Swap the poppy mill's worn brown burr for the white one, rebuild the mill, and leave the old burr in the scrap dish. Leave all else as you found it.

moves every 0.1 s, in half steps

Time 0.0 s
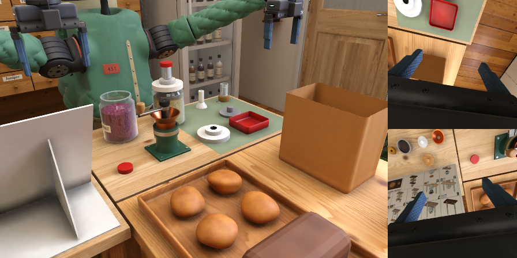C526 R425537414500600500582500557110e302504438 L565541486500600500582500557110e584505610

R499498503 L499498503
B495500500
B483500500
B471500500
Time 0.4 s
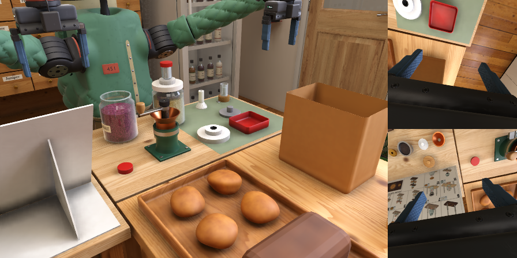C526 R423538417500600501582500557110e300504441 L563543489500600501582500557110e582505613

B467500500
B476500500
hold
hold
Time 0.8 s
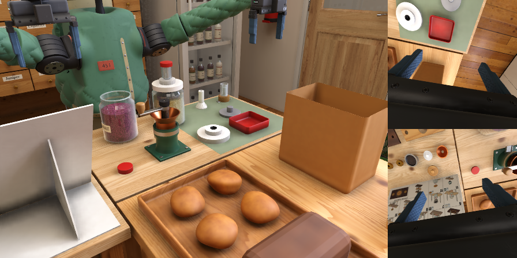C526 R416536426501600499582500557110e295504449 L556540498501600499582500557110e576505620

hold
hold
hold
R491486514
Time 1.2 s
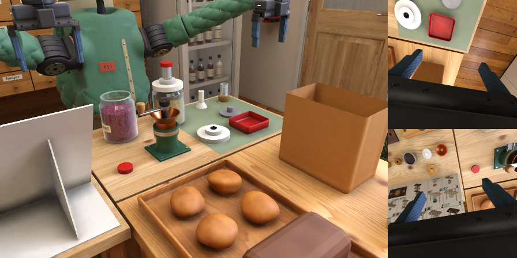C526 R417537424500600500582500557110e295504449 L557541496500600500582500557110e576505620

hold
hold
hold
hold
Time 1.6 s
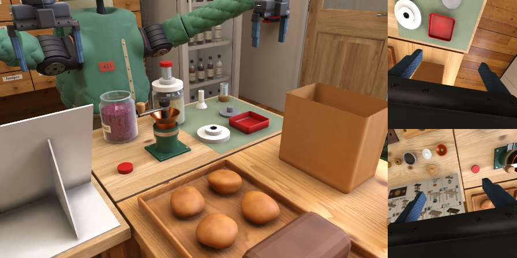C526 R418537424500600500582500557110e295504448 L558542496500600500582500557110e576505620

R511498512500524500460
R526502520500550500460
R542506525500576500460e544464498
R552510527500596500500e550454501
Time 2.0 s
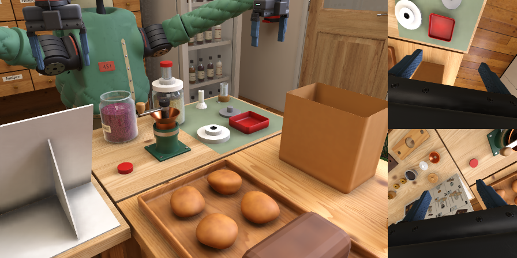C526 R424539427500600500598500518078e299500448 L557541496500600500582500557110e576505620

R552510527498604501460e553454502
R549510526498608501478e554454504
R545508526499606498500e551454508
R542506525499606498500e550454510
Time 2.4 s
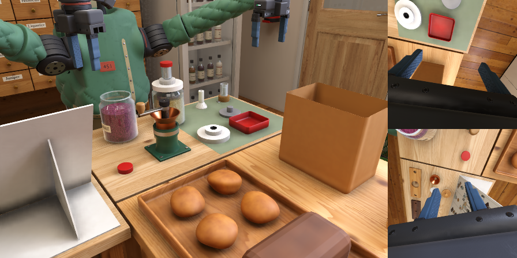C526 R435542432500600500582500443048e308489451 L558542496500600500582500557110e576505620

R542508525500610500500e554452513
R542508525500610500500e557450515
R541508524499610498500e557448520
R540506522499610498500e559446524
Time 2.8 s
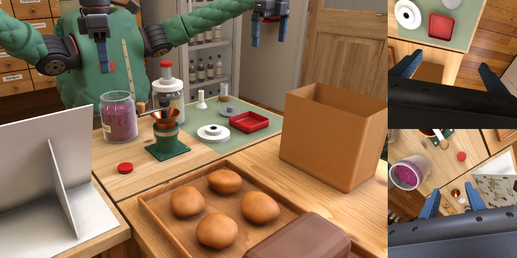C526 R444544437500600500515500401048e318478455 L558542496500600500582500557110e576505620

R541508524500614500500e566444527
R543508523500614500500e570442531
R543508523499614498500e573442537
R541506524497614499500e576442542
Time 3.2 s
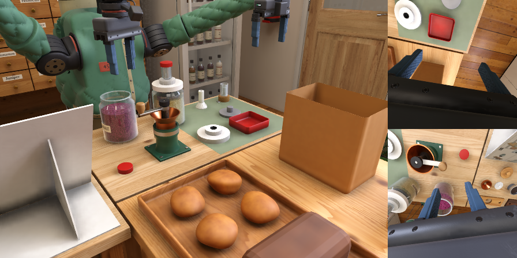C526 R454546442500600500436500423048e330465463 L558542496500600500582500557110e576505620

R540506522498612501500e580444547
R541508524500614500500e587444552
R543508523500612500500e590446557
R544510525500614500500e596448561
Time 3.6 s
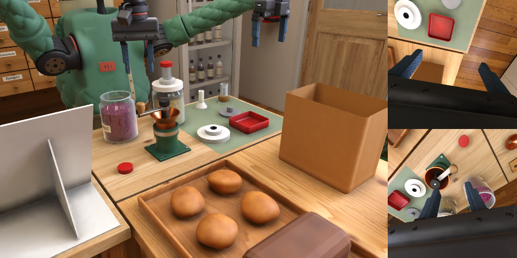C526 R464548446499600500400499496048e346451476 L558542496500600500582500557110e576505620

R545510526499612498500e589464546
R547512525499610498500e578486525
R543520523500608500500e573500507
R542528521500602500500e572506499
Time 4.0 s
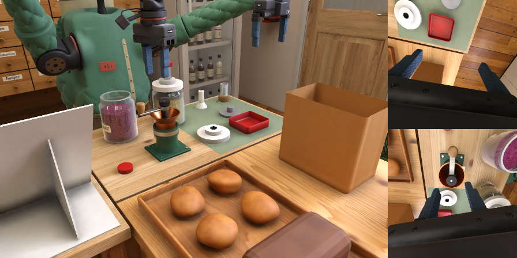C526 R474553452500600500428500570048e361445485 L558542496500600500582500557110e576505620

R530528518500580500500e554512488
R514526511500548500500e531522473
R499514503500522500500e514522470
R496504500
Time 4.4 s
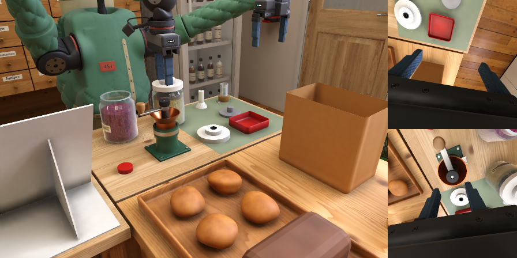C526 R478557453500600500454500589048e366447483 L558542496500600500582500557110e576505620

hold
hold
hold
hold
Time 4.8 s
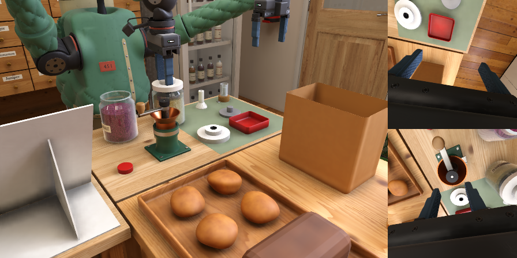C526 R478557453500600500454500589048e366447482 L558542497500600500582500557110e576505620

R496496500
R494494501
hold
hold
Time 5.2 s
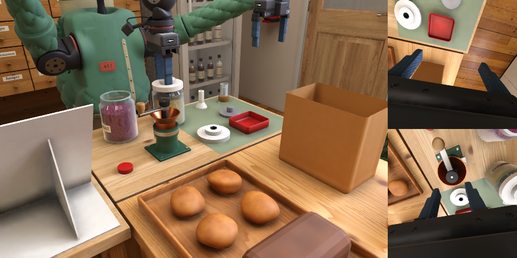C526 R477557453500600500454500589048e366447482 L558542496500600500582500557110e576505620

R496498502
hold
R496500500499504498500
R495510498499516498500e510518477
R493524499500528500500e511526465
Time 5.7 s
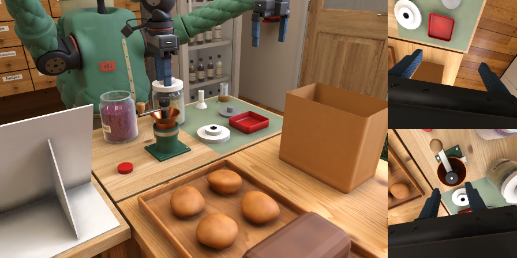C526 R477559453500600500461500592048e365448482 L558542497500600500582500557110e576505620

R492538497500532500500e516530460
R495544498500530500500e517530462
R496542500500518500500
R496536502500506500500
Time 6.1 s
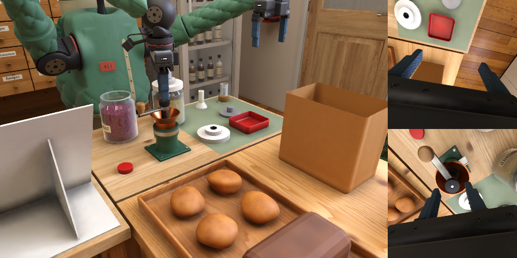C526 R476568453499600500478500597048e366452476 L558542496500600500582500557110e576505620

R496526502
R496520502
R496514500
R497508499
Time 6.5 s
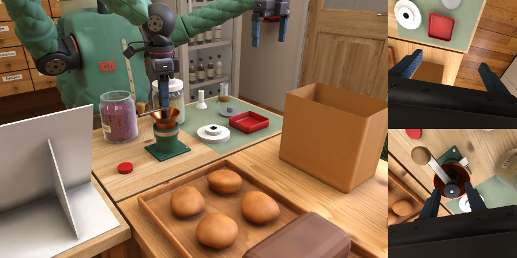C526 R476573453500600500478500598048e368453475 L558542496500600500582500557110e576505620

hold
hold
R496498502499500498466
hold
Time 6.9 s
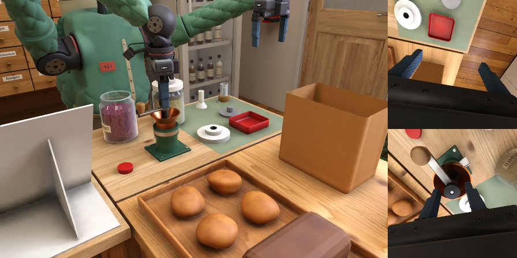C526 R476573453500600500478500598048e368453475 L558542496500600500582500557110e576505620

hold
hold
hold
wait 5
R497498504501454502500
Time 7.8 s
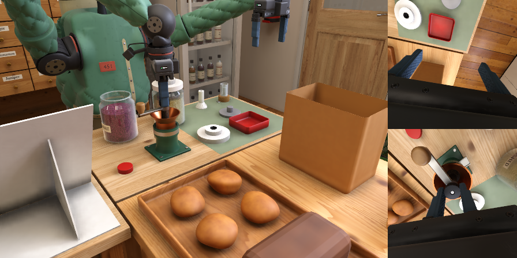C526 R476573453500600499478501598028e368453475 L558542496500600500582500557110e576505620

R497498504501406502500
R496498502502388499500
R497498504502388499500
R497498504503386501500
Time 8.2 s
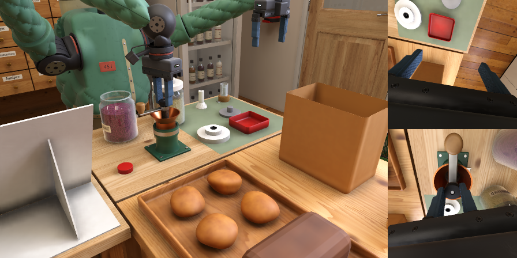C526 R476573453500600499418501557028e361464462 L558542496500600500582500557110e576505620

R497498504503386501500
R497498504503384501500e491570439
R497498504503386501500
R497498504502386499500e497564450
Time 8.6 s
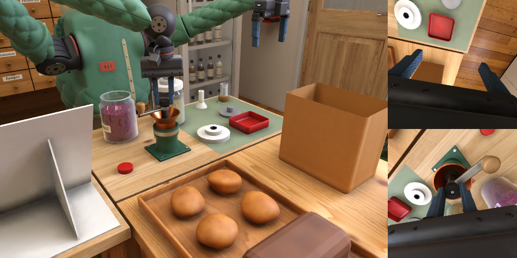C526 R476573453500600499403500478028e356476451 L558542496500600500582500557110e576505620

R496498505502384499500
R496498505503384501500e500562457
R495498503503386501500
R495498503502384499500e504558464
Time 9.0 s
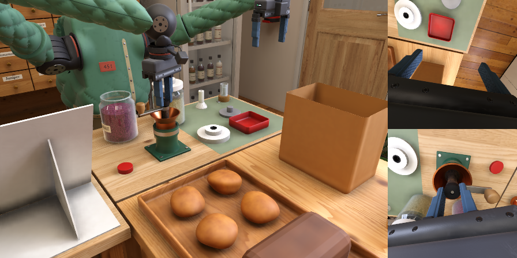C526 R476573453500600500452500412028e353487443 L558542496500600500582500557110e576505620

R495498503502386499500
R495498503501384502500e508552471
R495498503501386502500
R495498503501388502500e510550475
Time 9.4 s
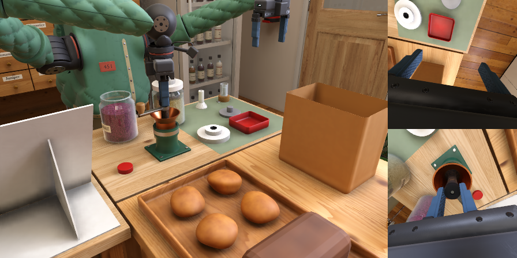C526 R477573453500600499532499405028e352496438 L558542496500600500582500557110e576505620

R495498503503384501500
R496498502503384501500e509546478
R496498502501386502500
R496498502501388502500e511542481
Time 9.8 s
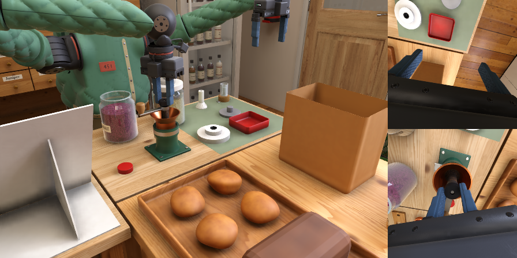C526 R476573453500600499592500462028e352504434 L558542496500600500582500557110e576505620

R496498502501388502500
R496498502501386502500e510540484
R496498502501386502500
R496498502501384502500e513538486
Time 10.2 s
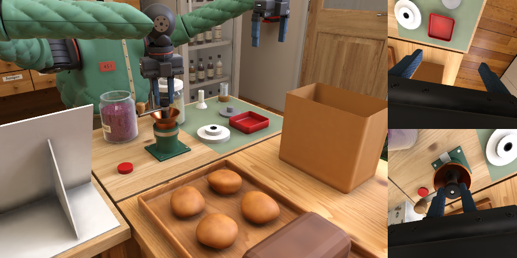C526 R476573453500600499590500543028e352512431 L558542496500600500582500557110e576505620

R496498502501394502510
R496498502500434500509
R496498502500480500500
R496498502501540502500e511490503
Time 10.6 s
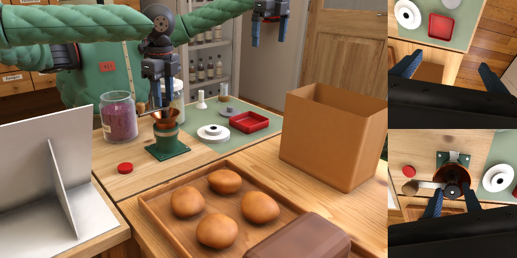C526 R476573453501600500558500581038e352516429 L558542496500600500582500557110e576505620

R498498501501588502500
R498496501500610500500e509474509
R497498499499610498500
R496496500500612500500e507474510
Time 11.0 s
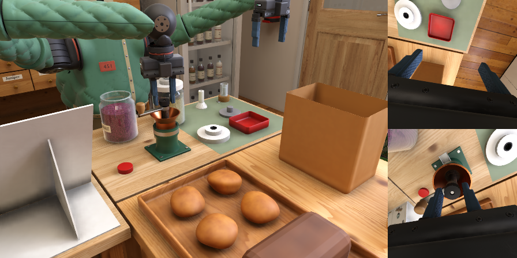C526 R476573453500600500598500521037e352510431 L558542496500600500582500557110e576505620

R496498500500612500500
R497496499500614500500e509470513
R498496501500614500500
R498496501500614500500e512470514
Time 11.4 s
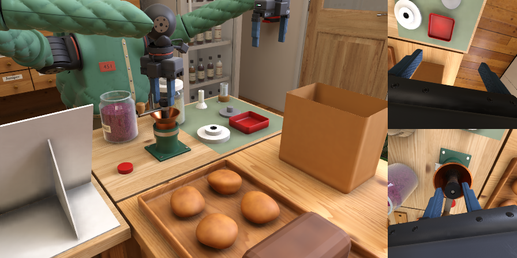C526 R476573453499600500581501442037e352503435 L558542496500600500582500557110e576505620

R498498501500612500500
R496496502499612498500e513468516
R496498502499614498500
R496496502500610500500e517464520
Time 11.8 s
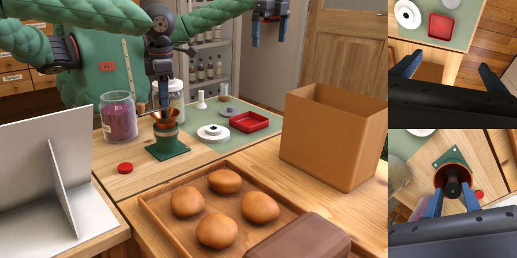C526 R476573453500600500511500401037e352494439 L558542496500600500582500557110e576505620

R497498499500612500500
R498496501500614500500e521462523
R498496501500614500500
R498496501500612500500e524458528
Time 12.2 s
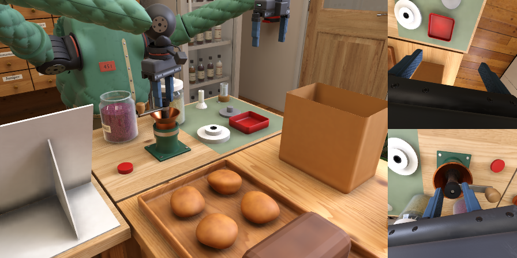C526 R476573453500600500433500426037e354485444 L558542496500600500582500557110e576505620

R496498500500610500500
R496496500498614501500
R498496501500614500500e530454536
R498496501500614500500
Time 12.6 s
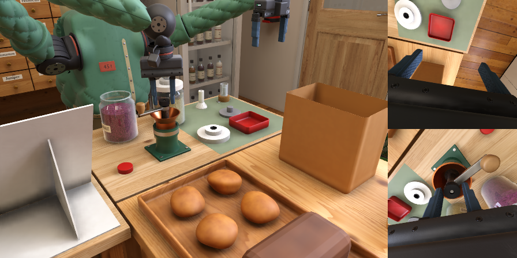C526 R476573453500600500400500499037e357474453 L558542496500600500582500557110e576505620

R498496501500612500500
R498498501500612500500e540452547
R496498500500614500500
R496496502500612500500
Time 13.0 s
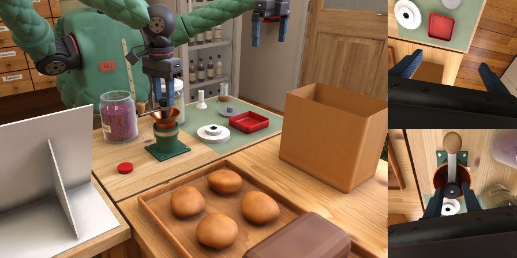C526 R476573453500600500425500566037e362461464 L558542496500600500582500557110e576505620

R496496502500606500484
R497496499500568500500
R497498499500520500500
R497500499500460500500
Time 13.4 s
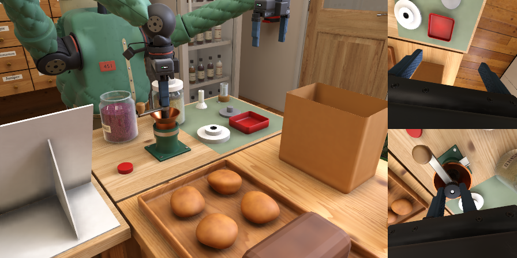C526 R476573453501600500476500597028e367455472 L558542496500600500582500557110e576505620

R495500503500412500500
R495500503500388500500
R496500502500384500500
R496500502500382500490e486570433
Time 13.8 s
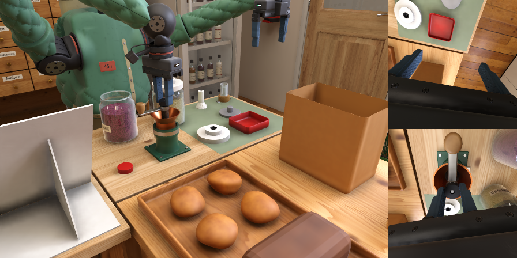C526 R476573453500600500418500557028e360465461 L558542496500600500582500557110e576504620

R496500502502384499500
R496500502502382499500
R496500502500384500500e496566448
R496500502500386500500
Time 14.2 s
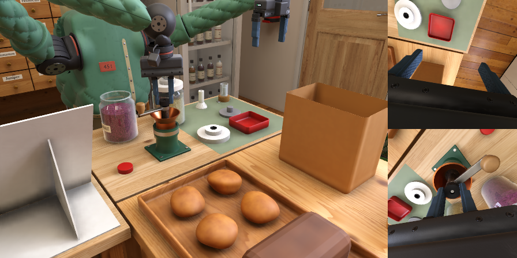C526 R476573453500600500402500478028e356477450 L558542496500600500582500557110e576505620

R496500502501384502500e500562455
R496500502501386502500
R496500502500386500500e503558462
R496500502500382500500
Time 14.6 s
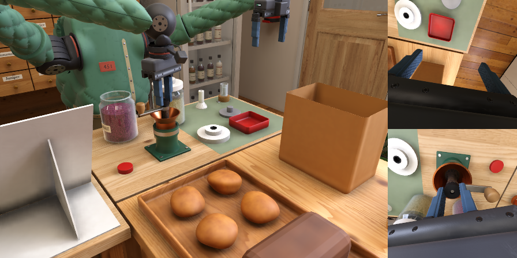C526 R476573453500600500450500413028e353487443 L558542496500600500582500557110e576505620

R496500502500382500500e506556468
R496500502501384502500
R496500502501386502500e509550473
R496500502502386499500
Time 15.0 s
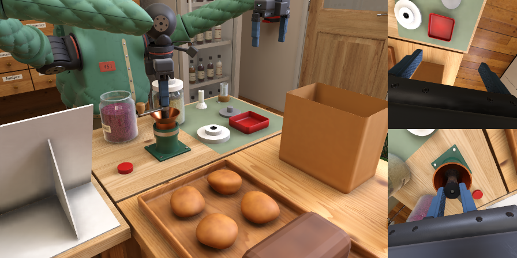C526 R476573453500600499522500403028e352497438 L558542496500600500582500557110e576505620

R496500502502384499500e508550476
R496500502502382499500
R496500502503386501500e510546479
R496500502501384502500
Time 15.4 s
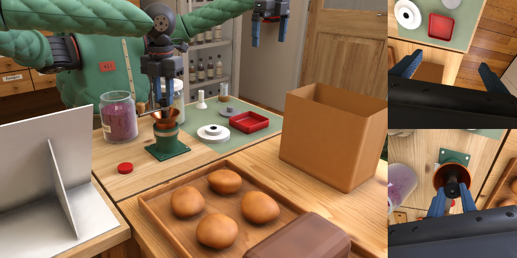C526 R476573453500600499592500460028e352504434 L558542496500600500582500557110e576505620

R496500502500382500500e511546481
R496500502501386502500
R496500502501394502500e511540486
R496500502500430500500
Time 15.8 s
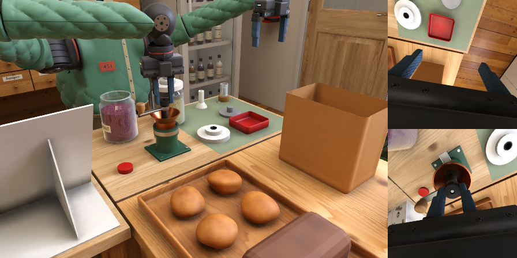C526 R476573453500600499592500540028e352512431 L558542496500600500582500557110e576505620

hold
R496500502501494502500
hold
hold
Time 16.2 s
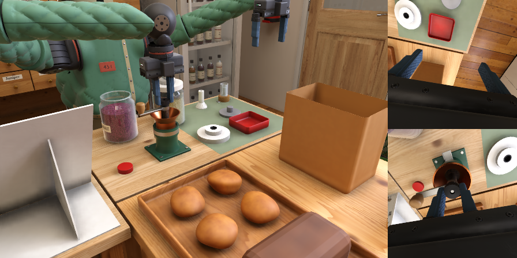C526 R476573453500600499587500550028e352513431 L558542496500600500582500557110e576505620

R498498501500500500500
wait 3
R496498502500496500510
R495500503500502500509
R496500502500542500500
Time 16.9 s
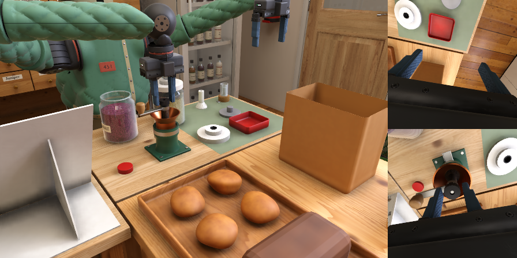C526 R476573453500600499587500550038e352513431 L558542496500600500582500557110e576505620

R496498500500586500500e508482507
R496496500500610500500
R496496500500612500500e507474510
R498496501500612500500
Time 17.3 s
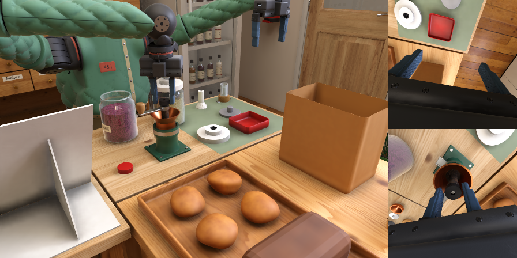C526 R476573453499600500598501480037e352507433 L558542497500600500582500557110e576505620

R498496501499614498500e509470513
R498498501499612498500
R496496500500610500500e510468515
R496496500500614500500
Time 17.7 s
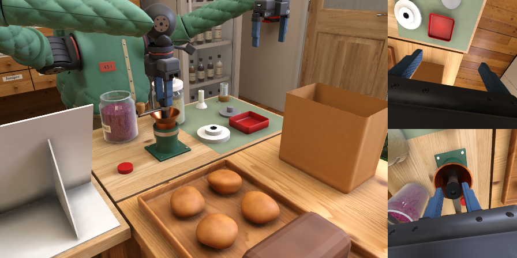C526 R476573453500600500551500414037e352499436 L558542496500600500582500557110e576505620

R498496501500612500500e514466518
R498498501500612500500
R498498501500612500500e516466519
R496498502500612500500
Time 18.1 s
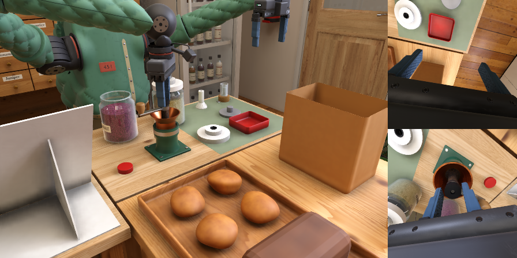C526 R476573453499600501479500402037e353491441 L558542496500600500582500557110e576505620

R497496499497610499500e517460525
R497496499498612501500
R496496502500612500500e522458529
R496498502500614500500
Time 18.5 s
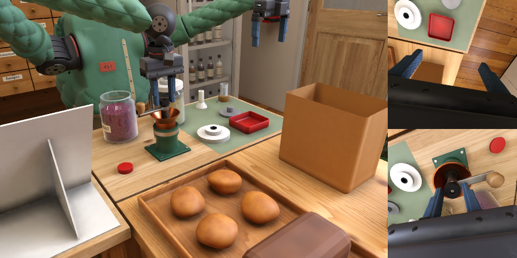C526 R476573453500600500409500458037e355480448 L558542496500600500582500557110e576505620

R498496501500612500500
R497496499500612500500e531454538
R497498499500614500500
R496496502498614501500
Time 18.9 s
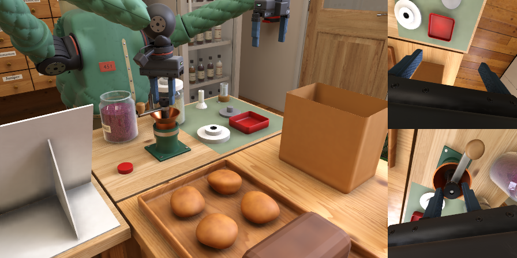C526 R476573453500600501405500530037e359469457 L558542496500600500582500557110e576505620

R496498502498612501500
R498496501500612500500e544452556
R497498499500606500484
R497496499500570500500
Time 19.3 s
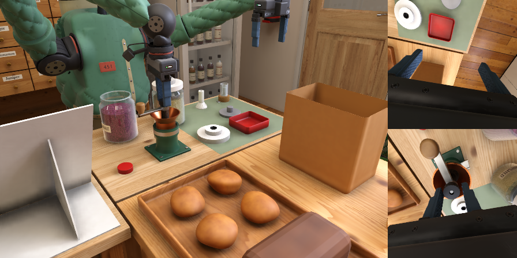C526 R476573453500600500457500590037e365457470 L558542496500600500582500557110e576505620

R496496502500520500500
R496496502500460500500
R496496502500412500500
R496496502500390500500
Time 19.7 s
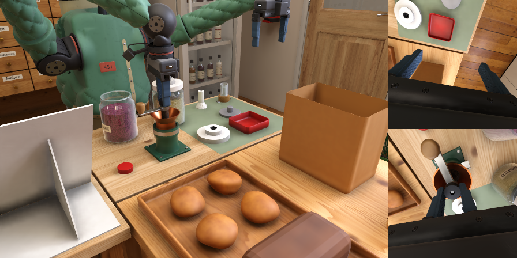C526 R476573453500600500449500586028e363460467 L558542496500600500582500557110e576505620

R497496504502382499490
R497496504502384499500
R497496504502384499500e489568438
R496496505502386499500
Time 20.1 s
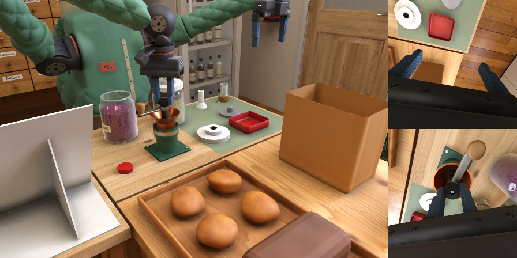C526 R476573453500600500402500518028e357472454 L558542496500600500582500557110e576505620

R496496505502386499500
R496496505502386499500e498564452
R496496505503386501500
R496496505503386501500e502560461
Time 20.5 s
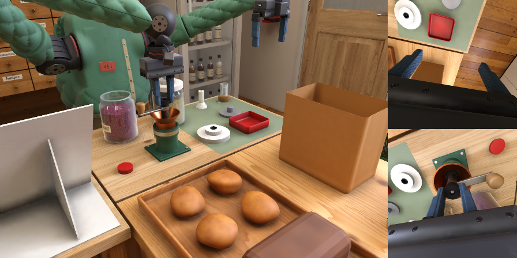C526 R476573453500600499420499440028e354483446 L558542496500600500582500557110e576505621

R496496505503384501500
R495496503500386500500e505558466
R495496503502384499500
R495496503503386501500e508552471
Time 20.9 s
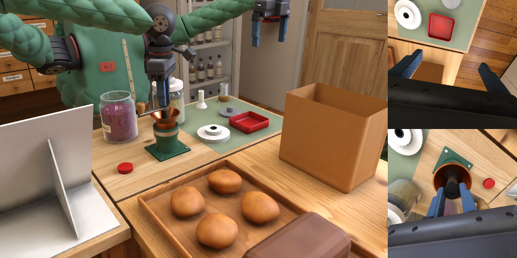C526 R476573453500600499491500400028e352493439 L558542496500600500582500557110e576505621

R495496503501384502500
R495496503501386502500e508548476
R495496503503386501500
R495496503502386499500e510546479
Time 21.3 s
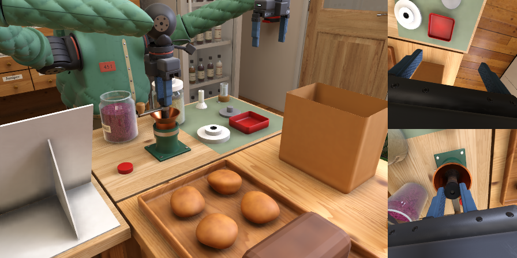C526 R476573453500600500569500427028e352502435 L558542496500600500582500557110e576505620

R495496503500388500500
R495496503501384502500e511542483
R495496503501384502500
R496496502500386500500e510542484
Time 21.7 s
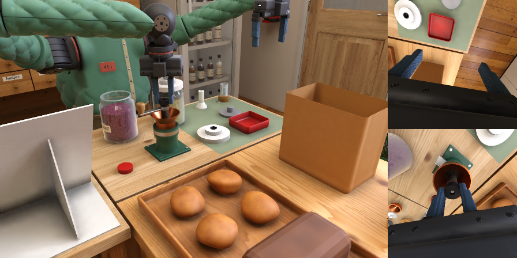C526 R476573453500600499600500503028e352509432 L558542496500600500582500557110e576505620

R496496502501388502500
R496496502501388502500e511538486
R496496502501394502500
R496496502501430502500
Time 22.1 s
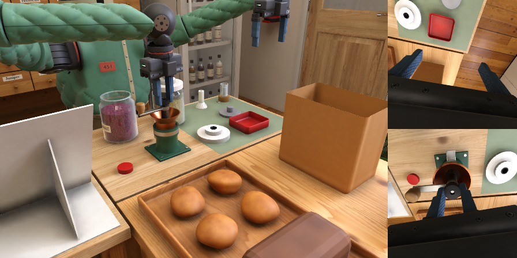C526 R476573453500600499574500568028e352516429 L558542496500600500582500557110e576505620

R496496502501474502500
R496496502500494500500
hold
R498498501
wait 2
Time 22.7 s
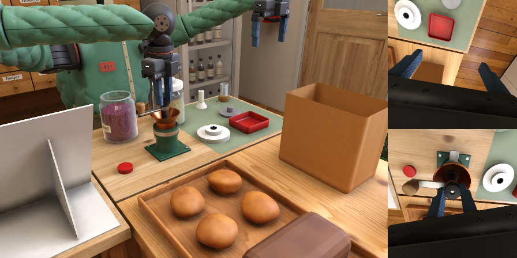C526 R476573453500600500558500581028e352517429 L558542496500600500582500557110e576505620

hold
R496498502500498500510
R496498502500504500509
R496496502500544500500
R496496502500586500500e507484505
R496496502500608500500
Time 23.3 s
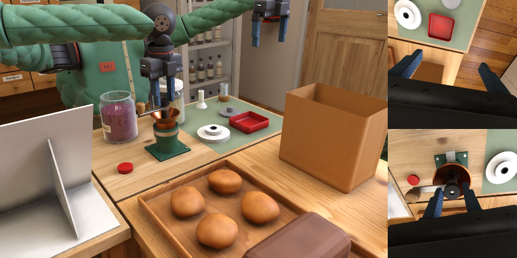C526 R476573453500600500581500559037e352515430 L558542496500600500582500557110e576505620

R496498500500612500500e509476509
R497498499500614500500
R497496499500614500500e507474510
R496498500500612500500
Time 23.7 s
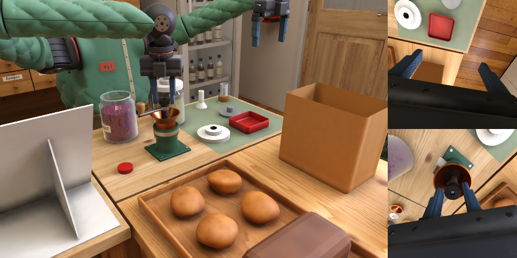C526 R476573453499600500598501480037e352509432 L558542496500600500582500557110e576505620

R498496501499612498500e506470512
R498496501499610498500
R498496501500612500500e512470514
R496498502500612500500
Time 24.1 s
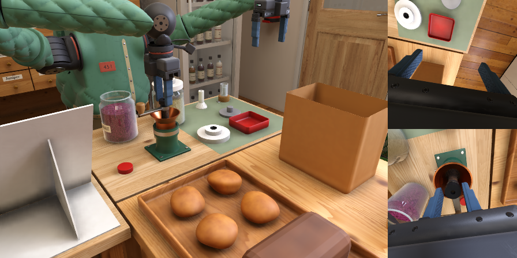C526 R476573453500600500552500414037e352501435 L558542496500600500582500557110e576505620

R498496501500614500500e513466516
R496498500500614500500
R496496502500612500500e515464520
R498498501500612500500
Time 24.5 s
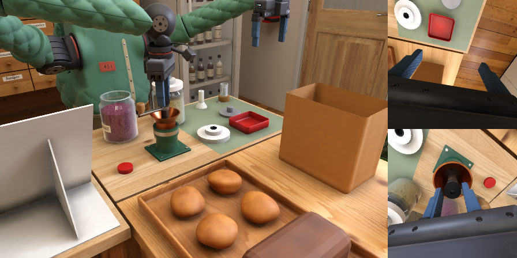C526 R476573453500600501480500402037e352492440 L558542496500600500582500557110e576505620

R498496501498612501500e519462524
R497498499498614501500
R496496502500614500500e521458528
R496496500500614500500
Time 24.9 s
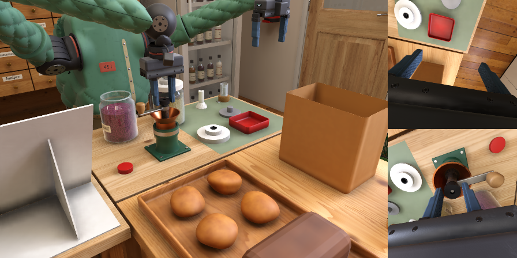C526 R476573453500600501409500459037e354483446 L558542496500600500582500557110e576505620

R497496499499612498500
R498498501500612500500e530456536
R498498501500612500500
R498496501498612501500
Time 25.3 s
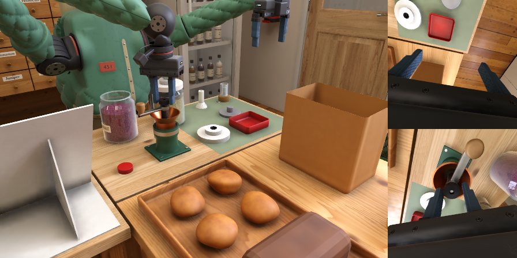C526 R476573453500600500408500540037e358471455 L558542496500600500582500557110e576505620

R496496500500612500500
R496496500500612500500e542450551
R496498500500606500484
R498496501500568500500
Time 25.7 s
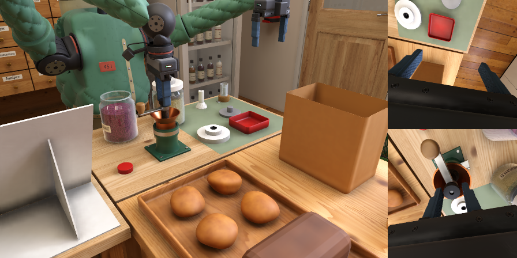C526 R476573453500600500466500594037e363459467 L558541496500600500582500557110e576505620

R498498501500522500500
R497498504500460500500
R497498504500410500500
R497498504500388500500
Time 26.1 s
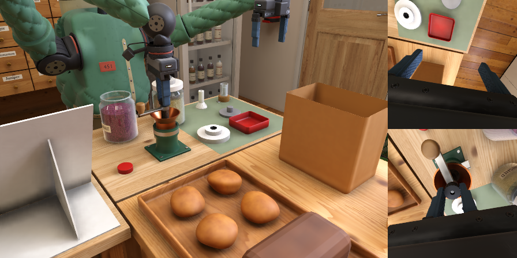C526 R476573453500600500458500591029e362462464 L558542496500600500582500557110e576505620

R497498504502384499490
R497498504502384499500
R497498504502384499500e492566446
R497498504502384499500
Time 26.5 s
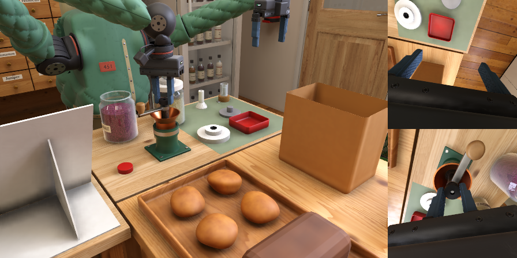C526 R476573453500600500402500519028e356474452 L558542496500600500582500557110e576505620

R496498505500386500500
R496498505502384499500
R496498505503384501500e501560459
R496498505501382502500
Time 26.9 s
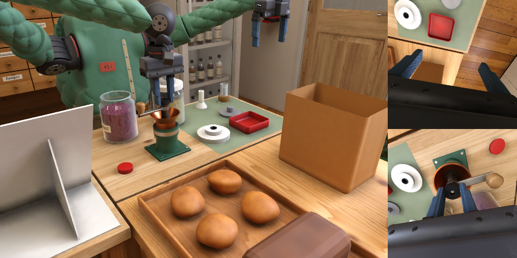C526 R477573453500600500420500440028e354485444 L558542496500600500582500557110e576505620

R496498505501384502500
R496498505501384502500e506556468
R495498503503384501500
R495498503501384502500e506552472
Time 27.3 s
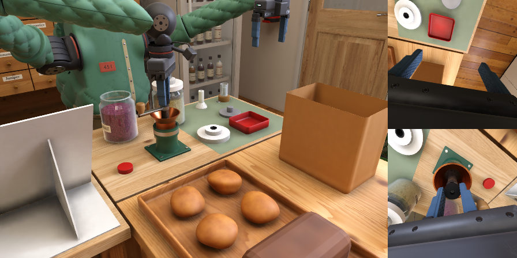C526 R477572453500600500491500400028e352495439 L558542496500600500582500557110e576505620

R495498503500384500500
R495498503502384499500e506548477
R495498503501386502500
R495498503500382500500e510546479
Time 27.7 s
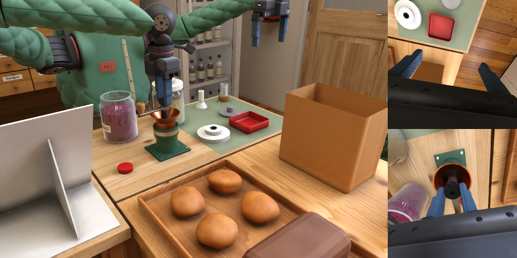C526 R477572453500600499567500426028e352503435 L558542496500600500582500557110e576505621

R495498503502382499500
R495498503503386501500e509544482
R496498502501382502500
R496498502501384502500e509546482
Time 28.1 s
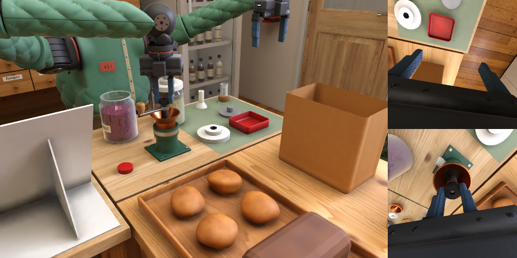C526 R476572453500600499600500501028e352510432 L558542496500600500582500557110e576505620

R496498502501384502500e510542484
R496498502501384502500
R496498502501392502500e510536488
R496498502501430502500
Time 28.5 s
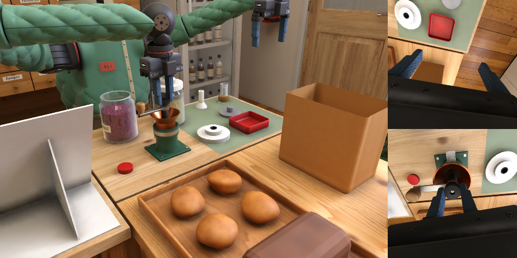C526 R476572453500600500568500574028e352517429 L558542496500600500582500557110e576505620

R496498502500472500500
hold
hold
R498498501500500500500
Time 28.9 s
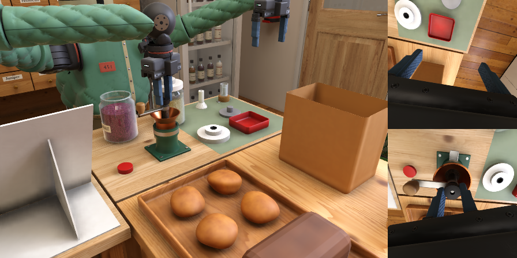C526 R476572453500600500559500581028e352518429 L558542496500600500582500557110e576505620

hold
hold
hold
R496498502500496500510
R496498502500500500508
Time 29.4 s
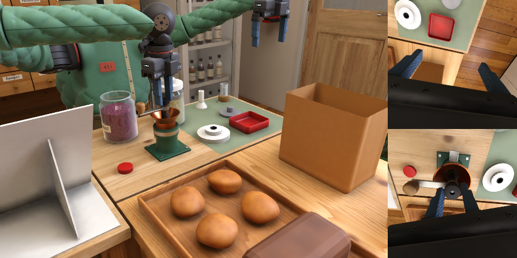C526 R476572453500600500559500581032e352518429 L558542496500600500582500557110e576505620

R496498502500540500500
R497496499500586500500e507484505
R497496499500608500500
R496496500500612500500e507474510
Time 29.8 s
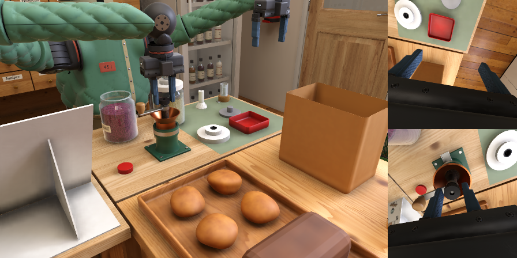C526 R476573453500600500595500532036e352514430 L558542497500600500582500557110e576505620

R496498500500612500500
R497496499500614500500e507474510
R497496499500612500500
R498496501499612498500e508472512
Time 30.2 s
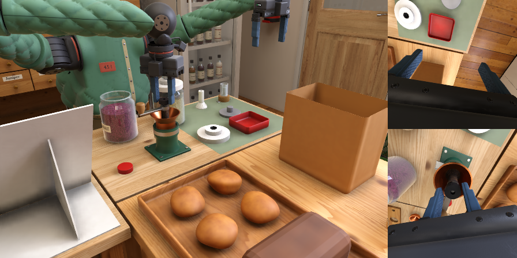C526 R476572453499600500587501451036e352507433 L558542496500600500582500557110e576505620

R496498502499614498500
R496498502500612500500e509470513
R498498501500612500500
R498496501500614500500e513466516
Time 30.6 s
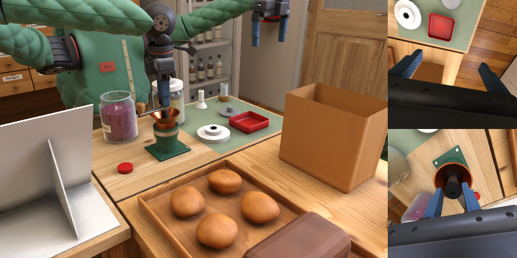C526 R476573453500600500522500402036e352499436 L558542496500600500582500557110e576505620

R496496500500614500500
R496496500500612500500e515464520
R498498501500612500500
R498496501500614500500
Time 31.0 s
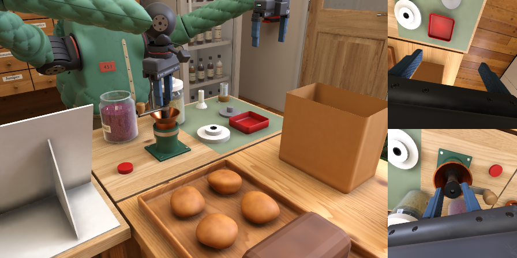C526 R476572453500600501443500418036e353491441 L558542496500600500582500557110e576505620

R497496499498614501500e520460526
R496498500498614501500
R499496503500614500500e523456531
R498498501500614500500
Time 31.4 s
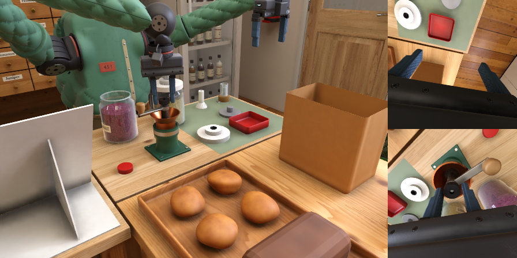C526 R476572453500600501401500489036e355480448 L558542496500600500582500557110e576505620

R498496501500612500500
R496496500500614500500e529452539
R496496500498614501500
R498496501498612501500
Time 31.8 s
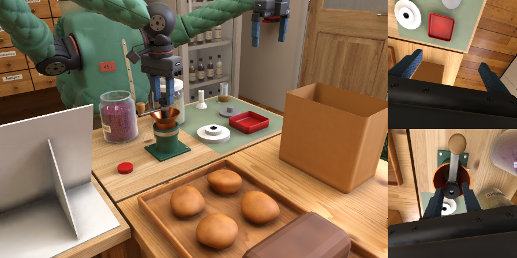C526 R476572453500600500425500566036e359468458 L558542496500600500582500557110e576505620

R498498501500610500500
R497498499500604500484
R496498500500566500500
R496496500500522500500
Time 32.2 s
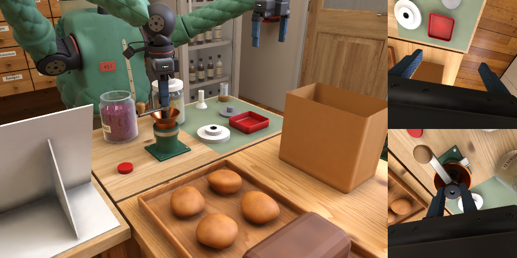C526 R476572453500600500477500597029e363459467 L558542496500600500582500557110e576505620

R496496502500460500500
R496496502500412500500
R496496502500390500500e486562438
R497496504500386500500
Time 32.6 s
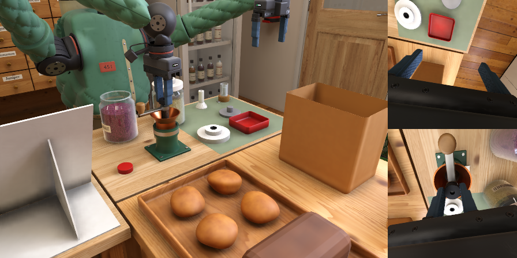C526 R476572453500600500424500565029e360466460 L558542496500600500582500557110e576505620

R497496504502384499500
R497496504502386499500e490566445
R496496505502386499500
R496496505502384499500e496564453
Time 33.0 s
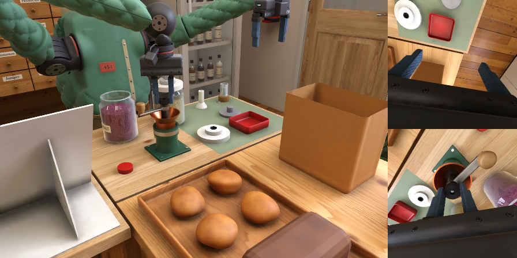C526 R476572453500600499401500487029e355478450 L558542496500600500582500557110e576505620

R496496505502384499500
R496496505502386499500e502560461
R496496505503386501500
R496496505503388501500e505556466
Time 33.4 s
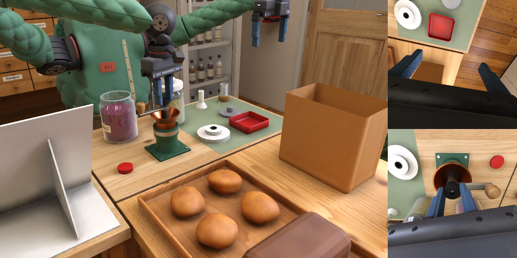C526 R476572453500600500443499418029e353488443 L558542496500600500582500557110e576505620

R495496503503384501500
R495496503502386499500e508552471
R495496503502388499500
R495496503500384500500e510550475
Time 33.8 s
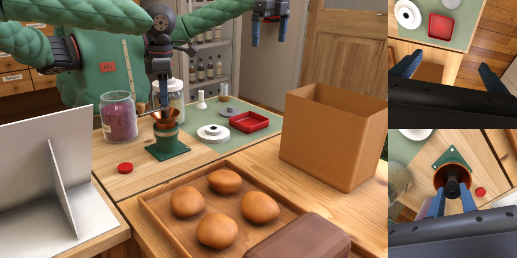C526 R476572453500600499523499403029e352498437 L558542496500600500582500557110e576505621

R495496503501384502500
R495496503501388502500e510546479
R496496502503386501500
R495496503503388501500e511542483
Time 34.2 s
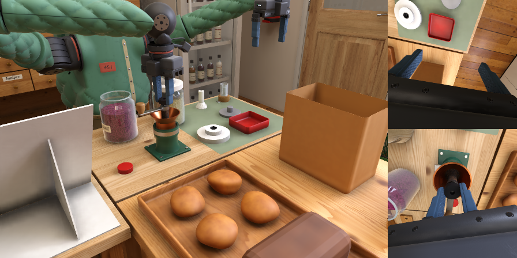C526 R476572453500600499582500442029e351506433 L558542496500600500582500557110e576505620

R495496503500384500500
R495496503500386500500e512538485
R495494503501388502500
R496494502501386502500e513538486
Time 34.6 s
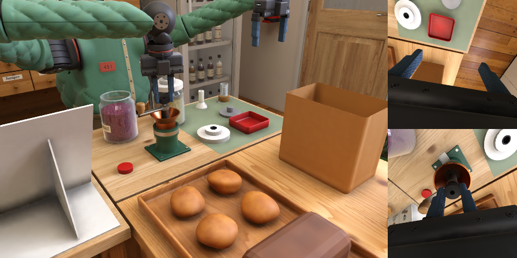C526 R476572453500600499595500533029e352513431 L558542496500600500582500557110e576505620

R496496502501386502500
R496496502500394500500e512534489
R496498502502434499500
hold
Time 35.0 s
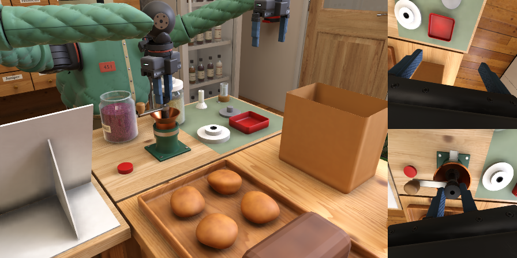C526 R476572453501600500558500581029e352518429 L558542496500600500582500557110e576505620

R496498502501496502500
hold
hold
R496488502 L483500493500506500460
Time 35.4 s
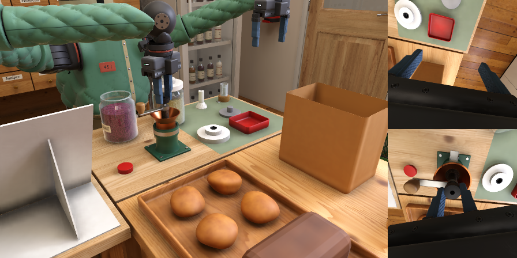C526 R476571453500600500558500582029e352518429 L558542496500600500582500557110e576505620

R496478502 L465504484500512500460
R496472502 L440508470500524500460
R496468500 L418512459500534500460e491494435
R489464497499500498500 L405516450500544500468e488494423
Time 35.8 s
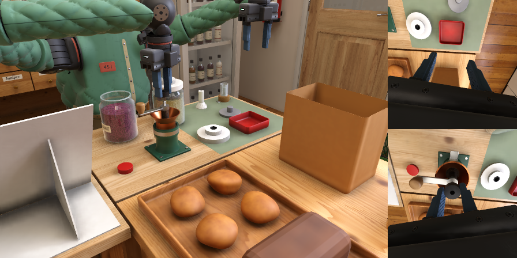C526 R476566453500600500558500581029e352516429 L544544489500600500592500539049e575504613

R478464493 L402516449500548500500e487498417
R456476489500498500500 L402518449500552500500e487504412
R433494483 L402518449500554500500e484504412
R416514476500498500500 L400518446498556501500e479508407
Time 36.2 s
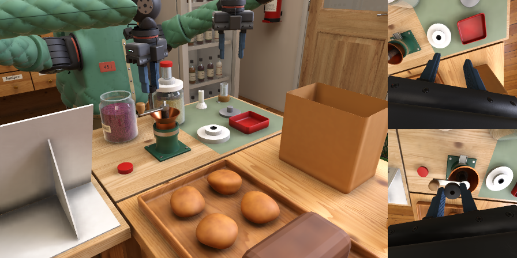C526 R466563450500600500557500582029e343516430 L524549478500600500600500502046e572503597

R408528473500498500500e416534498 L398518447498558501500e477510406
R408538473500496500500e415538501 L401518447500558500500e473512404
R411540476e418540502 L404518448500556500500e470514403
R419548478501496502500e426544504 L405518450498554501500e467516405
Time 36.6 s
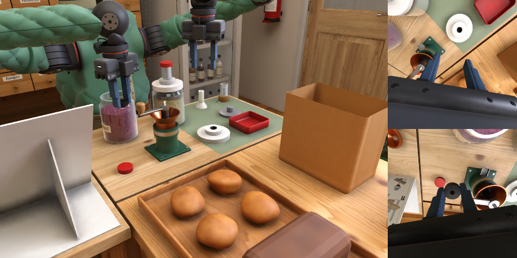C526 R449570445501600500555500583029e323523431 L505553468500600500594500465046e566503579

R425558480501496502500e431546506 L405520450498554501500e464518404
R435568484e440548506 L407518451500550500500e461520406
R446574487500498500500e449548506 L411520454500546500500e460524408
R459584490500496500500e463548503 L424526462498538501500e463524423
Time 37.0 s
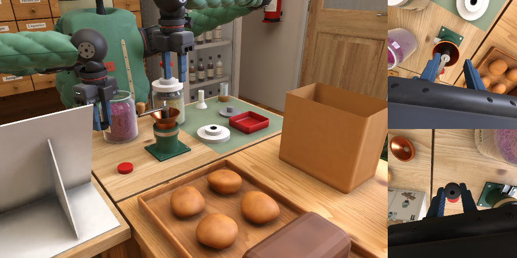C526 R433587440500600500553500585029e308532433 L482558456500600500571500430046e557506560

R472582494 L445530472498528501500e472524440
R484572499498498501500 L469528484498516501500
R494558501 L487522496500508500500
R499540503500498500500 L497512504500504500500
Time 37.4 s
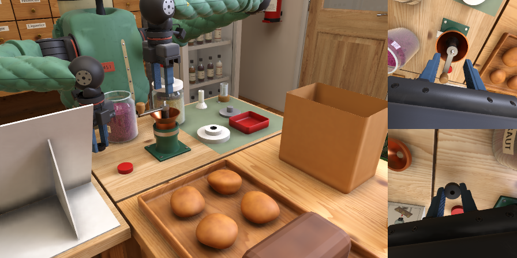C526 R430602440500600500552500585029e304539433 L476564453500600500563500422046e554509553

R499524503
R499510503
hold
hold
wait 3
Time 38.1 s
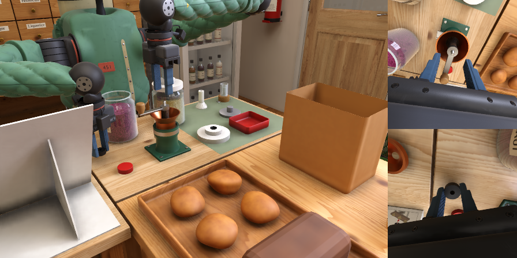C526 R430605440500600500551500586029e304541433 L476564453500600500563500422046e554509553

R504496503 L502496504
R505494504 L503494505
hold
hold
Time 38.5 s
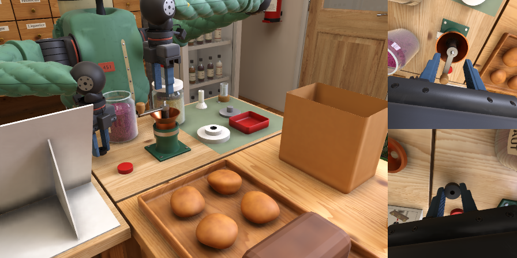C526 R430605440500600500551500586029e305541433 L477564453500600500563500422046e554509553

L499498503
hold
L499508503
L499522503500502500500
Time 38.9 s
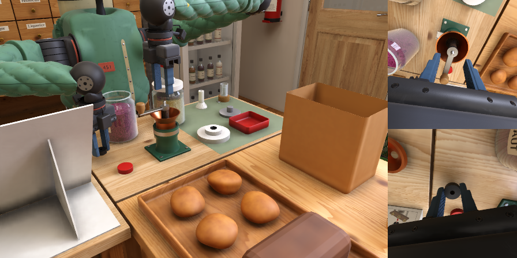C526 R430605440500600500551500586029e305541433 L476565453500600500563500422046e554510553

R501502502 L499534503500504500500
R501510502 L498538501498506501500e502526486
R499516503 L499536503
R499516503 L499526503
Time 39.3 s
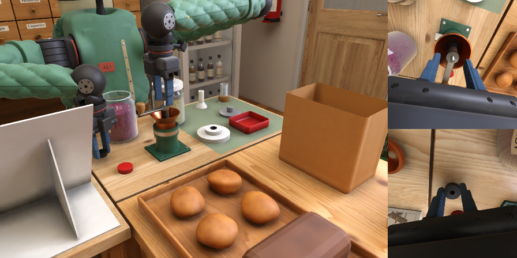C526 R430607440500600500551500586029e305542433 L476573453500600500560500420046e555513552

R499512503 L499518503500500500500
R501508502 L499512503
R501504502
L502500504
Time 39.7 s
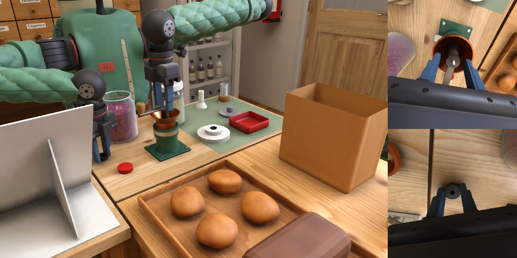C526 R430610440500600500551500586029e305543432 L476576453500600500560500420046e556515551

hold
L499498503500500500471
L499498503
R499498503
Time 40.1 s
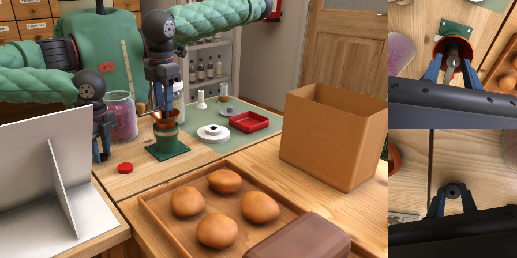C526 R430610440500600500551500586029e305543432 L476577453500600500560500420029e556515551

L501498502
hold
hold
R501498502500500500513
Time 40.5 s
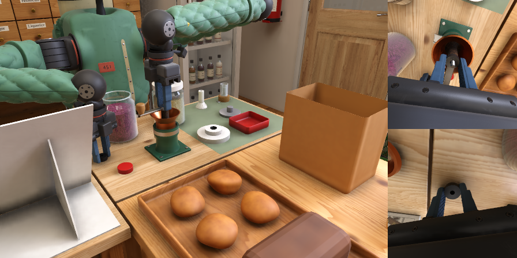C526 R430610440500600500551500586029e305543432 L476577453500600500560500420025e556515551

L500498504500500500490
hold
hold
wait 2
L499488503
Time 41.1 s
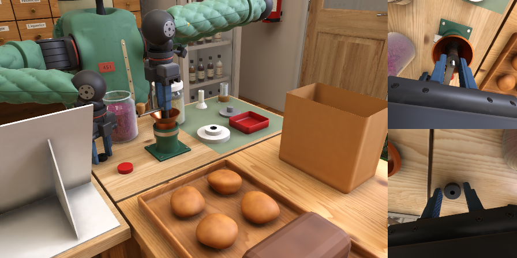C526 R430610440500600500551500586042e305543432 L476577453500600500560500420025e556515551

L499476503
L500466504
L500464504e494490496
L499462503e494490496
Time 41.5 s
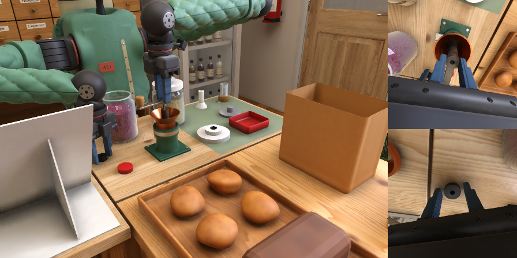C526 R430610440500600500551500586042e305543432 L476570453500600500560500420025e555513552

R502494504 L502462504e494492496
R502482504 L510466515e504496507
R502468504498500501540 L519472528e515500520
R510448506498500501540 L535490552e533510542
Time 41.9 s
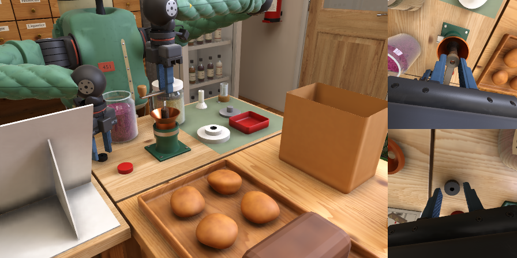C526 R430606440500600500551500586042e305542432 L479565457500600500560500420025e556510555

R523432510500500500540e529472494 L550512571500502500500e545520558
R546424515500500500540e551464490 L559528580e552526570
R562426520500500500540e569462485 L558534583501502502500e551532573
R573430523 L559538584501502502500e550538576
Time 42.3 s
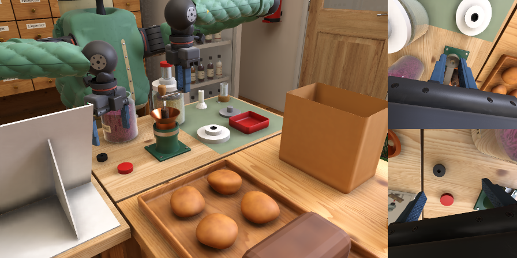C526 R441591443500600500551500586109e313534431 L491571473500600500559500419025e567514571

R575432524 L559538584500502500500e547538579
R576432526 L558538583500502500500e542534582
R576434526 L555542582500502500500
R579434527 L555550580500502500500
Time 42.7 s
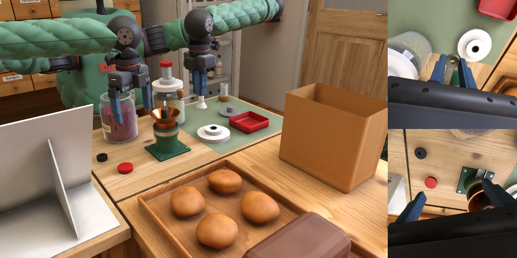C526 R455579447500600500551500586109e330525429 L502579488500600500558500418025e577520590

R578436525 L552560575500502500500
R570444523e582468503 L543568561500502500500e525546561
R562450520e574470505 L533576551500502500500e520544548
R549466517e563482504 L522570534500502500500
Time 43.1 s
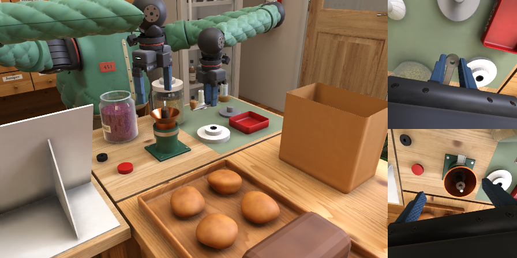C526 R472566452500600500551500586109e347518429 L513596502500600500556500417025e583530605

R539482514 L513562520
R520502508 L502544508
R506512504 L499528503
R498510501 L498512501
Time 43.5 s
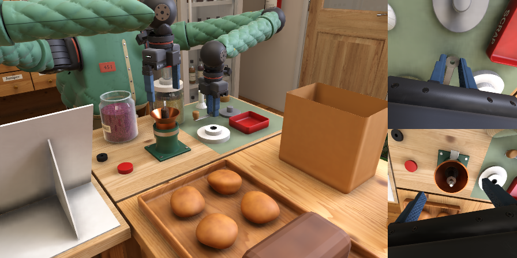C526 R477567453500600500551500586109e353517429 L514606504500600500556500417025e584536608

hold
hold
hold
L497496499
hold
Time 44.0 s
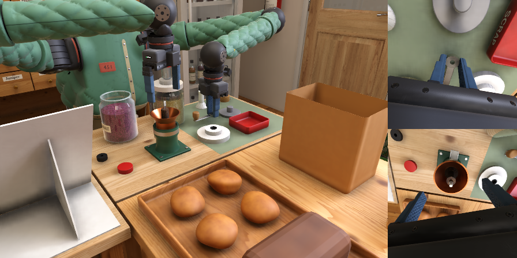C526 R477567453500600500551500586109e353517429 L514606504500600500556500417025e585536608

R495498498
R493498499 L494496496
R495498498
L495496498
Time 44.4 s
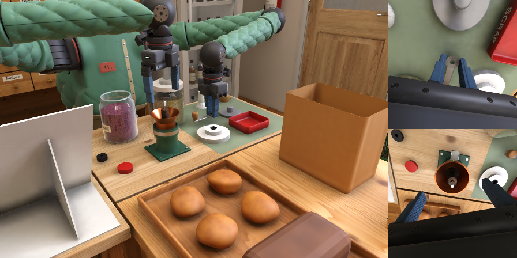C526 R476567453500600500551500586109e352517429 L514606503500600500556500417025e584536607

L497496499500502500500
hold
R496498502 L498496501500500500500
R496506502
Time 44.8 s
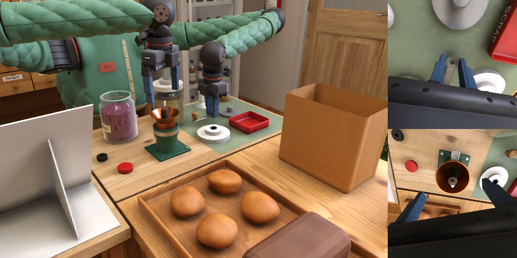C526 R476567453500600500551500586109e352517429 L514606503500600500556500417025e584536607

R498518501
R498534501
R498544501 L498498501
R499542503e510522493 L498502501
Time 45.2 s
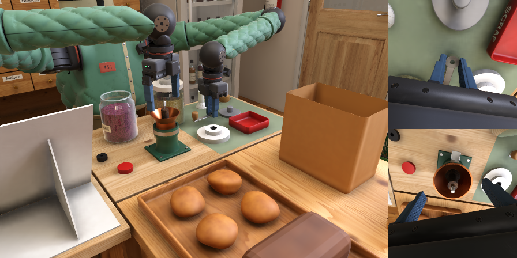C526 R476574453500600500551500586109e352521428 L514606503500600500556500417025e584536607

R499536503e509514495 L499508503
R497528504e509516495 L500512504
R496524502 L499514503
R497516499 L498512501
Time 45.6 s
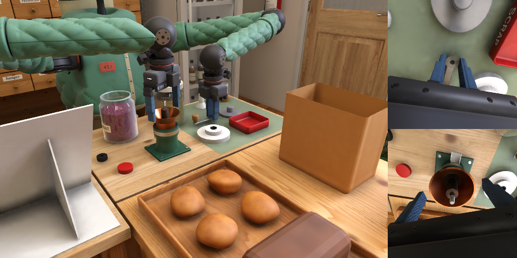C526 R476581453500600500551500586109e353523427 L514609504500600500556500417025e585537607

R497510499 L497510499
L498504501
hold
hold
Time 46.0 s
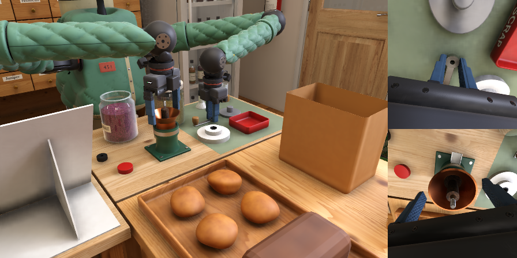C526 R476583453500600500551500586109e352524427 L514610504500600500556500417025e585538607

R498498501500500500471
hold
L497498499
hold
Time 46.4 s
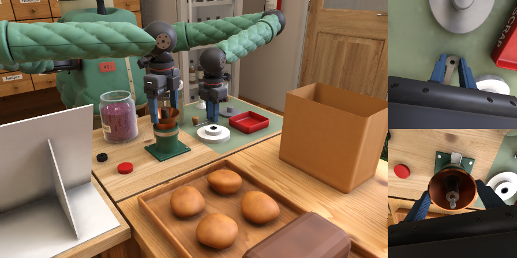C526 R476583453500600500551500586086e353524427 L514610504500600500556500417025e585538607

L498498501
R498498501500500500492
L498498501500500500518
hold
hold
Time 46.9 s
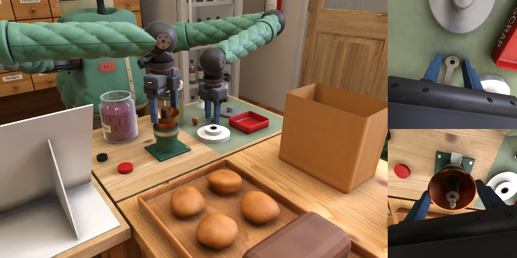C526 R476583453500600500551500586086e353524427 L514611504499600500556500417042e585538607

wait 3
L498496501
hold
R499498503 L499496503
hold
L499496503
hold
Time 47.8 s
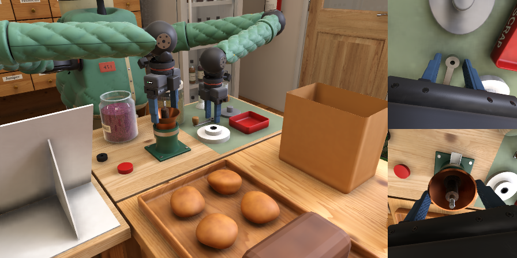C526 R476583453500600500551500586085e353524427 L514610504500600500556500417043e585538607

hold
R498478501
R498456501 L498496501
R498430501 L496482502e496488493
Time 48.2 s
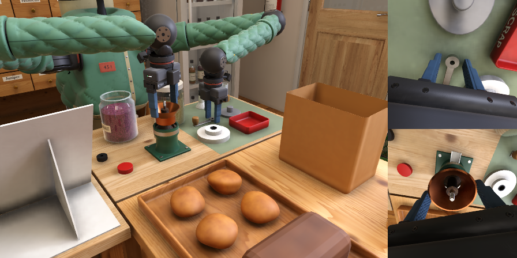C526 R476578453500600500551500586085e353523427 L514610504499600500556500417043e585538607

R496412502e505468511 L496464502e496482493
R496404502e506462512 L497438499e495478496
R495408503e505466511 L495418496e494470492
R479430499e492480506 L483412480
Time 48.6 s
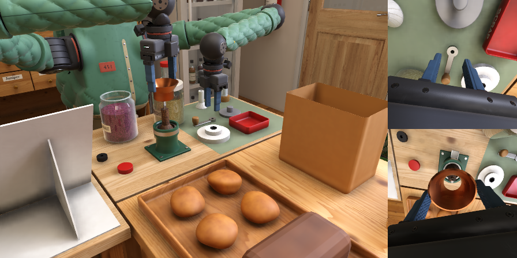C526 R476561453500600500551500586085e352514430 L514599504500600500556500417043e584532608

R460450496e472492503 L469414462
R430470491e442504501 L455424442
R405482490e420514501 L447432433
R393490490e406522501 L442444426
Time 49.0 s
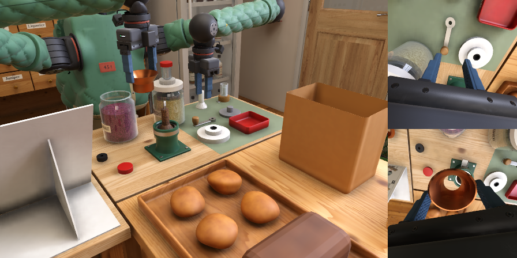C526 R460553451500600500551500586085e339513431 L504581491500600500556500417043e579523595

R394494491e406522505 L443452424
R395496493e403526509 L442456422
R400498493e409530511 L442458422
R414496495e427528511 L443458424
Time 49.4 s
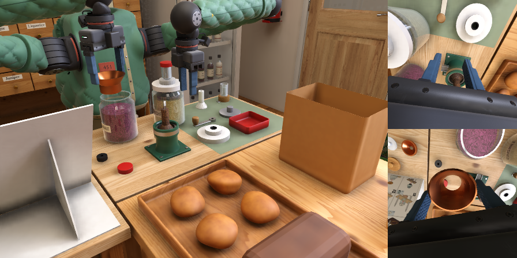C526 R438553450500600500551500586085e317518434 L491572474500600500556500417043e570516576

R432496494e440522510 L443458424
R454496499 L446462426
R471496501 L449466432
R488496504 L460480444
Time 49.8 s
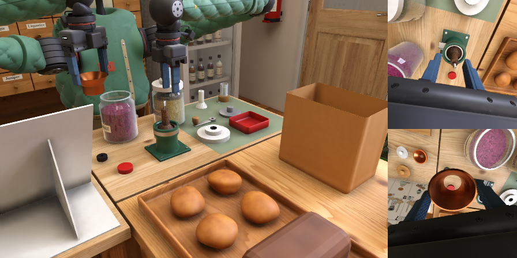C526 R429553449500600500551500586085e307521437 L480565458500600500556501417043e559511559

L466492457e462500443
L480506474
R499496503 L492514493
hold
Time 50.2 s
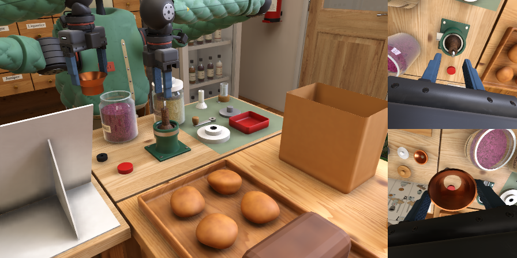C526 R429553449500600500551500586085e306521437 L476567453500600500556500417043e554511552

L502502504
hold
hold
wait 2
R503494505
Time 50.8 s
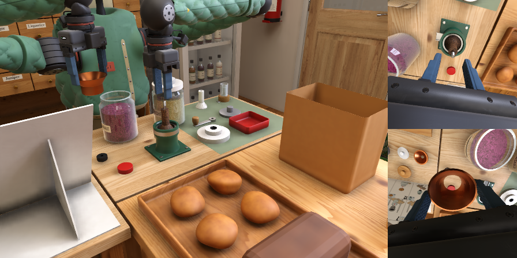C526 R429553449500600500551500586085e306521437 L476567453500600500556500417043e555512552

L503498505
hold
R502496504
hold
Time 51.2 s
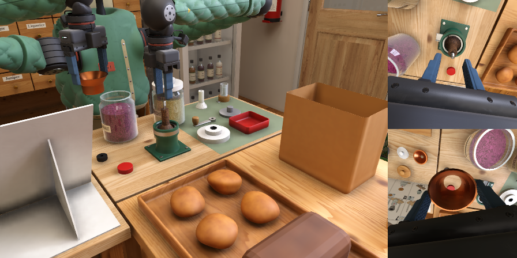C526 R429553449500600500551500586085e306521437 L476567453500600500556500417043e555512553

hold
L499510503
L499522503
L499536503
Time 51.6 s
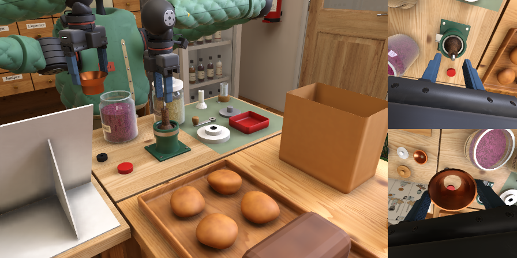C526 R429553449500600500551500586085e306521437 L476571453500600500556500417043e555513552

L499540503e499522485
L501538502
L499532503
L499528503
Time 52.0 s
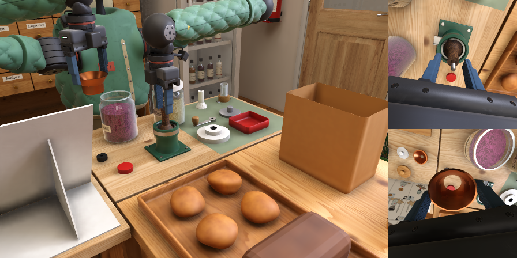C526 R429553449500600500551500586085e306521437 L476580453500600500556500417043e556517551

L501520502
L501512502
L500506504
L500502504
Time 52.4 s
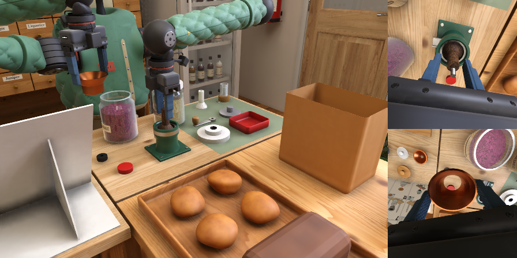C526 R429553449500600500551500586085e306521437 L476583453500600500556500417043e556519551

hold
L501498502500500500471
hold
L499498503
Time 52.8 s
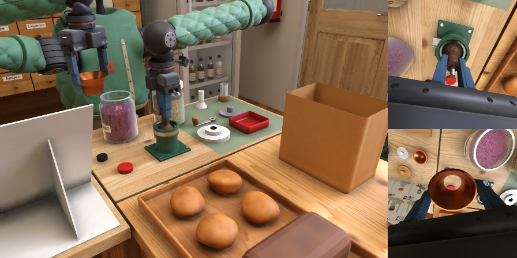C526 R429553449500600500551500586085e306521437 L476583453500600500556500417020e557519551

hold
hold
hold
L499498503500500500490
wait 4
L500484504
L499470503
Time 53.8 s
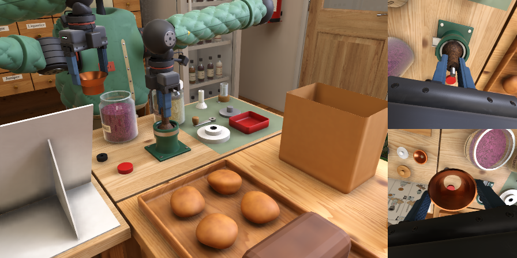C526 R429553449500600500551500586085e306521437 L476581453500600500556500417020e556519551

L499452503e489480497
L500440504
L500434504
L499434503
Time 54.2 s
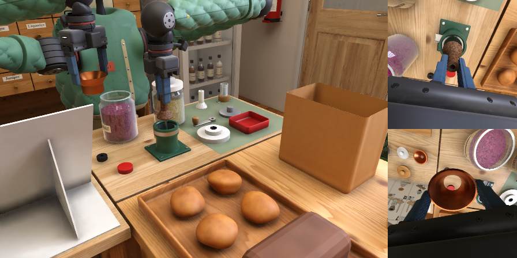C526 R429553449500600500551500586085e306521437 L476570453500600500556500417020e555513552

L499432503
L500434504e487478496
L500436504e487478497
L502438504e489482497
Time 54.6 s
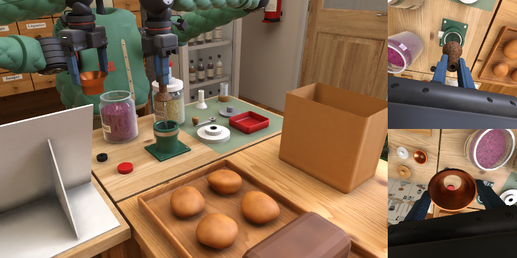C526 R429553449500600500551500586085e306521437 L476556453500600500556500417020e553507553

L514454509e496492502
L529468517e509500513
L550492528e525514527
L569512539e539524541
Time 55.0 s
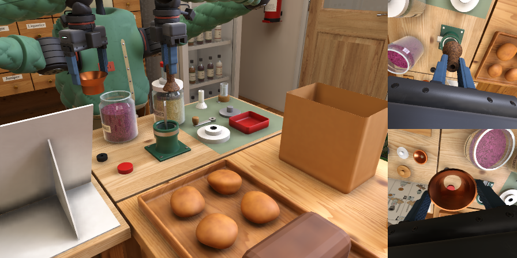C526 R429553449500600500551500586085e306521437 L484552457500600500556500417020e556505558

L582530546e546534550
L583536547e545534553
L583538547
L582536546
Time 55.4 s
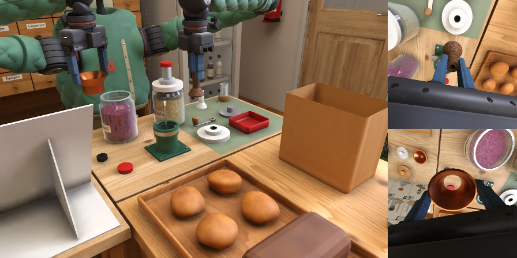C526 R429553449500600500551500586085e306521437 L499559465500600500556500417020e566511572

L583538547
L585538547e537538560
L583538547e533534560
L583538547e530536559
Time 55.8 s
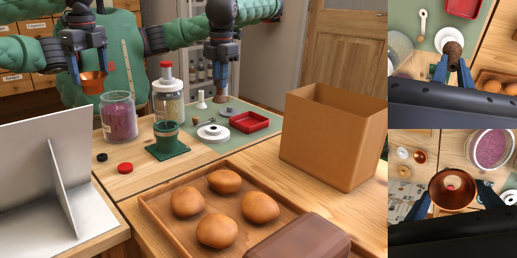C526 R429553449500600500551500586085e306521437 L519569475500600500556500417020e575519587

L583538547e527538558
L585538547e526538559
L581538544e521534554
L576538542
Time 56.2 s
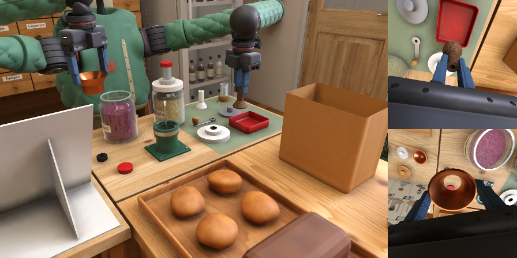C526 R429553449500600500551500586085e306521437 L537578484500600500556500417020e581526601

L559540535
L542538525
L523530515
L505520506
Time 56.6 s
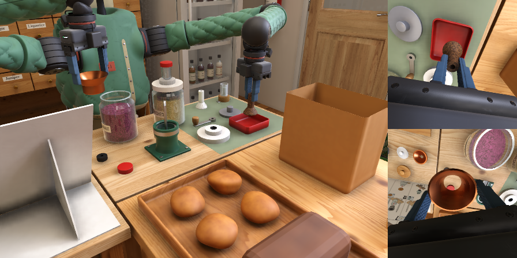C526 R429553449500600500551500586085e306521437 L545586489500600500556500417020e584531609

L499510503
L498500501
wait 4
L498496501
hold
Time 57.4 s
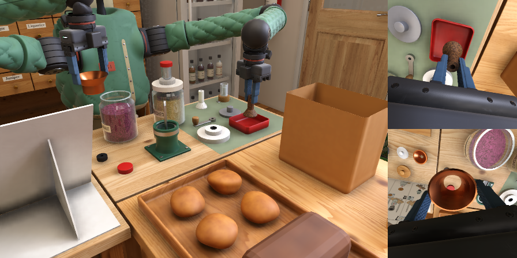C526 R429553449500600500551500586085e306521437 L545587489500600500556500417020e584532609

hold
hold
L498508505
L496520509
L495530512e502512495
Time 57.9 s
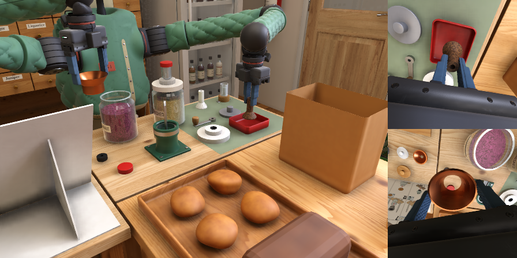C526 R429553449500600500551500586085e306521437 L545591490500600500556500417020e584533610

L495532512
L497528508
L498524505
L499516503
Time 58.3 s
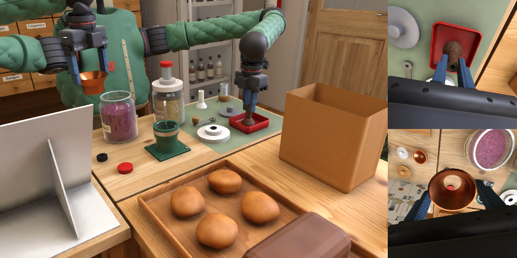C526 R429553449500600500551500586085e306521437 L544596491500600500556500417020e585536611

L498510501
L498504501
L498500501500500500520
L499498503
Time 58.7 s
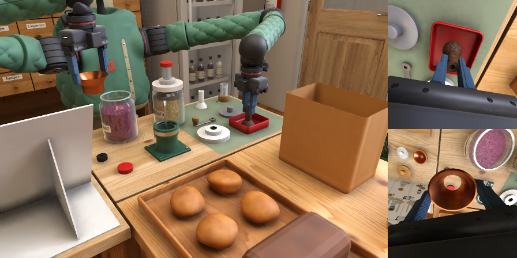C526 R429553449500600500551500586085e306521437 L544598491500600500556500417020e585537610

hold
hold
hold
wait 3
L498482501
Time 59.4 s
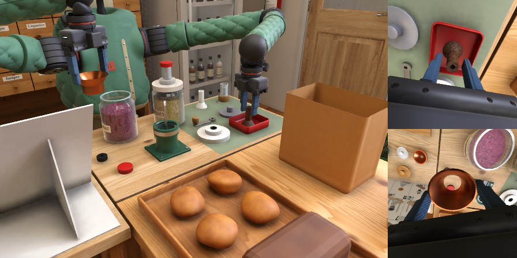C526 R429553449500600500551500586085e306521437 L544598491500600500556500417040e585537610

L498466501499500498504
L497452504e495482491
L492444511500500500500e496476500
L475452531
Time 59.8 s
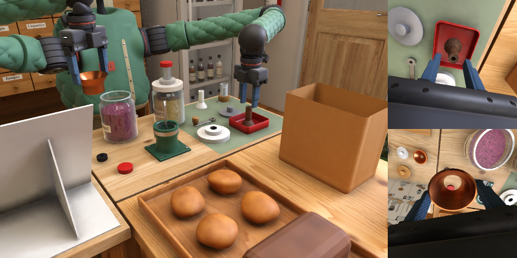C526 R429553449500600500551500586085e306521437 L544590491500600500556500417044e584532611

L457466551
L443480569
L436488576e502498535
L429494581e501496538
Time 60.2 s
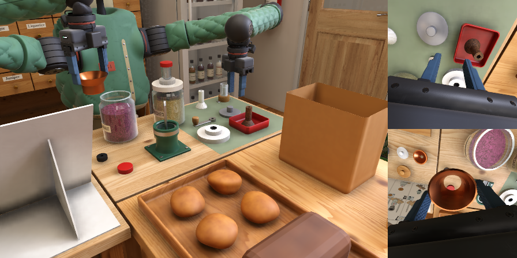C526 R429553449500600500551500586085e306521437 L533585504501600500556499417044e585531620

L428496582e501498538
L430498583e500506531
L431498580e500500531
L431500580
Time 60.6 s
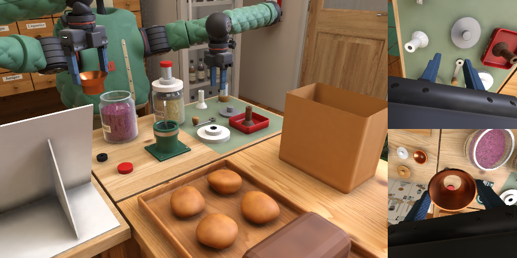C526 R429553449500600500551500586085e306521437 L520585520501600500556499417044e585530629

L434502577
L446508561
L459516548
L474522529
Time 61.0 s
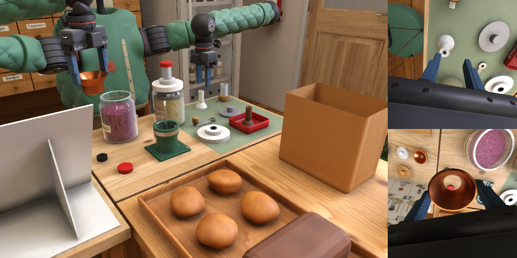C526 R429553449500600500551500586085e306521437 L507587535501600500556499417044e585531634

L489520513
L496512505
hold
hold
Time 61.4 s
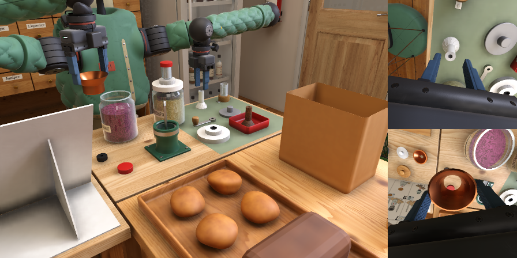C526 R429553449500600500551500586085e306521437 L505590537500600500556500417044e585533634

hold
L499508503e500500496
L498520505
L496526506
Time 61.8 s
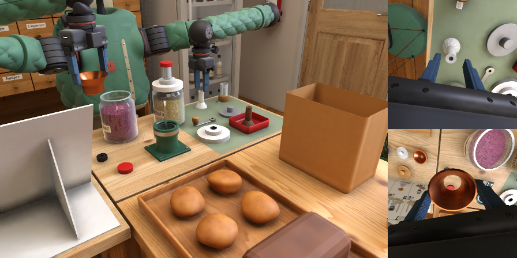C526 R429553449500600500551500586085e306521437 L505593537500600500556500417044e585533634

L496528506
L496524506
L497518504
L498512501
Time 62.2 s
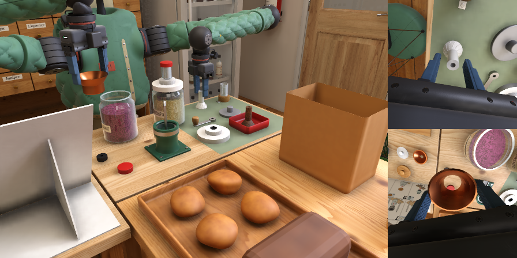C526 R429553449500600500551500586085e306521437 L505598538500600500556500417044e586536634

L500506500
hold
L499498503
L499498503500500500470
hold
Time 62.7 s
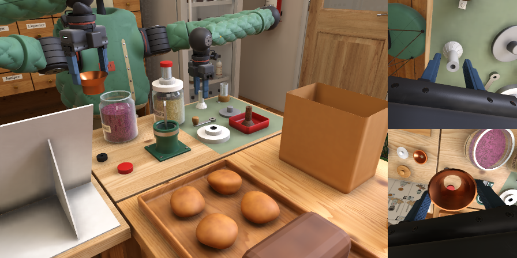C526 R429553449500600500551500586085e306521437 L505599538500600500556500417044e586536634

hold
L498498501
hold
hold
hold
L498498501500500500490
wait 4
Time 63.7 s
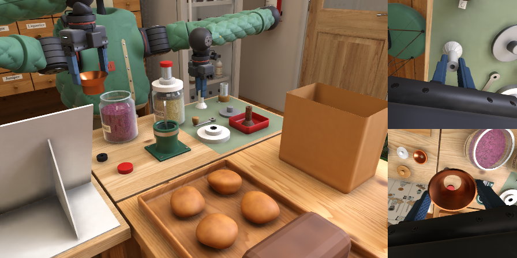C526 R429553449500600500551500586085e306521437 L505599538500600500556500417020e586536633

L499484503
L499464503
L499436498e495472498
L497412495e493460495
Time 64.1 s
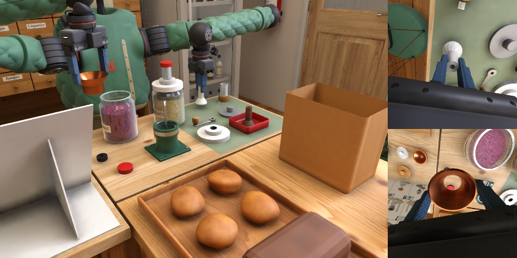C526 R429553449500600500551500586085e306521437 L505592538500600500556500417020e585533634

L495398491e490452489
L492394484
L488394472
L487400462
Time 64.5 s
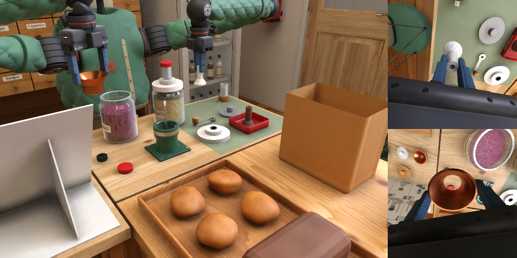C526 R429553449500600500551500586085e306521437 L503570534500600500556500417020e583523631

L482414448e486450438
L477426438e482450426
L473444426e480458413
L472460415e478466404
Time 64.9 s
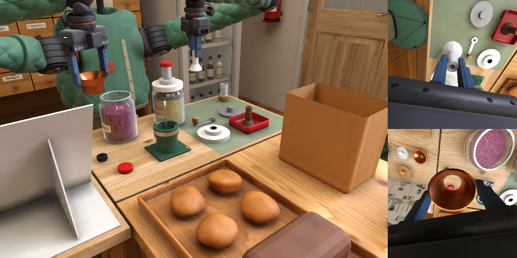C526 R429553449500600500551500586085e306521437 L499555521500600501556500417020e579512617

L469478406e476472396
L467490400e473480390
L467496400e472488393
L468496402e469492397
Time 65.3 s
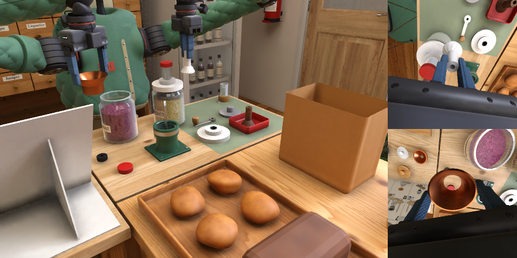C526 R429553449500600500551500586085e306521437 L493552502500600501556501417020e573506595

L467496400e465494397
L468498402e462498400
L468498402e459500402
L469498404e458504405
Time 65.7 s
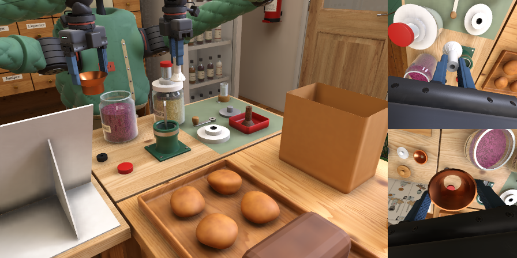C526 R429553449500600500551500586085e306521437 L484552477500600501556501417020e564504575

L469500404e453504405
L469502406e451506408
L475510421e458514423
L481518442e470518441
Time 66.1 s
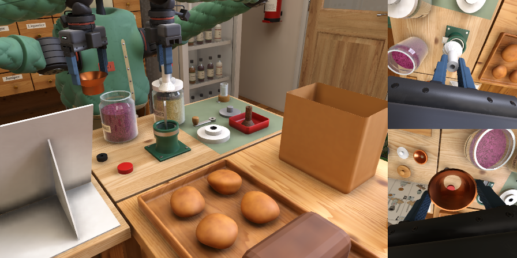C526 R429553449500600500551500586085e306521437 L478553458500600501556501417020e554503558

L490520467
L496518488
L503512501
L502502504
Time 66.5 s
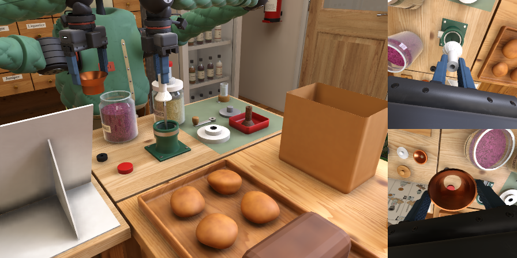C526 R429553449500600500551500586085e306521437 L476557453500600500556500417020e552505554

hold
hold
hold
hold
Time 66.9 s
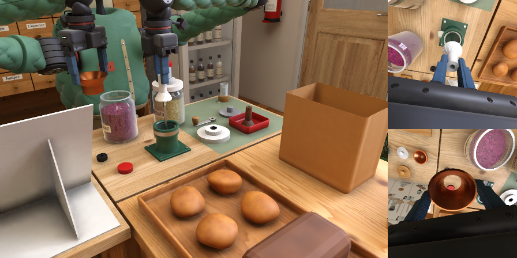C526 R429553449500600500551500586085e306521437 L476557453500600500556500417020e552506553

L503496505
hold
hold
hold
L500498504
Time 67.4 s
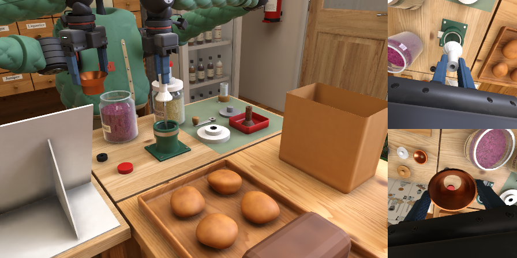C526 R429553449500600500551500586085e306521437 L476557453500600500556500417020e553506554

L502500504
L501504502
L501506502
L499506503
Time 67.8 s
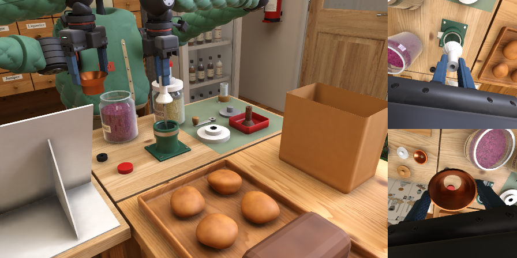C526 R429553449500600500551500586085e306521437 L476559453500600500556500417020e553506554

L499504503
L499506503
L500506504
L502506504
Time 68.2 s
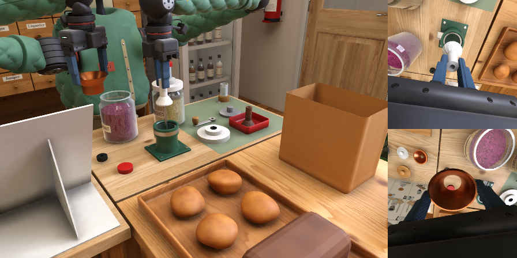C526 R429553449500600500551500586085e306521437 L476561453500600500556500417020e553507553

hold
hold
hold
L499512503
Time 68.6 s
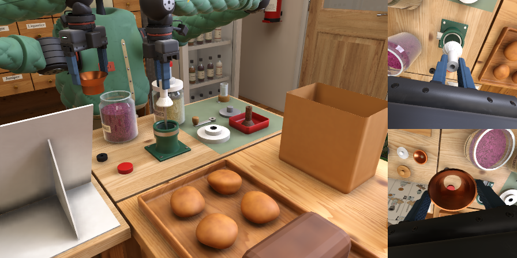C526 R429553449500600500551500586085e306521437 L476561453500600500556500417020e553508553

L499530503
L500548504e504528487
L502556504e504528487
L501554502e504532487
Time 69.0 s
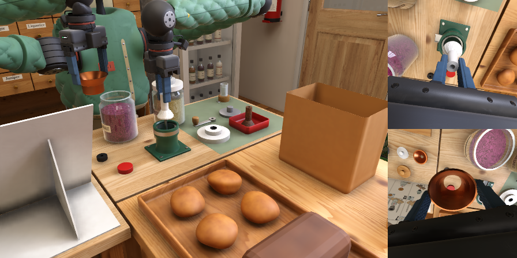C526 R429553449500600500551500586085e306521437 L476572453500600500556500417020e555511552

L499548503e503534485
L499540503e502530486
L499528503e501522488
L500518504
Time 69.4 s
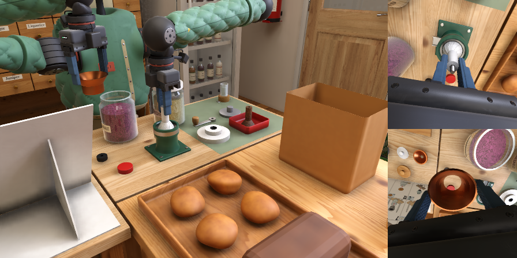C526 R429553449500600500551500586085e306521437 L476581453500600500556500417020e556516551

L500512504
L501506502
L501502502500500500520
hold
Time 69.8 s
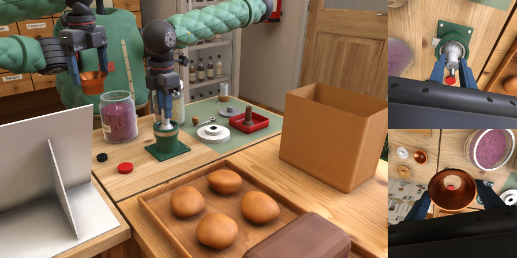C526 R429553449500600500551500586085e306521437 L476583453500600500556500417037e556517551

hold
L499498503
hold
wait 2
L502482504
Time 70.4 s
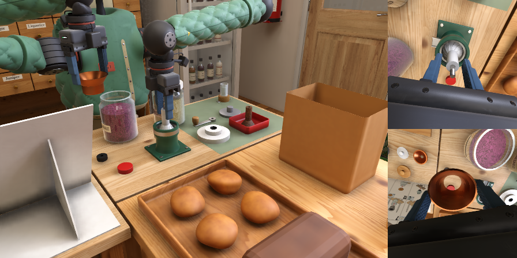C526 R429553449500600500551500586085e306521437 L476583453500600500556500417040e556517551

L502466504
L499444503
L500432504498500501506e491478500
L504434507e494476505
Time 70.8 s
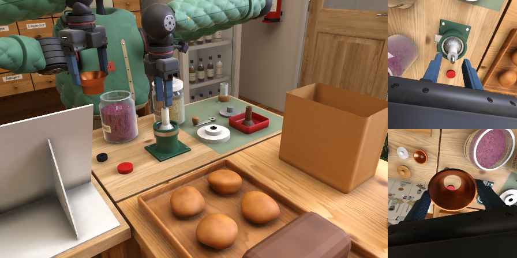C526 R429553449500600500551500586085e306521437 L476571453500600500556500417046e555513552

L511450517e501484511
L524478537e517500525
R504496503 L540498556e534512543
R513496504 L552518570e546524559
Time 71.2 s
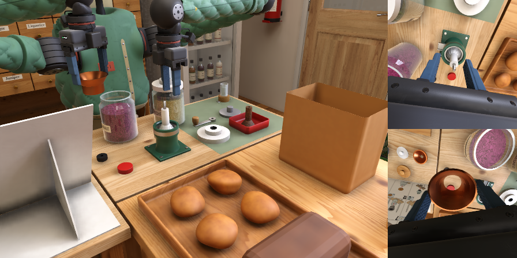C526 R430553449500600500551500586085e307521437 L483568461500600499556500417046e559510560

R529496508 L555530577e546528564
R551498508 L557538581e547530570
R572500508 L555538582
R586500510e589482481 L555536580
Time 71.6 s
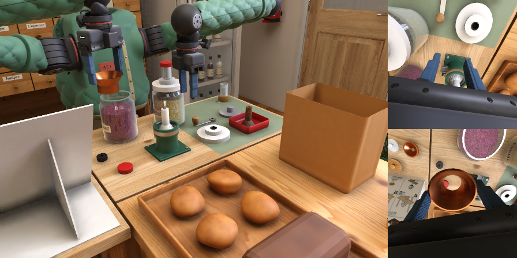C526 R442554450500600500551500586085e316518434 L495576478500600499556500417046e570515577

R594502512e599482483 L557538581
R597500513499500498500e603486485 L556538579
R597502513e602490488 L555540580
R591502512e597490493 L550542576
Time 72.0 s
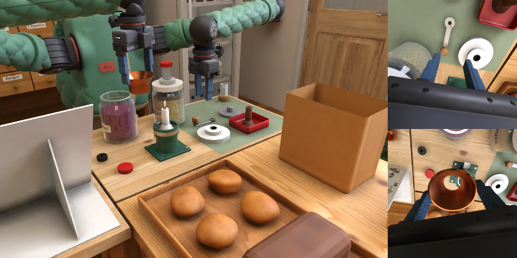C526 R463555452500600500552500586085e336514431 L507585495500600499556500417046e579522595

R584506511 L546546568
R567512508 L535548550
R548520507 L521548532
R524522503 L508538516
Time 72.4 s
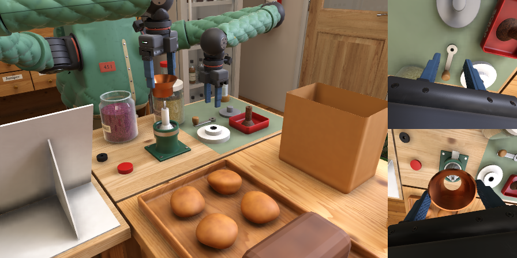C526 R476559453500600500551500586085e352513430 L514596504499600499556500417046e583530609

R505516502 L500522504e502510495
R497508499 L496510502
hold
hold
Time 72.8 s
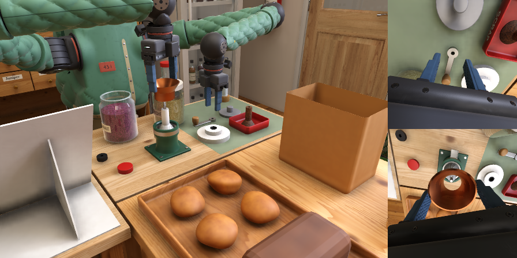C526 R477561453500600500551500586085e353514430 L514599504500600500556500417046e584531609

hold
hold
hold
R496496500 L496496500
R493496499 L495496498
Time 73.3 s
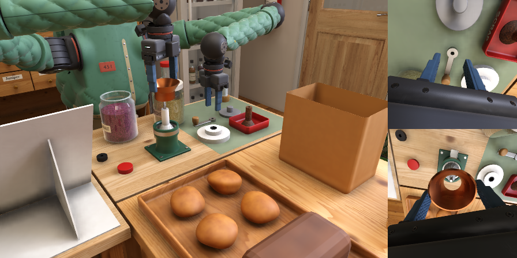C526 R477561453500600500551500586085e353515430 L514599504500600500556500417046e584531609

hold
L496498497
L497498499
hold
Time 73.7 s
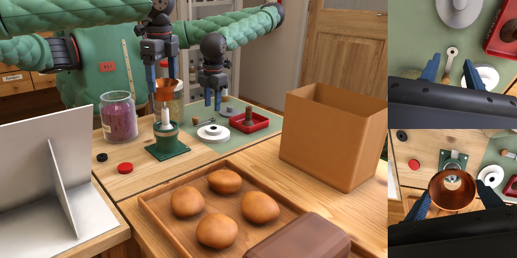C526 R476561453500600500551500586085e352515430 L514599504500600500556500417046e584531608

R497500499
R496510500
R496524500
R498538501e508520494
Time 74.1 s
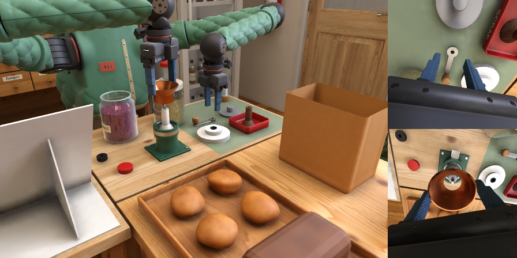C526 R476563453500600500551500586085e352516429 L514599504500600500556500417046e584531608

R498546501e508522494 L498500501
R498546501 L498512501500502500500
R496546502 L496526502
R498544501 L496536500502502499500
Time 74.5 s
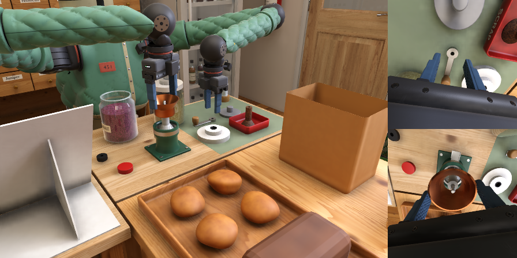C526 R476573453500600500551500586085e352520428 L514601504500600500555500417046e584533608

R498538501 L497536499
R498530501 L497530499499502498500
R496522502 L498524501e502514490
R496514502 L498514501e499504489
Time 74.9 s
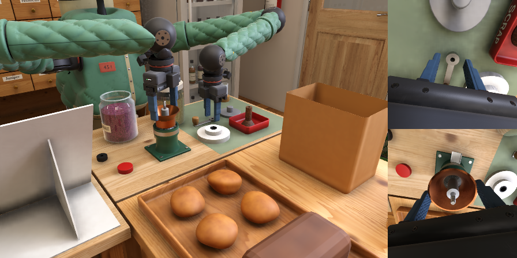C526 R476582453500600500551500586085e352524427 L514609504500600500554500416046e584536606

R498508501 L498508501500500500471
R498504501 L498504501
R498500501500500500520
hold
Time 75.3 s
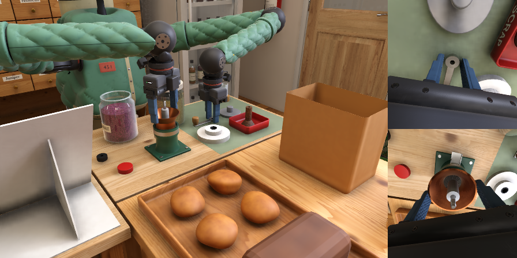C526 R476583453500600500551500586085e352525427 L514611504500600500554500416025e584536606

hold
hold
hold
L496496502500500500490
hold
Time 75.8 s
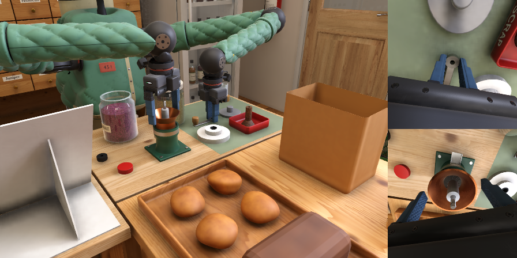C526 R476583453500600500551500586105e352525427 L514611504500600500554500416025e584536606

hold
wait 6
R498484501e507496501 L498482501
R498466501e506486504 L498464501500496500500
R497442504e508476507 L496440497500488500500
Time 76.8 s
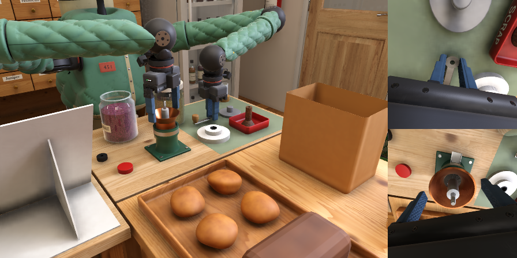C526 R476580453500600500551500586105e352523427 L514607504500600500555500417025e584534607

R496428502500500500460 L493420495500480500500
R494434501500500500460 L487404484500472500500
R487454497500500500460 L480406474500468500500e484456470
R468482490500498500460 L472412463500464500500e479450455
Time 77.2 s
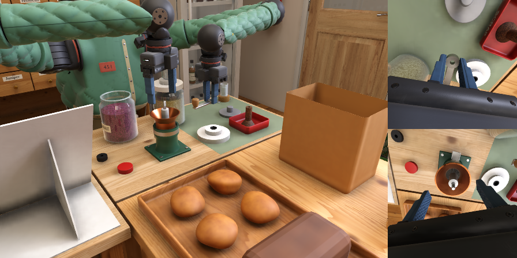C526 R475568453500600500551500586078e351518429 L512590501500600500570500428025e582525605

R446508483500496500470 L464422456500464500500e476454445
R428534478500494500500 L458434449500466500500e473460435
R421550478500492500500 L456446444500466500500e471464430
R419556478500490500500 L454458441500464500500e468468424
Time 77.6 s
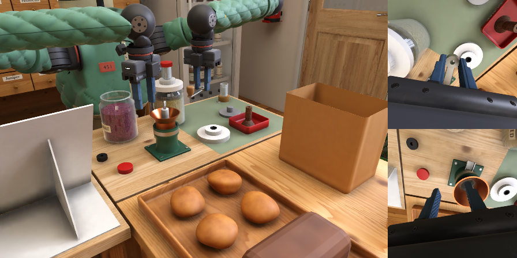C526 R461574449500600500548500588048e337523428 L503575490500600501586500450025e576515593

R417558478500490500500 L452466437497464499500e467476423
R417560478500490500500 L450472433497464499500e462476416
R419558478500492500500 L450476433500466500500e458476418
R421558478500492500500 L448476430500466500500e453478416
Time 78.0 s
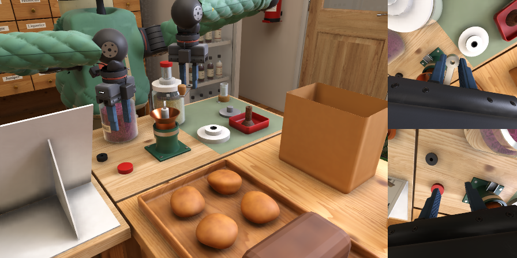C526 R444587443500600500541500591048e318532430 L493570475500600501597500474025e567507577

R425558480500492500500 L447476428498466501500e451482417
R441556485500492500500 L446478426498466501500e446482417
R459548490 L448480430498468501500e445484420
R479536498499498503500 L456492441498476501500
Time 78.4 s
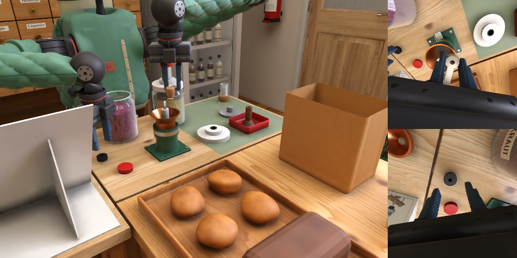C526 R431600440501600500537499593048e305540433 L481565460500600501600500499025e556502561

R492524502 L468504456497482499500
R502510504500498500500 L483514475497488499500
R501500502 L492516493
L498508501500498500500
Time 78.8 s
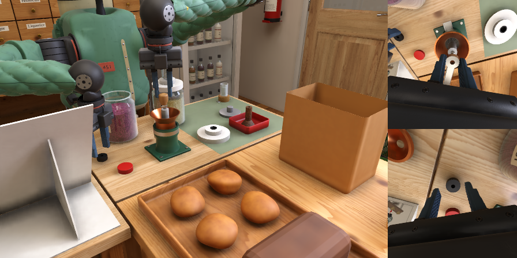C526 R430604439500600500536500593048e304541433 L476568453501600500600500508025e551502554

L500500504
hold
hold
hold
L499496503498500501500
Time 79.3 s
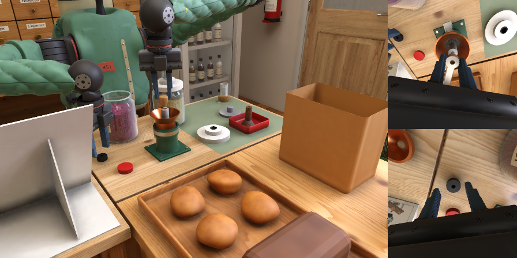C526 R429604439500600500536500593048e304541433 L476569453501600500600499509025e551502554

R502496504
R505496506
hold
hold
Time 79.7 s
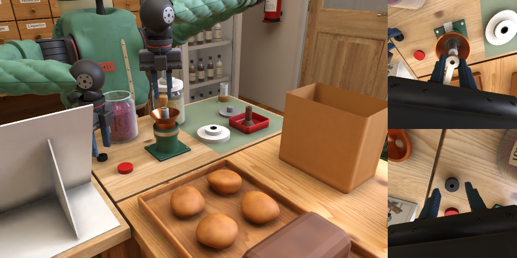C526 R430603440500600500536500593048e304541433 L476569453500600500600500509025e551503554

hold
L501498502
L502502504
L502504504
L502506504
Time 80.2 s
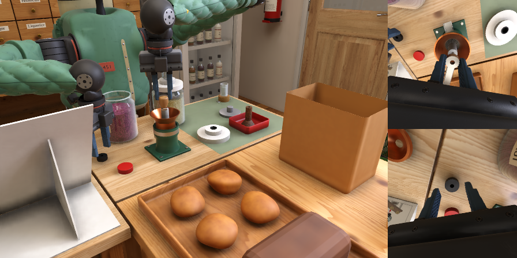C526 R430603440500600500536500593048e304541433 L476570453500600500600500509025e552503554

L502506504
L502508504
R501498502 L501506502
R501502502 L499504503
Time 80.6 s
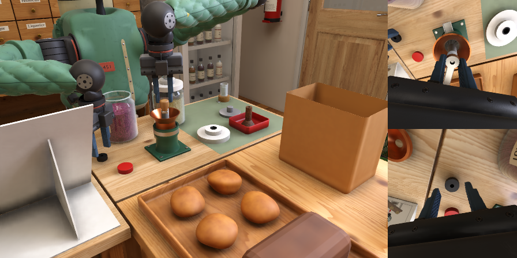C526 R430604440500600500536500593048e304541433 L476572453500600500600500509025e552504554

R501506502 L499504503
R499508503 Le495506489
R499508503 L501502502
R499508503 L501502502
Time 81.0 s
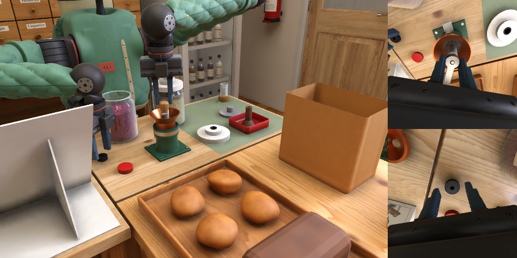C526 R430606440500600500536500593048e304542433 L476573453500600500600500509025e552504554

R502508504 L502502504
R502508504 L502502504
R499508503
R499508503 L499504503
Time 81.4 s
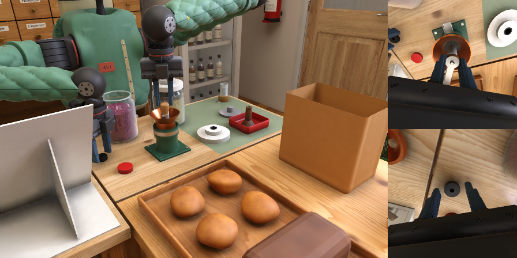C526 R430609440500600500536500593048e305543432 L476574453500600500600500509025e552505554

R499508503498500501473 L499506503
R501504502 L501508502
R502500504 L502508504500500500518
R502498504
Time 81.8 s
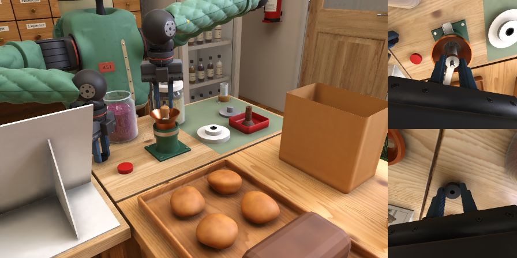C526 R430610440500600500536500593028e305544432 L476577453500600500600500509025e552506553

L499500503
hold
hold
R499498503500500500490
Re504496498
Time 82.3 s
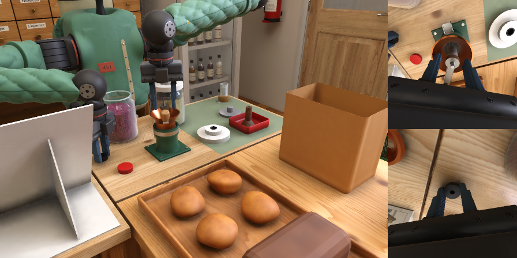C526 R430610440500600500536500593028e305544432 L476577453500600500600500509043e552506553

hold
R501498502
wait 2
L502498504
L503498505
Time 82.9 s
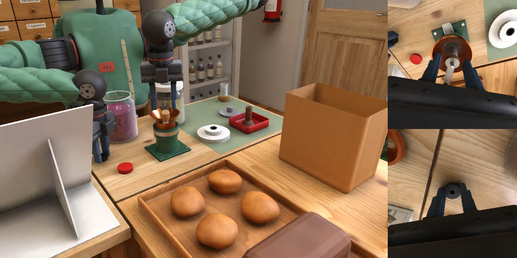C526 R430610440500600500536500593028e305543432 L476577453500600500600500509043e552506553

hold
hold
L501482502
L501466502
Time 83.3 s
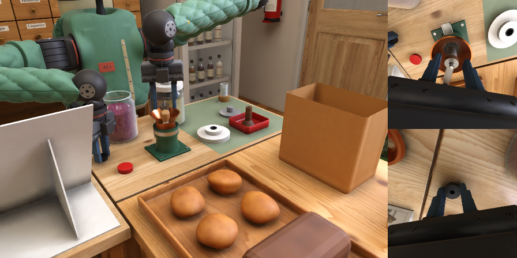C526 R430610440500600500536500593028e305543432 L477576453500600500600500509043e552506553

L499446503e491484500
R499496503 L501438506e490478503
R499484503 L510440520e501482515
R504468503 L524454537e517494529
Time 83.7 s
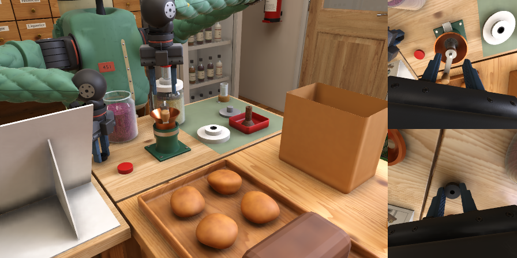C526 R430609440500600500536500593028e305543432 L477565454500600500600500509043e552500557

R518448509500498500500 L542470559e533500551
R534434514500496500500 L553482576e543506566
R552426518500494500500 L558492587e547512575
R565428521500492500500 L557496590e546516577
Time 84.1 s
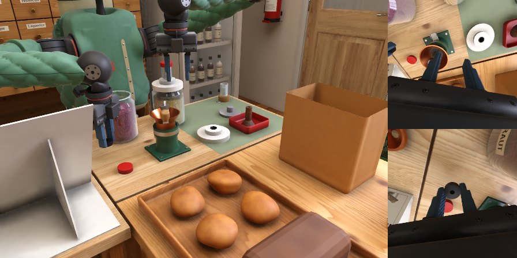C526 R437596442500600500533500594028e311537431 L488560469500600500600500509043e561500572

R573432523500492500500 L556498588e544516581
R574432522500492500500 L557498585e542520582
R574434525500492500500 L557498585e538522584
R574434525500492500500 L555498584e536524583
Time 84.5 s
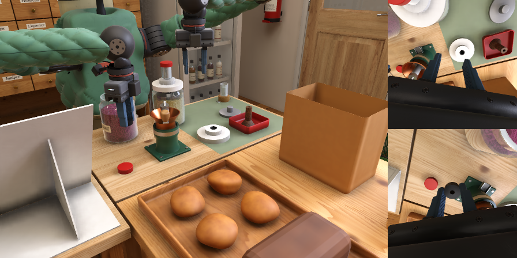C526 R452583446500600500528500596028e327528428 L500561487500600500600500509043e570503592

R575434524500492500500 L545496571e527520569
R573438523500492500500 L535496556
R567442522499492498500 L525498539
R559452519499494498500 L515498524
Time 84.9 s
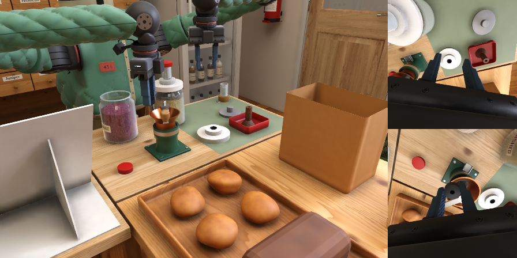C526 R468570451500600500522500598028e344521428 L509561499500600500600500509043e575506606

R548468516500496500500 L506496512
R535486511500496500500
R520502508e529502499
R506512504e515504499 L496498500
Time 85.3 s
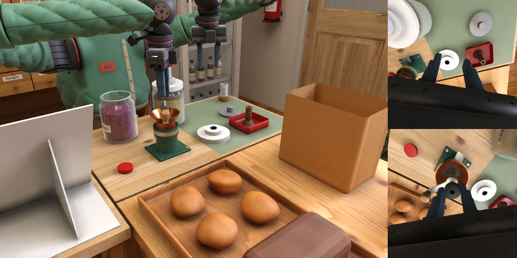C526 R477566453500600500519500598028e353519429 L510561500500600500600500509043e576506608

R498508501e507512496
R496502502e507512496
Re505508497
hold
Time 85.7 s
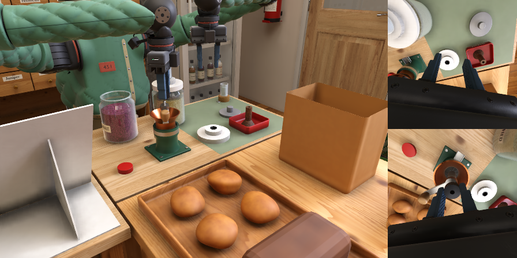C526 R477568453500600500519500598028e353519428 L510561500500600500600500509043e576506608

hold
hold
R497496499 L496496500
R495496498
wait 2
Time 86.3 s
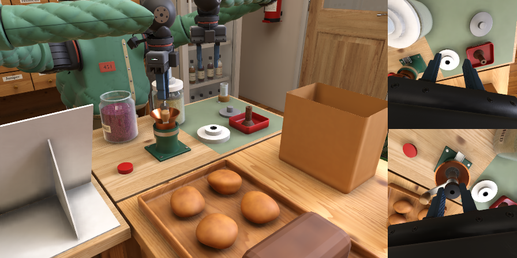C526 R476568453500600500519500598028e353519428 L510561500500600500600500509043e576506608

hold
R499500503500498500500
R499504503500492500500
R498506501500490500500
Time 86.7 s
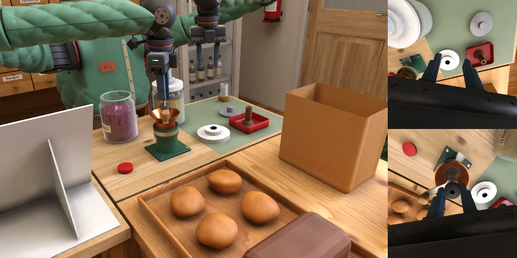C526 R476569453500600500515500599028e353520428 L510561500500600500600500509043e576506608

R498506501
R498506501
R498506501
R498506501
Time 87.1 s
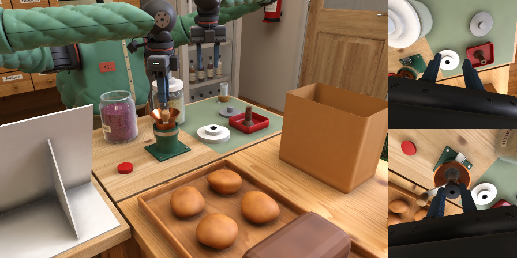C526 R476571453500600500514500599028e353521428 L510561500500600500600500509043e576506608

R498506501
R498506501
R498506501
R498504501
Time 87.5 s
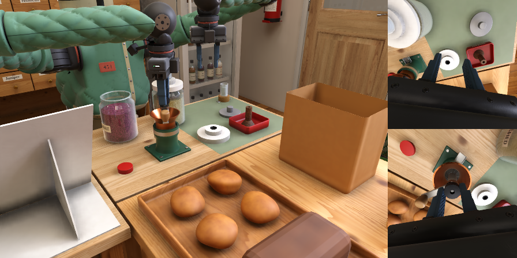C526 R476572453500600500514500599028e353522428 L510560500500600500600500509043e576506608

R498502501
hold
hold
R498504501500546500500e505494502
R498504501499592498500
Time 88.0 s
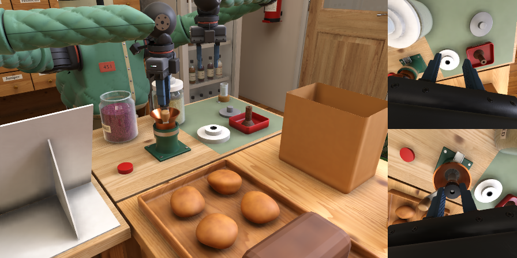C526 R476572453500600500535500594028e353521428 L510560500500600500600500509043e576506608

R498504501500610500500e503482505
R498504501500614500500
R498504501500614500500e506478508
R498504501500614500500
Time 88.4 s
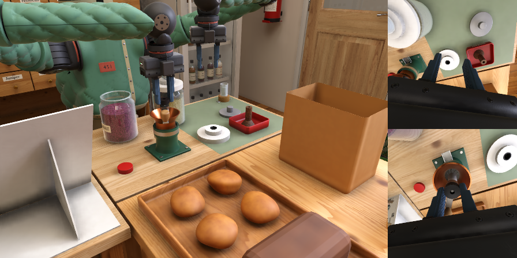C526 R476572453500600500593500537028e352515430 L510561500500600500600500509043e576506608

R498504501500616500500e507474510
R498504501500616500500
R498504501500612500500e507474510
R498504501500614500500
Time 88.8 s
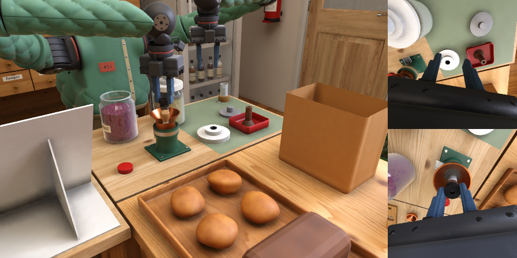C526 R476572453500600500590500456028e352508432 L510560500500600500600500509043e576506607

R498504501500614500500e511472512
R498504501500614500500
R498504501500616500500e512470514
R498504501500614500500
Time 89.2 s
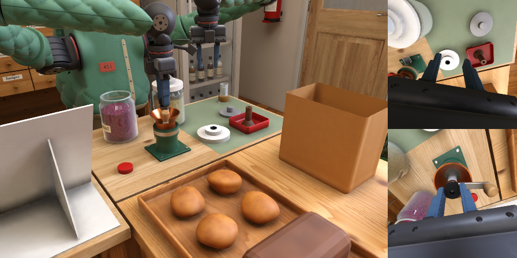C526 R476572453500600500528500404028e352501436 L510560500500600500600500509043e576506607

R498504501498616501500e515466517
R498504501500616500500
R498504501500614500500e517464520
R498504501500614500500
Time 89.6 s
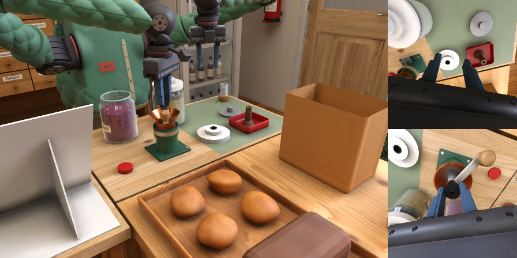C526 R476572453500600500447500415028e353492440 L510561500500600500600500509043e576506607

R498504501500614500500e520460526
R498504501501616502500
R498504501500616500500
R498504501500616500500e525456532
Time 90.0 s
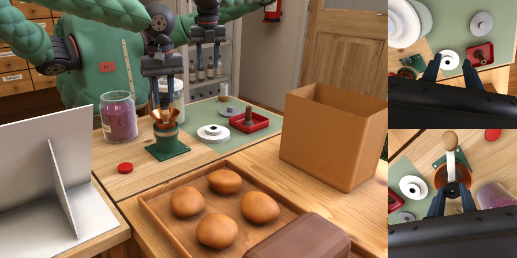C526 R476572453500600500402501482028e354483446 L510560500500600500600500509043e576506607

R498504501501614502500
R498504501500616500500
R498504501498614501500e534452541
R498504501501608502510
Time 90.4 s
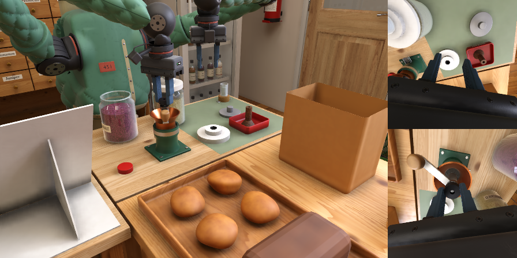C526 R476572453500600500421500561028e358471455 L510560500500600500600500509043e576506607

R498504501500572500509
R497500499500522500500e510516488
R496494502500466500500e492552454 L496496500
R494496501500422500500
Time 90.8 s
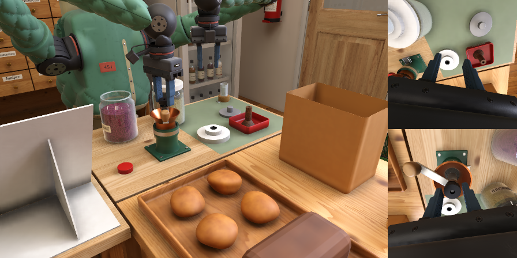C526 R477573453500600500427500568037e358472455 L510561500500600500600500509043e575506607

R496498500500398500500
R496498502500390500500
R499498503500388500500e499558458
R498496501499388498500
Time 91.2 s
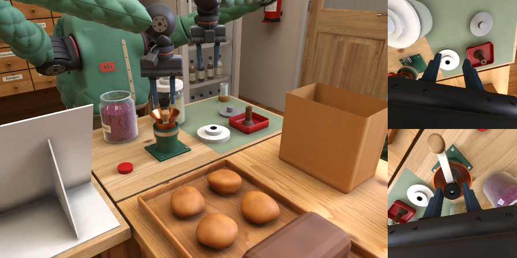C526 R476573453500600500401500486037e355483446 L510560500500600500600500509043e575506608

R498496501499388498500e501552466
R496498500500388500500
R498498501500386500500e507552470
R498498501500388500500
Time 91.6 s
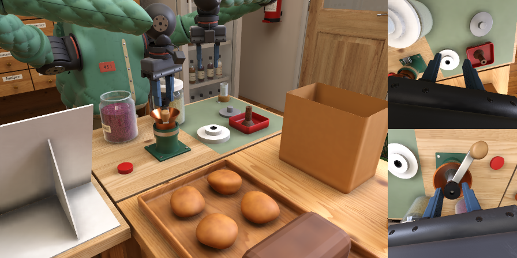C526 R476573453500600500436500423037e353493440 L510560500500600500600500509043e576506608

R499496503500388500500e507548474
R499498503502390499500
R498498501502386499500e507544478
R497498499500386500500
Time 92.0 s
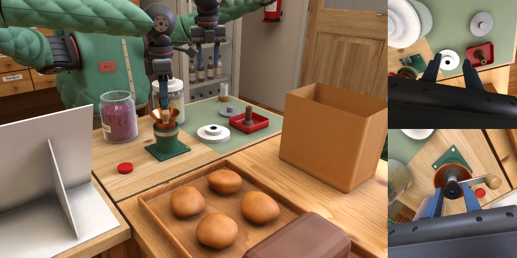C526 R476573453500600500514500401037e352502435 L510561500500600500600500509043e576506608

R496496502500388500500
R496498502500388500500e510542484
R498496501500386500500
R499496503500388500500e511538486
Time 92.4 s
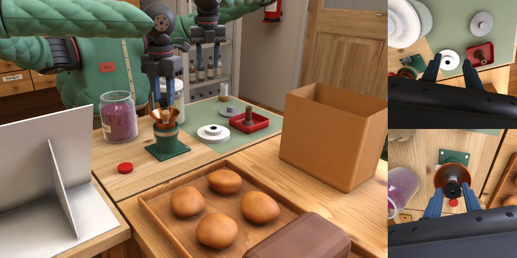C526 R476572453500600500588500453037e352509432 L510561500500600500600500509043e575506608

R498498501500388500500
R498498501500386500500e511536486
R498498501500388500500
R498498501500388500500e510534488
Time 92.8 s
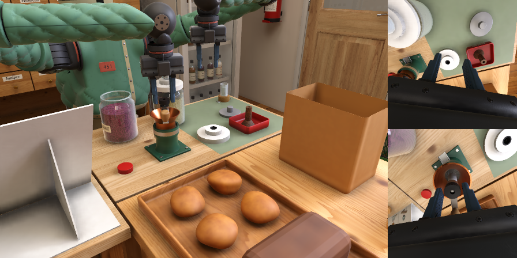C526 R476572453500600500594500534037e352516430 L510560500500600500600500509043e576506608

R498500501500386500500
R499496503500388500500e511532490
R496498502500390500500
R498496501500392500484e509532491
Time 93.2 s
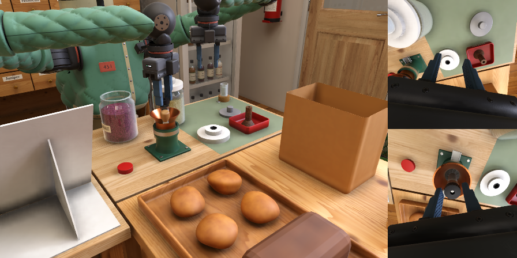C526 R476572453500600500539500592037e353522428 L510560500500600500600500509043e576506608

R498498501500422500500
hold
R499498503500528500500
R498498501500580500500e505484504
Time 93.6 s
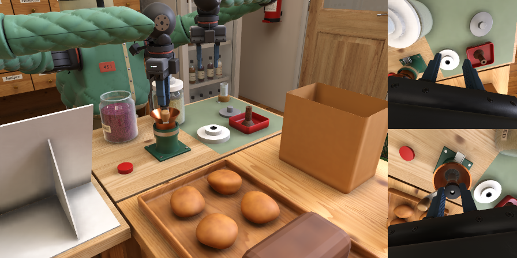C526 R476572453500600500524500597028e353524427 L510560500500600500600500509043e576506608

R498498501500606500500
R498498501500614500500e505478506
R498498501500614500490
R498498501500612500500e506478508
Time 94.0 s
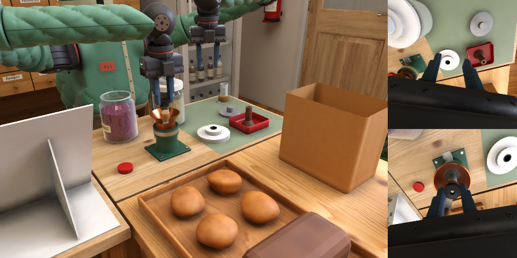C526 R476572453500600500587500549028e352518429 L510560500500600500600500509043e576506607

R498498501500612500500
R498498501500614500500e505474509
R498498501500614500500
R498498501500614500500e507472510
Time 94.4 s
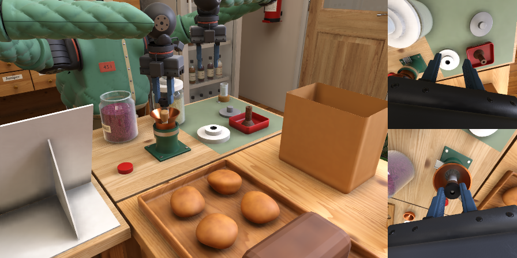C526 R476572453500600500591500459028e352511431 L510560500500600500600500509043e575506607

R498498501500614500500
R496498502500612500500e508474512
R496498502500616500500
R496498502500614500500e512470514
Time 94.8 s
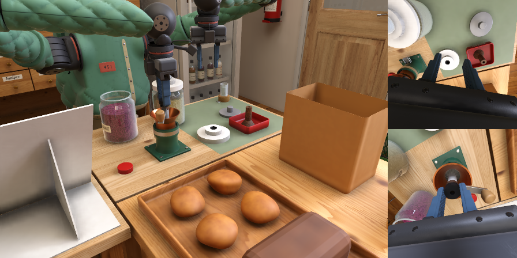C526 R476573453500600500530500405028e352504434 L510561500500600500600500509043e576506608

R496498502500612500500
R496498502500612500500e513468516
R496498502500614500500
R496498502500614500500e514466518
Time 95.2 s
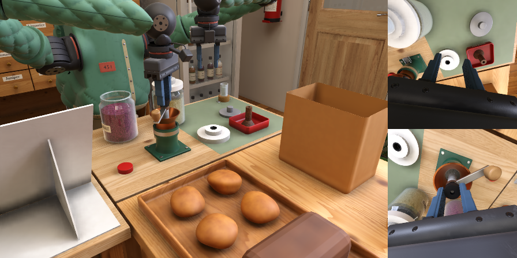C526 R476573453500600500449500414028e352496438 L510561500500600500600500509043e576506608

R496498502500614500500
R496498502500612500500e517464520
R496498502502612499500
R496498502500612500500e518460527
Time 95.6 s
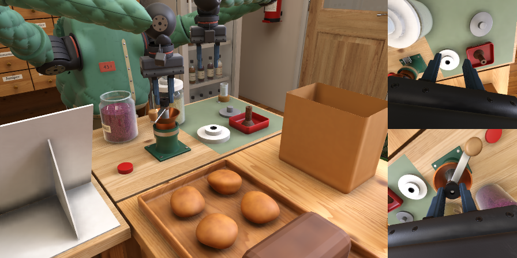C526 R476573453500600500402500480028e353487443 L510561500500600500600500509043e576506607

R496498502500612500500
R497498504500608500500e523458531
R496498502500576500500
R496498502500530500500
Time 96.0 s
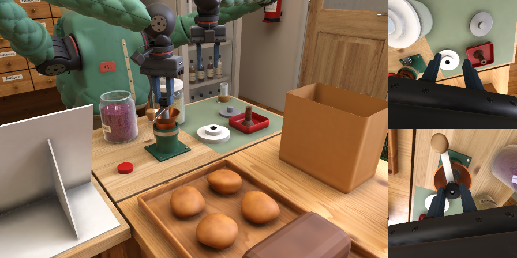C526 R476573453500600500409500542028e356478450 L510561500500600500600500509043e575506607

hold
hold
R498498501500502500510
R499498503500496500509
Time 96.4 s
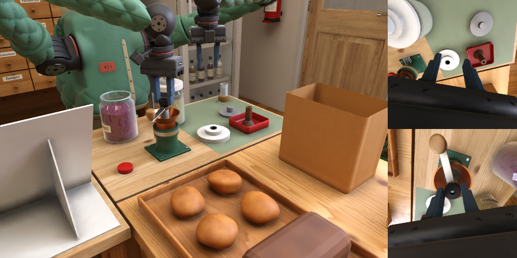C526 R476573453500600500410500544038e356477450 L510561500500600500600500509043e575506608

R497498504500456500500
R496498502500412500500
R496498497500392500500e500556460
R497498499500388500500
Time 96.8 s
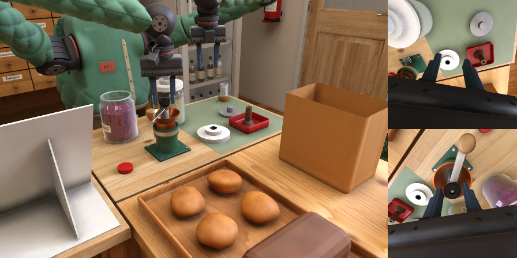C526 R476573453500600500402500482037e354484445 L510561500500600500600500509043e575506607

R498498501500388500500e503552467
R498498501500388500500
R498496501500386500500e503552471
R496498502502386499500
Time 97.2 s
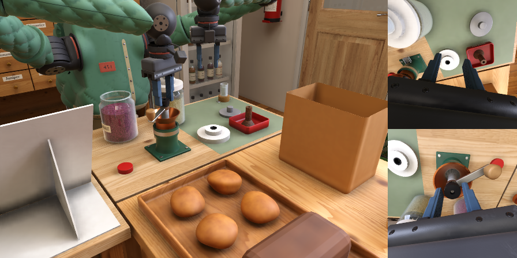C526 R476573453500600500448500415037e353494439 L510561500500600500600500509043e576506608

R496498502502388499500e505548475
R498498501500388500500
R498496501500388500500e510542479
R498498501500386500500
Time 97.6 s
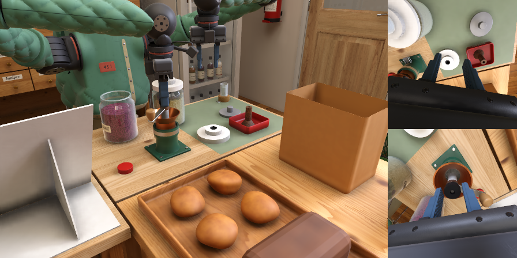C526 R476573453499600500518500402037e352503435 L510561500500600500600500509043e576506608

R498498501500388500500e509542482
R498500501500388500500
R498498501500388500500e508538485
R498496501502386499500
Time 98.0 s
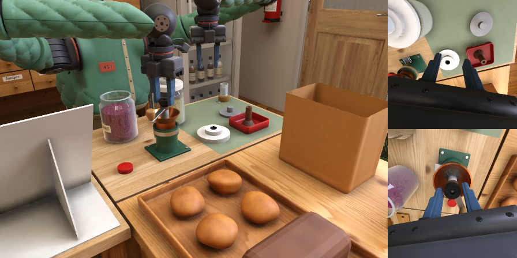C526 R476573453500600500590500456037e352510432 L510561500500600500600500509043e576506608

R498496501500386500500e509536486
R498498501500386500500
R499498503500388500500e510534488
R498498501500386500500
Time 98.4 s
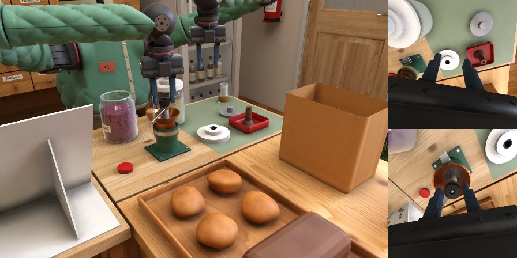C526 R476573453500600500592500538037e352517429 L510561500500600500600500509043e576506608

R496498502500388500500e511534490
R496498502500388500500
R498498501500386500500e511532490
R498498501500396500484
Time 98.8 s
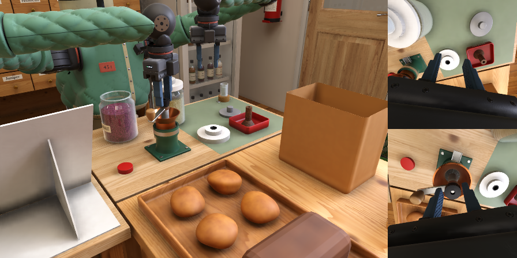C526 R476573453500600500534500594037e353523427 L510560500500600500600500509043e575506608

R499496503500430500500
R499498503500480500500
R498498501500540500500e508492503
R498498501500588500500
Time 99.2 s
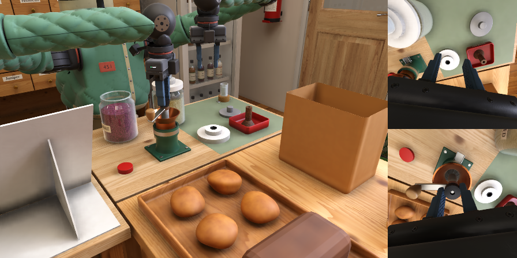C526 R476573453500600500535500594029e353524427 L510560500500600500600500509043e576506608

R498498501500610500500e505480506
R498498501500614500490
R498498501500614500500e506476508
R498498501500612500500
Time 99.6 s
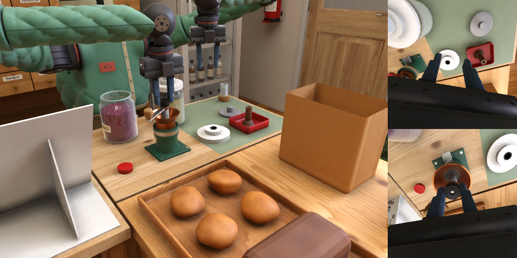C526 R476573453500600500593500537028e352518429 L510561500500600500600500509043e576506608

R498498501500612500500e506476508
R498498501500614500500
R497498499500616500500e509476509
R497498499500612500500
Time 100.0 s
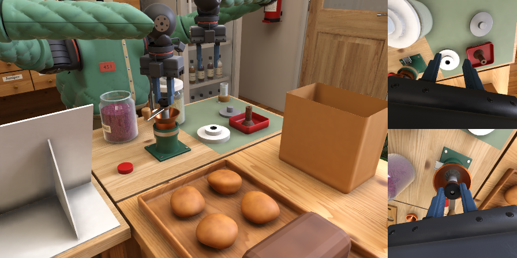C526 R476573453500600500589500455028e352512431 L510561500500600500600500509043e576506608

R497498499500614500500e508472512
R496498500500612500500
R496498500500614500500e509470513
R496498500500616500500
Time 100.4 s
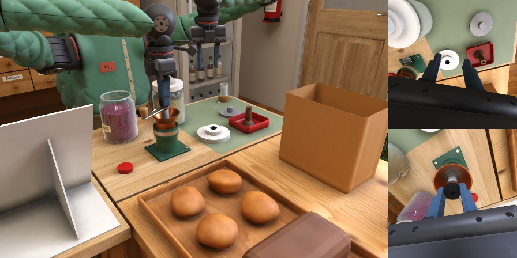C526 R477573453500600500526500404028e352505434 L510561500500600500600500509043e576506608

R496498502500614500500
R496498502501612502500e514468515
R496498502501612502500
R496498502500614500500e515464520
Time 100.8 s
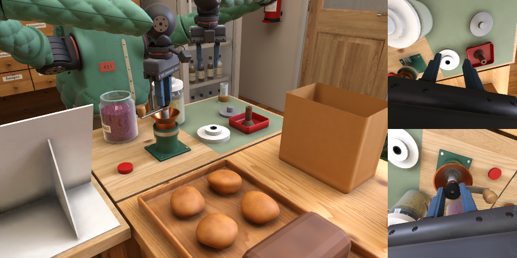C526 R477573453500600500446500416028e352496438 L510561500500600500600500509043e576506607

R496498502501612502500
R496498502501612502500e518464522
R496498502500614500500
R497498504500616500500
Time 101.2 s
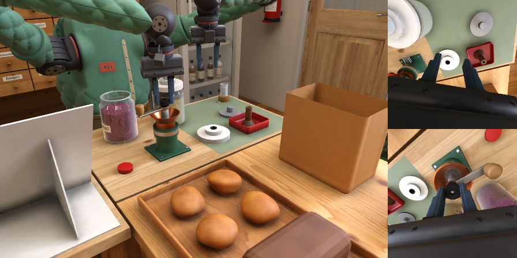C526 R476573453500600500401500484028e353487443 L510561500500600500600500509043e575506607

R497498504500614500500e522456529
R497498504500612500500
R497498504500612500500
R497498504500606500500e528458533
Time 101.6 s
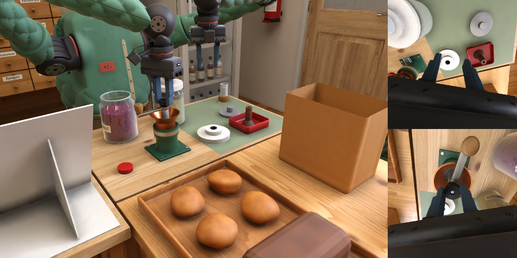C526 R476573453500600500422500562028e356477451 L510561500500600500600500509043e575506607

R499498503500564500500
R499496503500524500500
hold
hold
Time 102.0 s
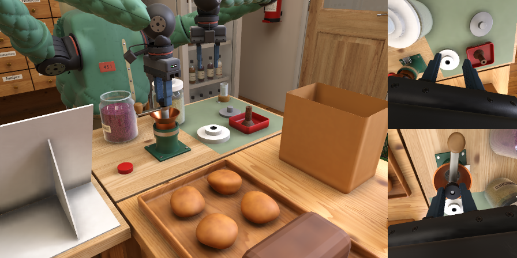C526 R476573453500600500436500577028e357472454 L510561500500600500600500509043e576506607

R499496503500500500510
R499496503500494500508
R499496503500456500500
R498498501500412500500
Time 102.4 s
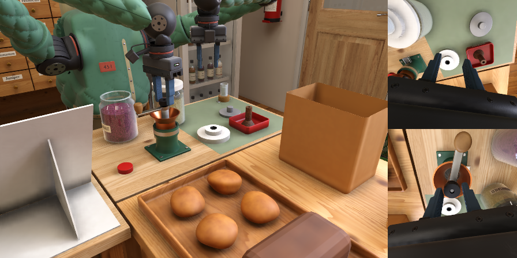C526 R477573453500600500420500561036e357474453 L510560500500600500600500509043e576506608

R496500500500390500500e497562454
R496500500500388500500
R496498502500386500500e500558462
R498498501500388500500
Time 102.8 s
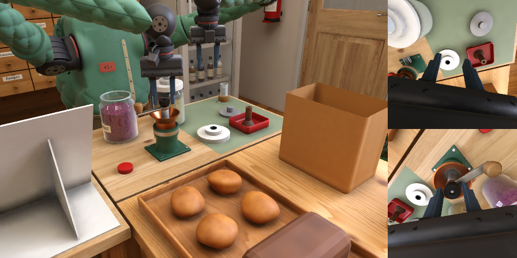C526 R476573453500600500400500492036e354485445 L510561500500600500600500509043e575506608

R498496501500388500500e503554467
R498498501502386499500
R498498501502388499500e506550472
R498498501500386500500
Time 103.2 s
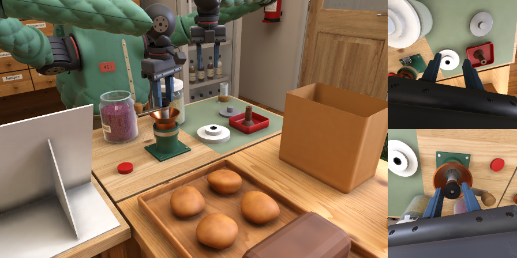C526 R476573453500600500447500415036e352495439 L510561500500600500600500509043e575506608

R498496501500388500500e508544476
R496498502500386500500
R498498501500388500500e507544478
R498500501500388500500
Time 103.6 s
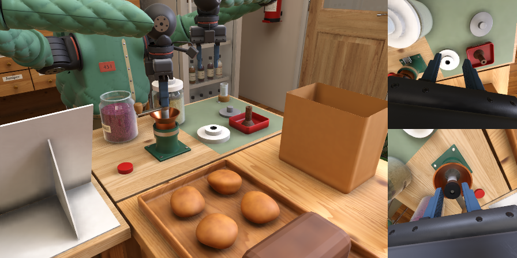C526 R476573453500600500527500404036e352503434 L510561500500600500600500509043e576506608

R498498501500386500500e507542483
R498498501502386499500
R497496504500386500500e508538485
R498496501500388500500
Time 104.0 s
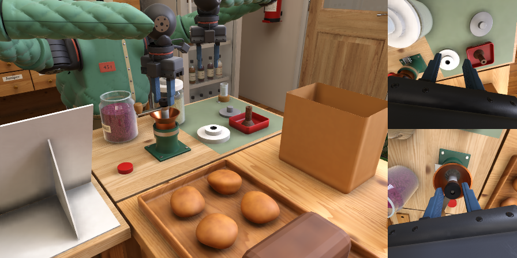C526 R476573453500600500590500457036e352511431 L510560500500600500600500509043e575506608

R498496501500386500500e509536486
R498500501500388500500
R498498501500388500500e510534488
R498498501500386500500
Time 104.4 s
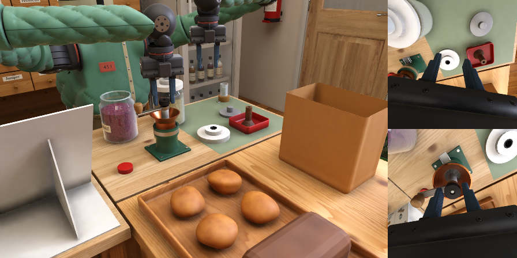C526 R476573453500600500593500538036e352517429 L510560500500600500600500509043e576506608

R498496501500388500500e511532490
R496500502500388500500
R499496503500388500500e512530492
R499498503500396500484
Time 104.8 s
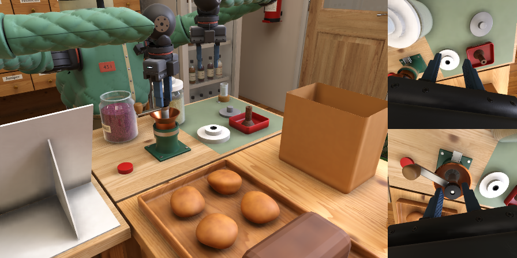C526 R476573453500600500535500594036e353523427 L510561500500600500600500509043e576506608

R499496503500430500500
R498498501500478500500
R498498501500540500500e508492503
R498498501500588500500
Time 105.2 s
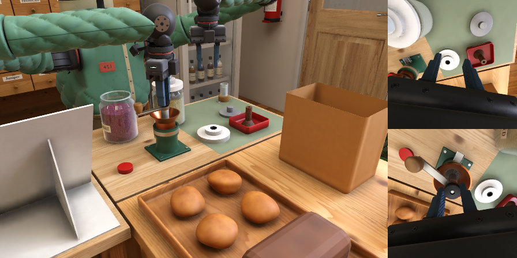C526 R476573453500600500535500594028e353524427 L510561500500600500600500509043e576506608

R498498501500608500500e505480506
R498498501500616500500
R498498501500616500490e505478506
R498498501500614500500
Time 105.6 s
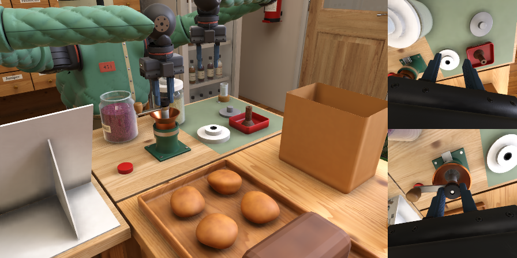C526 R476573453500600500593500537028e352519429 L510560500500600500600500509043e576506608

R498498501500614500500e506476508
R498498501500614500500
R498498501500614500500e507474510
R498498501500614500500
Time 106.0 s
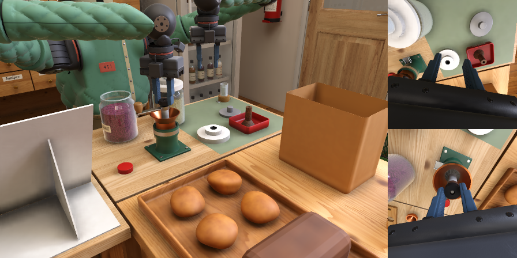C526 R476573453500600500590500456028e352512431 L510561500500600500600500509043e575506607

R496498502500612500500e507474510
R496498502500614500500
R496498502500614500500e511472512
R496498502500612500500
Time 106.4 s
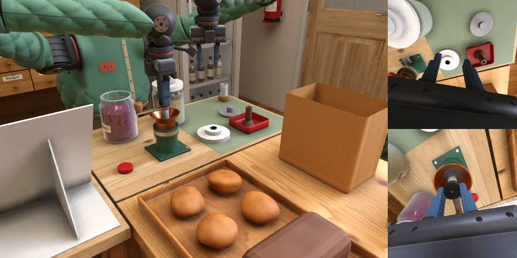C526 R476573453500600500527500404028e352505434 L510561500500600500600500509043e576506608

R496498502500612500500e512470514
R496498502500614500500
R496498502500612500500e513466516
R496498502500614500500
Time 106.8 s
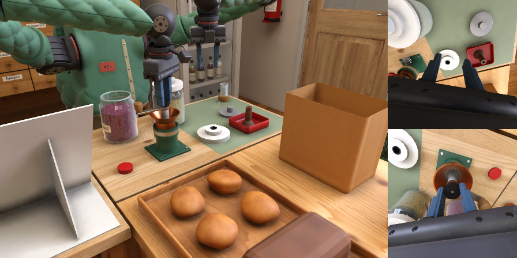C526 R476573453500600500447500415028e352497437 L510560500500600500600500509043e576506608

R496498502500612500500e515466520
R496498502500614500500
R496498502500612500500e518464522
R496498502500614500500
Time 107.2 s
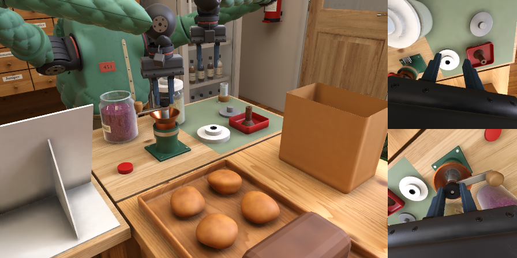C526 R476573453500600500401500484028e353488443 L510560500500600500600500509043e575506608

R496498502500612500500e521458528
R496498502500602500500
R496498502500566500500
hold
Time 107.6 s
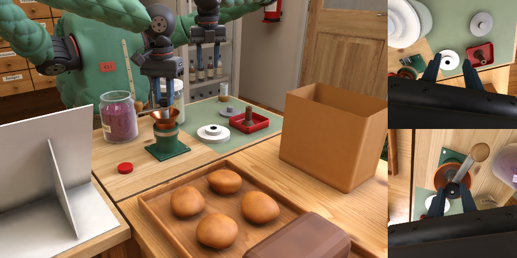C526 R476573453500600500410500543028e355480448 L510561500500600500600500509043e576506607

hold
hold
R496498502500502500510
R496498502500496500508
R496498502500456500500
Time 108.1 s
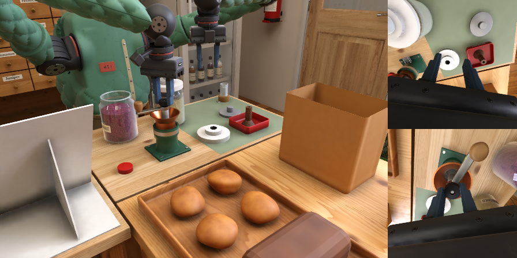C526 R476573453500600500410500543036e355479448 L510561500500600500600500509043e576506608

R498498501500412500500e504546469
R498498501500390500500
R498496501500388500500
R498498501500388500500e503552467
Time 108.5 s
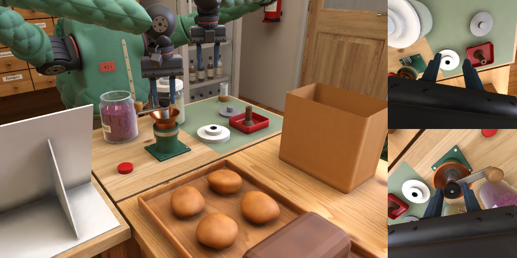C526 R476573453500600500402500482036e353489442 L510561500500600500600500509043e575506607

R498498501500386500500
R498498501500388500500e504548473
R496498502502388499500
R498496501502386499500e504546478
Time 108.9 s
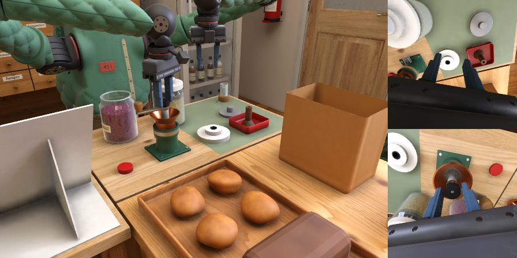C526 R476573453500600500457500410036e352498437 L510561500500600500600500509043e576506608

R498498501500386500500
R498498501500388500500
R498498501500388500500e509542482
R498498501500386500500
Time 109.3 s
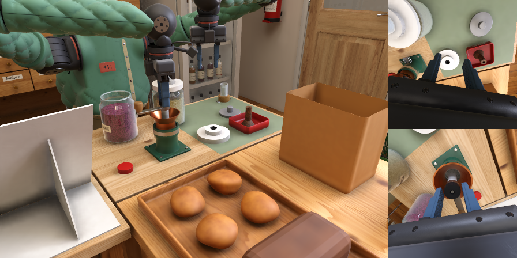C526 R476573453500600500538500408036e352506433 L510561500500600500600500509043e575506608

R499496503500388500500e510538484
R496498502500388500500
R498498501500386500500e511538486
R498500501500388500500
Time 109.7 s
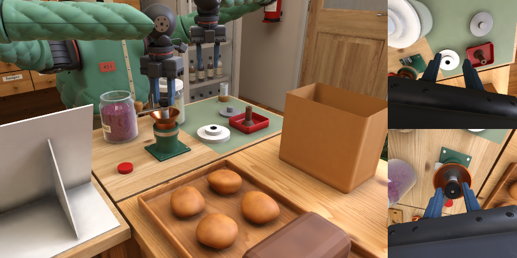C526 R476573453500600500594500467036e352513431 L510561500500600500600500509043e576506608

R498498501502388499500e510534488
R498498501500388500500
R498496501500388500500
R499498503500388500500e511534490
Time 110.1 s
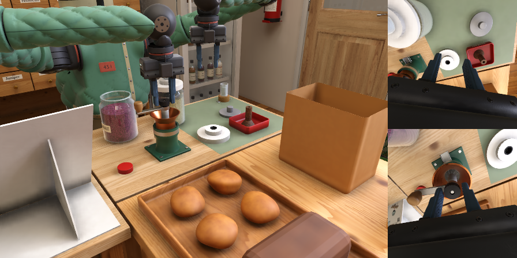C526 R476573453500600500588500547036e352520428 L510561500500600500600500509043e576506608

R498498501500388500500
R498496501500386500500e512530492
R496498502500392500485
R496498502500430500500
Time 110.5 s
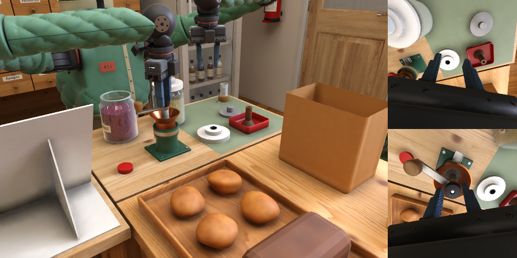C526 R476573453500600500526500597030e353525427 L510560500500600500600500509043e576506608

R499498503500480500500
R498498501500540500500e508492503
R498498501500588500500
R498498501500612500500e505478506
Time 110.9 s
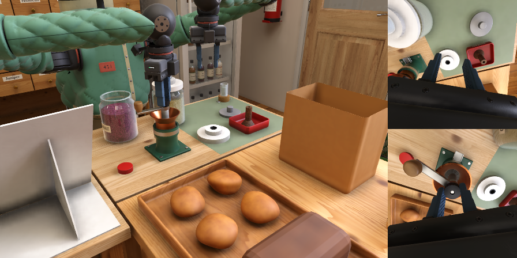C526 R476573453500600500544500590028e353524427 L510561500500600500600500509043e576506608

R498498501500614500490
R498498501500614500500e508478507
R498498501500616500500
R498498501500614500500e506476508
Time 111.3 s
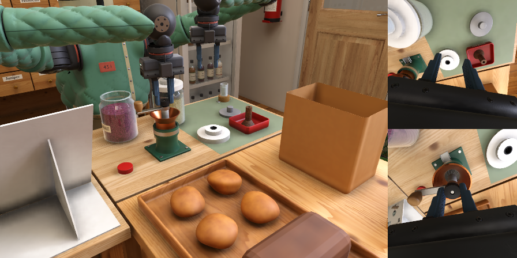C526 R476573453500600500596500527028e352518429 L510561500500600500600500509043e576506607

R498498501500614500500
R498498501500614500500e507474510
R498498501500614500500
R498498501500614500500e507474510
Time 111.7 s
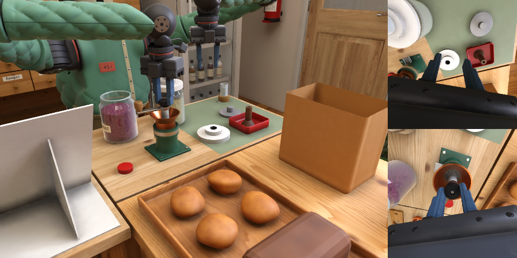C526 R476573453500600500590500456028e352511431 L510561500500600500600500509043e575506607

R496498502500614500500
R496498502500614500500e508472512
R496498502500612500500
R496498502500612500500e512470514
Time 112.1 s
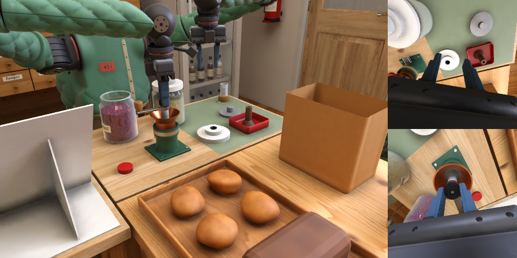C526 R477573453500600500516500401028e352504434 L510561500500600500600500509043e576506608

R496498502501612502500
R496498502501612502500e514468515
R496498502500614500500
R496498502500614500500e515466520
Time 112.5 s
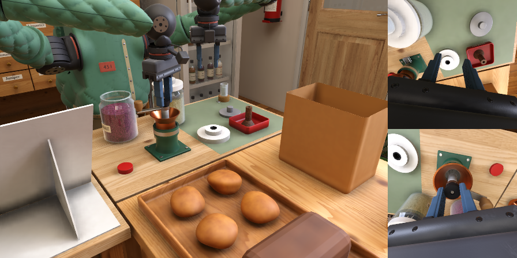C526 R477573453500600500438500421028e352496438 L510560500500600500600500509043e576506607

R496498502501614502500
R496498502501614502500e518462522
R497498504500610500500
R497498504500590500500
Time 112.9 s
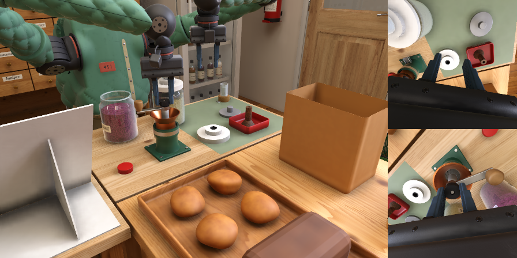C526 R476573453500600500400500492028e353487444 L510560500500600500600500509043e575506607

R496498502500570500500
R498498501501560502500e519478515
R498498501501560502500
R498498501500560500500
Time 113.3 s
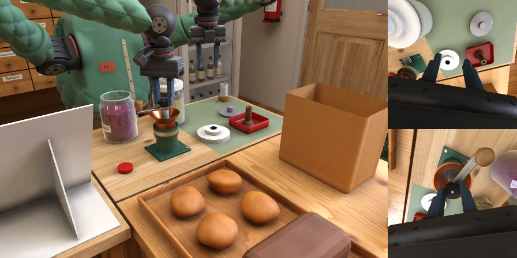C526 R476573453500600500408500538029e355481448 L510561500500600500600500509043e575506607

R498498501500556500500
R496498502500536500500
hold
hold
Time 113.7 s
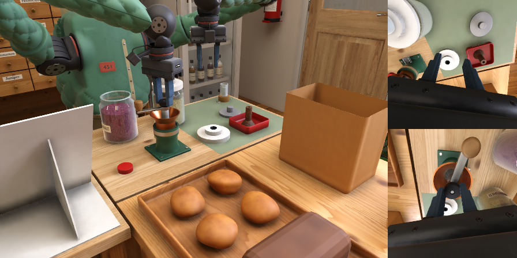C526 R476573453500600500420500560028e356478450 L510561500500600500600500509043e576506607

R496498502500502500517
hold
hold
hold
hold
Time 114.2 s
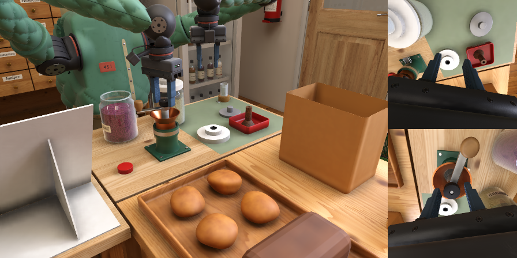C526 R476573453500600500421500561045e356478450 L510560500500600500600500509043e576506608

hold
R498484501
R497466499
R494442501
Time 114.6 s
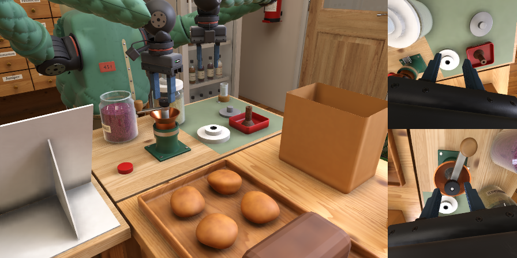C526 R476569453500600500421500561045e355477451 L510561500500600500600500509043e575506607

R487426502
R475416504
R462422506e466480517
R459432508e467484515
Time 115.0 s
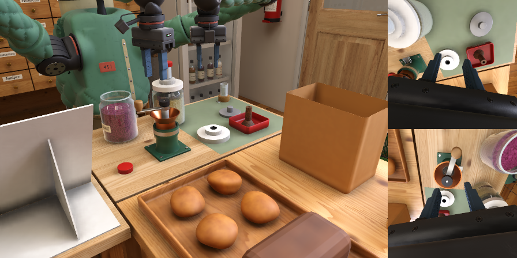C526 R472554454500600500421500561045e347472455 L510561500500600500600500509043e576506608

R465448507
R475466504
R483478502
R489488501
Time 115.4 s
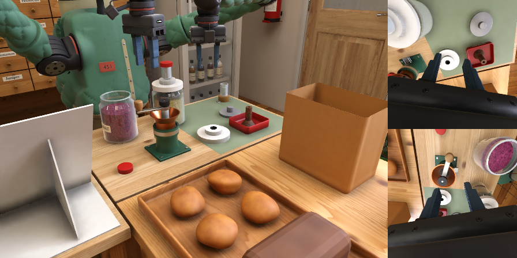C526 R466546455500600500421500561045e341470457 L510561500500600500600500509043e576506607

hold
hold
hold
hold
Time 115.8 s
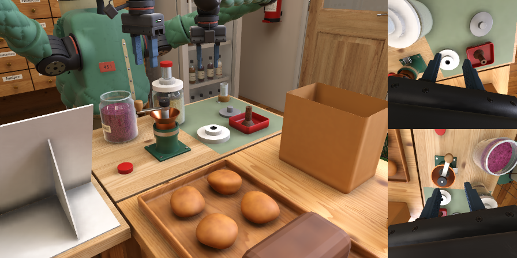C526 R466546455500600500421500561045e341470457 L510561500500600500600500509043e576506607

hold
hold
hold
hold
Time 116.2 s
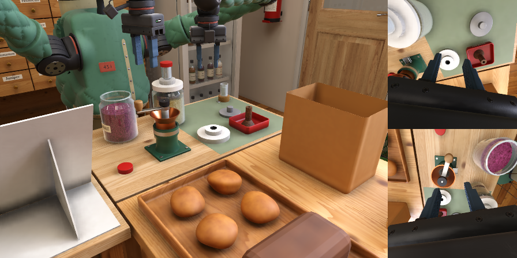C526 R466546455500600500421500561045e341470457 L510561500500600500600500509043e576506607

done
